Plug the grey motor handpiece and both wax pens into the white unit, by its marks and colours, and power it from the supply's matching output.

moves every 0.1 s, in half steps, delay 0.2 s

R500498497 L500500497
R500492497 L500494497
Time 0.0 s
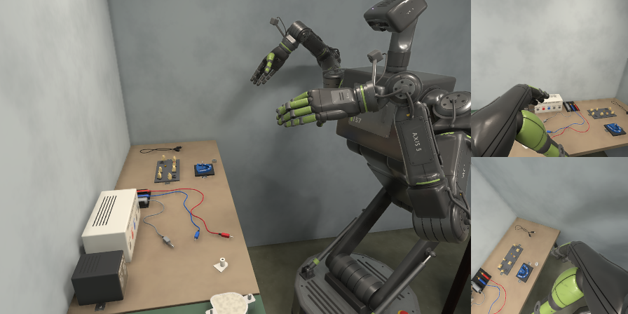C524 R525555567449566445462541583096t515488623i521606624m504606625r487607622l472604602e608546620 L540556431456568559590533528096t515512623i521394624m504394625r487393622l472396602e610601386

R501478499e500482500 L501480499e500480500
R501464499e503464500 L501464499e500464500
R500452497e500454500 L500452497e497454500
R500448497e494454500 L500450497e494452497
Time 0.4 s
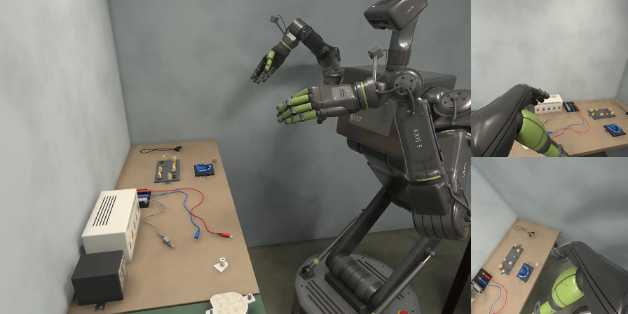C524 R525550567448565445462541583096t515488623i521606624m504606625r487607622l472604602e608542620 L540552431456568559590533528096t515512623i521394624m504394625r487393622l472396602e610596386

R500454497e497458500 L501454499e496456499
R500464497e500464500 L501464499e501464501
R501474499e506468500 L500476497e510474504
hold
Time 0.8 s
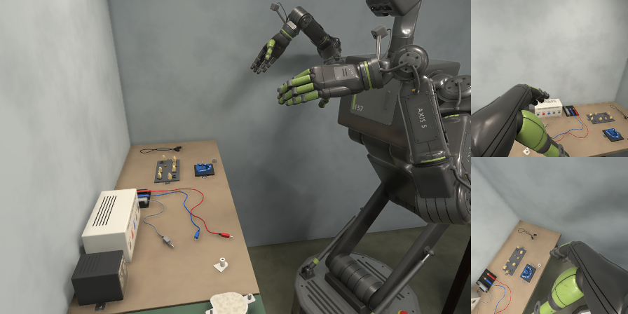C524 R524541567449566445463541583096t515488623i521606624m504606625r487607622l472604602e607533620 L540542431456568559590533528096t515512623i521394624m504394625r487393622l472396602e609587386

L501498499
hold
hold
hold
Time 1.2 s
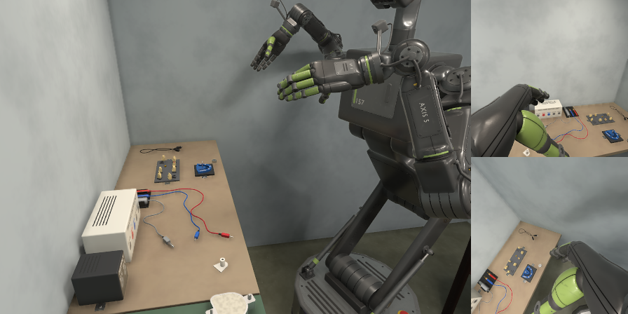C524 R525539567449566445462541583096t515488623i521606624m504606625r487607622l472604602e608531620 L540541431456568559590533528096t515512623i521394624m504394625r487393622l472396602e610586386

B501501501
B506505503
B513511506
B521519510
B529525514
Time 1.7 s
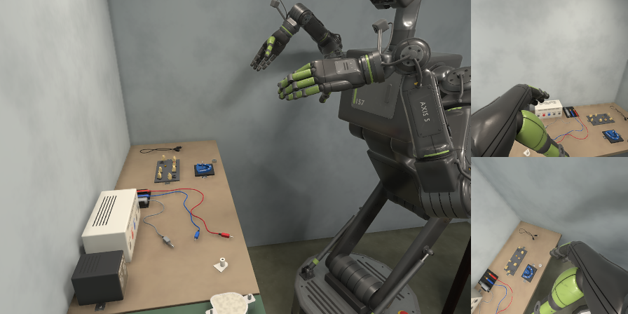C524 R523539564449565444462541583096t515488623i521606624m504606625r487607622l472604602e605531616 L540540428455568558590534529096t515512623i521394624m504394625r487393622l472396602e610585383

B536531517
B541536519
B544540521
B547542523
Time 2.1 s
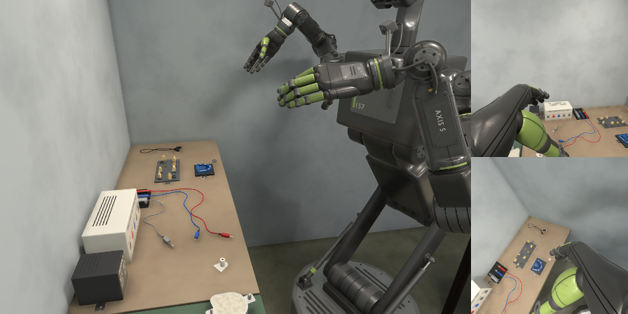C524 R514539543451566442458541581096t515488623i521606624m504606625r487607622l472604602e592530597 L537541408453568557588533533096t515512623i521394624m504394625r487393622l472396602e609586364

B549544524
B550544524
B550544524
B548543523
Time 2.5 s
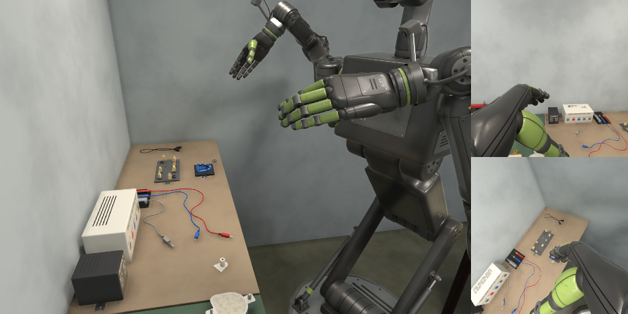C524 R501539508456566439453541578096t515488623i521606624m504606625r487607622l472604602e575531567 L534541375449568553586534539096t515512623i521394624m504394625r487393622l472396602e608585336

B545540521
B541536519
B536531517
B529526514
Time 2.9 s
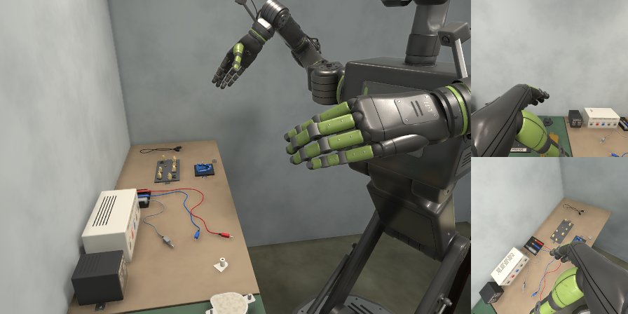C524 R491539473460566436448541575096t515488623i521606624m504606625r487607622l472604602e562531538 L532541342446568550583533545096t515512623i521394624m504394625r487393622l472396602e609585310

B522519511
B515513508
B507506504
hold
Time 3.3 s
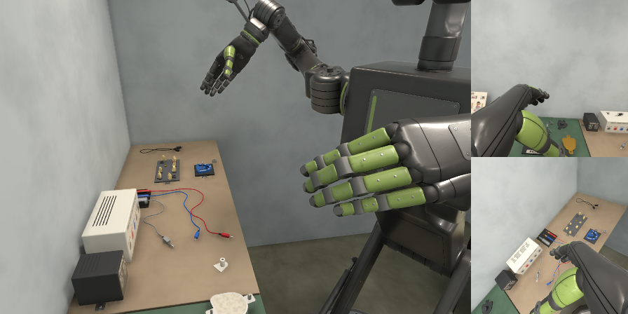C524 R487539453462566435445540573096t515488623i521606624m504606625r487607622l472604602e555531523 L533541324444568548581533548096t515512623i521394624m504394625r487393622l472396602e611585297

hold
B500500500
Ri499500500m500490500r500497501
Ri497500500m500466493r500476499l501488505
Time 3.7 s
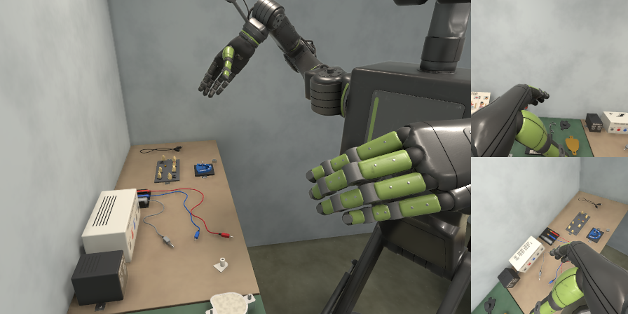C524 R486539452463565434444541572096t515488623i521606624m504606625r487607622l472604602e555531523 L533541324444568547581534548096t515512623i521394624m504394625r487393622l472396602e611585296

Ri495500500m501445471r501442481l505457504
Ri495500500m502450457r502439455l507437481
Rm502471461r502460450l506449455
Rm501491478l502477457
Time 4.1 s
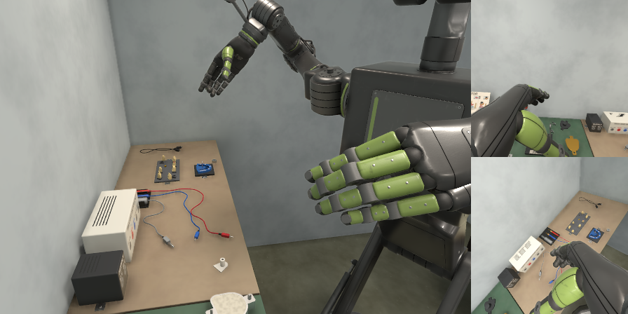C524 R486539451463566434444541572080t515488623i517605624m505561609r487564614l475577609e555531522 L533541323444568547581533548096t515512623i521394624m504394625r487393622l472396602e611585296

Rm501498492r501499488l500497475
Rm500500494l500500494
Rm500500496r501501495l501500496
Rt500502501i500496501
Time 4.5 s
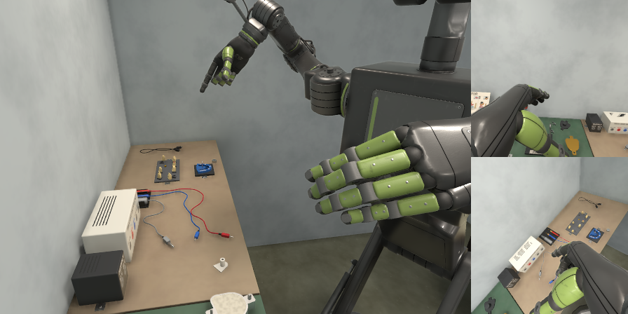C524 R486539452463566434444541572072t515488623i515605624m506544578r490540571l478539563e555531522 L533541323444568547581533548096t515512623i521394624m504394625r487393622l472396602e611585296

R499500496503496500500t500512502i500483502
R497502492507492499500t500512501i500483501
R491506483514484497500t500513501i500487501
R484510476521474498500i500489500
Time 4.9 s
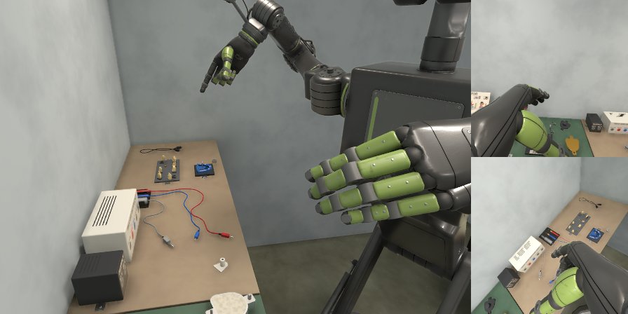C524 R486540451464567435443540572062t515493624i515595626m506544575r490541566l479539560e553530522 L533541323444568547581533548096t515512623i521394624m504394625r487393622l472396602e611585296

R478516468527466496500i500488500
R476522462530460495500t500502498
R474526461530456495500t500507499i500488500
R474530461528454494500t500510500i500488500
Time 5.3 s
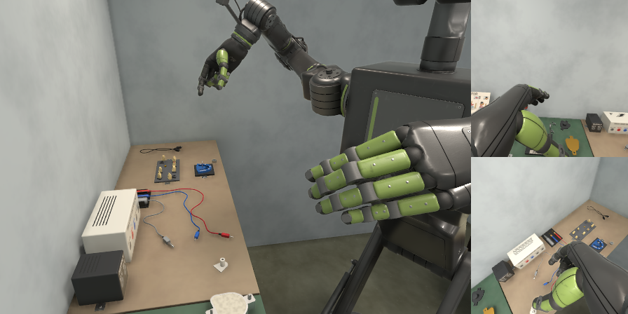C524 R482544445482580443427528562042t515504625i515578625m506544575r490541566l479539560e541528520 L533541323444568547581533548096t515512623i521394624m504394625r487393622l472396602e611585296

R473532459527454493500t500511500i500493500
R473536459525454494500t500511500i500495500
R473542459523452494500t500510500
R473546459520450491500t500511500
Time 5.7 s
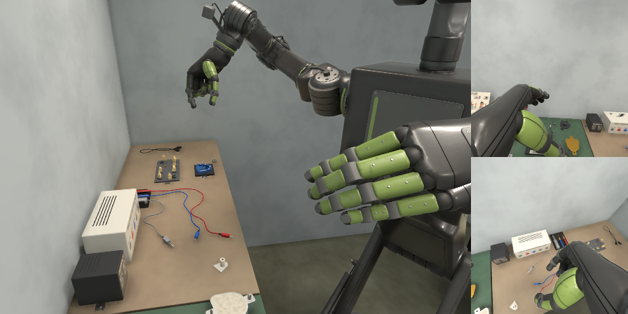C524 R477551438502590456412523542027t515514625i515568626m506544574r490541566l479539560e525529514 L533541323444568547581533548096t515512623i521394624m504394625r487393622l472396602e611585296

R470552459515448493500t500504499i500494498
R470558459513448493500t500501500i500499500
R470564462507448493500t500505499i500494499
R467570465501448493500t501517496i502486496m500500497r500500497l500500498
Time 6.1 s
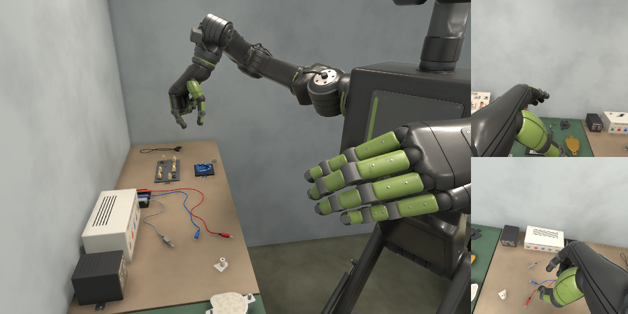C524 R471562430521594474403524509015t515524624i515564625m506544574r490541566l479539560e512537506 L533541323444568547581533548096t515512623i521394624m504394625r487393622l472396602e611585296

R466580472496450496500t500501500i500502500m500500499r499500500l500500499
R464588479489452497500t499499501i499506501m500500501l500500501
R466592492482456499500t499494502m500500502l500500501
R469594503476462502500r500500501
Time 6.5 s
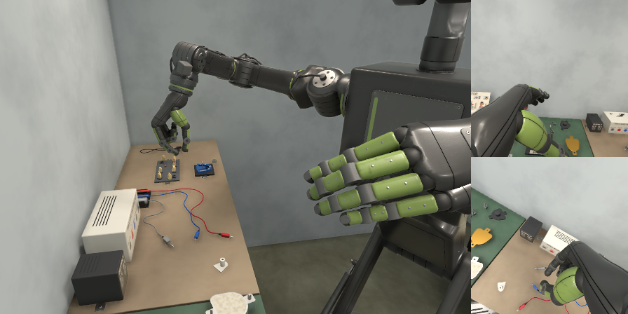C524 R463580423534593485409529472004t516532623i516559624m506544573r490540565l479539559e507542503 L533541323444568547581533548096t515512623i521394624m504394625r487393622l472396602e611585296

R476594519473468507500
R482594530473474513500
R488588538475482517500
R492584540479488519500
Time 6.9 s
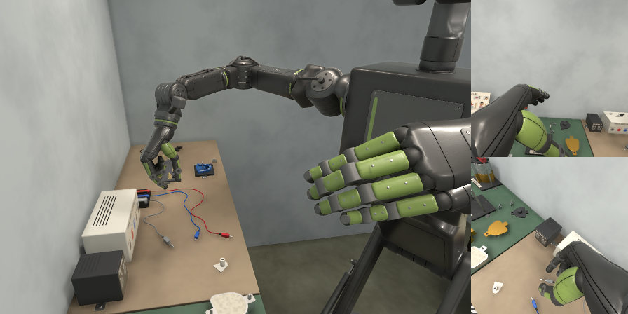C524 R457601424538591481421521443012t515528624i515565625m506544575r490540566l479539560e509541504 L533541323444568547581533548096t515512623i521394624m504394625r487393622l472396602e611585296

R492578534486492517500
R489574523490494513500
R487564510494496509500
R486552503
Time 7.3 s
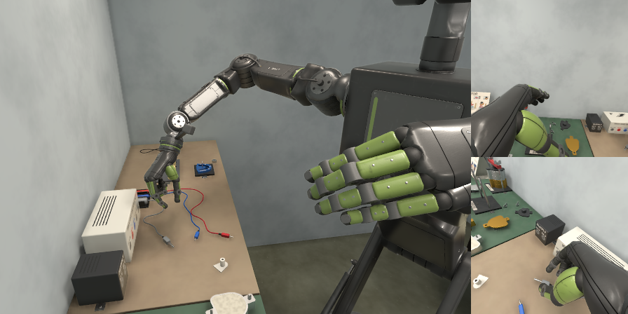C524 R454622432529591470425502433012t515528624i515565625m506544575r490540566l479539560e509542504 L533541323444568547581533548096t515512623i521394624m504394625r487393622l472396602e611585296

R489538500
R493524499
R499510499
hold
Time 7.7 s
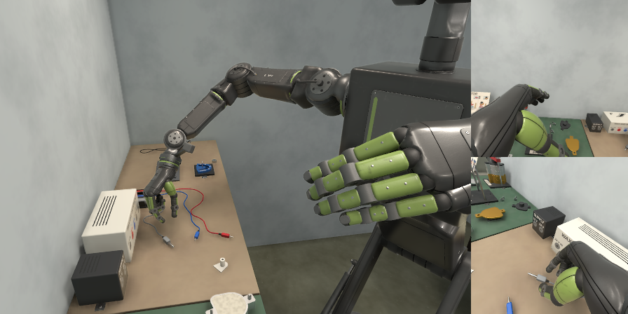C524 R451632432528591470426501433012t515528624i515565625m506544575r490540566l479539560e506549502 L533541323444568547581533548096t515512623i521394624m504394625r487393622l472396602e611585296

hold
hold
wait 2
R503494497
hold
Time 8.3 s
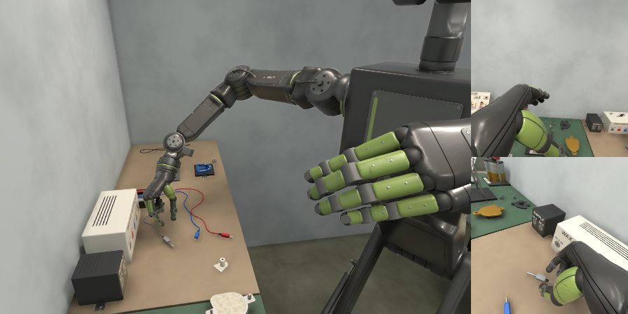C524 R450632432528591470426501433012t515528624i515565625m506544575r490540566l479539560e506549501 L533541323444568547581533548096t515512623i521394624m504394625r487393622l472396602e611585296

R503494500
hold
hold
R501504496
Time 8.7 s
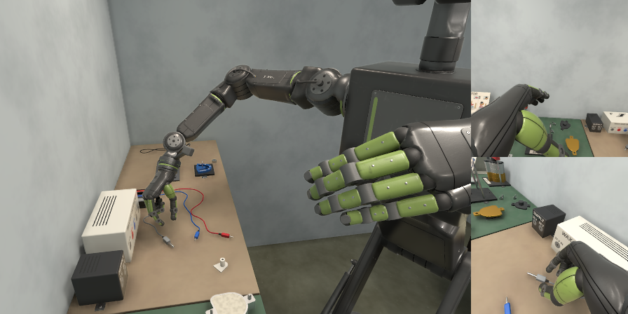C524 R451631432528591470426500433012t515528624i515565625m506544575r490540566l479539560e506549502 L533541323444568547581533548096t515512623i521394624m504394625r487393622l472396602e611585296

R499512493
R497522489
R497530486
R497536486501502501500
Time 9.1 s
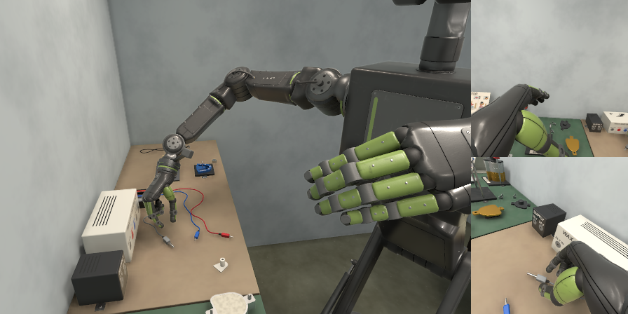C524 R450635430528591470426501433012t515528624i515565625m506544575r490540566l479539560e505551500 L533541323444568547581533548096t515512623i521394624m504394625r487393622l472396602e611585296

R498538487
R500532492
R501524496
R500514500
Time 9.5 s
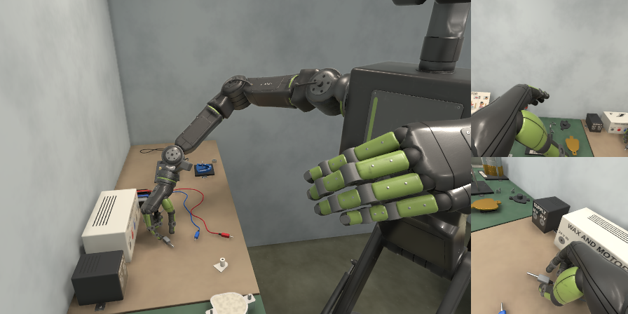C524 R449643428527591470425501433012t515528624i515565625m506544575r490540566l479539560e503557497 L533541323444568547581533548096t515512623i521394624m504394625r487393622l472396602e611585296

R501508499
hold
hold
Ri500502500
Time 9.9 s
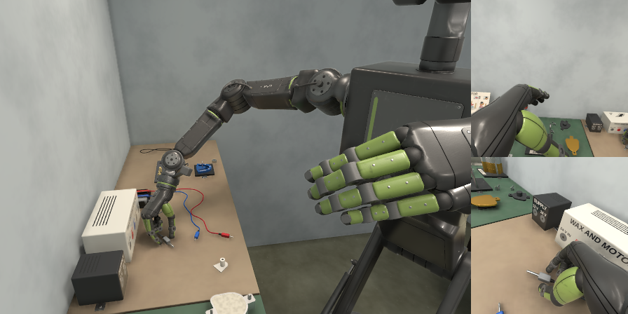C524 R449645428527592470425500434012t516527624i515565625m506544575r490540566l479539560e502559496 L533541323444568547581533548096t515512623i521394624m504394625r487393622l472396602e611585296

hold
Rt499506500i500497501
R503500500
R504498499i500496500
Rt500505500i501493500
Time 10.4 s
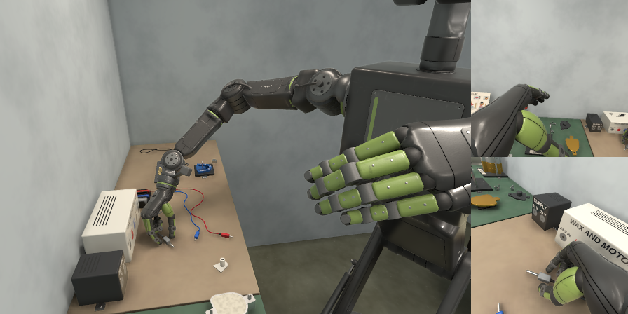C524 R448645428527592470425500434008t515531625i515564626m506544575r490540566l479539560e502559496 L533541323444568547581533548096t515512623i521394624m504394625r487393622l472396602e611585296

Rt500504500i501493500
R504498501t500505500
Rt500504499i500495498
Rt501510496i502488495m500500498r500500498l500500498
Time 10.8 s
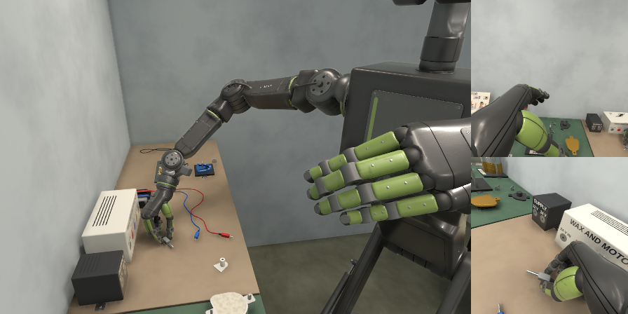C524 R449644428527592470425500434002t515534625i516559627m506544575r490540566l479539560e502559496 L533541323444568547581533548096t515512623i521394624m504394625r487393622l472396602e611585296

Rt502517493i503482492m500500497r500500497l501500497
Ri503483494
Rt501511497i502490497m500500497r500500497l501501497
Rt500508498i501492498m500500497r500500497
R501492499m500500497l501501498
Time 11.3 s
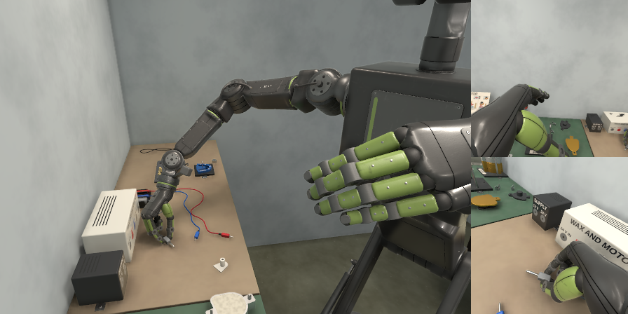C524 R449645428527592470425501434001t515535624i516558626m506544572r490540563l479539557e503559496 L533541323444568547581533548096t515512623i521394624m504394625r487393622l472396602e611585296

R503484500i501491497m500500497r500500497l500500498
R503476503500506500500t501508498m500500497l500500498
R501470504500514500500
R502470510500528500500t502509497m500500497r500501497l500501498
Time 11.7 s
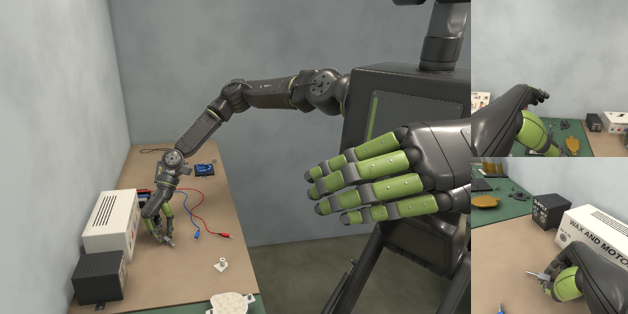C524 R449643428527592470425501434002t515534624i516558626m506544568r490540560l479540554e503557497 L533541323444568547581533548096t515512623i521394624m504394625r487393622l472396602e611585296

R503472514500536500500
R503480511500532500500
R501488507500524500500m500501498r500501499l500501499
R501494507500520500500
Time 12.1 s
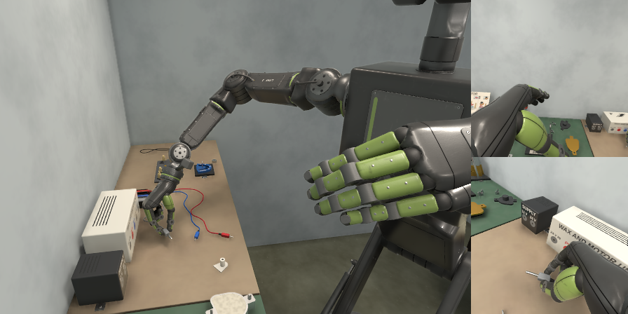C524 R449637430520592465413501451002t515534624i517558626m506544565r490541557l478541552e506550501 L533541323444568547581533548096t515512623i521394624m504394625r487393622l472396602e611585296

R501494507500520500500
R503492506500520500500m500500499r499501499
R504492504500520500500
R504492507500522500500
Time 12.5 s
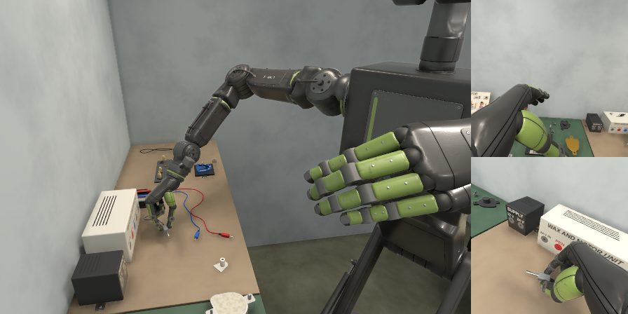C524 R448636431515592462406500465002t515534624i517558626m506545564r490542557l478542551e507547503 L533541323444568547581533548096t515512623i521394624m504394625r487393622l472396602e611585296

R502492510500526500500
R502490510501528501500
R502490510501530501500
R502490510499534501500
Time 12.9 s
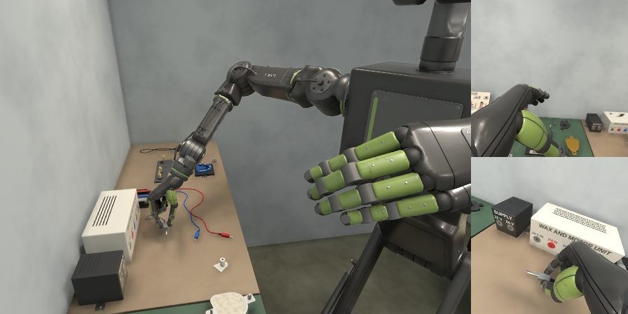C524 R448635433508592461402501482002t515534624i517558626m506545563r489542556l478542551e508545504 L533541323444568547581533548096t515512623i521394624m504394625r487393622l472396602e611585296

R502488516499546501500
R502486518500558500500
R503488520500564500500t502510498i501491497r500501500
R503492520500564500500t502512497i501489496
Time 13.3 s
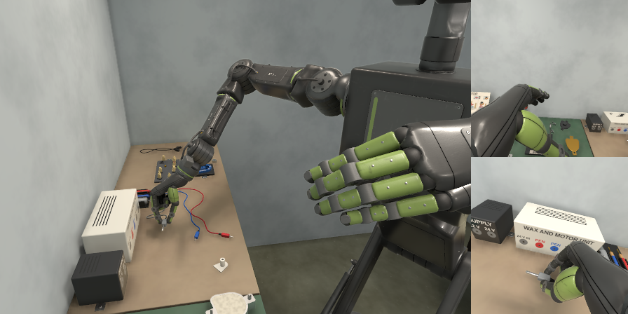C524 R447633437493591460402500518002t515534624i517558626m506545563r489542556l478542551e508545504 L533541323444568547581533548096t515512623i521394624m504394625r487393622l472396602e611585296

R500498520501564501500t502513496i501487495
R500502520503564500500t502515495i502485494
R502502521501564499500t502517494i503483494
R502502521500562500500t502519493i503482493
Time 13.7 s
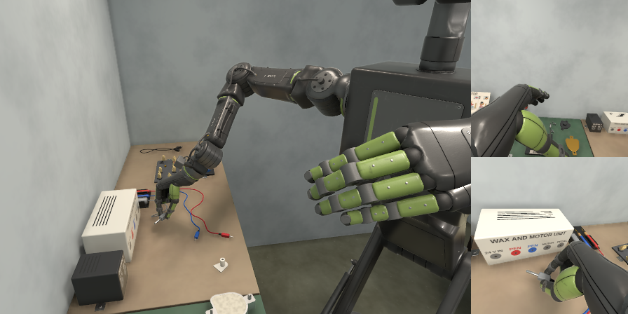C524 R447632441475591468421500562002t515535624i516558626m506545563r490543556l478542551e505550501 L533541323444568547581533548096t515512623i521394624m504394625r487393622l472396602e611585296

R500504520501562501500e473532465
R497504517503560500500t502515495i503484494
R490504510503552500500t502517494i503482493
R485508507501544499500t502515495i503484494
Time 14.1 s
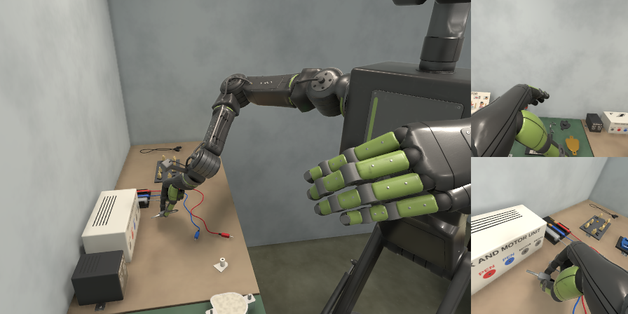C524 R445633446463591483458500591001t515535624i516558626m506545563r490543556l478542551e500557494 L533541323444568547581533548096t515512623i521394624m504394625r487393622l472396602e611585296

R480508503500532500500t502510497i502490496r500500499
R479508499501522501500t501508498i501492497
R484504499501514501500
R491502497500508500500i501491497
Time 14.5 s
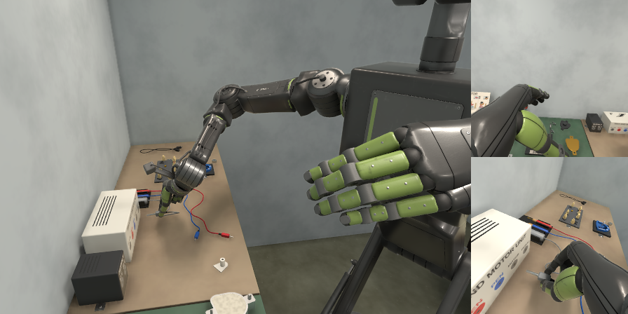C524 R442636447460591493481500598002t516535624i516558626m506545563r490543556l478542551e496563487 L533541323444568547581533548096t515512623i521394624m504394625r487393622l472396602e611585296

R497500497
hold
hold
hold
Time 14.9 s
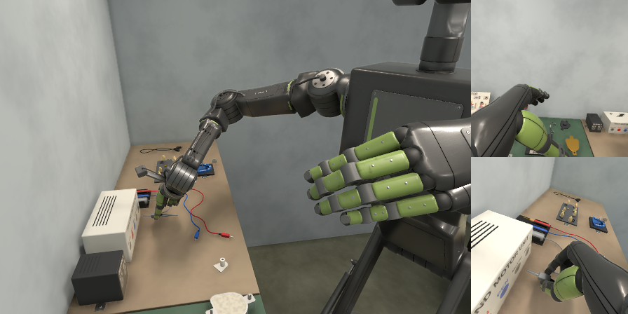C524 R439637447460592495486499599002t516534625i516558626m506545563r490543556l478542551e495564485 L533541323444568547581533548096t515512623i521394624m504394625r487393622l472396602e611585296

R499496499499498501500
R493496499499496501500
R490498499501496501500
R487498499501496501500
R487498496500496500500
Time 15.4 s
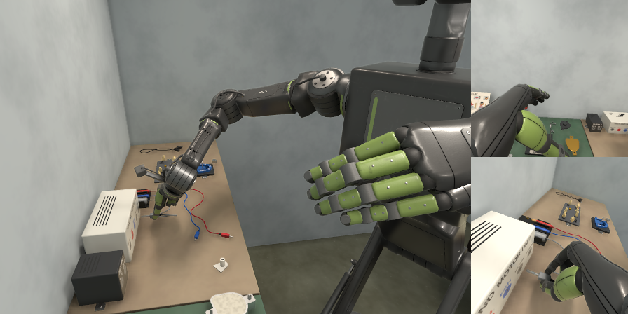C524 R437637447460591494484499599002t516534625i516558626m506545563r490543556l478542551e495564485 L533541323444568547581533548096t515512623i521394624m504394625r487393622l472396602e611585296

R489496497
R491496497
R493496499
R494498497
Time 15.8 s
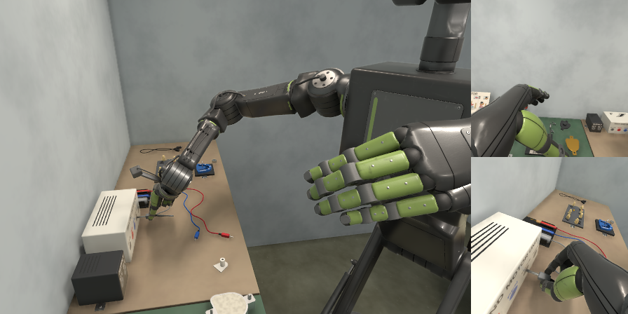C524 R435637446460591493482499598002t516534625i516558626m506545563r490543556l478542551e495565484 L533541323444568547581533548096t515512623i521394624m504394625r487393622l472396602e611585296

hold
R500496500
hold
hold
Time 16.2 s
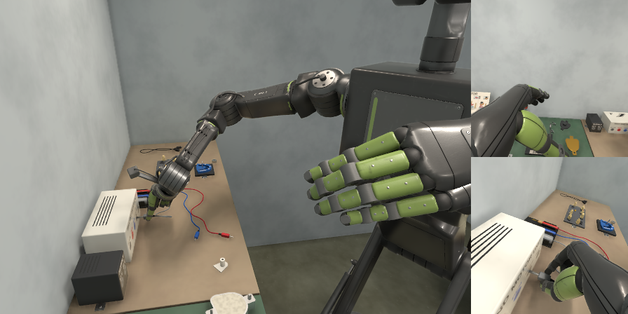C524 R434637446460591493482499598002t516534625i516558626m506545563r490543556l478542551e495565483 L533541323444568547581533548096t515512623i521394624m504394625r487393622l472396602e611585296

hold
R499498499499504501500t500513496i502487496
R494498497500510503500i502486495
R489498494500520503500t501514495
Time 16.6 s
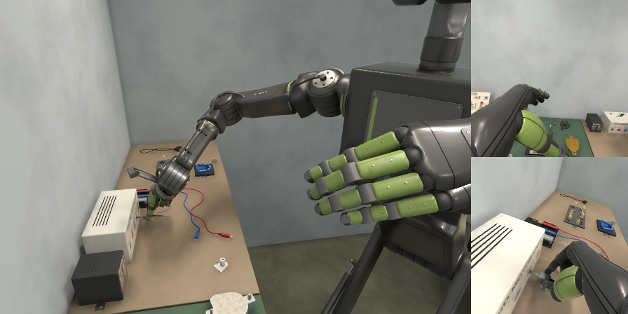C524 R433637446459591493484500599002t515534625i516558626m506545563r490543556l478542551e494565483 L533541323444568547581533548096t515512623i521394624m504394625r487393622l472396602e611585296

R484498493500526503500t502514495
R480496492500530503500t504517494i503483493
R477496492500532503500t505519493i504480492
R479498490500530503500t506522492i504477490
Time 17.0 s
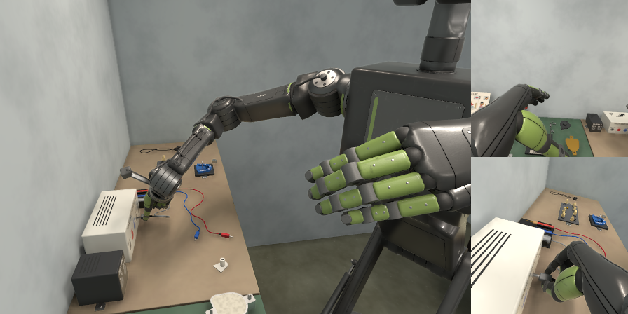C524 R430637445458591501502499600001t512536624i516558626m506545563r490543556l478542551e492569476 L533541323444568547581533548096t515512623i521394624m504394625r487393622l472396602e611585296

R477498489499526504500t509523491i505474488
R476498490500520506500t507525490i502471486
R479498490499514504500t509525489i504469485
Ri506469484
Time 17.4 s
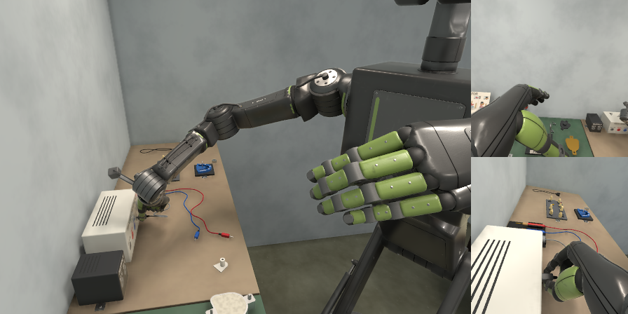C524 R428637444458590511523499597000t507539622i516559626m506545563r490543556l478542551e490572467 L533541323444568547581534548096t515512623i521394624m504394625r487393622l472396602e611585296

Ri506468484
R491498494500500503500
hold
hold
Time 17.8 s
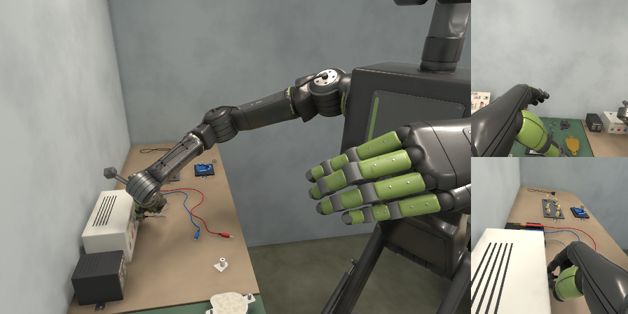C524 R427637444458590512525499597000t507540622i516560626m506545563r490543556l478542551e490573465 L533541323444568547581534548096t515512623i521394624m504394625r487393622l472396602e611585296

R487498493497500503500
R486498492497502503500
R483498489497504503500
R481498487499504501500
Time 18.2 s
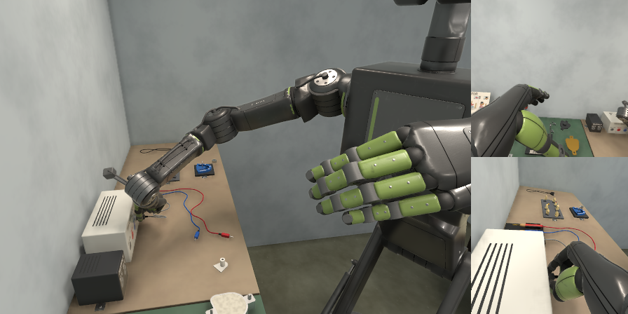C524 R427637444458590513527499596000t507540622i516560626m506545563r490543556l478542551e489573464 L533541323444568547581534548096t515512623i521394624m504394625r487393622l472396602e611585296

hold
hold
R489498497497484503500t509517494i505474490
R494498503497470503500t503506498i501491497
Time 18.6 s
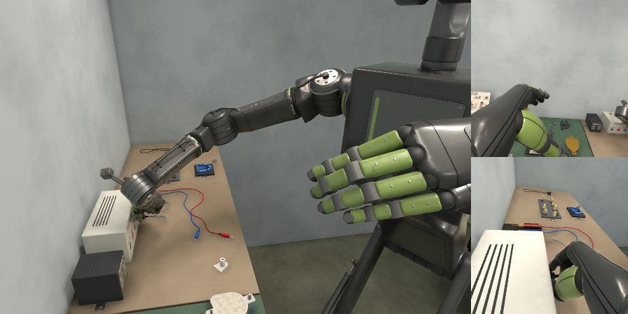C524 R426637444459590514530498596000t506542621i515561626m506545563r490543556l478542551e489573462 L533541323444568547581534548096t515512623i521394624m504394625r487393622l472396602e611585296

R499498507497464500500t500499500i500501500
R503500508499464499500t500497500i500503500e509476548
R506500508499468499500t500496500i499505500
R507496507499474499500t505492501i499505499m500498503r500498504l501498502
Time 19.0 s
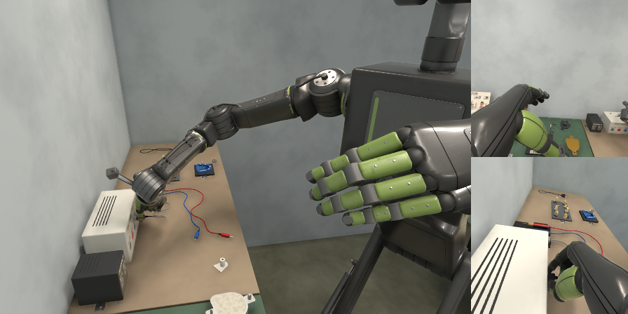C524 R427637444457590502503499600001t505538622i515563626m506545563r490543556l478542551e491570472 L533541323444568547581533549096t515512623i521394624m504394625r487393622l472396602e611585296

R509492506499482499500t509490502i500502499m500497505r500499504l501498505
R511486503500488500500t510491502m500500506r500498507l500499504
R518478501500484500500t506496502i500498500m500500504l500499503
R524474501500478500500t502500501m500500503r500500504l500500502
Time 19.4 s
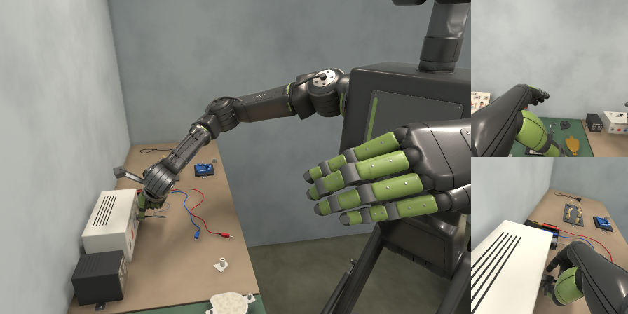C524 R428635445458591496490500600012t515528624i515566626m507543568r490541561l478540555e492567478 L533541323444568547581533548096t515512623i521394624m504394625r487393622l472396602e611585296

R531474500500472500500m500500502r500500502
R540478497500466500500m500500502r500500502l501500502
R547486495500462500500m500500502r500500502
R549494492500460500500m500500502r500500502l500500502
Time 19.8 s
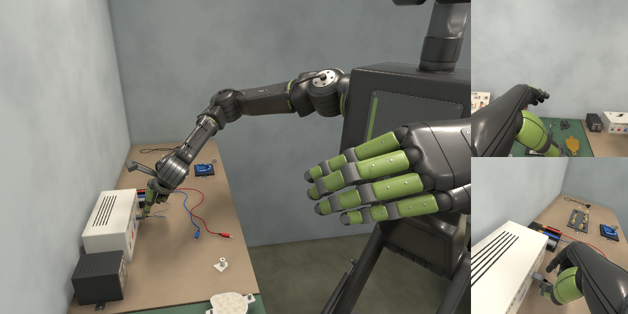C524 R434631444459591488472499596011t515529625i515565626m507543570r490541564l478540557e496561487 L533541323444568547581533548096t515512623i521394624m504394625r487393622l472396602e611585296

R551496491501458499500m500500502l500500502
R551498488501458499500m500500502
R551500488499458499500
R549500490499458499500m499501502
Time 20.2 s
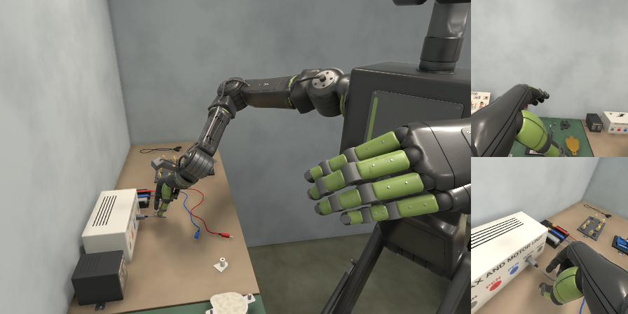C524 R445630442465591478443499582010t515529625i515565626m507543573r490541566l478539559e501555496 L533541323444568547581533548096t515512623i521394624m504394625r487393622l472396602e611585296

R549502490500458500500
R549506490500458500500
R549510490500458500500
R551512488500458500500
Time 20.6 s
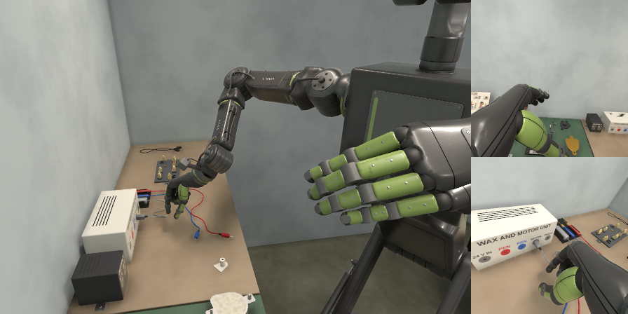C524 R456632439475591468420499560011t515529625i515565626m506543574r490541566l478539560e506549502 L533541323444568547581533548096t515512623i521394624m504394625r487393622l472396602e611585296

R551512488499458499500
R548512488499460499500
R544510490500464500500
R537508491500468500500
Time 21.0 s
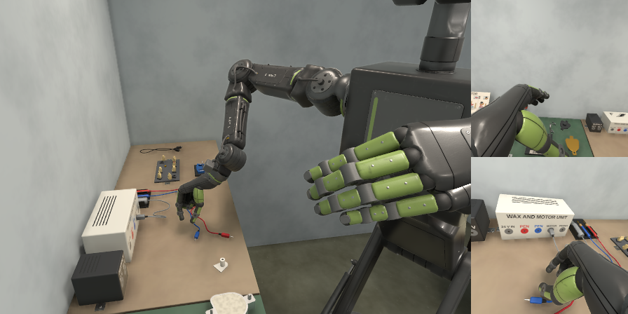C524 R468635436488591461404500529011t515529625i515565626m506543574r490541566l478539560e509544505 L533541323444568547581533548096t515512623i521394624m504394625r487393622l472396602e611585296

R525504494500476500500
R518502496500486500500
R511500497500494500500
hold
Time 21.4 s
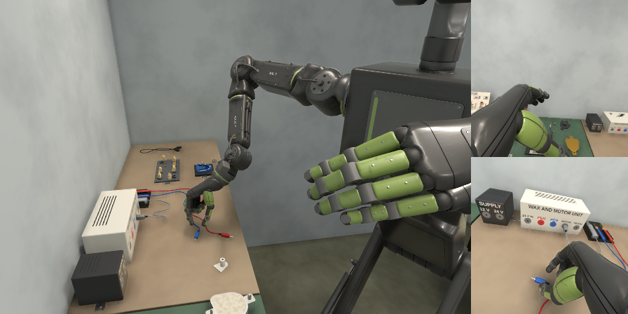C524 R473637435494591460401500514011t515529625i515565626m506543574r490541566l478539560e511542506 L533541323444568547581533548096t515512623i521394624m504394625r487393622l472396602e611585296

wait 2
R497502497
R494510497
R493518496
R494522494
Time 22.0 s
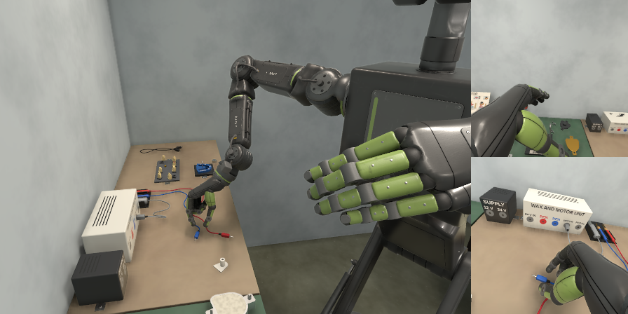C524 R473638435494591460401500514011t515529625i515565626m506543574r490541566l478539560e510543505 L533541323444568547581533548096t515512623i521394624m504394625r487393622l472396602e611585296

R496524496500502500500
R500522497
R501516499
R503508500
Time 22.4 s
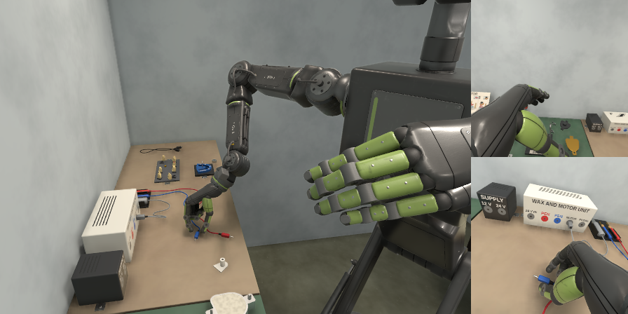C524 R471644434494591460401500515011t515529625i515565626m506543574r490541566l478539560e508548504 L533541323444568547581533548096t515512623i521394624m504394625r487393622l472396602e611585296

R501502501
hold
hold
R501500501t499506500i500494500
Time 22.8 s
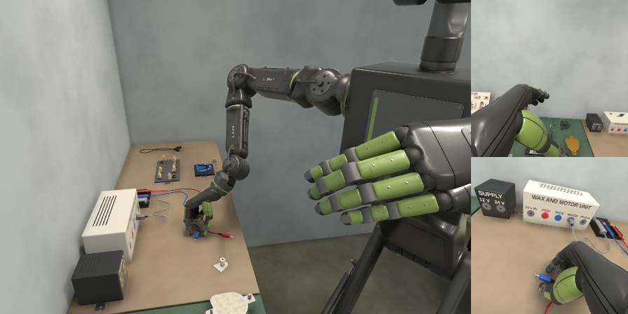C524 R471644434494591460401499514010t516529625i515565626m506543574r490541566l478539560e508548503 L533541323444568547581533548096t515512623i521394624m504394625r487393622l472396602e611585296

R503498500
R503498500i501493500
Rt500506500i501493500
Rt500506500i501494500
Rt499504499i500497499
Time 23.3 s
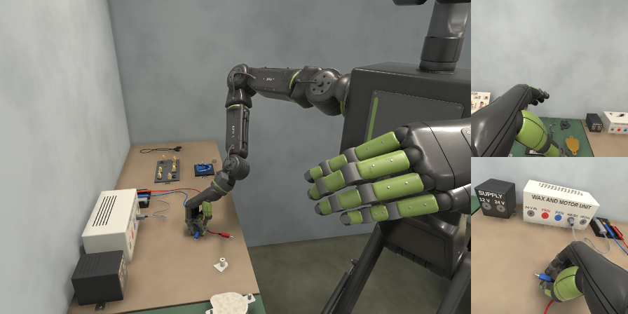C524 R471644434494591460401500515003t515534625i516558626m506544574r490541566l478539560e508548503 L533541323444568547581533548096t515512623i521394624m504394625r487393622l472396602e611585296

Rt500506497i501492497m500500499r500500499
Rt500512495i502487495m501500497r500500497l501500497
hold
Rt500508498i501492498m500500497r500500497
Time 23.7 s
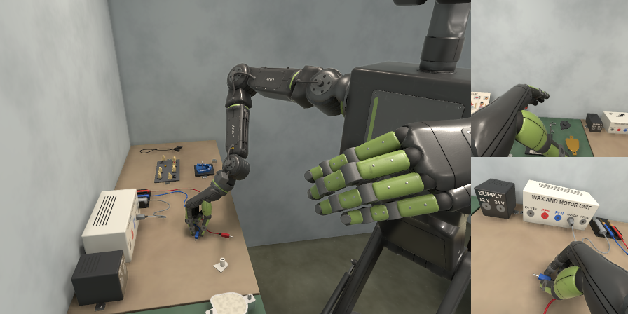C524 R471644434494591460401500515000t515535625i516556626m506544574r490541566l478539560e508548503 L533541323444568547581533548096t515512623i521394624m504394625r487393622l472396602e611585296

Rm500500497r500500497l501500498
R501492499i501492497m500500497l500500498
R501484499m500500497r500500497l500500498
R500476500500504500500t501508498m500500497r500500497l500500498
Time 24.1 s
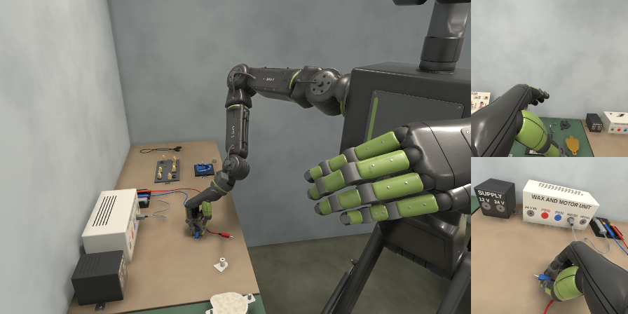C524 R471644434494591460401500515000t515535624i516556626m506544570r490540562l479539556e508548503 L533541323444568547581533548096t515512623i521394624m504394625r487393622l472396602e611585296

R497470500501510501500
R492468500501520501500i501493498m500500497r500501498l500501498
R487470502499528501500
R484476504500534500500
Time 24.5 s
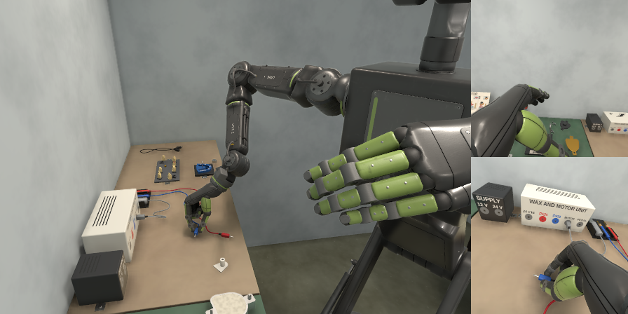C524 R470639434491592461402499520000t515535625i516556626m506544567r490540559l479539554e508546504 L533541323444568547581533548096t515512623i521394624m504394625r487393622l472396602e611585296

R480480503500540500500
R479482502500544500500
R479482502501546501500
R477484503501546501500
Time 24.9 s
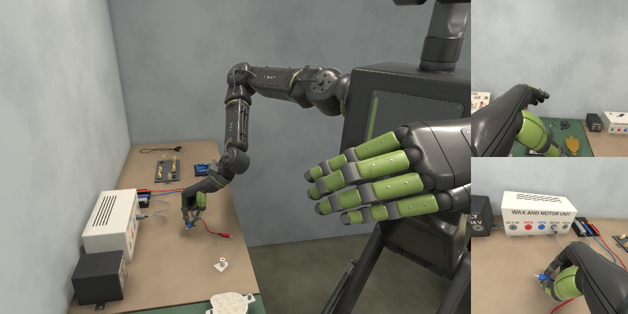C524 R465635435481591464411500546000t515535625i516556626m506544565r490541558l478540553e506549502 L533541323444568547581533548096t515512623i521394624m504394625r487393622l472396602e611585296

R477486503500544500500i501491497m500501500r500501499l500501500
R477492503500544500500t501507498i501492497
R476496502501544501500e474528466
R476500502501544501500
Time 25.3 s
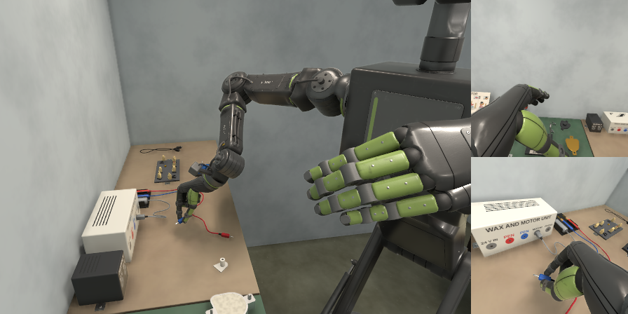C524 R459632436469591474435500576000t515535625i516556626m506545565r490542558l478541552e502556496 L533541323444568547581533548096t515512623i521394624m504394625r487393622l472396602e611585296

R473502502501544501500
R475504503500544500500
R473504502500542500500
R472506500501538501500
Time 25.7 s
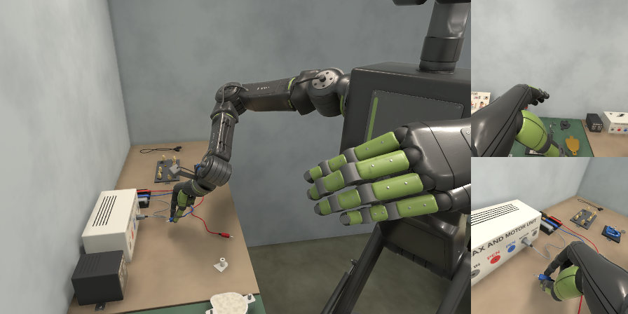C524 R452633437462591486464499593000t515535625i516556626m507545565r490542557l478541552e497563488 L533541323444568547581533548096t515512623i521394624m504394625r487393622l472396602e611585296

R472508497501532501500
R472506497500522500500
R473506496500514500500
R482504496500508503500
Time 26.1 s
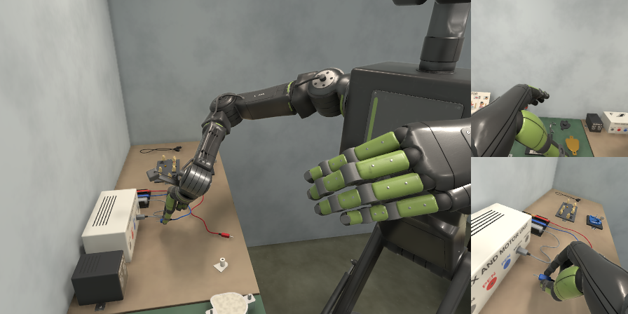C524 R446635437460591496488499599000t515535625i516556626m507545565r490542557l478541552e494568480 L533541323444568547581533548096t515512623i521394624m504394625r487393622l472396602e611585296

R490502499500504503500
R496500499500502500500
hold
hold
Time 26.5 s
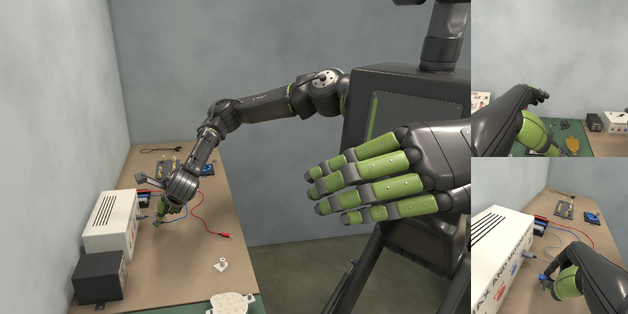C524 R442636437459591498492499600000t515535625i516556626m507545565r490542557l478541552e493569477 L533541323444568547581533548096t515512623i521394624m504394625r487393622l472396602e611585296

hold
R500498500
R496498499500498500500
R489498497499496501500
R484496496499496501500
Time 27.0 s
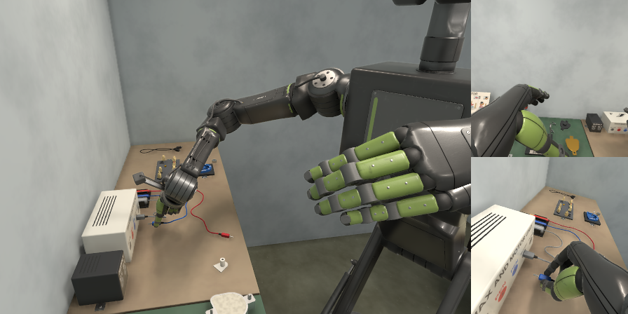C524 R442636437459591498492499600000t515535625i516556626m507545565r490542557l478541552e493570477 L533541323444568547581533548096t515512623i521394624m504394625r487393622l472396602e611585296

R482496496
R480496495500498500500
R480498495
R483498497e494496489
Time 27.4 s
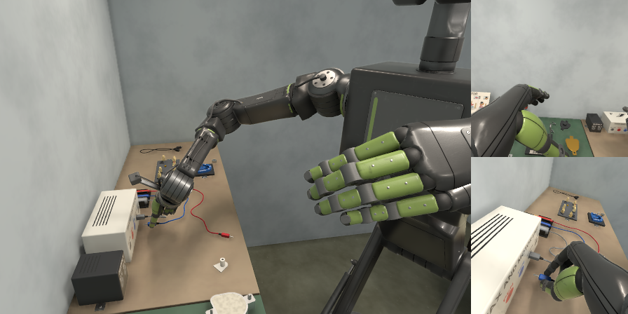C524 R438636436459591496490500599000t515535625i516556626m507545565r490542557l478541552e492570476 L533541323444568547581533548096t515512623i521394624m504394625r487393622l472396602e611585296

R486496497
R489496497
R491496497
R493496499
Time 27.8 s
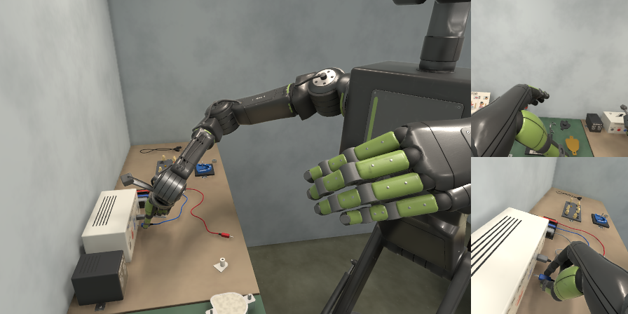C524 R434636435459591496489500599000t515535625i516556626m507545565r490542557l478541552e491569474 L533541323444568547581533548096t515512623i521394624m504394625r487393622l472396602e611585296

R496496499
R496498499t502508498
hold
Rt503510497i501490497m500500499l501500499
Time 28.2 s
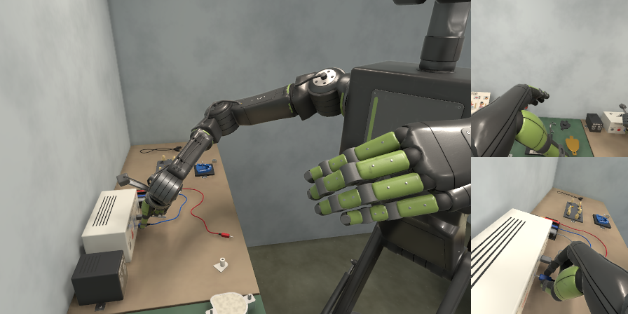C524 R432636435459591496489500599000t515535625i516556626m507545565r490542557l478541552e491570473 L533541323444568547581533548096t515512623i521394624m504394625r487393622l472396602e611585296

Rt503511496i502489496m500500498r499501499
Rt503513496i502487496l500500499
Rt504516494i503483493
R499496499500508503500t505525490i505474488
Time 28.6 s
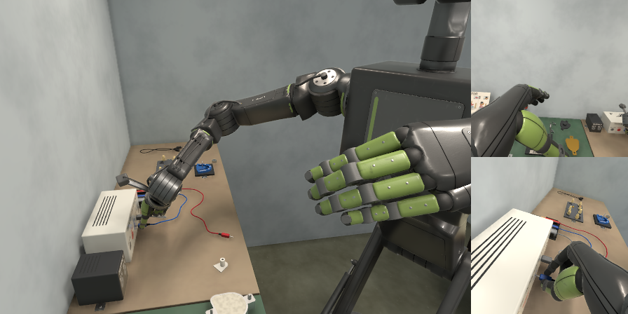C524 R432637435459591496489500599000t515536624i516556626m507545564r490543557l478541552e491570473 L533541323444568547581533548096t515512623i521394624m504394625r487393622l472396602e611585296

R499496499500514503500t505528487i506471485
R496498496499522504500t506529487i506471485
R493498496500528506500r500500499
R490498496500530506500
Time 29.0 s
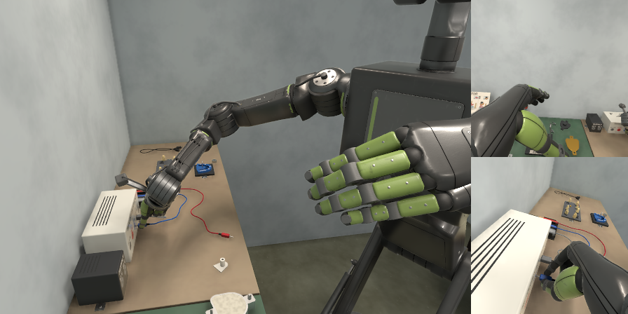C524 R432636435458591500499500600000t514537624i516556626m507545563r489543557l478541551e491571470 L533541323444568547581533548096t515512623i521394624m504394625r487393622l472396602e611585296

R489500494500528506500
R486498494500524506500
R482498493500522506500
R479498493499516504500t511527488m500500499
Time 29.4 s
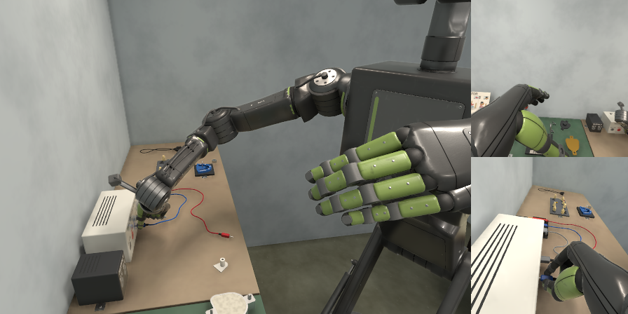C524 R431637434456589508517499599000t511538623i516556626m507545563r490543556l478541551e489574462 L533541323444568547581533548096t515512623i521394624m504394625r487393622l472396602e611585296

R482500493499510504500
R484500493500506503500t509524489
hold
hold
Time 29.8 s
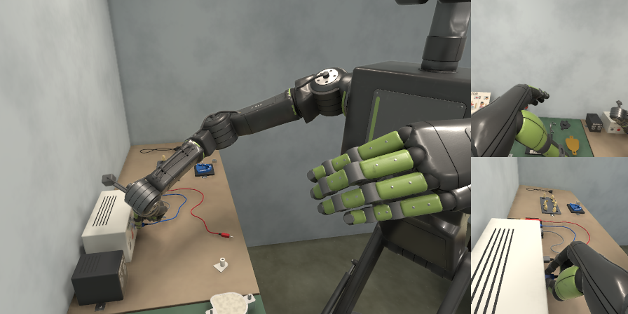C524 R429636434456589514528499596000t509541622i516558626m507545563r490543556l478541551e489575457 L533541323444568547581534548096t515512623i521394624m504394625r487393622l472396602e611585296

R489500497
Ri507467484
R486500494497500503500
R483500492497504503500
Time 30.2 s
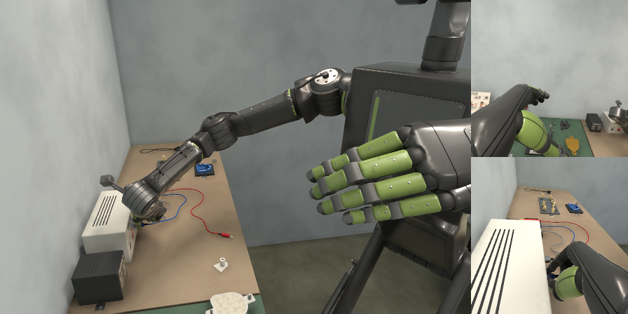C524 R429636434456589514529499596000t508542622i516559626m507545563r490543556l478541551e489575457 L533541323444568547581534548096t515512623i521394624m504394625r487393622l472396602e611585296

R482500490499504504500
R482500490499504504500
R483500492
hold
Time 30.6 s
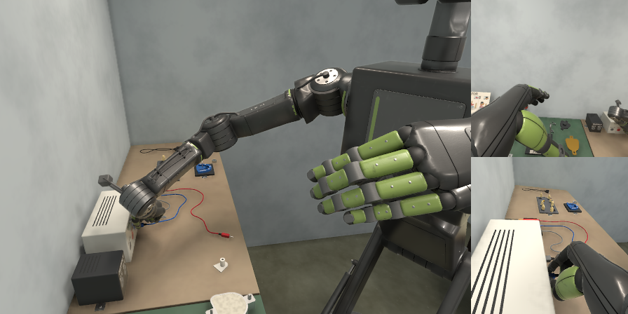C524 R428636433456589516532499595000t508544621i515560627m507545563r490543556l478541551e489576454 L533541323444568547581534548096t515512623i521394624m504394625r487393622l472396602e611585296

R484500493
hold
R486500494497496503500t508515494i505473489
R490500499497484500500t503505498i502490497
R496500504499472499500t500499500i500501500
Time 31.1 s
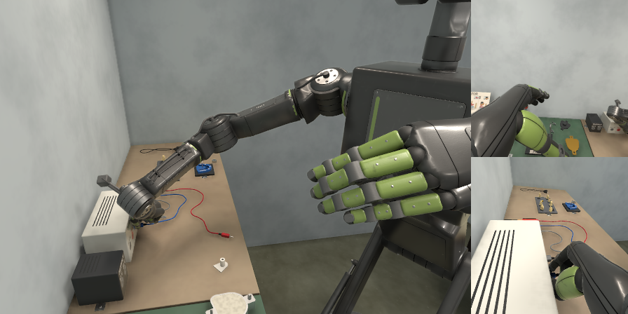C524 R428636433456589515531499595000t507544621i515561627m507545563r490543556l478541551e488576454 L533541323444568547581534548096t515512623i521394624m504394625r487393622l472396602e611585296

R502500510497468497500t500496500i500502499e502484549
R507500513499468496500t501495500i500504499e503480551
R510498513500472497500t505487502i499506498m500499505r500500503l500500502
R510496510500478497500t508485503i499504499m500499504r500499504l501498505
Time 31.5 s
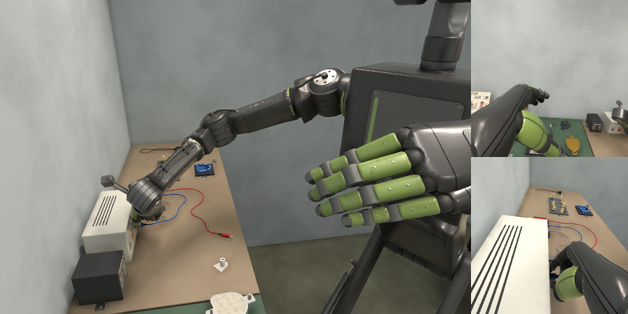C524 R428637433456590505511500599000t506541621i515563626m507545563r490543556l478541551e489573463 L532541322444568547581533549096t515512623i521394624m504394625r487393622l472396602e611585296

R510492504500484497500t510485504i500500499m500499508r500498507l501499504
R511486503500488500500t505496502m500500505r500499504
R517480503500484500500t501501501r500501503l501499503
R524474504500476500500t499504500i500498500m500500502r500500502
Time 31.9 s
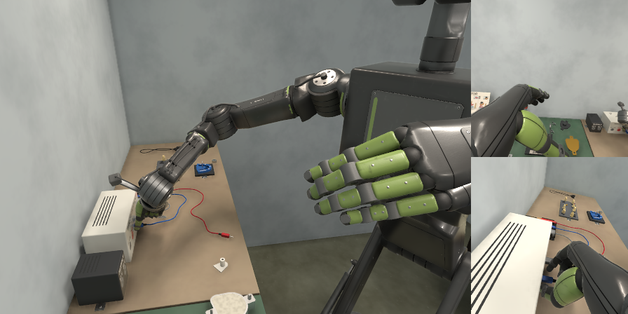C524 R430635435457590499497500600014t516526625i515566625m507544570r490541562l478540556e490571469 L533541323444568547581533548096t515512623i521394624m504394625r487393622l472396602e611585296

R531474505500464500500m499500502r500500502l501499503
R538478507500452500500l500500502
R545486505499444499500m500500502r500500501
R547494504499438499500m500500502r500499501
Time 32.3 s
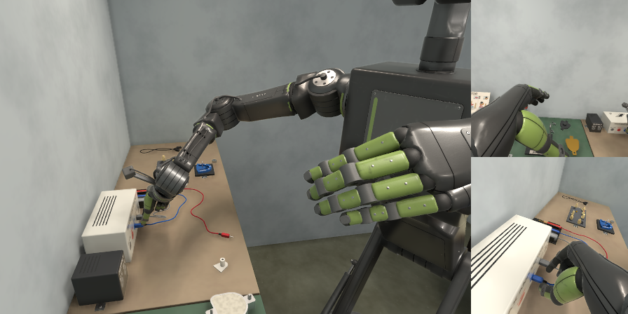C524 R436631435459590489472499596011t515529625i515565625m506543572r490541564l479539559e493565481 L533541323444568547581533548096t515512623i521394624m504394625r487393622l472396602e611585296

R547498504500436500500m500500502
R550496504500436500500r500499501
R550496504500434500500
R548496502499434499500
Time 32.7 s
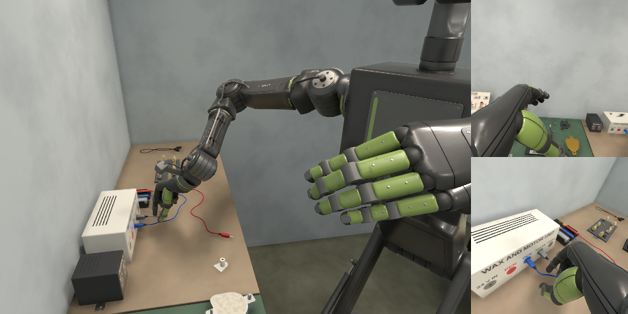C524 R446630436469591471431499572011t515529625i515565625m506543574r490540565l478539559e501555496 L533541323444568547581533548096t515512623i521394624m504394625r487393622l472396602e611585296

R547498501499434499500
R547498501500434500500
R547500501500434500500
R545500500499436499500
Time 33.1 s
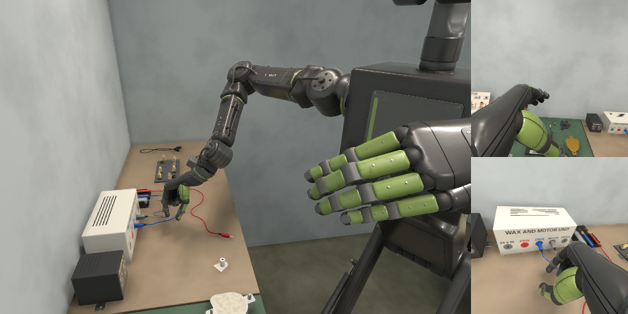C524 R457630436487591461405499530011t515529625i515565625m506543574r490540566l479539559e510543505 L533541323444568547581533548096t515512623i521394624m504394625r487393622l472396602e611585296

R545504500499436499500
R545506500500434500500
R547508498500434500500
R545508497499434499500
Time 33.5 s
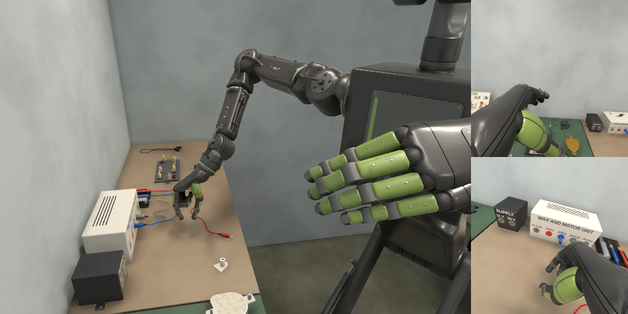C524 R469632436510591461403500475011t515529625i515565625m506543574r490540566l479539559e514536508 L533541323444568547581533548096t515512623i521394624m504394625r487393622l472396602e611585296

R545508497499434499500
R548508497500434500500
R549506495500436500500
R547508495500436500500
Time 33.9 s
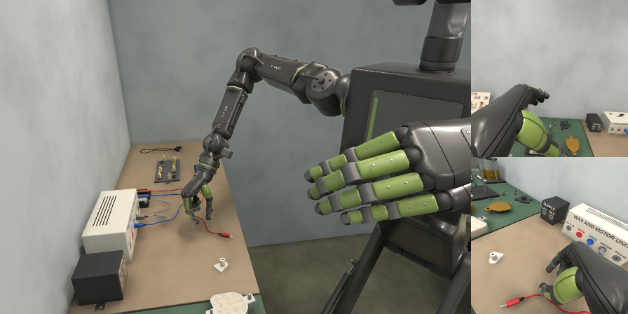C524 R478634436526591469423500436011t515529625i515565625m506543574r490540566l479539559e515537509 L533541323444568547581533548096t515512623i521394624m504394625r487393622l472396602e611585296

R541508495500442500500
R537506497500452500500
R528502497500464500500
R518500498500478500500
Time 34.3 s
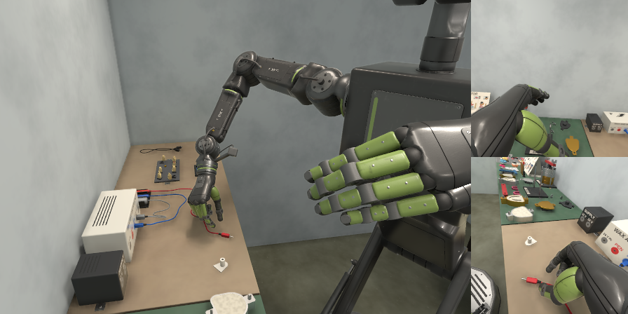C524 R488637436537592484460500408011t515529625i515565625m506543574r490540566l479539559e512540507 L533541323444568547581533548096t515512623i521394624m504394625r487393622l472396602e611585296

R510498498500490500500
R504498499
hold
hold
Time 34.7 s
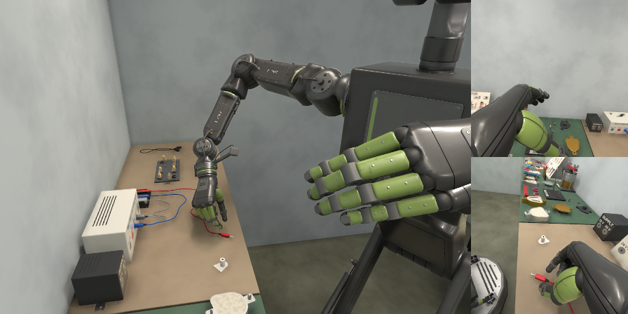C524 R490637436538592487467500406011t515529625i515565625m506543574r490540566l479539559e511541506 L533541323444568547581533548096t515512623i521394624m504394625r487393622l472396602e611585296

R504502496
R506506494
R508512491500502500500
R507516490500504500500
R507520490500504500500
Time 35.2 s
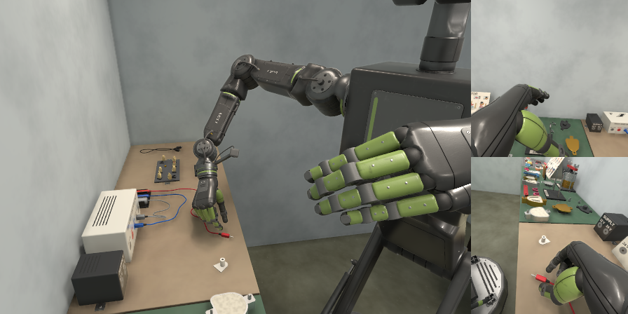C524 R490638435538592487467500406011t515529625i515565625m506543574r490540566l479539559e510542506 L533541323444568547581533548096t515512623i521394624m504394625r487393622l472396602e611585296

R507520493
R504518496499502501500
R501514499
R501510501
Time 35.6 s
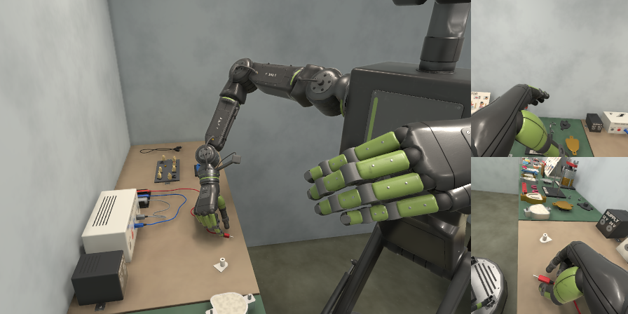C524 R491643433538592486465500406011t515529625i515565625m506543574r490540566l479539559e509545504 L533541323444568547581533548096t515512623i521394624m504394625r487393622l472396602e611585296

R503504500
R503502500
hold
hold
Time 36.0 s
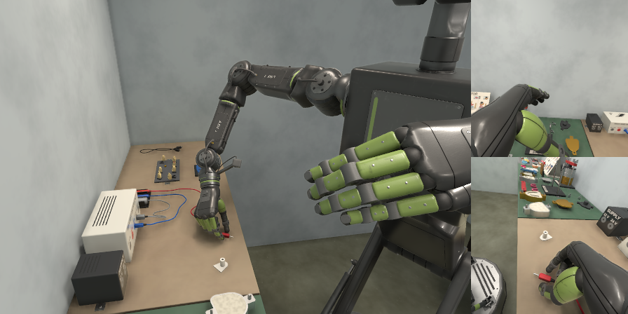C524 R491645433537592485464500407010t516529624i515565625m506543574r490540566l479539559e508546504 L533541323444568547581533548096t515512623i521394624m504394625r487393622l472396602e611585296

R503500497t499505500i500496500
R503498497
R503498500500500500500i500496500
Rt499505500i500495500
R501498499t499505500
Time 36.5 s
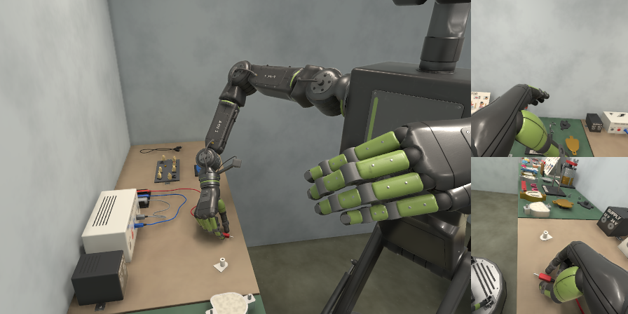C524 R491645433537592486464500407005t516533625i515561625m506543574r490540566l479539559e508546504 L533541323444568547581533548096t515512623i521394624m504394625r487393622l472396602e611585296

Rt499505500i500495500
Rt499506499i501495500
Rt500506498i501495498
Rt500511496i502490496m500500497r500500497l500500498
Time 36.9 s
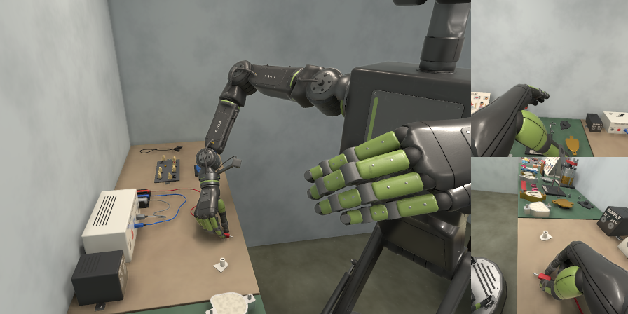C524 R491645433537592486464500407000t516535625i516558626m506543574r490540566l479539559e508546504 L533541323444568547581533548096t515512623i521394624m504394625r487393622l472396602e611585296

Rt501516494i503485494l501500497
Rt500511496i501490496m500500497r500500497
Rt500506498i501494498m500500497r500500497l501501497
Ri500494498m500500497r500500497
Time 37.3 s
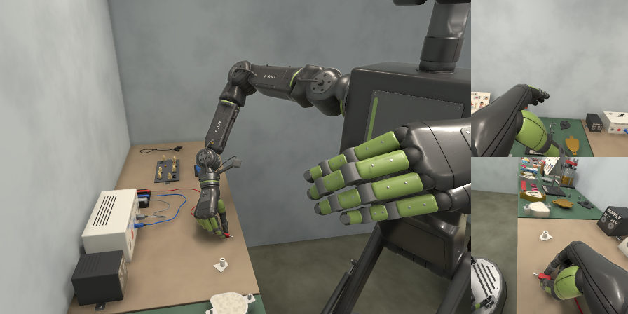C524 R491645433537592485464500407000t516537624i516557625m506544571r490540563l479539557e508546504 L533541323444568547581533548096t515512623i521394624m504394625r487393622l472396602e611585296

R503494500m500500497l500500498
R503488500m500500497r500501497l500500498
R500480500500504500500
R497474500500508500500m500500497l500501498
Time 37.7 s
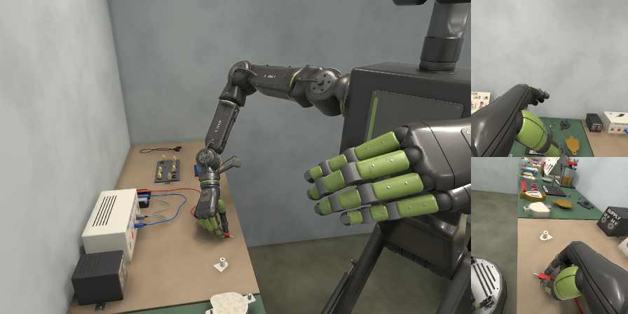C524 R491644433537592485464500407000t516536624i516558625m506544568r490540560l479540554e509545504 L533541323444568547581533548096t515512623i521394624m504394625r487393622l472396602e611585296

R492472500500518500500
R484472499500532500500m500501498r500501499
R477476497500546500500
R473480499500554500500
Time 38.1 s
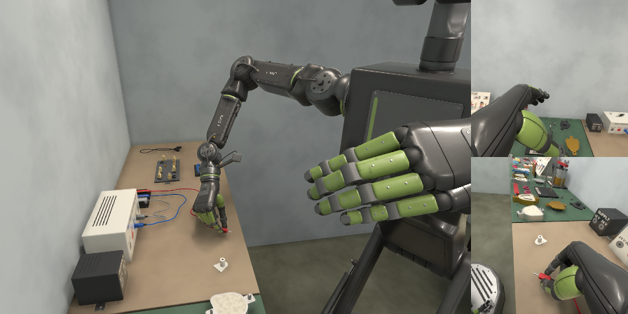C524 R488638433534591479447500415000t516536624i516558625m506544565r490541558l478541552e511541506 L533541323444568547581533548096t515512623i521394624m504394625r487393622l472396602e611585296

R470484499500560500500
R470488499500562500500
R472488497501562501500
R470486496501562501500
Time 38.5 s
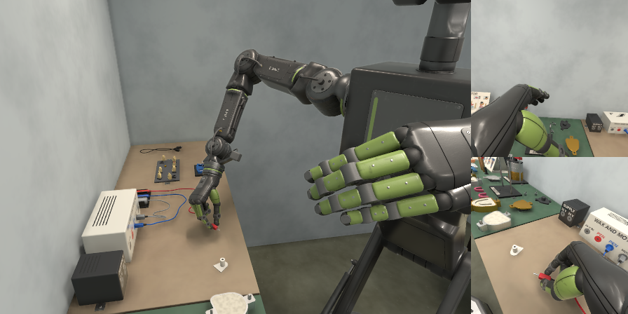C524 R480635432522591465415500447000t516536624i516558625m506545565r490542558l478541552e515538509 L533541323444568547581533548096t515512623i521394624m504394625r487393622l472396602e611585296

R470486496500562500500t501508497i501492497r500501499l500501500
R470488496500562500500t501509497i501490497m500500499l500501499
R470490496501562501500t502511496i502489496
R469492495501562501500t502512496i502488496m500500498r499501499
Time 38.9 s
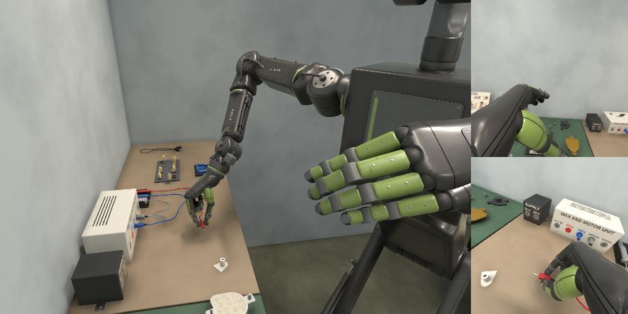C524 R474633431506591459401500486000t516536624i516557625m506545565r490542557l478541552e514540509 L533541323444568547581533548096t515512623i521394624m504394625r487393622l472396602e611585296

R469494495501562501500t502514496i503487495
R467498493501562501500t501514495i502486494
R467500493503562500500r500500499
R466502492503562500500
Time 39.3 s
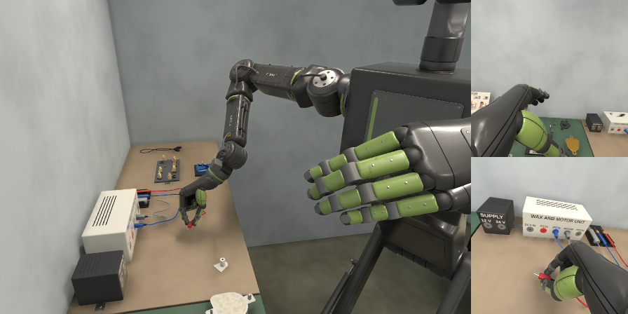C524 R466632430487591461405500532000t516537624i517557625m506545563r489543556l478542551e508547503 L533541323444568547581533548096t515512623i521394624m504394625r487393622l472396602e611585296

R466502492501562501500
R466502492501562501500
R466502492501562501500
R465502490501562501500t502513496i502488496
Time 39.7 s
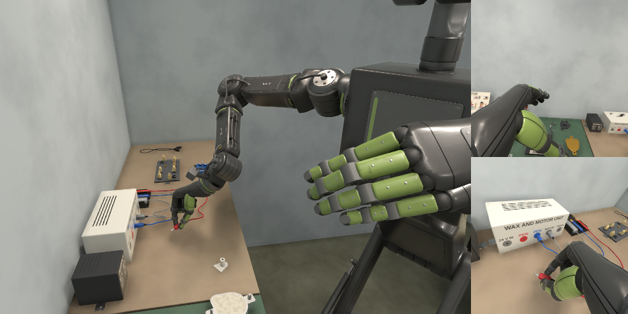C524 R456633428469591473435500576000t516537624i516557625m506545563r490543556l478542551e498558492 L533541323444568547581533548096t515512623i521394624m504394625r487393622l472396602e611585296

R465502490501558501500t501508498i501492498
R463504492503550500500t501506498i501494498
R467506493500540500500m500500501r500500501
R470508493500530500500t501506498l501500501
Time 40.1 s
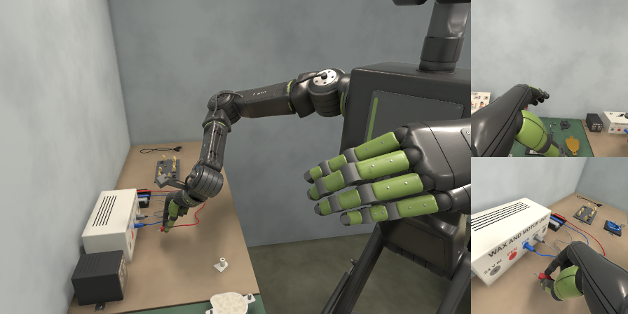C524 R448635427461591488470500596000t516536624i516557625m506545563r490543556l478542551e492566478 L533541323444568547581533548096t515512623i521394624m504394625r487393622l472396602e611585296

R477506495501520501500i501494498
R486504497501510501500
R493500499500504500500
hold
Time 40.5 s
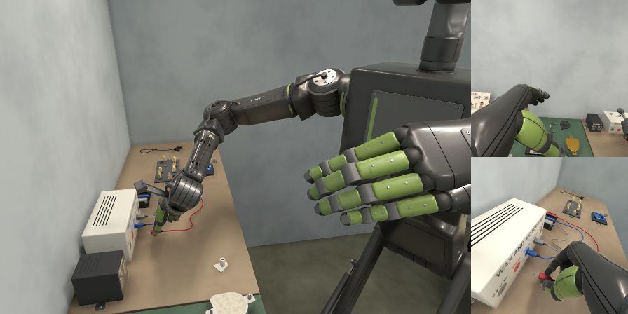C524 R443636426460591494483499599000t516536624i516557625m506545564r490543557l479542552e490569471 L533541323444568547581533548096t515512623i521394624m504394625r487393622l472396602e611585296

R501498499
hold
hold
hold
R499496499499502501500
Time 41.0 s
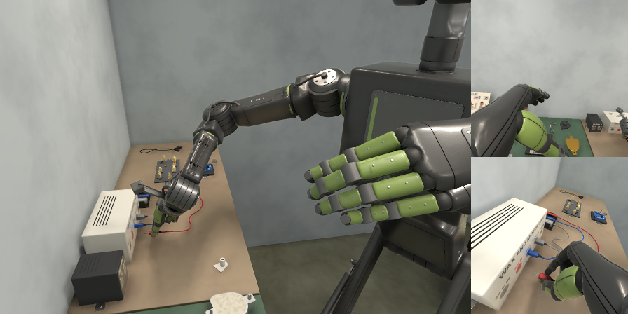C524 R443637426460591494483499599000t516536624i516557625m506545564r490543557l479542552e490569471 L533541323444568547581533548096t515512623i521394624m504394625r487393622l472396602e611585296

R494496497
R487496496
R482496496501502501500
R482496496
R482496496499502501500
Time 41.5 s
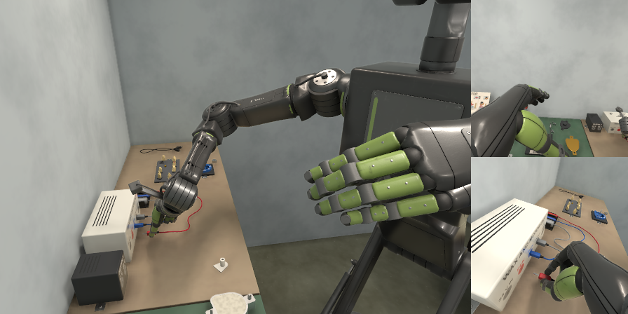C524 R440637425459591494485500599000t516536624i516557625m506545564r490543557l479542552e490570469 L533541323444568547581533548096t515512623i521394624m504394625r487393622l472396602e611585296

R483496497
R486496497
R489498497
R490498499
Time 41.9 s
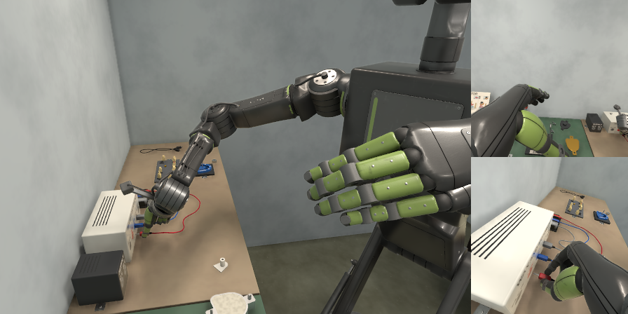C524 R436636425459591494486500599000t516536624i516557625m506545564r490543557l479542552e489570467 L533541323444568547581533548096t515512623i521394624m504394625r487393622l472396602e611585296

R493496499
hold
Rt503508498i501492498
Rt503509498i501490497
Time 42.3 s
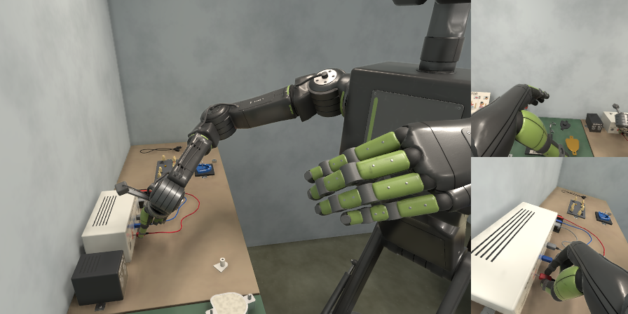C524 R434636424459591494486500599000t515536624i516558625m506545564r490543557l479542552e489570466 L533541323444568547581533548096t515512623i521394624m504394625r487393622l472396602e611585296

Rt504511497i502489496r500500499l500500499
Rt504512496i502487495m500500499
Rt504516494i503483493
R499498499501506501500t505525489i505475488
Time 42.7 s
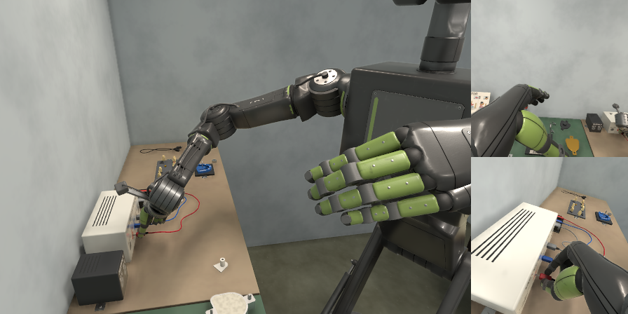C524 R434636424459591494486500599000t515537624i516557625m506545564r490543557l478542552e489570466 L533541323444568547581533548096t515512623i521394624m504394625r487393622l472396602e611585296

R497498497500514503500t505527488i506473487
R496498496499524504500i505473486
R493498499500530506500i506472486e493506462
R490498496500530506500
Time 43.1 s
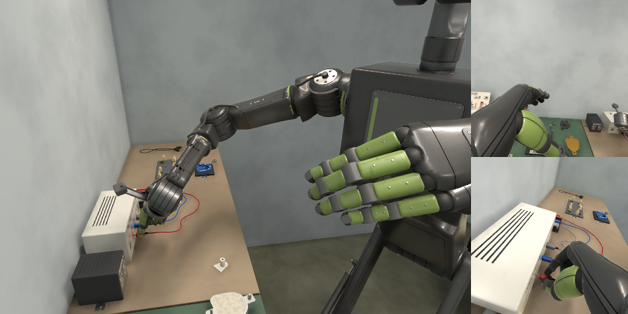C524 R434636424458591498496500600000t515538624i516557625m506545563r490543556l478542551e488572463 L533541323444568547581533548096t515512623i521394624m504394625r487393622l472396602e611585296

R487498496500530506500
R483498495500526506500t509527488
R479498493500522506500e504520459
R480498492500518506500e505522463
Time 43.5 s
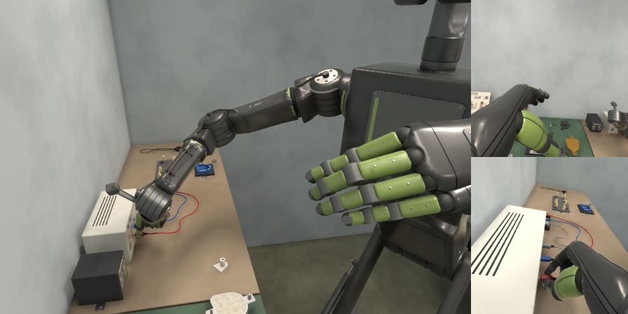C524 R432636423456589507515500599000t512539623i516557625m506545563r490543556l478542551e488573454 L533541323444568547581533548096t515512623i521394624m504394625r487393622l472396602e611585296

R482500493499512504500t508525488i506472486e503514472
hold
R486500497
R489500497500500503500
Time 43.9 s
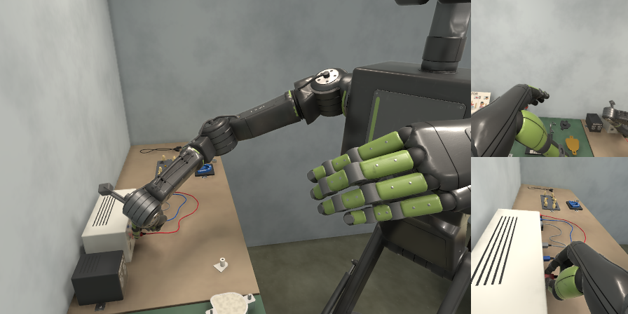C524 R431636423456589512526500596000t509542622i516560626m506545563r490543556l478542551e488577449 L533541323444568547581534548096t515512623i521394624m504394625r487393622l472396602e611585296

Rt509521491i506468485
hold
hold
R486500494497500503500
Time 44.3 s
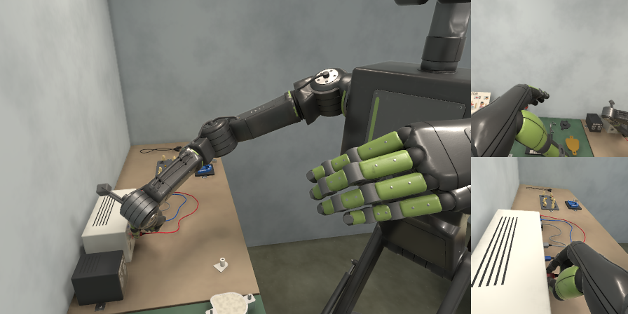C524 R431636423455589513527499596000t509543622i516560626m506545563r490543556l478542551e488577449 L533541323444568547581534548096t515512623i521394624m504394625r487393622l472396602e611585296

R483500495497504503500
R482500493499504504500t510521490i506469485
R482500490500504503500
hold
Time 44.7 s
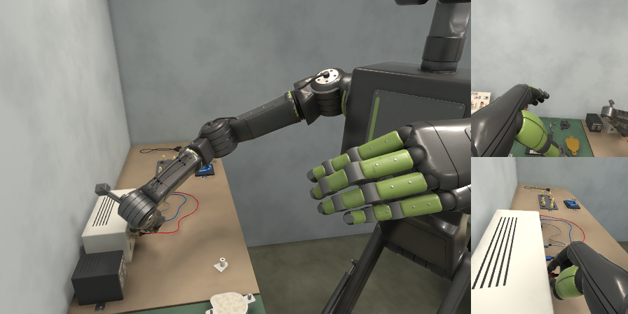C524 R430636422456588515530499595000t508544621i515561626m506545563r490543556l478542551e488577447 L533541323444568547581534548096t515512623i521394624m504394625r487393622l472396602e611585296

hold
hold
R489500500496484501500t505510496i503482494
R494498506496470499500t500499500i500499500
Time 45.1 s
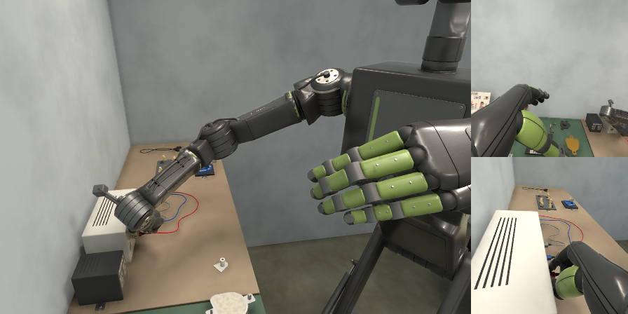C524 R430636422456588515531499595000t508546620i515563626m506545563r490543556l478542551e488577445 L533541323444568547581534548096t515512623i521394624m504394625r487393622l472396602e611585296

R499498510497464497500t500498500i500502500
R503500514499466496500t500496500i499504500
R507500513500470497500t503487502i500509499m500500502r500499502l500499501
R510496510500476497500t507482503i500507499m500497504r500499504l500499504 L506498503
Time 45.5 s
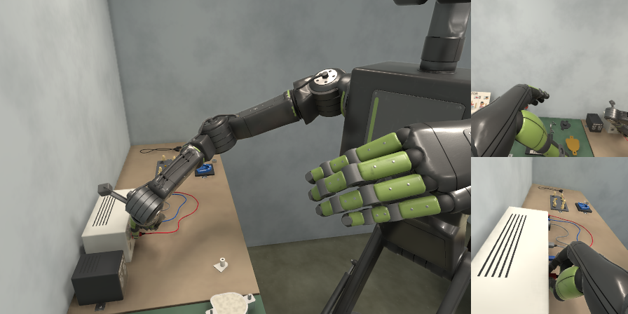C524 R430636422456590504509500600000t506542621i515565626m506545563r490543556l478542551e488575456 L532541322444568547581533549096t515512623i521394624m504394625r487393622l472396602e611585296

R510492507500484497500t509481503i500503499m500500505l500499503 L510504498499500499500
R511486503500488500500t505491502m500500506r500499506l501499505 L513512493500498497500
R520478500500484500500i500498500m500500506r500499505l500500503 L521522484500496494500
R531472494500476500500m500500506r500499505l500500503 L528532480498494490500
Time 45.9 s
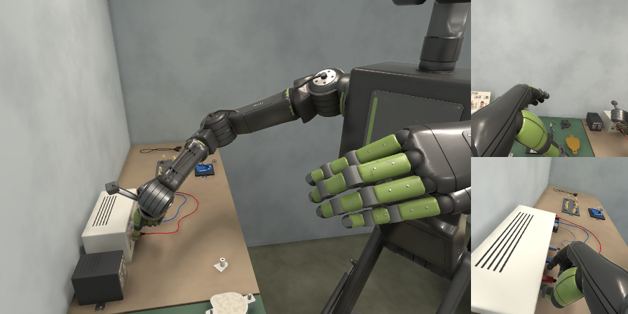C524 R431635424457590498495500600019t515523624i515571625m507544568r490541561l478540555e489574462 L534543322444569547581532549096t515512623i521394624m504394625r487393622l472396602e613586296

R547468484500468500500t500501500m500499503r500500502l500500502 L535544476498492487500
R562468474500460500500m500500502r500500502 L539550471498492487500
R579472462500452500500 L541552470497492486500
R589478452501446499500e504482527 L539552471497490486500
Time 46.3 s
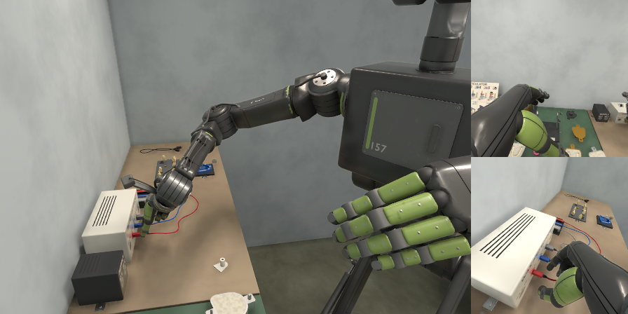C524 R441629420459590488472500596017t515524624i515570626m507543573r490541565l478540558e491570471 L540552317448573543581526553096t515512623i521394624m504394625r487393622l472396602e623590296

R594482447501444499500l501499501 L539552471497490486500
R594480444500444500500 L538552470497492486500
R593482445499444499500 L539552471498492484500
R591486447500442497500 L539552471498492484500
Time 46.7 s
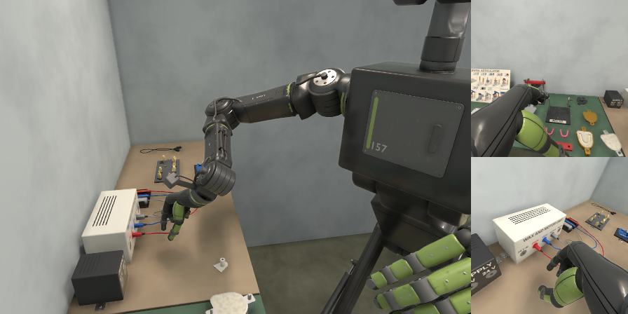C524 R461625408467590473436499576017t515524624i515570626m507543574r490540566l479539559e492568476 L549564310453579538579519558096t515512623i521394624m504394625r487393622l472396602e635593298

R591490447501440499500 L539552471497492486500e548514519
R589492447500440500500 L538552470497490486500
R586496447500438500500e497500494 L537552471497490486500
R587498448499436499500e497498494 L538552473497492486500
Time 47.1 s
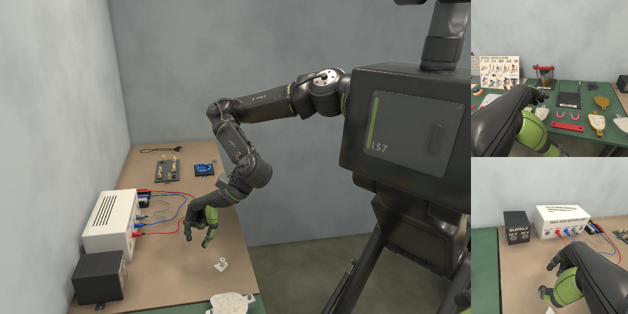C524 R484623395485591461407499535017t515524624i515570626m507543574r490540566l479539559e492569476 L558578302460585534576510564096t515512623i521394624m504394625r487393622l472396602e647596302

R584498448500436497500e497500492 L538552473497492486500
R583498450501438499500 L537552471497490486500
R575498453500444500500 L534546474497492486500
R563498461499452499500 L529538479497494489500
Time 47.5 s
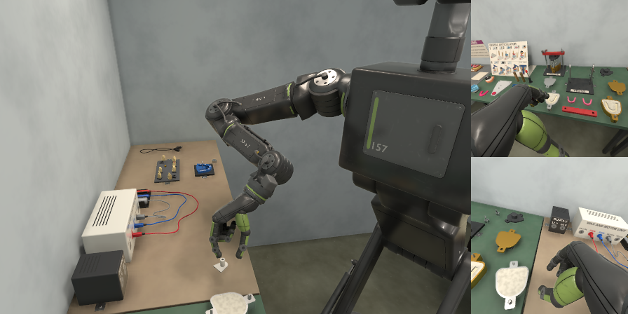C524 R500623384502591460400499494017t515524624i515570626m507543574r490540566l479539559e491570473 L565588297466589530573504568096t515512623i521394624m504394625r487393622l472396602e656597307

R545498471499466499500 L521526484499496493500
R528498483500478500500 L511516491500498494500
R515500493 L506508497500498497500
hold
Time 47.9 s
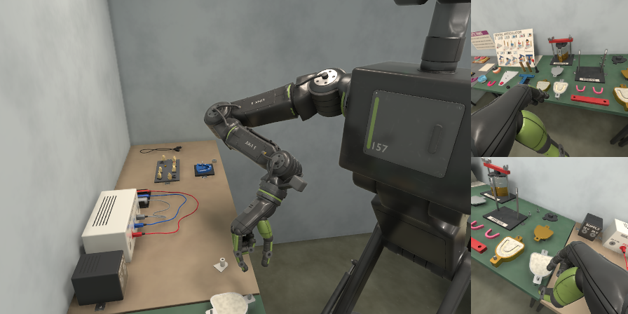C524 R511623378513591462406499467017t515524624i515570626m507543574r490540566l479539559e491571471 L570595293471591529571500571096t515512623i521394624m504394625r487393622l472396602e661597309

hold
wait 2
R499498501
R497500503 L501496501
hold
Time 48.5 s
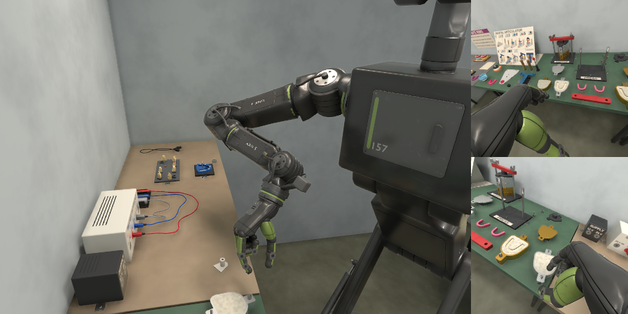C524 R512623378513591462406500466017t515524624i515570626m507543574r490540566l479539559e491571470 L570596293471591528570500571096t515512623i521394624m504394625r487393622l472396602e661598310

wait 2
B500500499
B501498495
B502495488
B503491482
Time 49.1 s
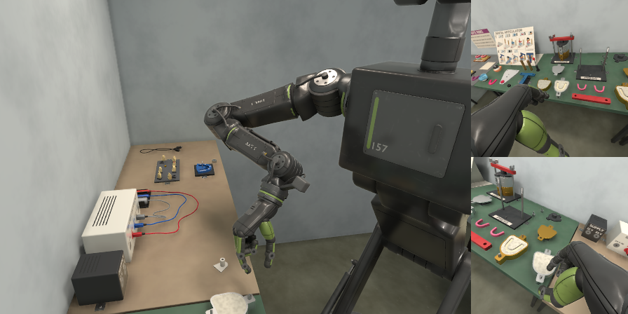C524 R512623378513591462406499467017t515524624i515570626m507543574r490540566l479539559e491571471 L570595293471591529570500571096t515512623i521394624m504394625r487393622l472396602e661597309

B504489476
B505486470
B506483464
B507481459
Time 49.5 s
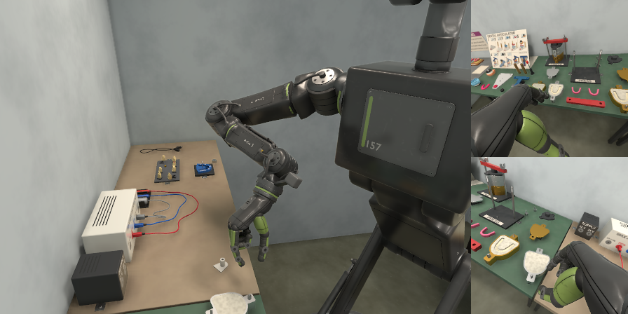C524 R505623387510591461403499474017t515524624i515570626m507543574r490540566l479539559e491571482 L557595298473591531576500566096t515512623i521394624m504394625r487393622l472396602e649597308

B507479454
B508476449
B508474444
B509472439
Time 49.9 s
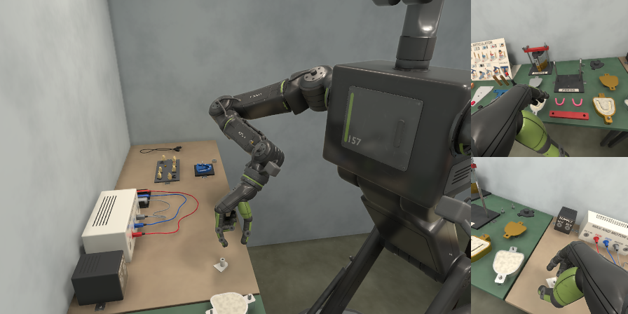C524 R496623403505592460401499485017t515524624i515570626m507543574r490540566l479539559e494571502 L538596308477591534583500556096t515512623i521394624m504394625r487393622l472396602e627597308

B509470435
B510468431
B510467428
B511465425
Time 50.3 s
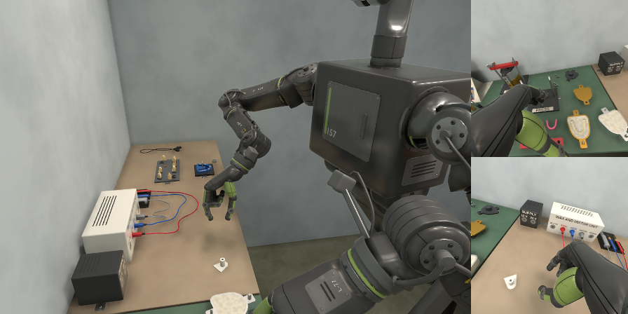C524 R486623431498592460400500504017t515524624i515570626m507543574r490540566l479539559e503571529 L509596330484591537592500539096t515512623i521394624m504394625r487393622l472396602e595597313

B511464422
B511463419
B511462418
L503496503 B512461417
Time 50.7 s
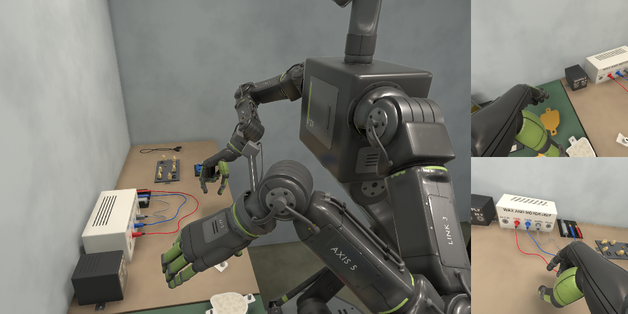C524 R481623467489592461404500527017t515524624i515570626m507543574r490540566l479539559e521571559 L480596364493591540599500517096t515512623i521394624m504394625r487393622l472396602e559597327

B512461416
B512461415
B512460415
B512460416
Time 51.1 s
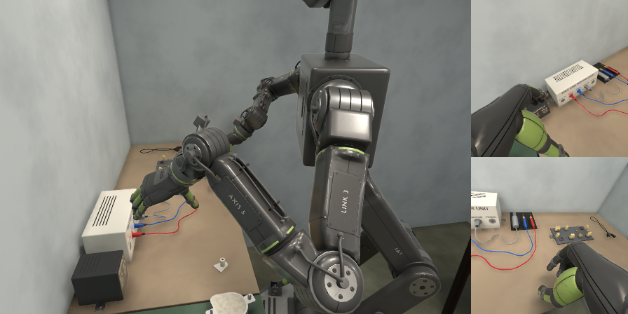C524 R487623512478591466416500554017t515524624i515570626m507543574r490540566l479539559e547571586 L456595413505591540599500488096t515512623i521394624m504394625r487393622l472396602e525597352

B511461417
B511462418
B511463419
B511464422
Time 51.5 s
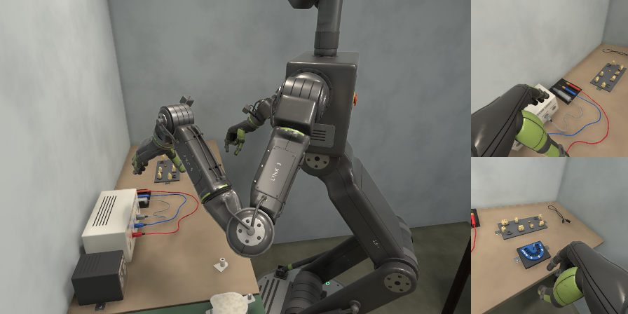C524 R500623545471591472430500571017t515524624i515570626m507543574r490540566l479539559e580571605 L448595456514591538594500466096t515512623i521394624m504394625r487393622l472396602e499597384

B511465424
B510466427
B510468431
B510470435
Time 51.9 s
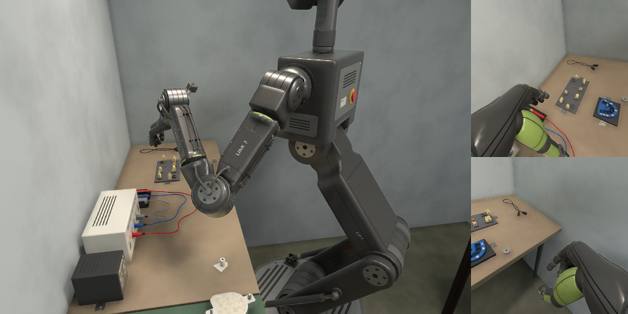C524 R522623575465591479448500586017t515524624i515570626m507543574r490540566l479539559e613571614 L450595501522591534584500445096t515512623i521394624m504394625r487393622l472396602e483597419

B509472439
B508473443
B508476448
B507478453
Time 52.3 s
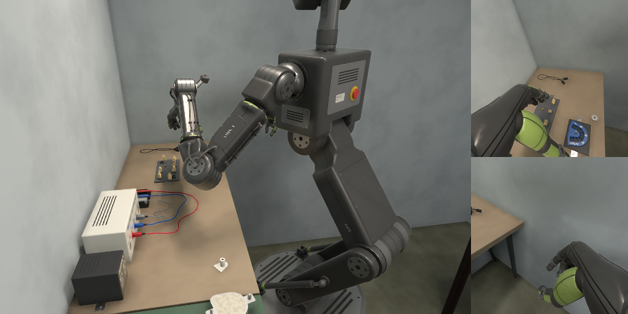C524 R544623596462591487466500594017t515524624i515570626m507543574r490540566l479539559e641571617 L459595537528592529571500430096t515512623i521394624m504394625r487393622l472396602e476597449

B506481458
R500498497 B506483463
B505486469
B504489475
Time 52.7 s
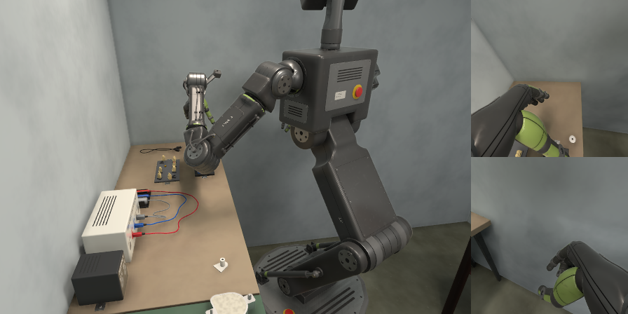C524 R563623607460591492480500598017t515524624i515570626m507543574r490540566l479539559e660571615 L471595561532592524561500421096t515512623i521394624m504394625r487393622l472396602e475597470

B503492481
B503494487
B501497493
hold
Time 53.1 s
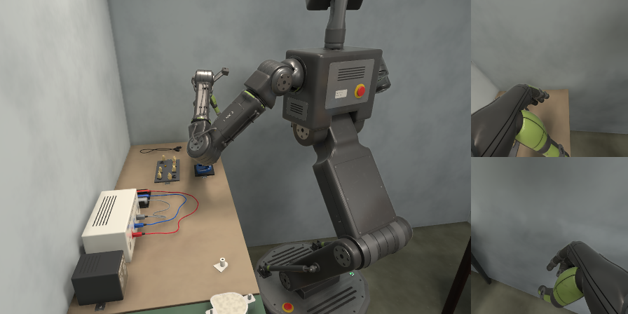C524 R573623612460591495487500599017t515524624i515570626m507543574r490540566l479539559e669571613 L478595572534592522555500417096t515512623i521394624m504394625r487393622l472396602e475597480

hold
hold
hold
hold
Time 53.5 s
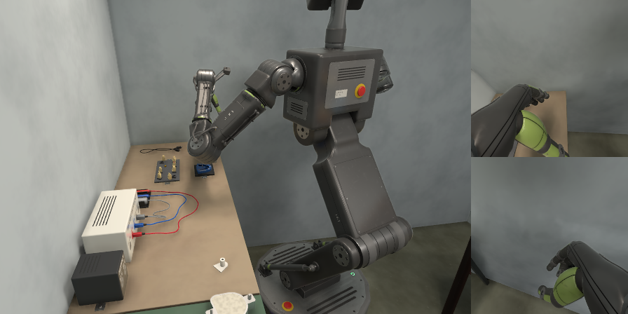C524 R574623612460591495487499599017t515524624i515570626m507543574r490540566l479539559e669571613 L478595573534591522554500416096t515512623i521394624m504394625r487393622l472396602e475597481

hold
Li499500500m500507500r500502500
Li497500500m500533494r500520501l501508504
Li495500500m501556473r501552487l503537506
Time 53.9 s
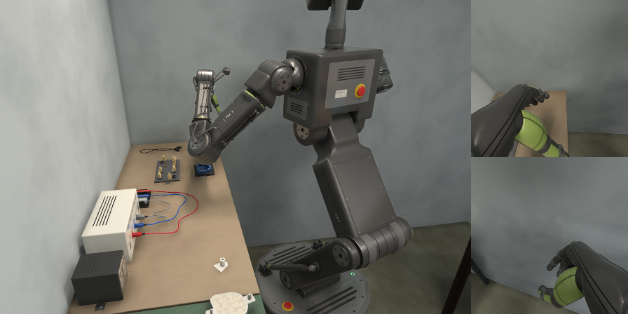C524 R574623612460591495487500599017t515524624i515570626m507543574r490540566l479539559e669571613 L478595573534591522554500416096t515512623i521394624m504394625r487393622l472396602e475597481

Li495500500m502552456r502563458l507561486
Lm502530460r502544447l507556457
Lm501509477r502516459l505528452
Lm501503491r501502485l501504470
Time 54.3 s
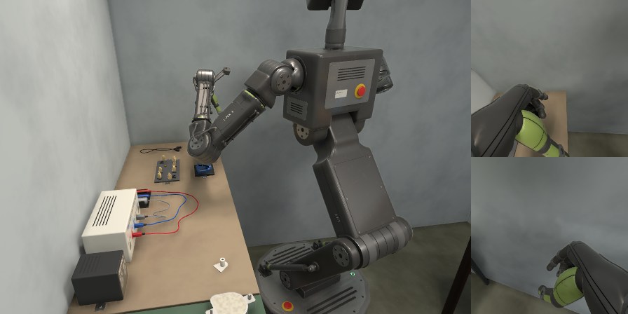C524 R574623612460591495487499599017t515524624i515570626m507543574r490540566l479539559e669571613 L478595573534591522554500416072t515512623i516395624m506455586r489459585l478457591e475597481

Lm500500494r500500498l500499493
Lr500500498l500500498
Lr500500498l500500498
L497500500t500488502i500517502r500500497
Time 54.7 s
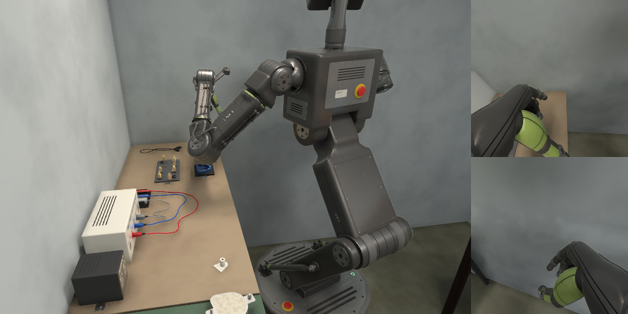C524 R574623612460591495487499599017t515524624i515570626m507543574r490540566l479539559e669571613 L478595573534591522554500416071t515512623i515395624m506457576r490460570l479461562e475597481

L492504503
L482510507t500487501i500515501
L470518513t500490500i500510500
L461524517t500491500i500511500
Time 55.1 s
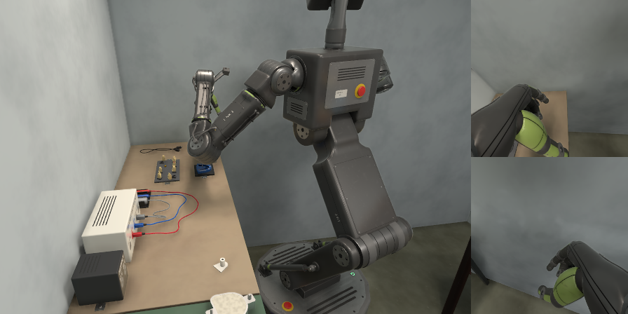C524 R574623612460591495487499599017t515524624i515570626m507543574r490540566l479539559e669571613 L477596574534591522554500416054t515502625i515410626m506456574r490460567l479461559e475597481

L455528520t500490500i500511500
L449530523t500490500i500511500
L448532522t500491500i500512500
L448532522t500491500i500511500
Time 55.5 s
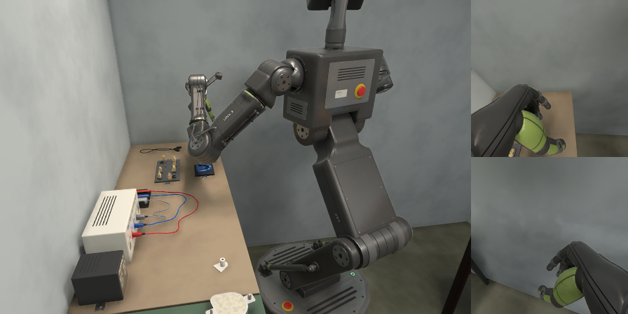C524 R574623612460591495487499599017t515524624i515570626m507543574r490540566l479539559e669571613 L467602578534591522554500416036t515491625i515422626m506456574r490460567l479461559e475598483

L448530522501500501500t500491500i500507500
L448530522t500490499
L448530522t500497499i500505499r500499499
L449532523t501488497i502514496m500500498r500499498l500500499
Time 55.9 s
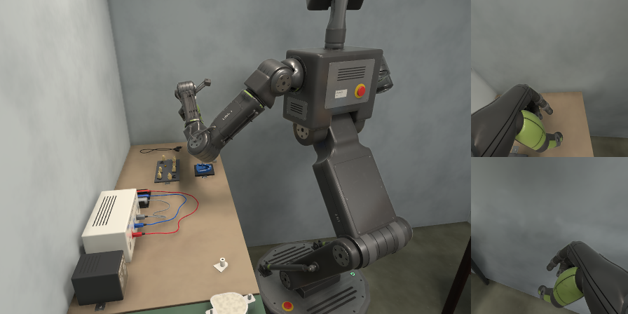C524 R574623612460591495487499599017t515524624i515570626m507543574r490540566l479539559e669571613 L456609583534591522554500416020t515480625i515434626m506456574r490460567l479461559e474598487

L448532522t500496500i499500500m500500501r500500499l500500501
L449530520i499496501m500500501l500500501
L452530520t500499500i500498500m500500501l501500500
L458532520t499500500i500497500
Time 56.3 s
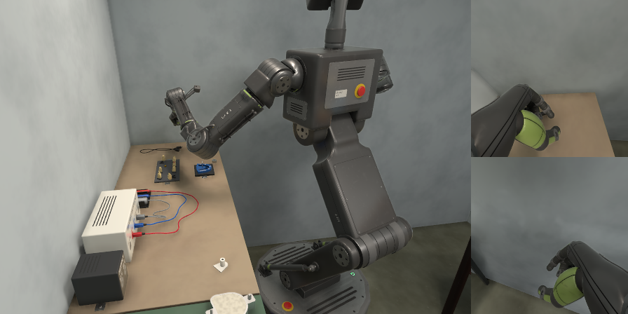C524 R574623612460591495487499599017t515524624i515570626m507543574r490540566l479539559e669571613 L444617588534591522554500416007t516471623i516440624m506456574r490460565l478461559e472597494

L463534517
L468536516t499501501i499496501
L472536514
L476534513
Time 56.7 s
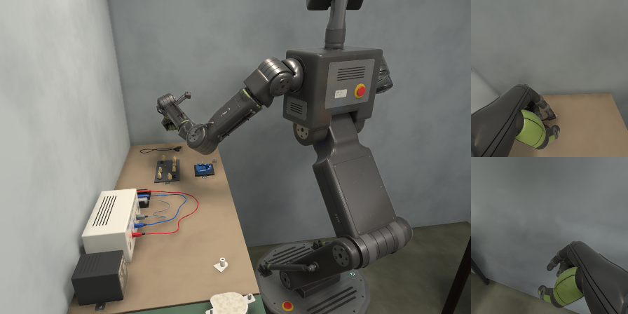C524 R574623612460591495487499599017t515524624i515570626m507543574r490540566l479539559e669571613 L435625593534591522554500416010t515471624i516436625m506456574r490460566l479461559e472597501

L477528512
L483522509
L490514504
L496508501
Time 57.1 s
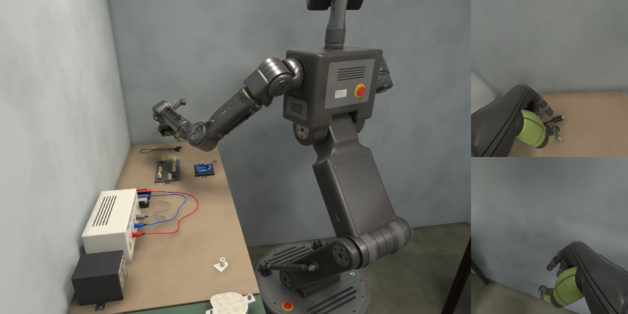C524 R574623612460591495487499599017t515524624i515570626m507543574r490540566l479539559e669571613 L429632596534591522554500416011t515472625i515435625m506456574r490460566l479461559e472596507

hold
L503496500503500500500
L503496500
L501498499500500500500
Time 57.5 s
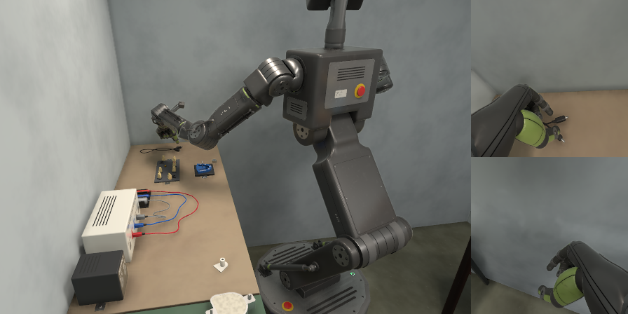C524 R574623612460591495487499599017t515524624i515570626m507543574r490540566l479539559e669571613 L428634597534591522554500416011t515472625i515435625m506456574r490460566l479461559e472596507

hold
L501500501
L501504504500502500500
L504512510500504500500
L504520516500506500500
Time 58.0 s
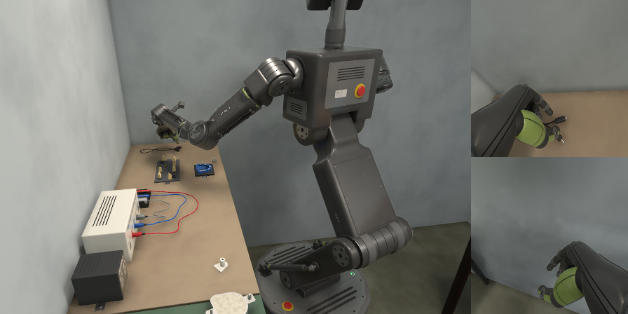C524 R574623612460591495487499599017t515524624i515570626m507543574r490540566l479539559e669571613 L428635597534591522554500416011t515472625i515435625m506456574r490460566l479461559e472596508

L503526514500508500500
L502528513500508500500
L503526508
L503520503
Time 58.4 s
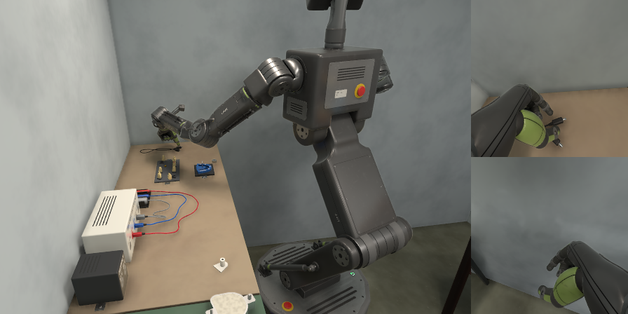C524 R574623612460591495487499599017t515524624i515570626m507543574r490540566l479539559e669571613 L428640600536591520549500413011t515471625i515435625m506456574r490460566l479461559e473596514

L503516500
L501510499
L501504499
hold
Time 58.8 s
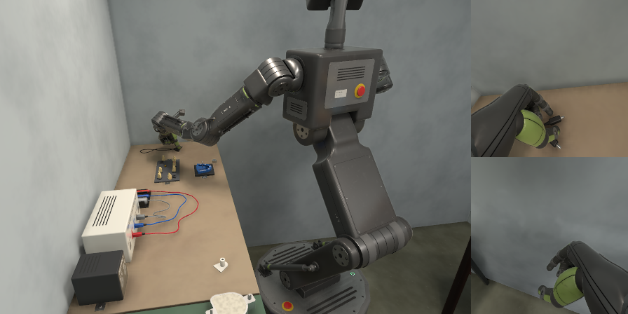C524 R574623612460591495487499599017t515524624i515570626m507543574r490540566l479539559e669571613 L429644601536591520548500412011t515472625i515435625m506456574r490460566l479461559e474596515

hold
L503500500t499494500i500505500
L504498501
Lt500494500i501505500
Lt500494500i501505500
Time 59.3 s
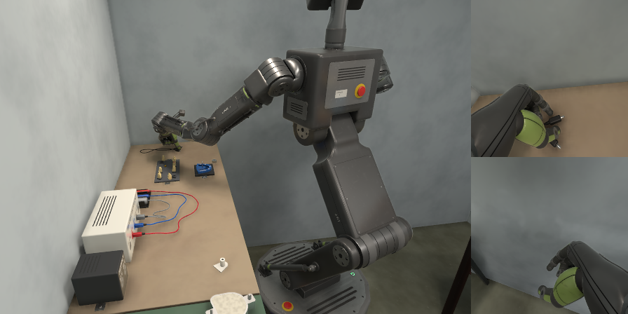C524 R574623612460591495487500599017t515524624i515570626m507543574r490540566l479539559e669571613 L429644601536591520548500412008t515470625i515437626m506456574r490460566l479461559e474596516

Lt500495500i501505500
Lt500494500i500505500
Lt500495498i500505498
Lt501488495i502511495m500500497r500499498l500500498
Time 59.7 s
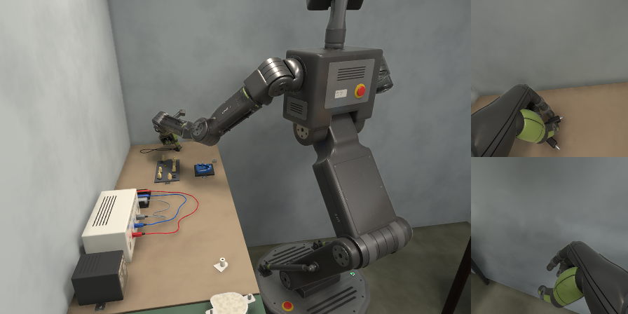C524 R574623612460591495487499599017t515524624i515570626m507543574r490540566l479539559e669571613 L429644602536591520548500412001t515465625i516441626m506456574r490460566l479461559e474596515

Lt501482492i503517492r500500497
Lt501486495i502512496m500500497l501500497
L501496499t500492498i501507498m500500497r500500497
L501492499m500500497r500500497l501499498
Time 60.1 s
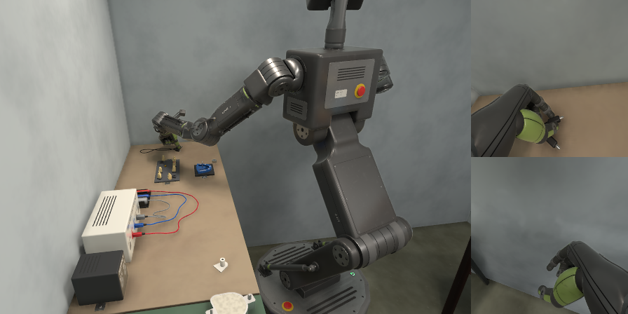C524 R574623612460591495487500599017t515524624i515570626m507543574r490540566l479539559e669571613 L429644602536591520548500412000t516464624i516443625m506456572r490460563l479461557e474596515

L501486499m500500497l500500498
L501476499m500500497r500500497l500500498
L503466500501496501500
L504452499500490500500m500500497r500499497l500499498
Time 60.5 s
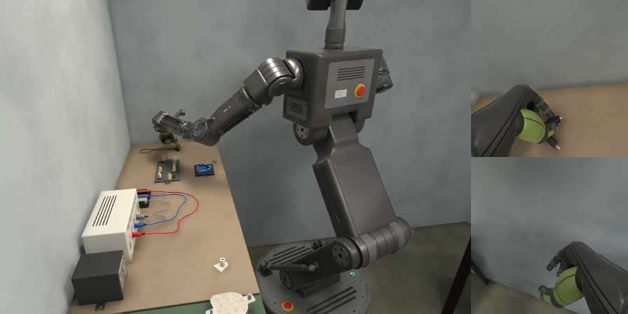C524 R574623612460591495487500599017t515524624i515570626m507543574r490540566l479539559e669571613 L429642601536591520548500412000t515464625i516442625m506456568r490460560l479461555e473596515

L507438499501484499500
L507422499503478497500m500500497l500499498
L510414498503474497500
L508402500503468497500t501491497i501509497m500499498r499499499l500499499
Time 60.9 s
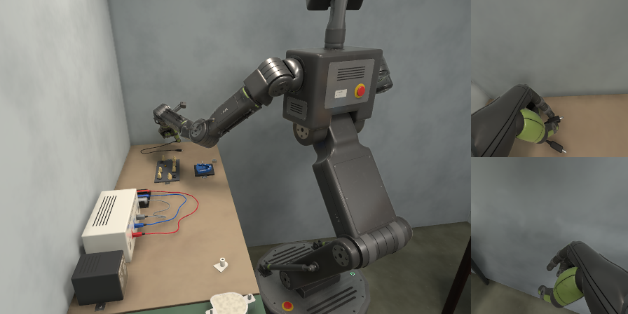C524 R574623612460591495487500599017t515524624i515570626m507543574r490540566l479539559e669571613 L430632602534591524556501417000t515464625i516442625m506456565r490459558l479460553e472596509

L511398500503462497500t501489496i501511496
L514394500503460497500t502487495i502513495l500499499
L514394500504460496500t502485495i503515495r500498499
L511394500507462496500t502484494i503516494
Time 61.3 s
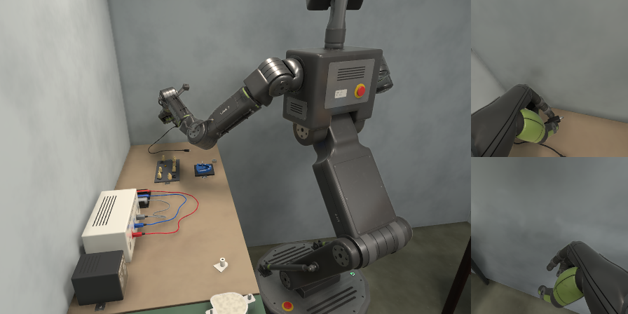C524 R574623612460591495487500599017t515524624i515570626m507543574r490540566l479539559e669571613 L432608602527590535578501437000t515464624i516442625m506455563r490459557l478459551e471595507

L511394500510466493500t502482493i503518493
L511394500513472493500
L513396498515478493500t502485495i502515494m500500499
L511396497520482491500t501491497i501510496
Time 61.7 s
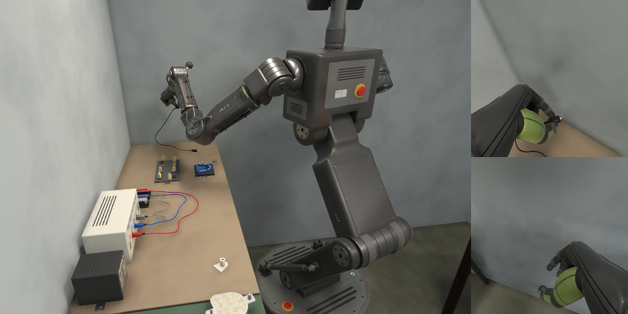C524 R574623612460591495487500599017t515524624i515570626m507543574r490540566l479539559e669571613 L433588602521586546590501457000t515463624i517442625m506455563r490457556l478458551e469591512

L508396497524486490500t501493498i500508497
L508396497528492491500
L511398497530494493500i501508498
L510398498530494493500
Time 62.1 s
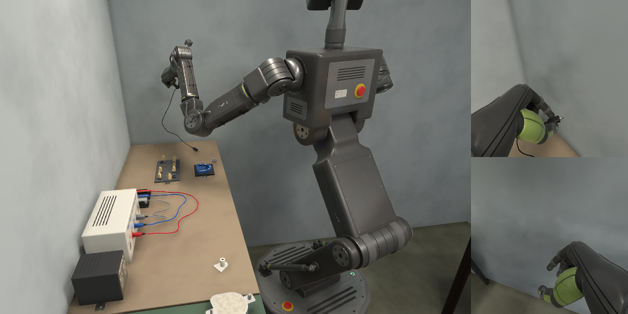C524 R574623612460591495487499599017t515524624i515570626m507543574r490540566l479539559e669571613 L435562603519574564595501470001t515464624i516442625m506455562r490457556l478458551e467586518

L510398498530494490500
L514404494528496491500
L517412489527496493500
L524424479523496494500
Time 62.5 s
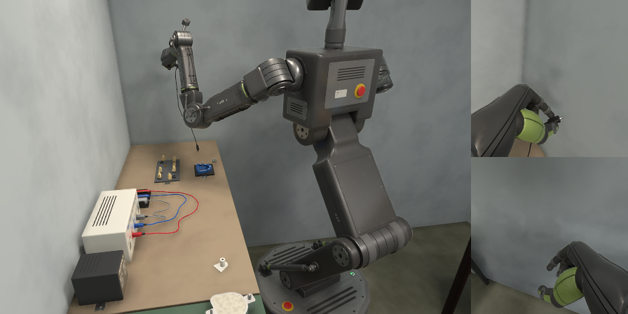C524 R574623612460591495487500599017t515524624i515570626m507543574r490540566l479539559e669571613 L438540603521557579597501474001t515464624i516442626m506455562r490457556l478458551e466581525

L531438471517496494500
L541456464513498496500
L549470456508500497500
L556482446t502491497i502509496e491500480
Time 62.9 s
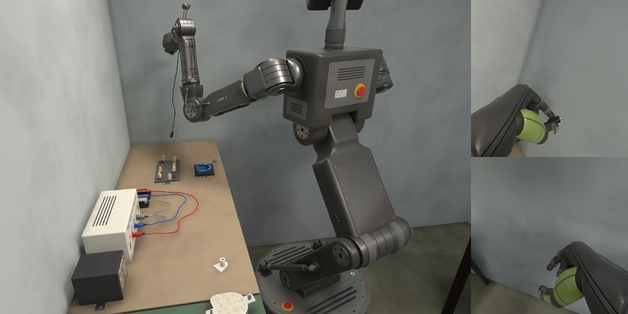C524 R574623612460591495487500599017t515524624i515570626m507543574r490540566l479539559e669571613 L443527598520546587597500477001t515464624i516442626m506455562r490457556l478458551e466578528

L559490440503502500500t502489497i502511496e478496445
L560496436t502487496i502513495e470490420
L562500434t502485495i502514495e468480410
L563500436t502483494i503516494e471472407
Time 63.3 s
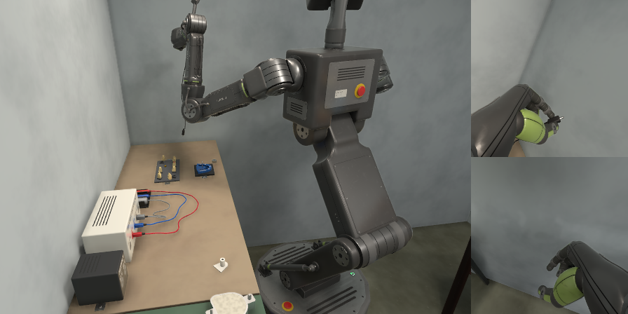C524 R574623612460591495487500599017t515524624i515570626m507543574r490540566l479539559e669571613 L456523585521542588597500477000t515464624i516442625m506455562r490457556l478458551e462577518

L563498439497504500500t502482493i503518493e474464407
L559498443e481462414
L553500449e488466424
L543498456e494468438
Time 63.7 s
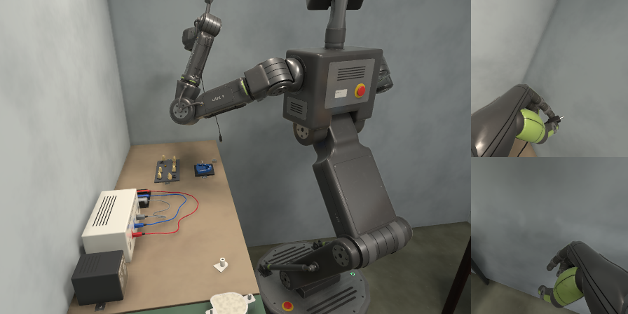C524 R574623612460591495487500599017t515524624i515570626m507543574r490540566l479539559e669571613 L468524573521542588597501476000t515463624i516443625m506455562r490457556l478458551e457571498

L534498466e497476449
L525498477t502486495i503515494e498482465
L517498486500502500500t502491498i502510497e500488475
L508498491t501493498i501508497
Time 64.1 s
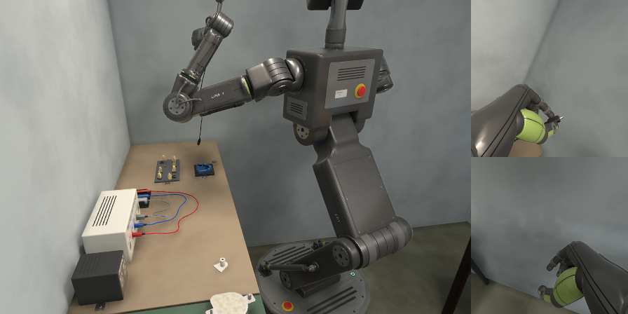C524 R574623612460591495487499599017t515524624i515570626m507543574r490540566l479539559e669571613 L476524565522543588597500476000t515463624i516442625m506455562r490457556l478458551e456565487

L503496497500502500500
hold
hold
hold
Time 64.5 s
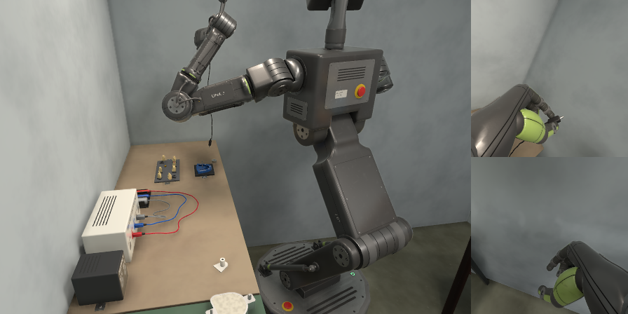C524 R574623612460591495487499599017t515524624i515570626m507543574r490540566l479539559e669571613 L478524563523542588597500474001t515464624i516442625m506455562r490457556l478458551e456564486

hold
B499501504
B496502514
B492503528
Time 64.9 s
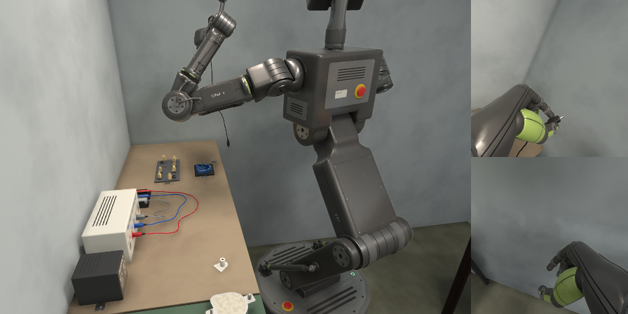C524 R573623612460591495487500599017t515524624i515570626m507543574r490540566l479539559e669571613 L478524563523543588597500475001t515464624i516442625m506455562r490457556l478458551e456564485

B488505541
B485506552
B482507561
B480507568
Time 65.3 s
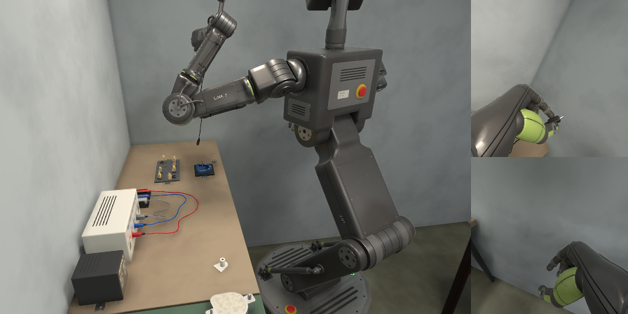C524 R565623607460591491478500598017t515524624i515570626m507543574r490540566l479539559e658571617 L474524549515543589599500484001t515464624i516442625m506455562r490457556l478458551e461564465

B479508572
B479508574
B479508572
B480507569
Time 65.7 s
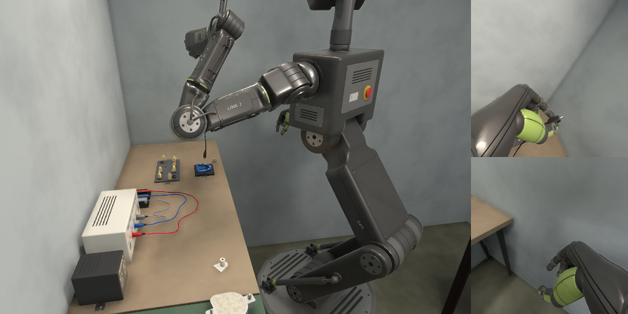C524 R546623589464591482455500589017t515524624i515570626m507543574r490540566l479539559e636571621 L471524511493542590600500508001t515464624i516442625m506455562r490457556l478458551e476564430

L504498501 B482507562
B485506553
B488505541
B492503529
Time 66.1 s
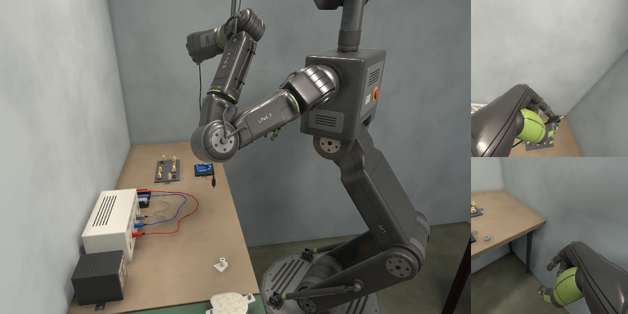C524 R535623573467591477441499580017t515524624i515570626m507543574r490540566l479539559e616571620 L475524483477542588597500525001t515464624i516442625m506455562r490457556l478458551e496564403

B496502516
hold
hold
hold
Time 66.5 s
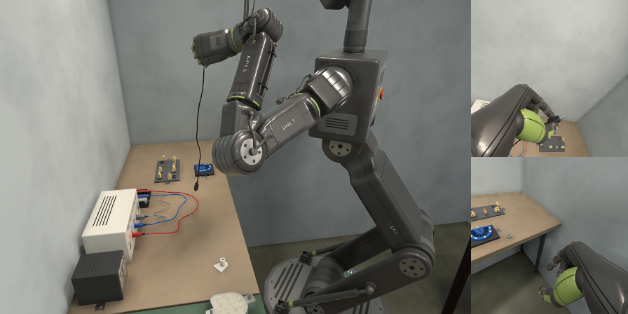C524 R531623566469591474435499576017t515524624i515570626m507543574r490540566l479539559e610571619 L478524472471542586595500532001t515464624i516442625m506455562r490457556l478458551e503564395

hold
hold
hold
hold
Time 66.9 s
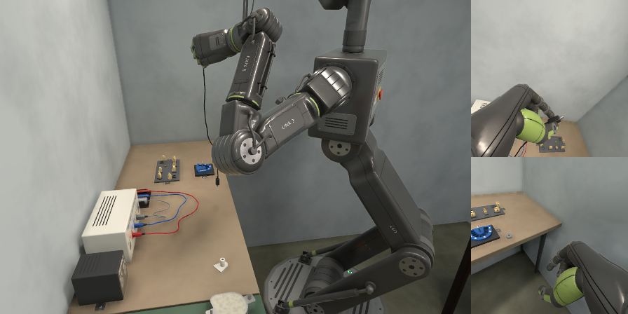C524 R531623566469591474435499576017t515524624i515570626m507543574r490540566l479539559e610571619 L478524472471543586595500532001t515464624i516442625m506455562r490457556l478458551e502564396

hold
hold
hold
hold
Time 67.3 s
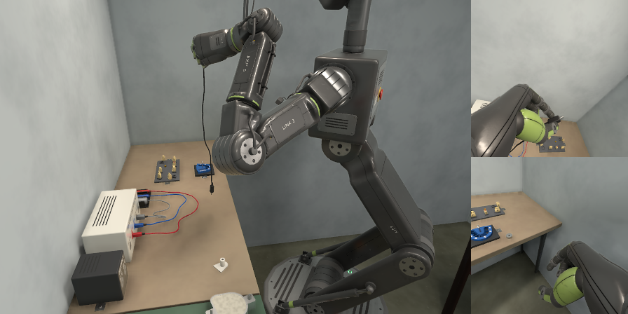C524 R531623566469591474435499576017t515524624i515570626m507543574r490540566l479539559e610571619 L478524472471543586595500532001t515464624i516442625m506455562r490457556l478458551e502564396

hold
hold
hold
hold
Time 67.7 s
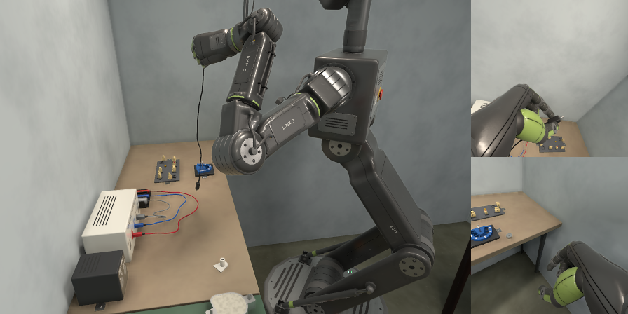C524 R531623566469591474435499576017t515524624i515570626m507543574r490540566l479539559e610571619 L478524472471543586595500532001t515464624i516442625m506455562r490457556l478458551e502564395

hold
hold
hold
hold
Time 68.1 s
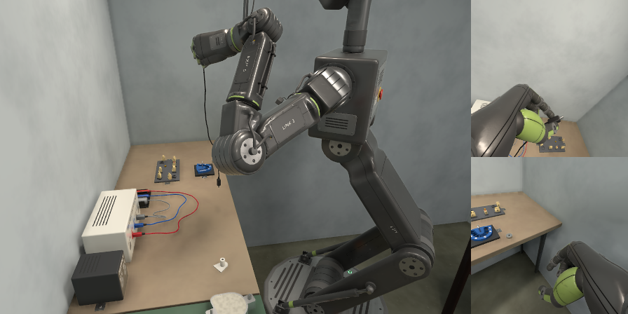C524 R531623566469591474435499576017t515524624i515570626m507543574r490540566l479539559e610571619 L478524472471543586595500532001t515464624i516442625m506455562r490457556l478458551e502564396

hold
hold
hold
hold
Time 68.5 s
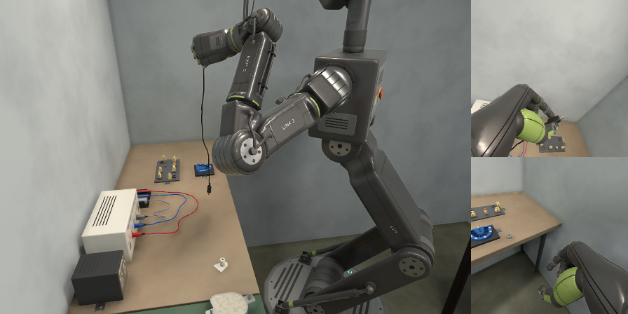C524 R531623566469591474435499576017t515524624i515570626m507543574r490540566l479539559e610571619 L478524472471543586595500532001t515464624i516442625m506455562r490457556l478458551e502564396

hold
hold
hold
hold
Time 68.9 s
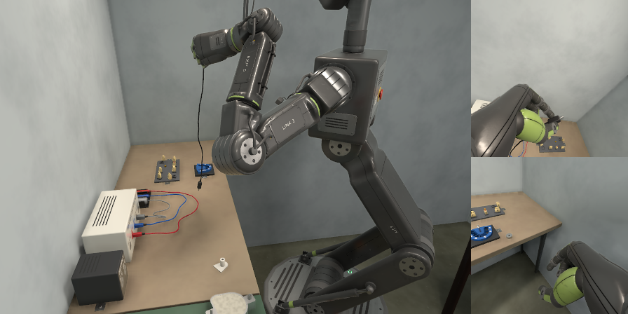C524 R531623566469591474435499576017t515524624i515570626m507543574r490540566l479539559e610571619 L478524472471543586595500532001t515464624i516442625m506455562r490457556l478458551e502564396

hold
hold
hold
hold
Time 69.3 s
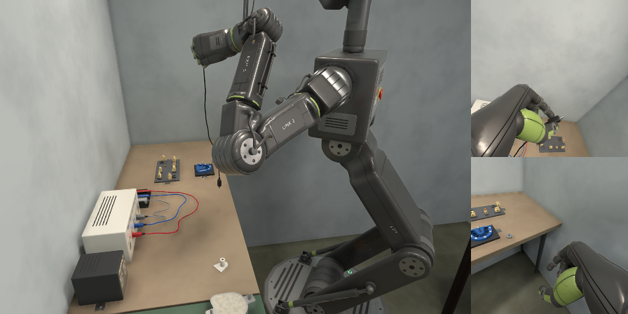C524 R531623566469591474435499576017t515524624i515570626m507543574r490540566l479539559e610571619 L478524472471543586595500532001t515464624i516442625m506455562r490457556l478458551e502564396

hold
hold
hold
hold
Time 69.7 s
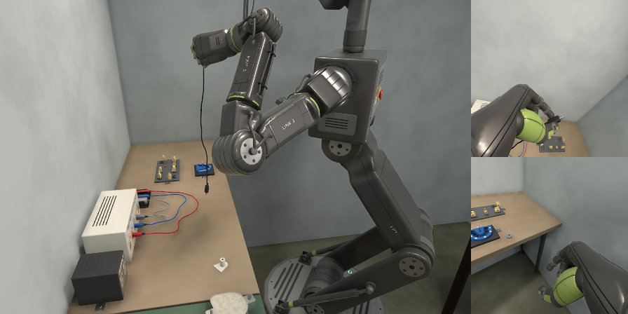C524 R531623566469591474435499576017t515524624i515570626m507543574r490540566l479539559e610571619 L478524472471543586595500532001t515464624i516442625m506455562r490457556l478458551e502564396

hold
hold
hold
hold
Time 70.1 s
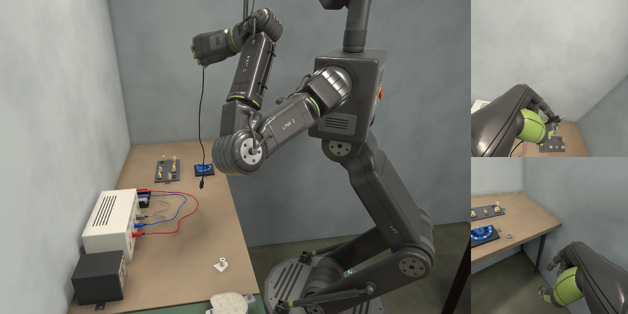C524 R531623566469591474435499576017t515524624i515570626m507543574r490540566l479539559e610571619 L478524472471543586595500532001t515464624i516442625m506455562r490457556l478458551e502564396

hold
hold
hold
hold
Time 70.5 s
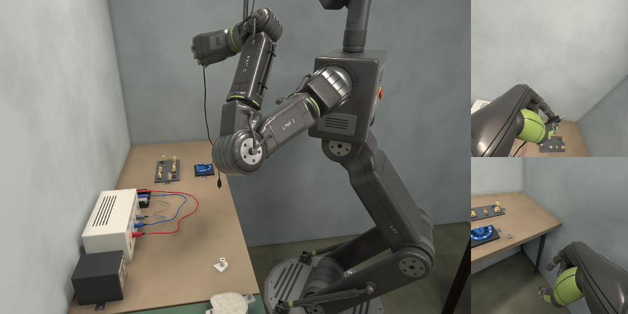C524 R531623566469591474435499576017t515524624i515570626m507543574r490540566l479539559e610571619 L478524472471543586595500532001t515464624i516442625m506455562r490457556l478458551e502564396

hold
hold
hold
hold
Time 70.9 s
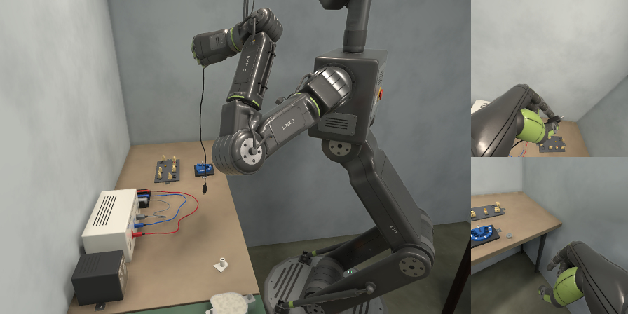C524 R531623566469591474435499576017t515524624i515570626m507543574r490540566l479539559e610571619 L478524472471543586595500532001t515464624i516442625m506455562r490457556l478458551e502564396

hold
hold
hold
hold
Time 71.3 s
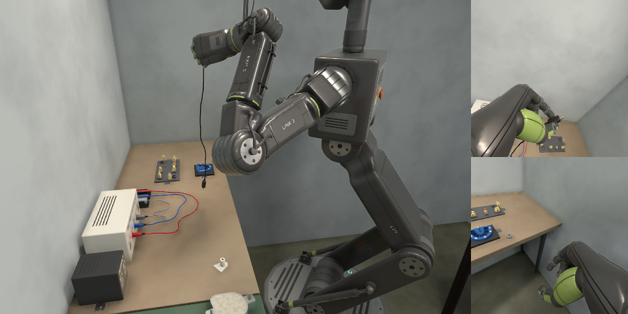C524 R531623566469591474435499576017t515524624i515570626m507543574r490540566l479539559e610571619 L478524472471543586595500532001t515464624i516442625m506455562r490457556l478458551e502564396

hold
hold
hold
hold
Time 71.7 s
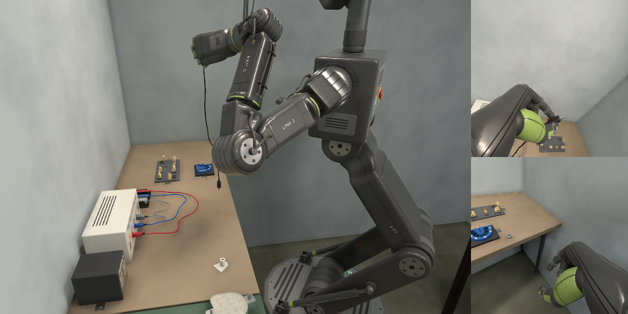C524 R531623566469591474435499576017t515524624i515570626m507543574r490540566l479539559e610571619 L478524472471543586595500532001t515464624i516442625m506455562r490457556l478458551e502564396

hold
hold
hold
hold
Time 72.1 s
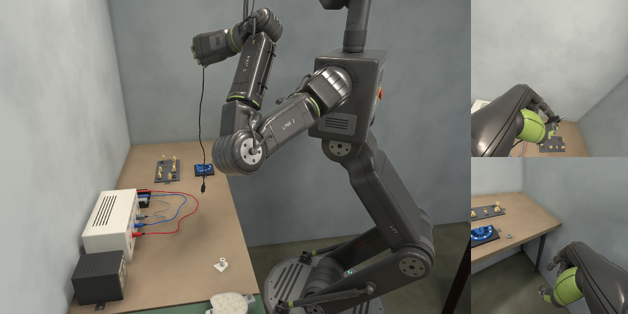C524 R531623566469591474435499576017t515524624i515570626m507543574r490540566l479539559e610571619 L478524472471543586595500532001t515464624i516442625m506455562r490457556l478458551e502564396

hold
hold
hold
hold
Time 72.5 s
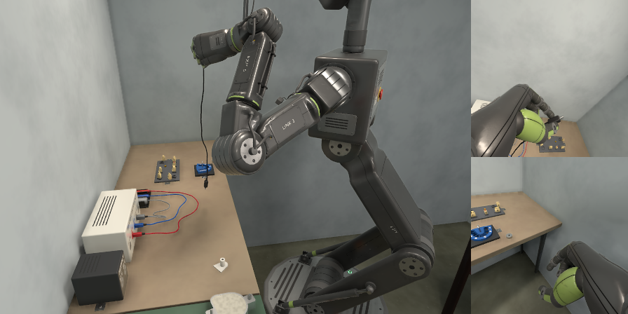C524 R531623566469591474435499576017t515524624i515570626m507543574r490540566l479539559e610571619 L478524472471543586595500532001t515464624i516442625m506455562r490457556l478458551e502564396

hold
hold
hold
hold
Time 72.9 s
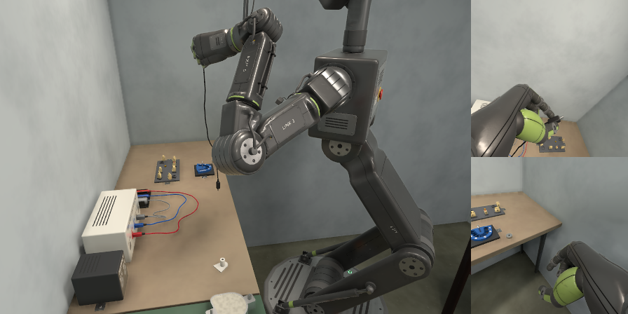C524 R531623566469591474435499576017t515524624i515570626m507543574r490540566l479539559e610571619 L478524472471543586595500532001t515464624i516442625m506455562r490457556l478458551e502564396

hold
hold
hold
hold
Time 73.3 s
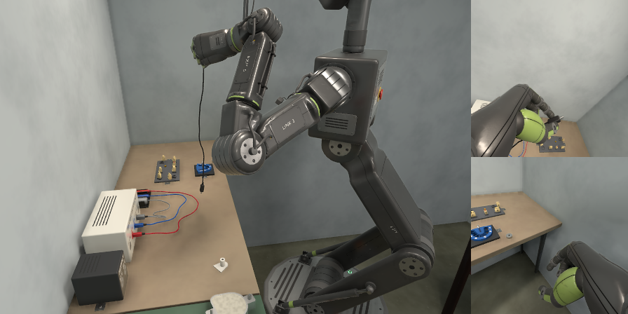C524 R531623566469591474435499576017t515524624i515570626m507543574r490540566l479539559e610571619 L478524472471543586595500532001t515464624i516442625m506455562r490457556l478458551e502564396

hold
Lt500491498
hold
hold
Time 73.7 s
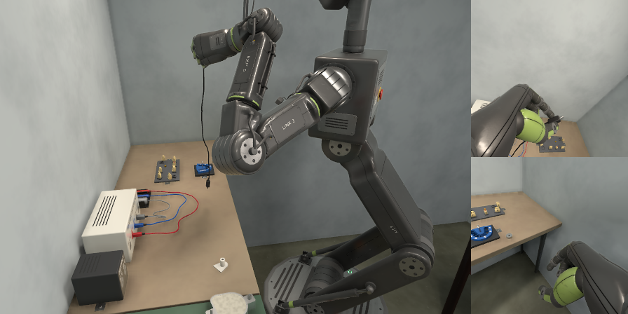C524 R531623566469591474435499576017t515524624i515570626m507543574r490540566l479539559e610571619 L478524472471543586595500532001t515464624i516442625m506455562r490457556l478458551e502564396

hold
hold
hold
L500506497497502500500
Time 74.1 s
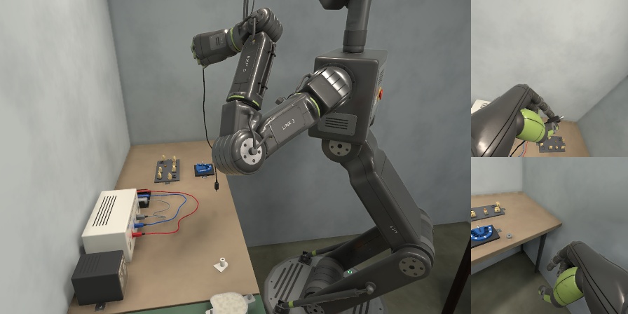C524 R531623566469591474435499576017t515524624i515570626m507543574r490540566l479539559e610571619 L478524472471543586595500532001t515464625i516442625m506455562r490457556l478458551e502564396

L497516492493504499500e513514493
L494530486487506496500e520522489
L491540480482508496500e520532494
L487552473477510495500e527542493
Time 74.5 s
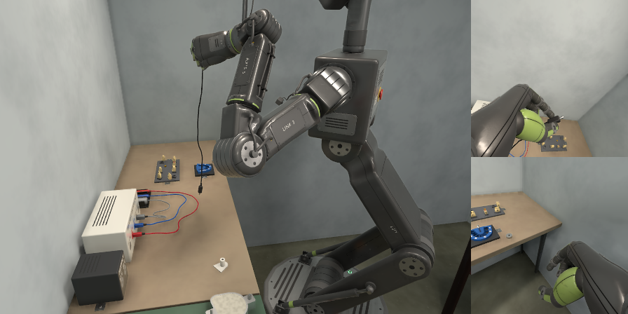C524 R531623566469591474435500576017t515524624i515570626m507543574r490540566l479539559e610572619 L477527471473546585595501530001t515464625i516442625m506455562r490457556l478458551e505568394

L486564466474510492500t501490496i501509497e539542483
L483576458473506493500t501489496i502511497e548546483
L483582452473504493500t501487495i502513496e555550484
L483582446476500493500t502486495i503515495e556552491
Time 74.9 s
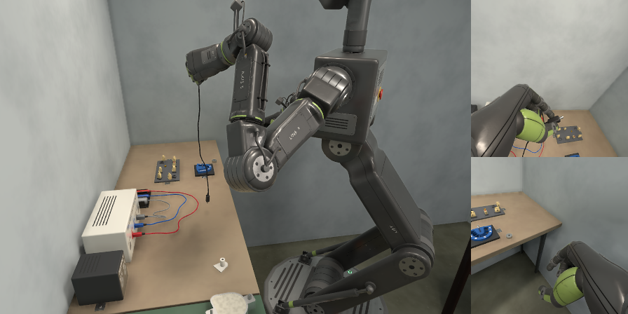C524 R531623566469591474435500576017t515524624i515570626m507543574r490540566l479539559e610572619 L474540464481561577597500523000t515464625i516442625m506455562r490457556l478458551e513577392

L485580444479494493500t502484494i503517493e564548490
L487582439483488495500t502482493i503518492e569552495
L487580436487486496500
L487578434487484496500
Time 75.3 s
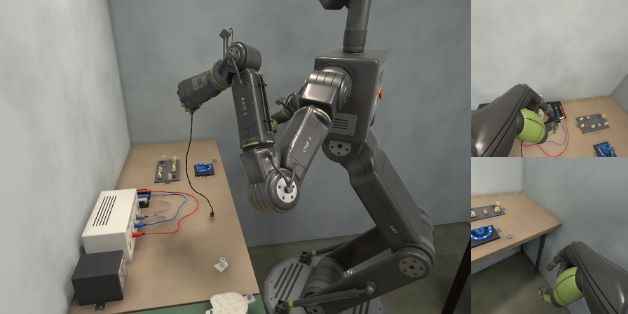C524 R531623566469591474435499576017t515524624i515570626m507543574r490540566l479539559e610571619 L470559452484574565597499525000t514463624i517442625m506455562r490457556l478458551e527589391

L487576434487482496500t503482494
L487578436489482497500
L487578439489480497500
L487574445490476496500
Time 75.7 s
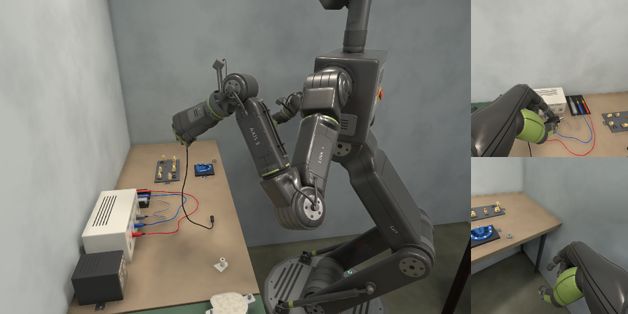C524 R531623566469591474435499576017t515524624i515570626m507543574r490540566l479539559e610571619 L467580435478580555592499538000t514463624i516443625m506455562r490457556l478458551e542601394

L487572453490472496500
L487568462491468497500
L486564472494464497500
L486560480496458496500t503485495i502514495
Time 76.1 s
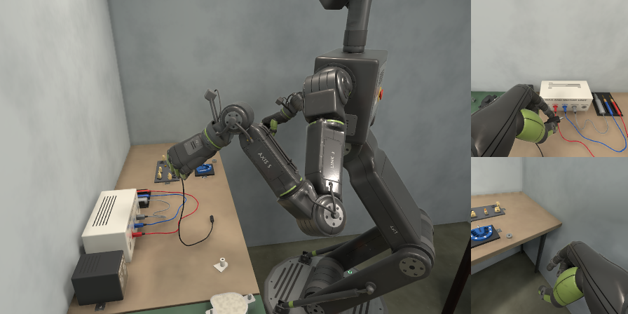C524 R531623566469591474435499576017t515524624i515570626m507543574r490540566l479539559e610571619 L464594424472584546584499554000t514463624i516443625m506455562r490457556l478458551e552607399

L484558487496454496500t504483494i503516494
L484558490497450497500t503485494i502514494
L483556492497450497500t503487495i502513495
L484556493497450497500t502489496i502511496
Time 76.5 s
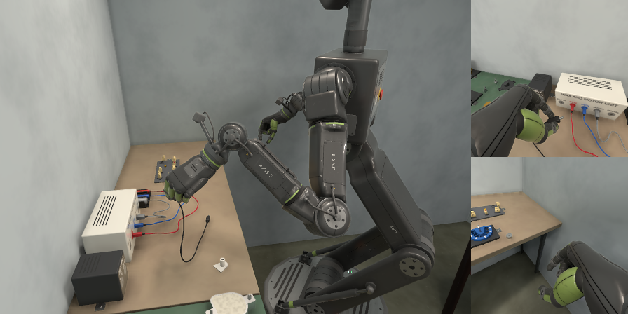C524 R531623566469591474435499576017t515524624i515570626m507543574r490540566l479539559e610572619 L460608420462586533563498578000t515463624i516442625m506455562r490457556l478458551e554612406

L483556495497450497500t502492498i501508498
L483556495499450496500
L482552493497450494500
L479548493497454494500
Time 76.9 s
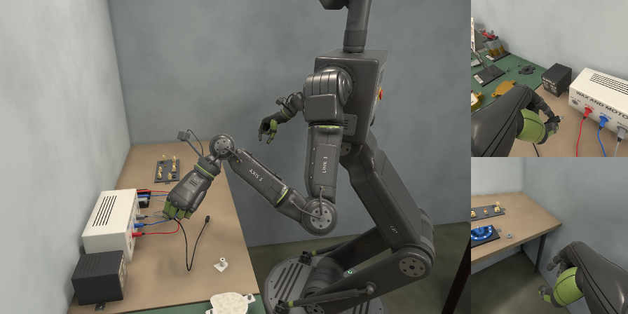C524 R531623566469591474435499576017t515524624i515570626m507543574r490540566l479539559e610572619 L456621418455588516530498595000t515464624i516442625m506455562r490457556l478458551e549618418

L476542493497458494500t501491497
L476536493499464496500t501492497
L477530495500470494500
L480520495500478494500
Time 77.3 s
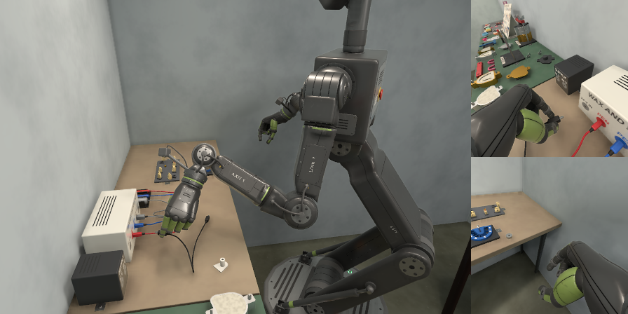C524 R531623566469591474435499576017t515524624i515570626m507543574r490540566l479539559e610572619 L451633416456590498493499600000t515464624i516442626m506455562r490457556l478458551e539619428

L483512497500484494500
L486506497500490497500
L491502497500494497500
hold
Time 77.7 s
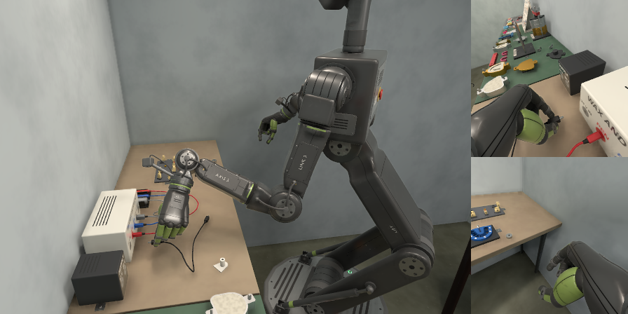C524 R531623566469591474435500576017t515524624i515570626m507543574r490540566l479539559e610572619 L446636415460592492480500598001t515464624i516442626m506455562r490457556l478458551e532618433

L500498500
hold
hold
L499498499
L494500500
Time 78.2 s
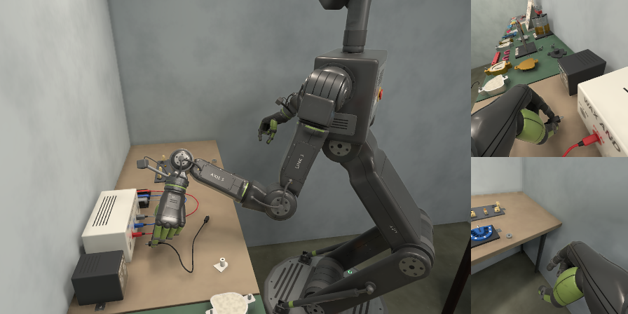C524 R531623566469591474435499576017t515524624i515570626m507543574r490540566l479539559e610572619 L446636415461592492479500598001t515464624i516442626m506455562r490457556l478458551e531618433

L489500500501502501500
L482500499
L477500497
L477498497500502500500
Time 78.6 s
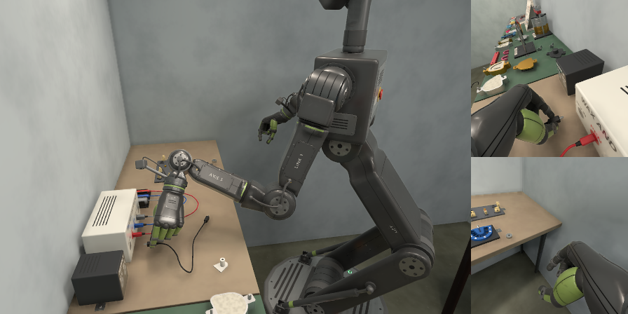C524 R531623566469591474435499576017t515524624i515570626m507543574r490540566l479539559e610571619 L444637415461592493480499598001t515464624i516442626m506455562r490457556l478458551e529617434

L480498497
L482498496
L484498496
L487496496
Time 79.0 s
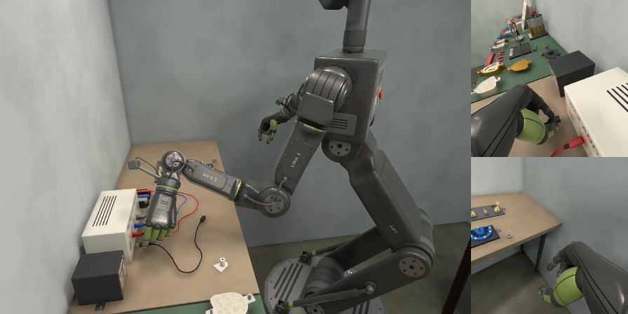C524 R531623566469591474435500576017t515524624i515570626m507543574r490540566l479539559e610571619 L438637414461592493481499598001t515464624i516442626m506455562r490457556l478458551e525616434

L489496497
L490498499
L493498499
Lt502491498i502511496
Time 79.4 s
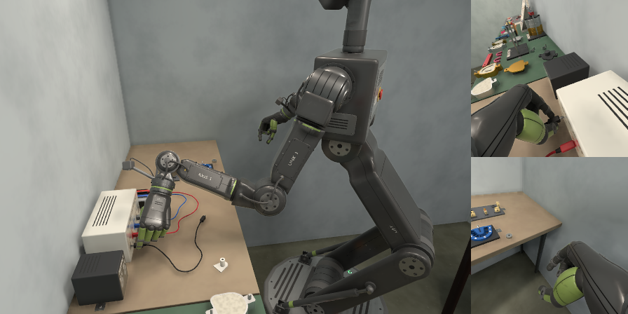C524 R531623566469591474435499576017t515524624i515570626m507543574r490540566l479539559e610571619 L436637414461592493481499598000t515464624i516442626m506455562r490457556l478458551e523614435

L496498499t503489497i502513495
Lt503487496i502515494
Lt504485495i503515494
Lt504483494i503517493
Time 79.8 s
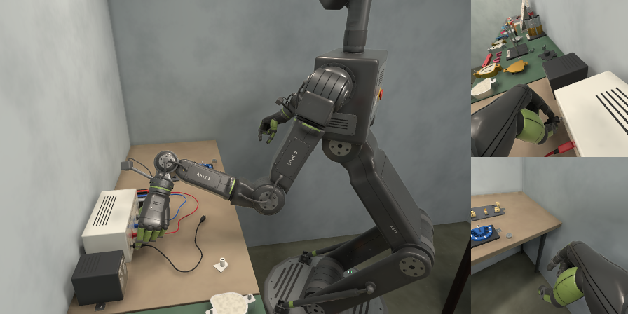C524 R531623566469591474435499576017t515524624i515570626m507543574r490540566l479539559e610572619 L435637414461592493481499598000t514464624i516443625m506455562r490457556l478458551e522614435

Lt505479492i504521491m500500501
L497498500500494503500t506473488i505526487
L496498501500486503500t506472488i506527486
L493498501499478504500
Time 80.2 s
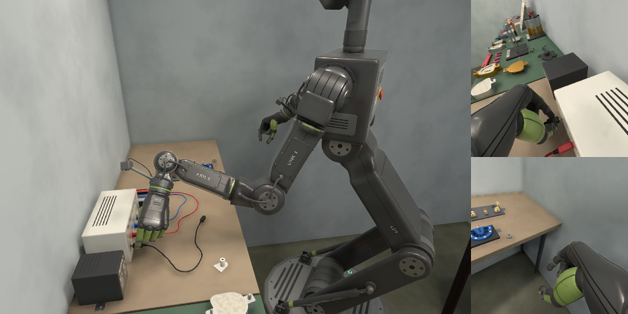C524 R531623566469591474435499576017t515524624i515570626m507543574r490540566l479539559e610572619 L435637414461592493480499598000t514463624i516443625m506455563r490457556l478458551e522614435

L492500503499474504500e473488519
L492500503499472504500t508472488e470484519
L487498502497470506500t509473488
L483500503497472506500
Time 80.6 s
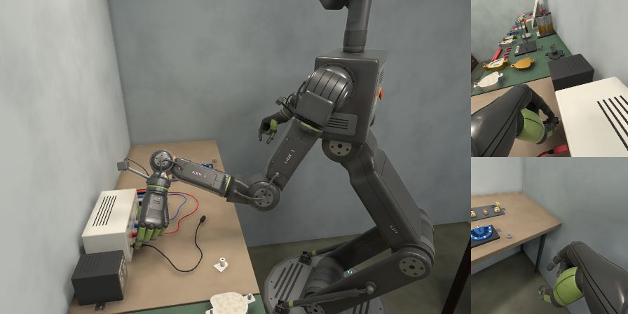C524 R531623566469591474435499576017t515524624i515570626m507543574r490540566l479539559e610571619 L435637414461591486464500593000t511463624i516443625m507455563r490457556l478458551e517612439

L480500503499476504500
L479500502500482506500t513474489i506528486
L482500502500488503500
L486500500500494503500
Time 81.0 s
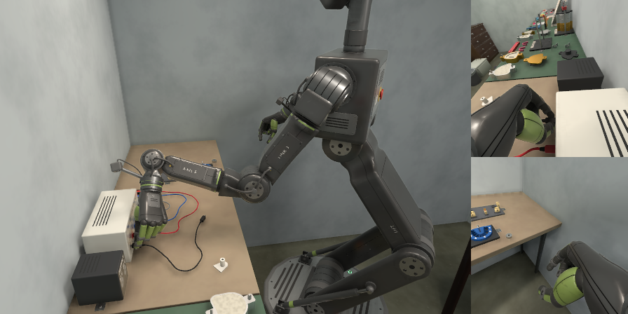C524 R531623566469591474435499576017t515524624i515570626m507543574r490540566l479539559e610571619 L433637415463590477447500585000t509461623i516442625m507455563r490457556l478458551e511608444

hold
Lt515476489i506529486m500500499
hold
hold
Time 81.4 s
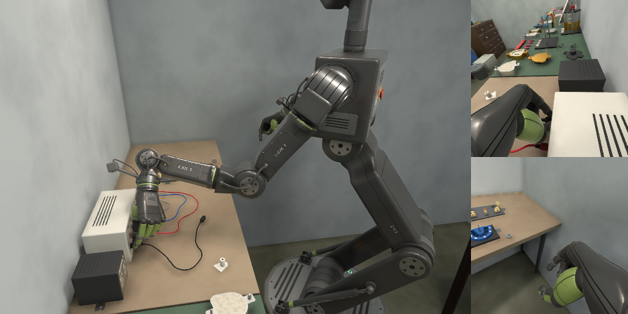C524 R531623566469591474435499576017t515524624i515570626m507543574r490540566l479539559e610571619 L432637415463590475443500582000t509460623i516441625m507455562r490457556l478458551e510607444

L484502499500500503500
L482500502500498503500
L479500502500496503500t509475489
L476500502500496503500
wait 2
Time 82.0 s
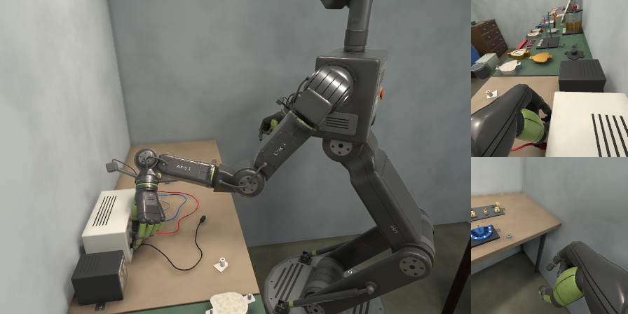C524 R532623566469591474435499576017t515524624i515570626m507543574r490540566l479539559e610571619 L432637415464590473441500580000t508458622i515440626m507455562r490457556l478458551e508606446

hold
L489502497503516503500t506489496i503517494
L494500494503530500500t500501500i500501500
L500500492503534497500t500502500i500498500
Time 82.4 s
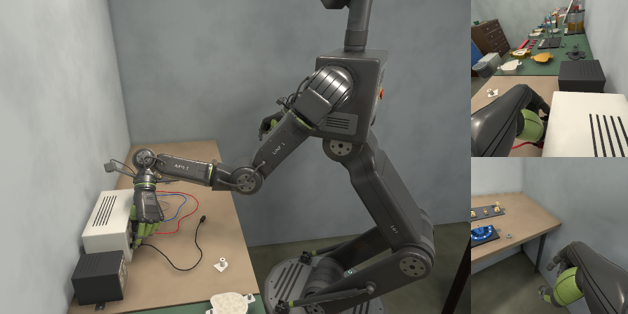C524 R532623566469591474435499576017t515524624i515570626m507543574r490540566l479539559e610571619 L431637415464590473441500580000t507456621i515439626m507455562r490457556l478458551e509607445

L504500490503534497500t500504500i500496500
L508500491503530497500t503510501i500494499m500500502r500501502l500501501
L508498494501524499500t507512502i499496499m500503504r500500504l501503503
L508492497500516500500t510512502i500500499m500500506r500501504l501502505
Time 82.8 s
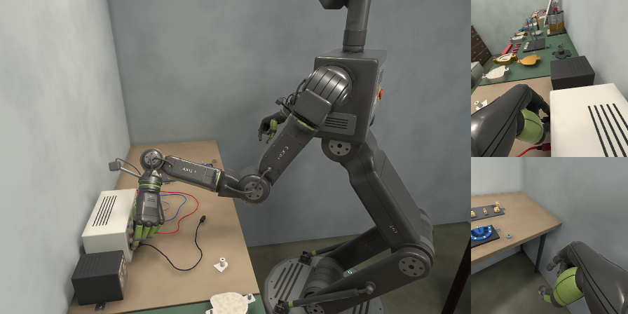C524 R531623566469591474435500576017t515524624i515570626m507543574r490540566l479539559e610571619 L431637414461591485462499592001t506461622i515436626m507455562r490457556l478458551e516611440

L511486500500512500500t506506502i500502500m500501508r500502506
L514480503500516500500t502501501r500502505l500500502
L521476507500522500500t500499500m500500505r500500503l500499503
L528476514500534500500t500499500r500500502e542516466
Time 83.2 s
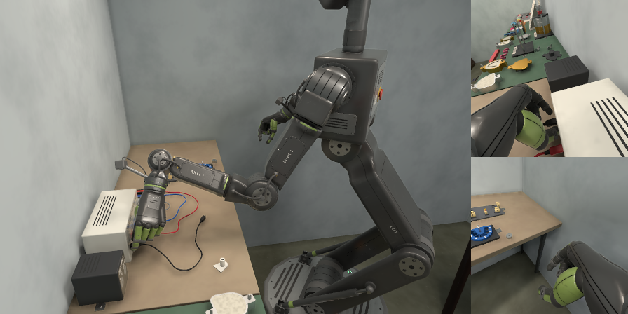C524 R531623566469591474435500576017t515524624i515570626m507543574r490540566l479539559e610571619 L434635414460591491475499597012t515473624i515434625m507457571r490459563l479461556e520613436

L534480519500544500500m500500502r500500502l500500503e555518456
L538486524500552500500
L541492529500558500500
L541496532500560500500
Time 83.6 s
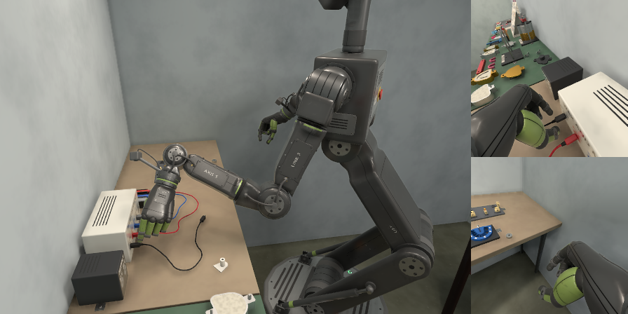C524 R531623566469591474435500576017t515524624i515570626m507543574r490540566l479539559e610572619 L440631418459591501501499600011t515472624i515434626m507456573r490459565l478460558e532617428

L540498534500562500500e572496444
L540500536500562500500e567488440
L541500535500562500500e563482439
L541502535500562500500l501500501e557476439
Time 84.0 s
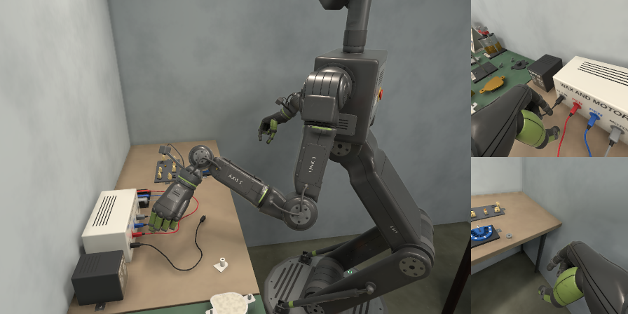C524 R531623566469591474435499576017t515524624i515570626m507543574r490540566l479539559e610571619 L449631426463591519546500589011t515472624i515434626m507457574r490459566l478461559e548617417

L539504535501562499500
L539508535501562499500
L539510535500562500500
L537512536501562501500
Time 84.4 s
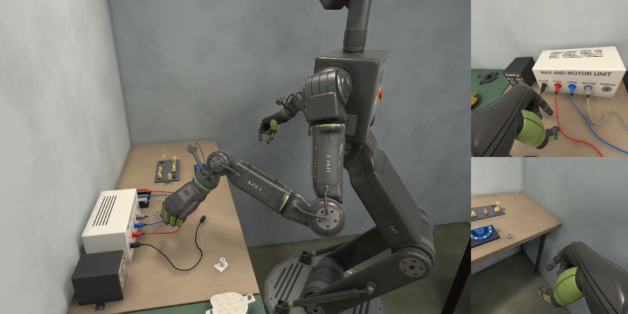C524 R531623566469591474435499576017t515524624i515570626m507543574r490540566l479539559e610572619 L459632435478591534584500554011t515472624i515434626m507457574r490459566l479461560e559611403

L537512536503562500500
L537514536501562499500
L537514536500560500500
L534512534500554500500e480444452
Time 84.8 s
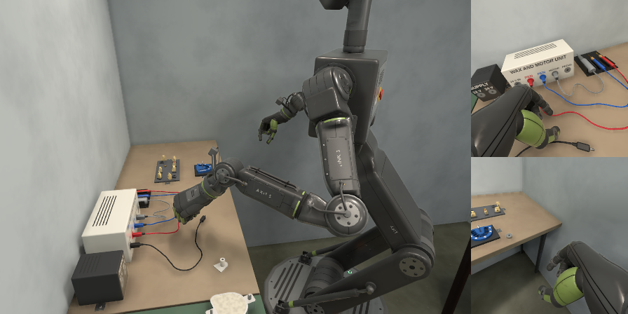C524 R531623566469591474435499576017t515524624i515570626m507543574r490540566l479539559e610572619 L468635443496591541600501510011t515472624i515434626m507457574r490459566l479461560e562600391

L529510528501546499500
L520506522501534499500
L513502513500520500500
L507500507500510500500
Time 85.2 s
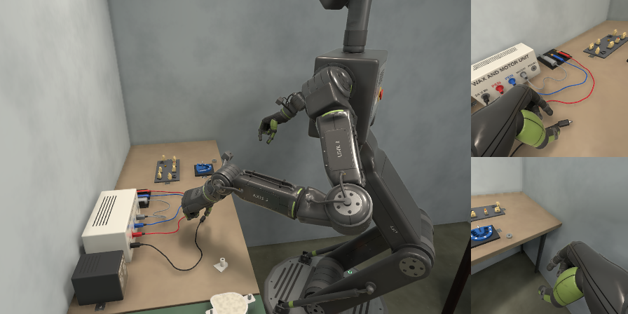C524 R531623566469591474435499576017t515524624i515570626m507543574r490540566l479539559e610571619 L474637449510591540597501475011t515472624i515434626m507457574r490459566l479461560e557590383

hold
hold
hold
hold
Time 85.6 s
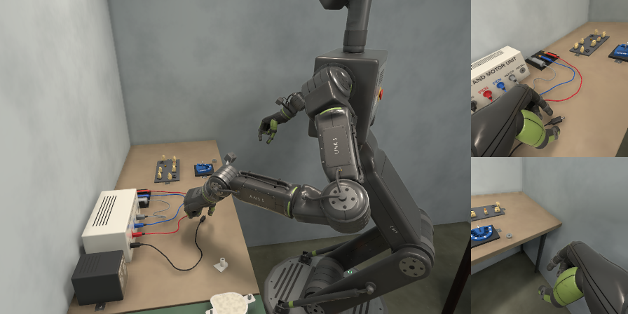C524 R531623566469591474435499576017t515524624i515570626m507543574r490540566l479539559e610571619 L475637450511591539596501471011t515472624i515434626m507457574r490459566l479461560e556589382

hold
L500500503
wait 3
L497502503500502500500
L494508506
L492516506500504500500
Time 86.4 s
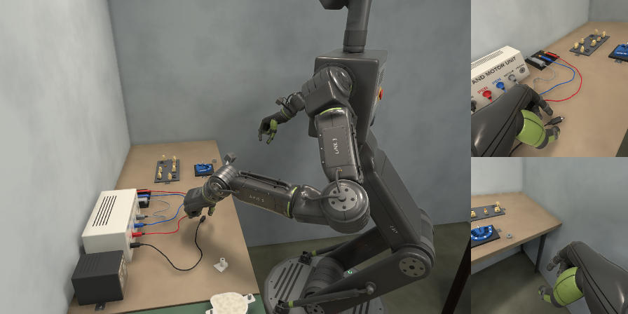C524 R531623566469591474435499576017t515524624i515570626m507543574r490540566l479539559e610571619 L475638451512591539596500470011t515472624i515434626m507457574r490459566l479461560e556589382

L492522506
L492524506500502500500
L496522504499502501500
L500516503
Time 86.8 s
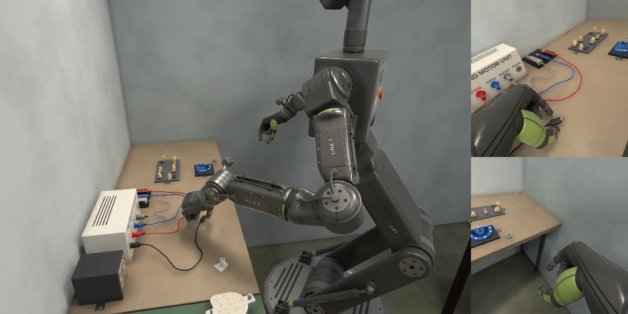C524 R531623566469591474435499576017t515524624i515570626m507543574r490540566l479539559e610571619 L473643452513591539595500468011t515472624i515434626m507457574r490459566l479461560e553590383

L500508503
L500504500
hold
hold
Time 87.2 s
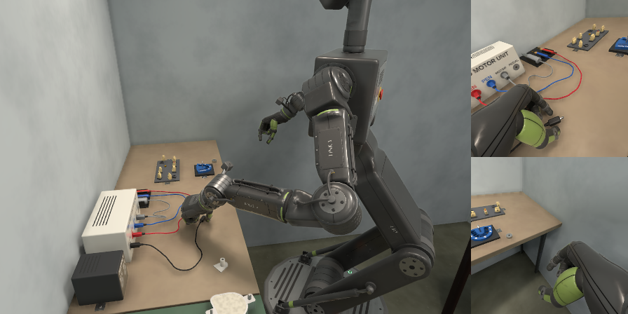C524 R531623566469591474435499576017t515524624i515570626m507543574r490540566l479539559e610571619 L473645452512591539595501468011t515472624i515434626m507457574r490459566l479461560e553591384

L501502501t500495500i501505500
L501500501i500505500
Li500506500
Lt499495500i500506500
Lt499495500i501506500
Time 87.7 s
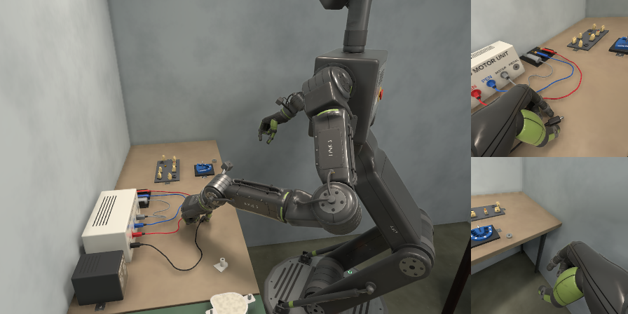C524 R531623566469591474435499576017t515524624i515570626m507543574r490540566l479539559e610571619 L473645452513591539595501468005t516468625i515439626m507457574r490459566l479461560e553591384

L501498499t499495500i501506500
Lt499498499i500503499
Lt500492497i501509496m500500499r500500499l500500499
Lt501486495i503514494m500500497r500500497l500500497
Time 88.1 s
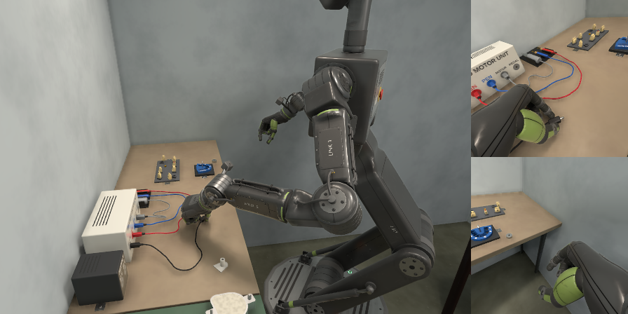C524 R531623566469591474435499576017t515524624i515570626m507543574r490540566l479539559e610571619 L473644452512591539595501468001t515466625i516443626m507457574r490459566l479461560e553591384

Lt501491497i502508497
Lm500500497r500500497
L500492503m500500497r500500497l501499498
L500486500m500500497l501499498
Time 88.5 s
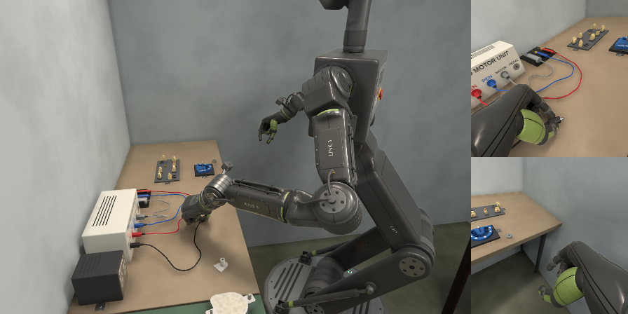C524 R531623566469591474435499576017t515524624i515570626m507543574r490540566l479539559e610571619 L473645452513591539595501468000t516465624i517444625m507457571r490459563l479461557e553591384

L499476496500494500500
L496470490500486500500m500500497r500500497l500500498
L491466477500476500500
L487466465500464500500
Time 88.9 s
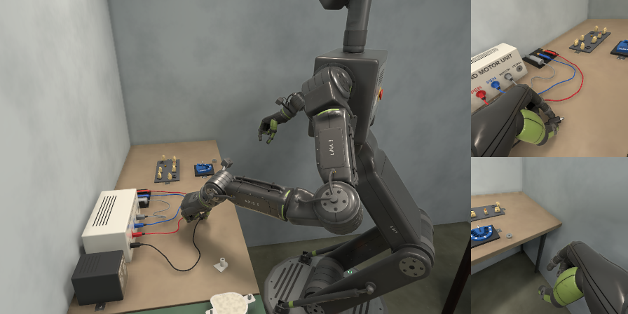C524 R531623566469591474435499576017t515524624i515570626m507543574r490540566l479539559e610571619 L472639450510591540597501475000t516465624i517444625m507456567r490459560l479460554e554591383

L484470453500450500500m500500497r500499498l500499498
L481472448500442500500t502490497i501510497
L478474445500440500500t502488497i501512496m500499498l500499498
L478474445500438500500t502486496i501514495m500499499r499499499
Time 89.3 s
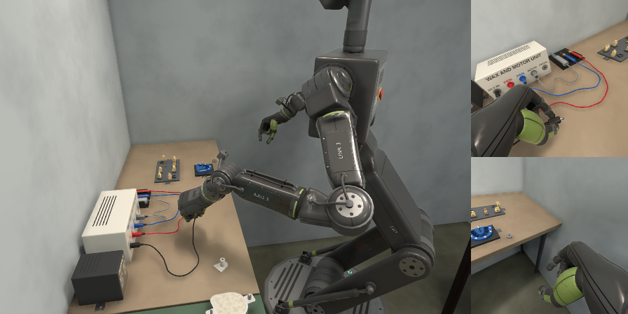C524 R531623566469591474435499576017t515524624i515570626m507543574r490540566l479539559e610571619 L469634441497591541600500507000t516465624i517443625m507456564r490459558l479459552e562596388

L478476445500438500500t502484495i502515494
L478478445499438499500t502483494i503517493r499499499
L480486444497438500500t502482493i503518492r500499499
L481492442497438500500
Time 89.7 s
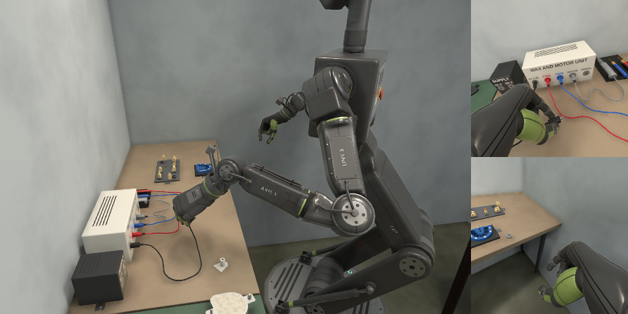C524 R531623566469591474435499576017t515524624i515570626m507543574r490540566l479539559e610571619 L463629428479591536586500552000t516465624i516444625m507455563r490458557l478458551e564605397

L485502441499438499500
L487510439500438500500e472528540
L488516438500438500500e468522538
L488516438499438499500e462520539
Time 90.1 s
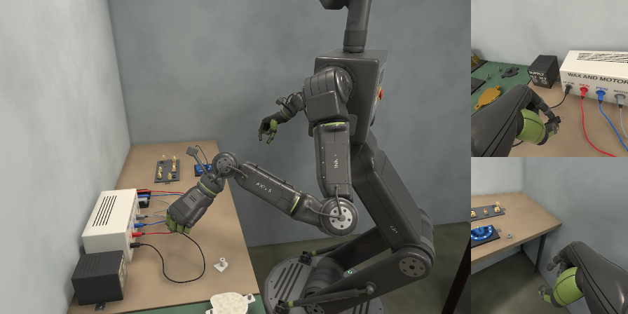C524 R531623566469591474435499576017t515524624i515570626m507543574r490540566l479539559e610572619 L459630413464591520548499588000t516465624i516444625m507455563r490457556l478458551e559613407

L487516439499438499500e454516539
L487516442500440500500e449514534
L483516452500448500500
L478516462499456499500
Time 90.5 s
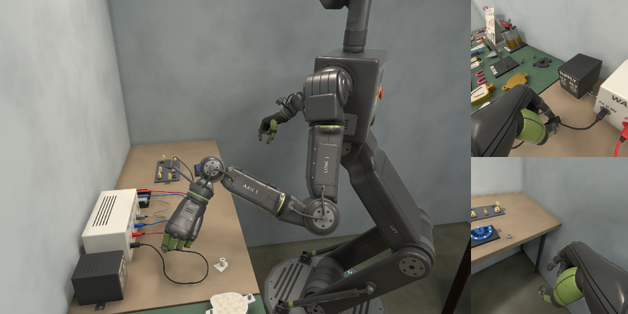C524 R531623566469591474435499576017t515524624i515570626m507543574r490540566l479539559e610571619 L457633401459591505509499600000t516465624i516444625m507455563r490457556l478458551e550616415

L474512475499468499500
L474508486499478501500t502488496i502512495m500499499
L482506493499488501500t502493498i501508498
L489504497500494500500
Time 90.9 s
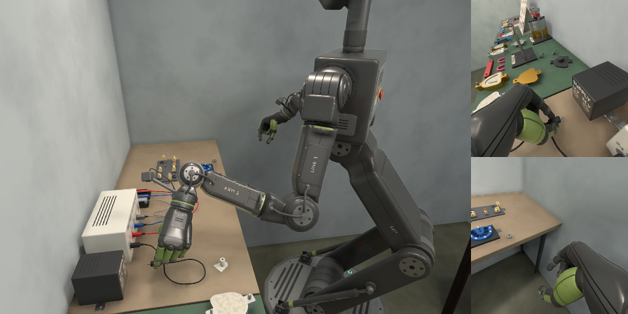C524 R531623566469591474435499576017t515524624i515570626m507543574r490540566l479539559e610572619 L451637394460591493482499598001t516465624i516444625m507455563r490457556l478458551e539617420

Lt501492498
L500498500
hold
hold
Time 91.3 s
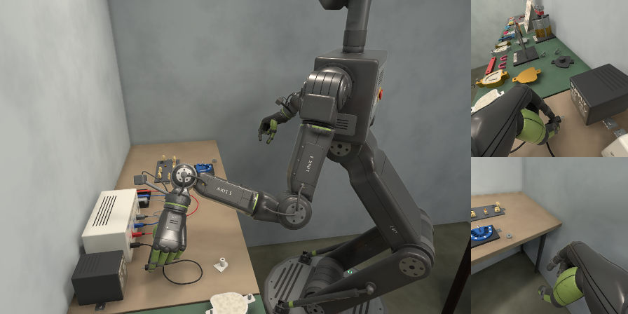C524 R531623566469591474435499576017t515524624i515570626m507543574r490540566l479539559e610572619 L450637394460591493481499598001t517465624i516443626m507454562r490457556l478458551e537616421

L497498500500502500500
L493498499500504500500
L489498497500508500500
L484498496500510500500
L480498495500508500500
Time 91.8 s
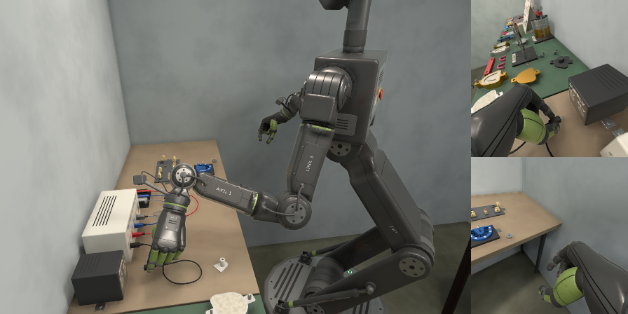C524 R531623566469591474435499576017t515524624i515570626m507543574r490540566l479539559e610572619 L448637394460592494484499599001t517465624i516443626m507454562r490457556l478458551e537616420

L479498496
L479498496500502500500
L480496497
L484496499
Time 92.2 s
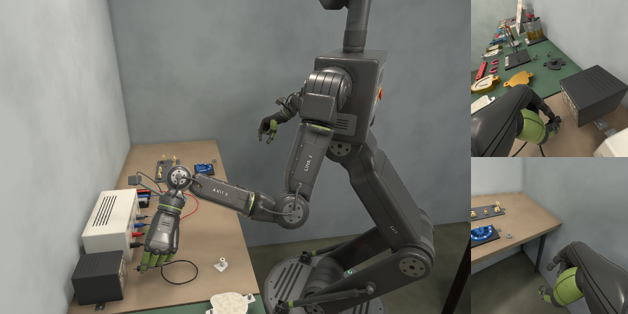C524 R531623566469591474435499576017t515524624i515570626m507543574r490540566l479539559e610572619 L443637393460592496488499599001t517465624i516443626m507454562r490457556l478458551e533615419

L489498497
L489498497
L490498499t499492498m500501501
L493498499
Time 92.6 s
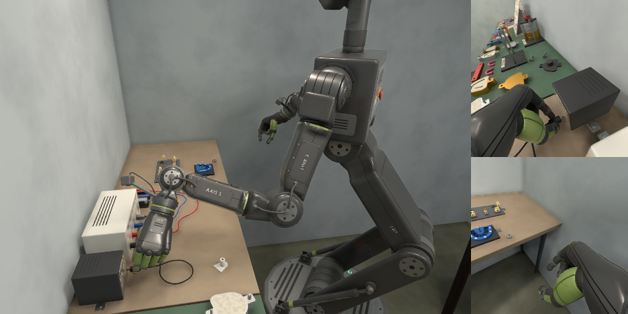C524 R531623566469591474435499576017t515524624i515570626m507543574r490540566l479539559e610572619 L440637392460592496488499599001t517465624i516443626m507454562r490457556l478458551e530613420

Lt501490497i502511496
Lt502488496i502513495
L496498501t503487496i503515494
Lt503485495i503516493
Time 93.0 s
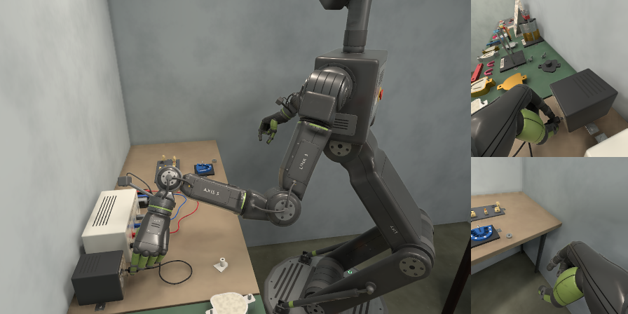C524 R531623566469591474435499576017t515524624i515570626m507543574r490540566l479539559e610572619 L439637392460592496488499599000t515465624i516444626m507455563r490457556l478458551e530613420

Lt503483494i503518492
Lt504479492i504522490
L496498501499494501500t505473488i506527486
L496498501499486504500t505472488i506528486e487496507
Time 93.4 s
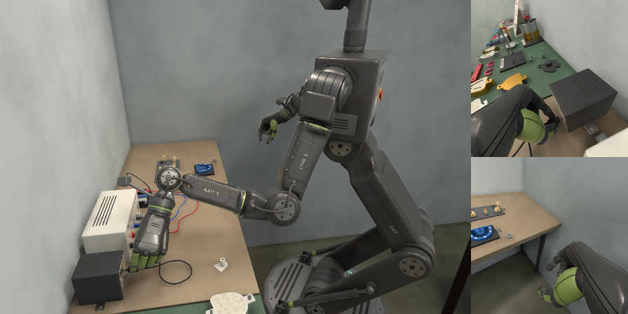C524 R531623566469591474435499576017t515524624i515570626m507543574r490540566l479539559e610572619 L439637392460592496488499599000t515465624i516444625m507455563r490457556l478458551e529613420

L494498503499478504500
L492500503499472504500
L490500504499470504500t507472488
L487500504497468506500
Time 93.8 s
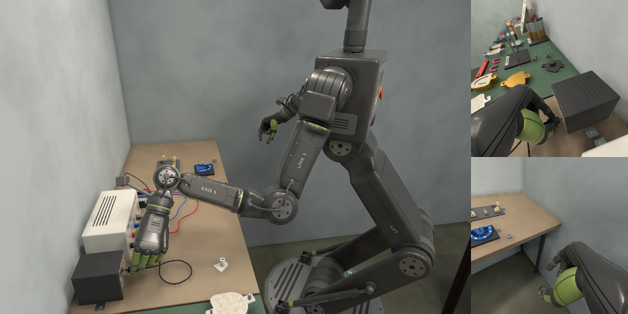C524 R531623566469591474435499576017t515524624i515570626m507543574r490540566l479539559e610571619 L439637392460591489473500596000t513464624i516444625m507455563r490457556l478458551e525612423

L483502503497470506500
L480500503497472506500
L480500503499478504500t512474489i506530485
L480502503499488504500
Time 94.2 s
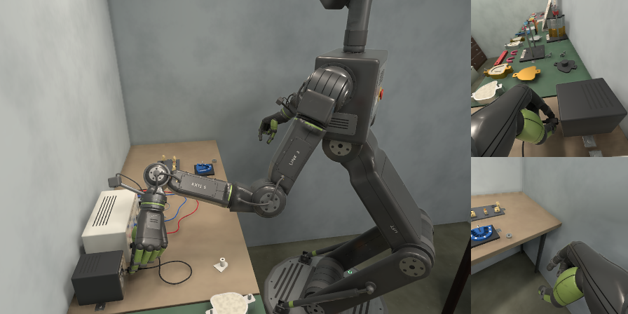C524 R531623566469591474435499576017t515524624i515570626m507543574r490540566l479539559e610571619 L438637392461590479454501589000t509462623i516443626m507455563r490457556l478458551e518610429

L482502502500494503500t515476489i506530485
Lt509476489
L486502500
hold
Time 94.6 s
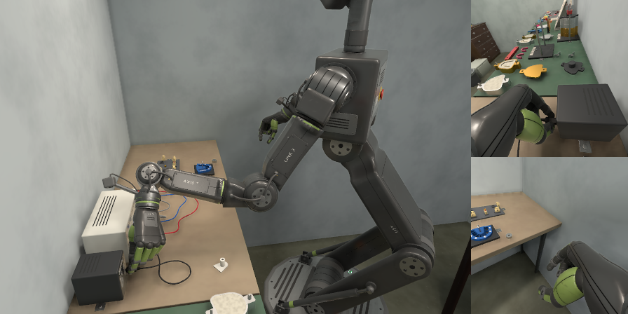C524 R532623566469591474435499576017t515524624i515570626m507543574r490540566l479539559e610571619 L436637393462589475446501584000t509460622i516442626m507455563r490457556l478458551e515609431

hold
L483502503500500503500
L479502504500496503500
L477502506500496503500
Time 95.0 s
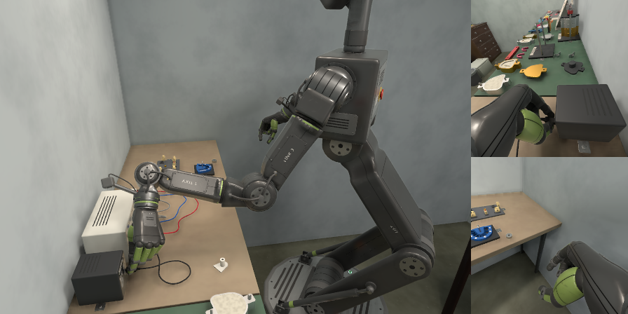C524 R532623566469591474435499576017t515524624i515570626m507543574r490540566l479539559e610571619 L436637393462589475445501584000t507459622i516442626m507455563r490457556l478458551e515609431

L475502506500496503500
hold
hold
hold
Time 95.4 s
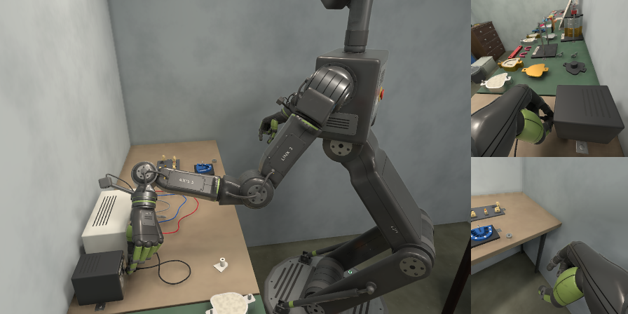C524 R532623566469591474435499576017t515524624i515570626m507543574r490540566l479539559e610571619 L435637393464589472441501581000t506456620i515439627m507455563r490457556l478458551e512607432

L487502499501520501500t506490497i503518494
L493502496503534500500t500501500i500501500
L499502493504540499500t500502500i500498500
L504502493504538496500t500504500i499496500e543514461
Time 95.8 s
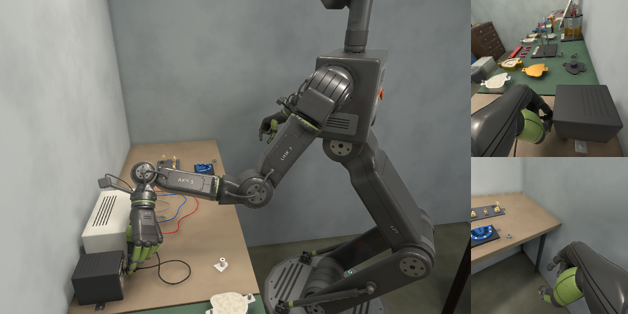C524 R532623566469591474435499576017t515524624i515570626m507543574r490540566l479539559e610571619 L435637393462589476448501585000t506457621i515439627m507455563r490457556l478458551e516609430

L507500493501534496500t504508502i500495499m500500502r500501502l500501501
L508498494501528496500t508511503i500497499m500501505r500503503l500501504
L511498497501518499500t511512503i500500499m500501504r500502506l500501503
L516498501500510500500t507507502i500502499m499501507l501501505
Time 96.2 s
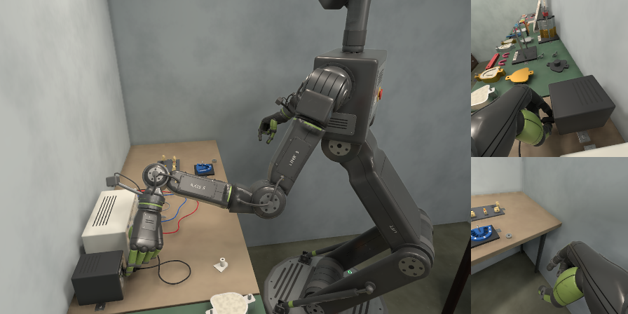C524 R531623566469591474435500576017t515524624i515570626m507543574r490540566l479539559e610571619 L435637392460591488472500596003t506463622i515434626m507455564r490458557l478459552e523612423

L520500505501508499500t503502501r500500503l500500503
L524502504501510499500m499500505r500500502l500500503
L523502503500508500500i500501500m500500502r500500502l500500502
L517500503500506500500m500500502r500500502
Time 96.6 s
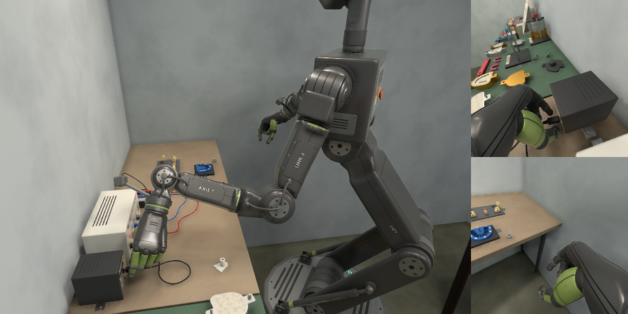C524 R531623566469591474435500576017t515524624i515570626m507543574r490540566l479539559e610571619 L440638393460591493481500598010t515471624i515435625m506457572r490460562l478460557e529613421

Lr500500502
Lm500499502r500500502l501500501
hold
Ll501501501
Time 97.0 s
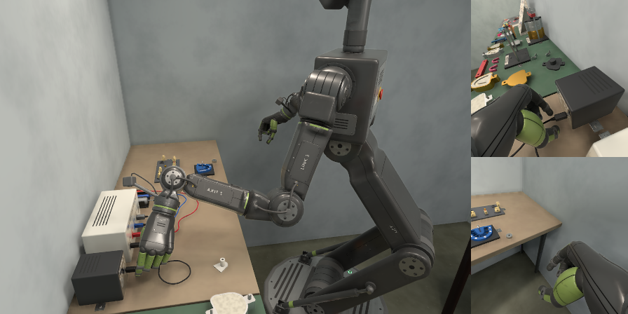C524 R531623566469591474435499576017t515524624i515570626m507543574r490540566l479539559e610571619 L442638393460591494484499599009t515471624i515436625m506456574r490460566l479460559e532614421

Lt500496500i500505500
L501498499
L501500499t500496500i501505500
Lt500496500i501505500
Lt500496500i501505500
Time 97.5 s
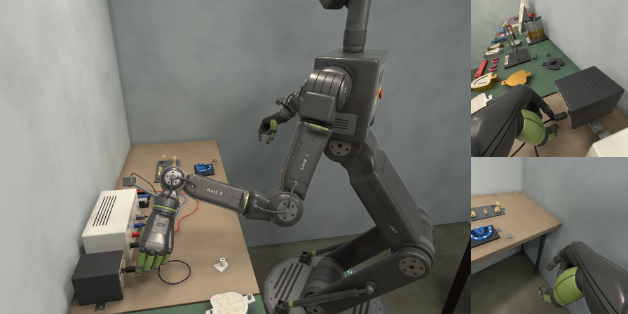C524 R531623566469591474435499576017t515524624i515570626m507543574r490540566l479539559e610571619 L442638393460591494484500599004t515467624i516440626m506456575r490460566l479461560e532614421

Lt500496500i500502500
Lt500496500i500499500
Lt500496500
L500498500t500498499i500505499
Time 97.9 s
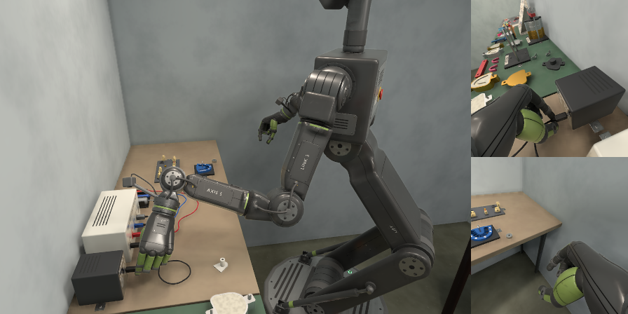C524 R531623566469591474435499576017t515524624i515570626m507543574r490540566l479539559e610571619 L442638393460591494484500599000t515463625i516442626m506456575r490460566l479461560e532614421

Lt501493497i502511497m500500497r500500498l500500498
Lt501493497r500500497
Lt501492497m500500497l501500497
Lt501491497i501511496m500500497r500500497
L499498501500496500500t501485494i502517493m500500497r500500497l501499497
L499498501500488500500t502478491i504523489m500500497
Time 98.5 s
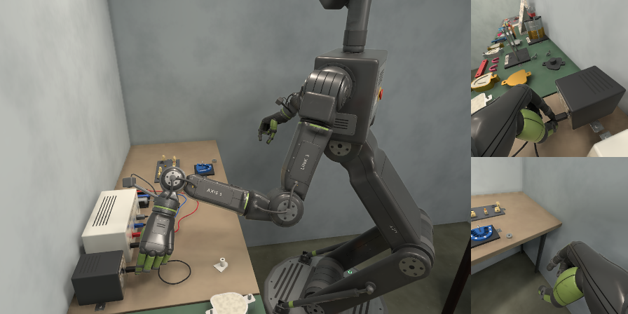C524 R531623566469591474435499576017t515524624i515570626m507543574r490540566l479539559e610571619 L442639393460591494484500599000t515462624i517444626m506456571r490460563l479461557e532614421

L497498503500480503500t502481493i504521491m500500497r500500497l500500498
L497498503499474504500t503478491i504523489m500500497l500500498
L494498503497468506500t504476489i505525487m500500497r500499497l500500498
L492498503497466506500t505474487i506528485m500500497l500499498
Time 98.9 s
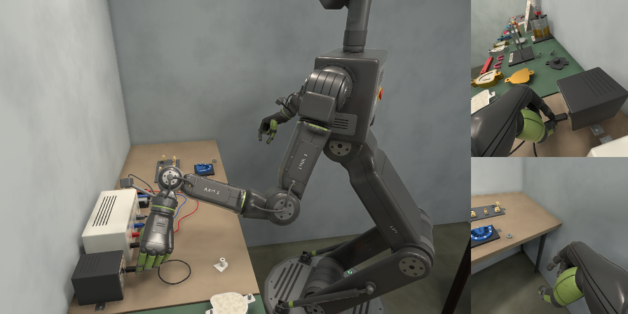C524 R531623566469591474435499576017t515524624i515570626m507543574r490540566l479539559e610571619 L442639393460591488470499596000t514460623i516446625m506456567r490460560l479460554e528614424

L486498503497468506500t505474488m500500497
L480498503499474504500r499499498l500499499
L476498504499480504500t507476489m500499498l500499499
L470498505499484504500
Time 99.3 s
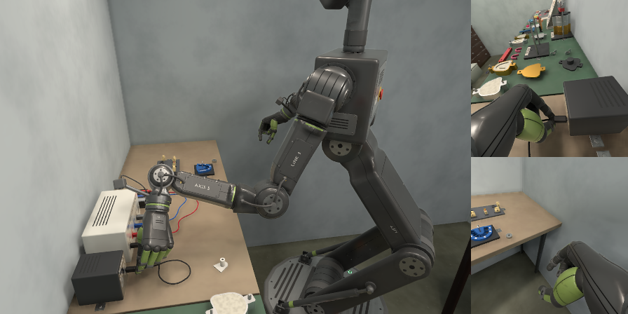C524 R531623566469591474435499576017t515524624i515570626m507543574r490540566l479539559e610571619 L441639393461590478451500587000t511457622i516445625m506456564r490459558l479460552e520612430

L468498505499488504500r500498499l500499499
L469496503499494504500
L470498502
L470498499499502504500
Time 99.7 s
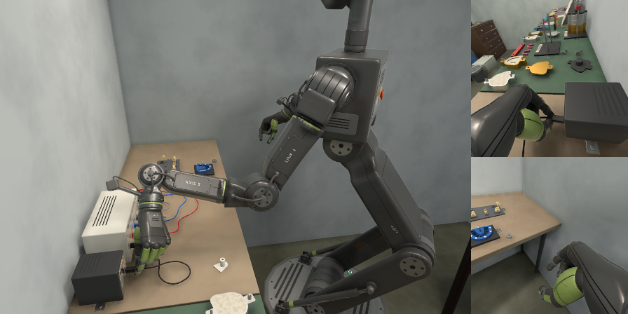C524 R532623566469591474435499576017t515524624i515570626m507543574r490540566l479539559e610571619 L440639394464589473440500580000t509453621i515441626m506455563r490458556l478458551e515609433

hold
hold
L482496496501520504500t509483492i507534484e517506480
L490496493503534503500t508491496i505526489m500500502r500501502l500501501
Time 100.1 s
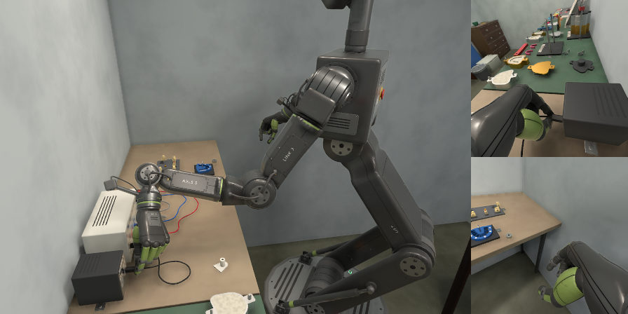C524 R532623566469591474435499576017t515524624i515570626m507543574r490540566l479539559e610571619 L439639394465589472439501579000t508452620i515440627m506455563r490457556l478458551e514609434

L498496490503540500500t507506501i502510496m500501507r500502506l501501503
L503496491501538499500t506516504i500497499r500501506l501503506
L501494493501534499500t505516503i499494499r500502508l501502507
L500494497501528499500t505515503i499493500m500500502r500501505
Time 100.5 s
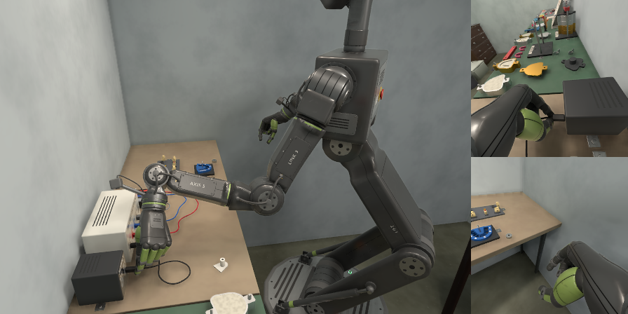C524 R531623566469591474435499576017t515524624i515570626m507543574r490540566l479539559e610571619 L440639394461590481457500590000t511457622i516442626m506456567r490459559l478459553e524613427

L504496499501522499500i500495500m500500502
L507498499500518497500t500502500i500499500m500500502r500500501l500500501
L507498499500518497500t499498500m500500502r500500501l500500501
L507498501501516499500m500500502
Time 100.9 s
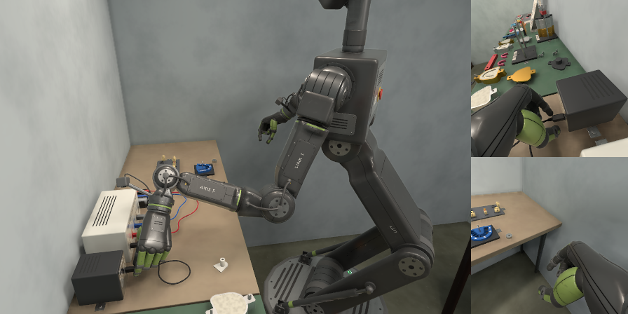C524 R531623566469591474435500576017t515524624i515570626m507543574r490540566l479539559e610571619 L441638393459591490475499597012t516473625i515435625m507456571r490460565l479461559e529614423

hold
L503498500500502500500m500500502
hold
Lm500501501
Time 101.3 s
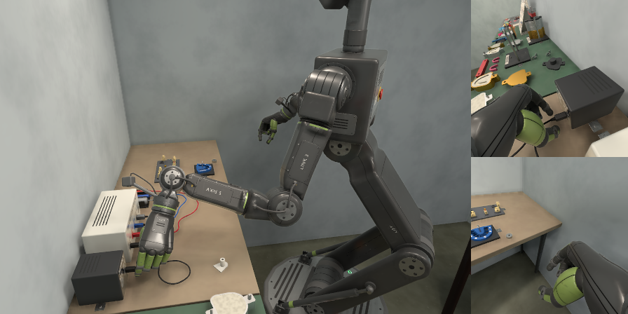C524 R531623566469591474435499576017t515524624i515570626m507543574r490540566l479539559e610571619 L442638393460591494483499599009t515470625i515436625m507456573r490460566l479461560e531614422

hold
hold
hold
L501498499
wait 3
L504492501t500510499i500490500
L507488501500502500500
L507486501t500509500
L508484500500504500500
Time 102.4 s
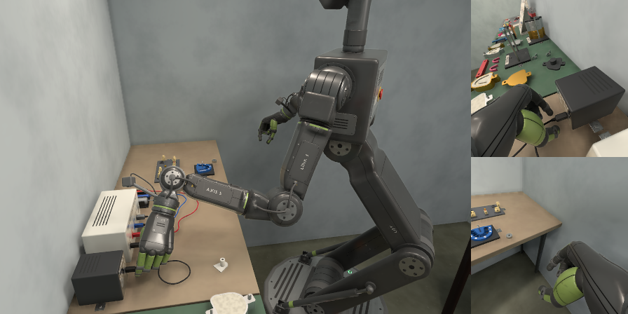C524 R531623566469591474435499576017t515524624i515570626m507543574r490540566l479539559e610571619 L442637393460591494483500599015t515474624i515431625m507457574r490460566l479461560e532614421

L513476501500510503500
L521470504500514503500e529502476
L534462505500518503500
L545456505500522503500
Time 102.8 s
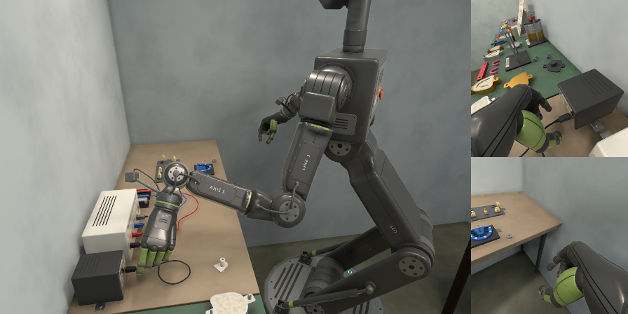C524 R531623566469591474435500576017t515524624i515570626m507543574r490540566l479539559e610571619 L444634393459591496489499599024t515481625i515426625m507457574r490460566l479461560e535615418

L555452509500524506500
L561452509500524506500
L557458508501522504500
L548464508500518503500
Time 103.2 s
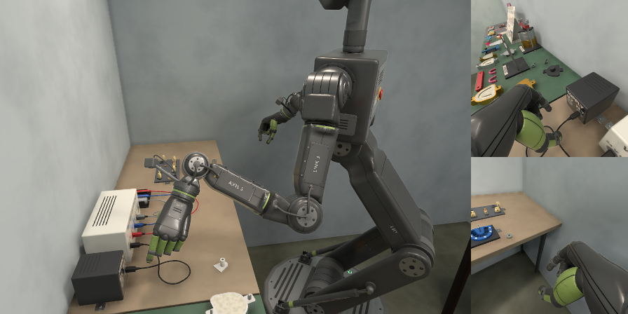C524 R531623566469591474435499576017t515524624i515570626m507543574r490540566l479539559e610571619 L455624395455589503505500600024t515481625i515426625m507457574r490460566l479461560e548615413

L534474505500514503500
L521484504499508501500e524494487
L510492501500504500500
hold
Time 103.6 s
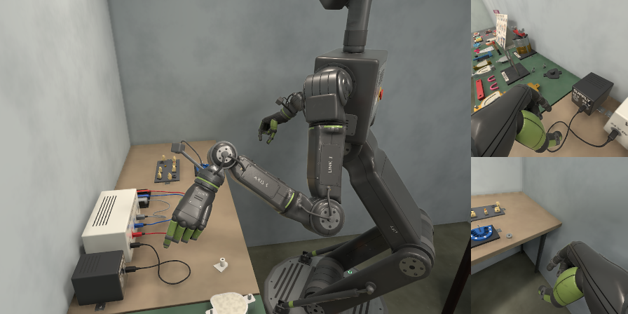C524 R531623566469591474435499576017t515524624i515570626m507543574r490540566l479539559e610571619 L464617396454588508518500598024t515481625i515426625m507457574r490460566l479461560e556615410

L500498500
hold
hold
hold
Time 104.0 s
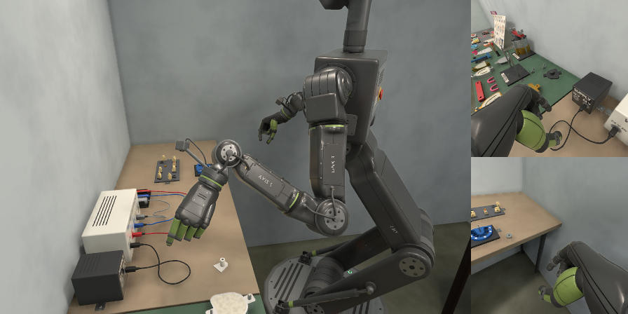C524 R531623566469591474435499576017t515524624i515570626m507543574r490540566l479539559e610571619 L465617396454588509518500598024t515481625i515426625m507457574r490460566l479461560e557614410

L499500501
hold
hold
hold
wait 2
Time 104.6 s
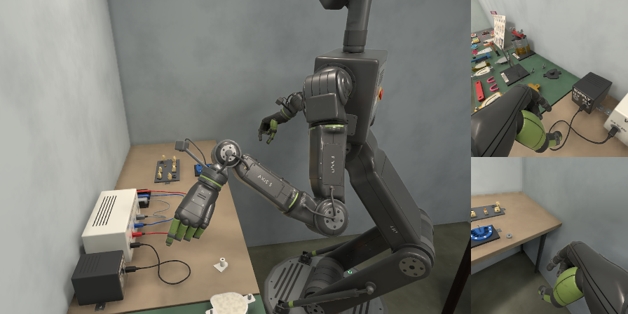C524 R531623566469591474435499576017t515524624i515570626m507543574r490540566l479539559e610571619 L464617397454588509518500598024t515481625i515426625m507457574r490460566l479461560e556614410

hold
hold
hold
hold
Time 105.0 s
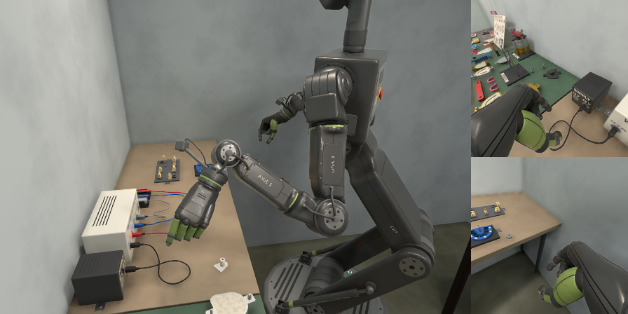C524 R531623566469591474435499576017t515524624i515570626m507543574r490540566l479539559e610571619 L464617397454588509518500598024t515481625i515426625m507457574r490460566l479461560e556614410

hold
hold
hold
hold
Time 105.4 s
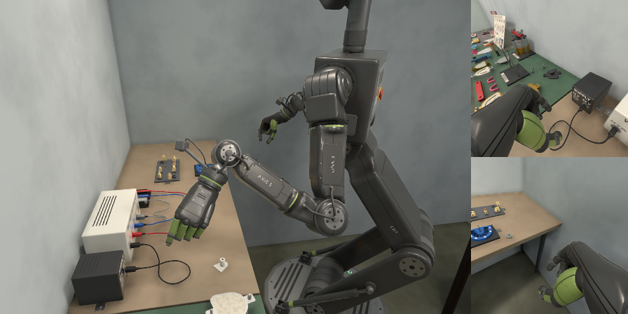C524 R531623566469591474435499576017t515524624i515570626m507543574r490540566l479539559e610571619 L464617397454588509518500598024t515481625i515426625m507457574r490460566l479461560e556614410

done
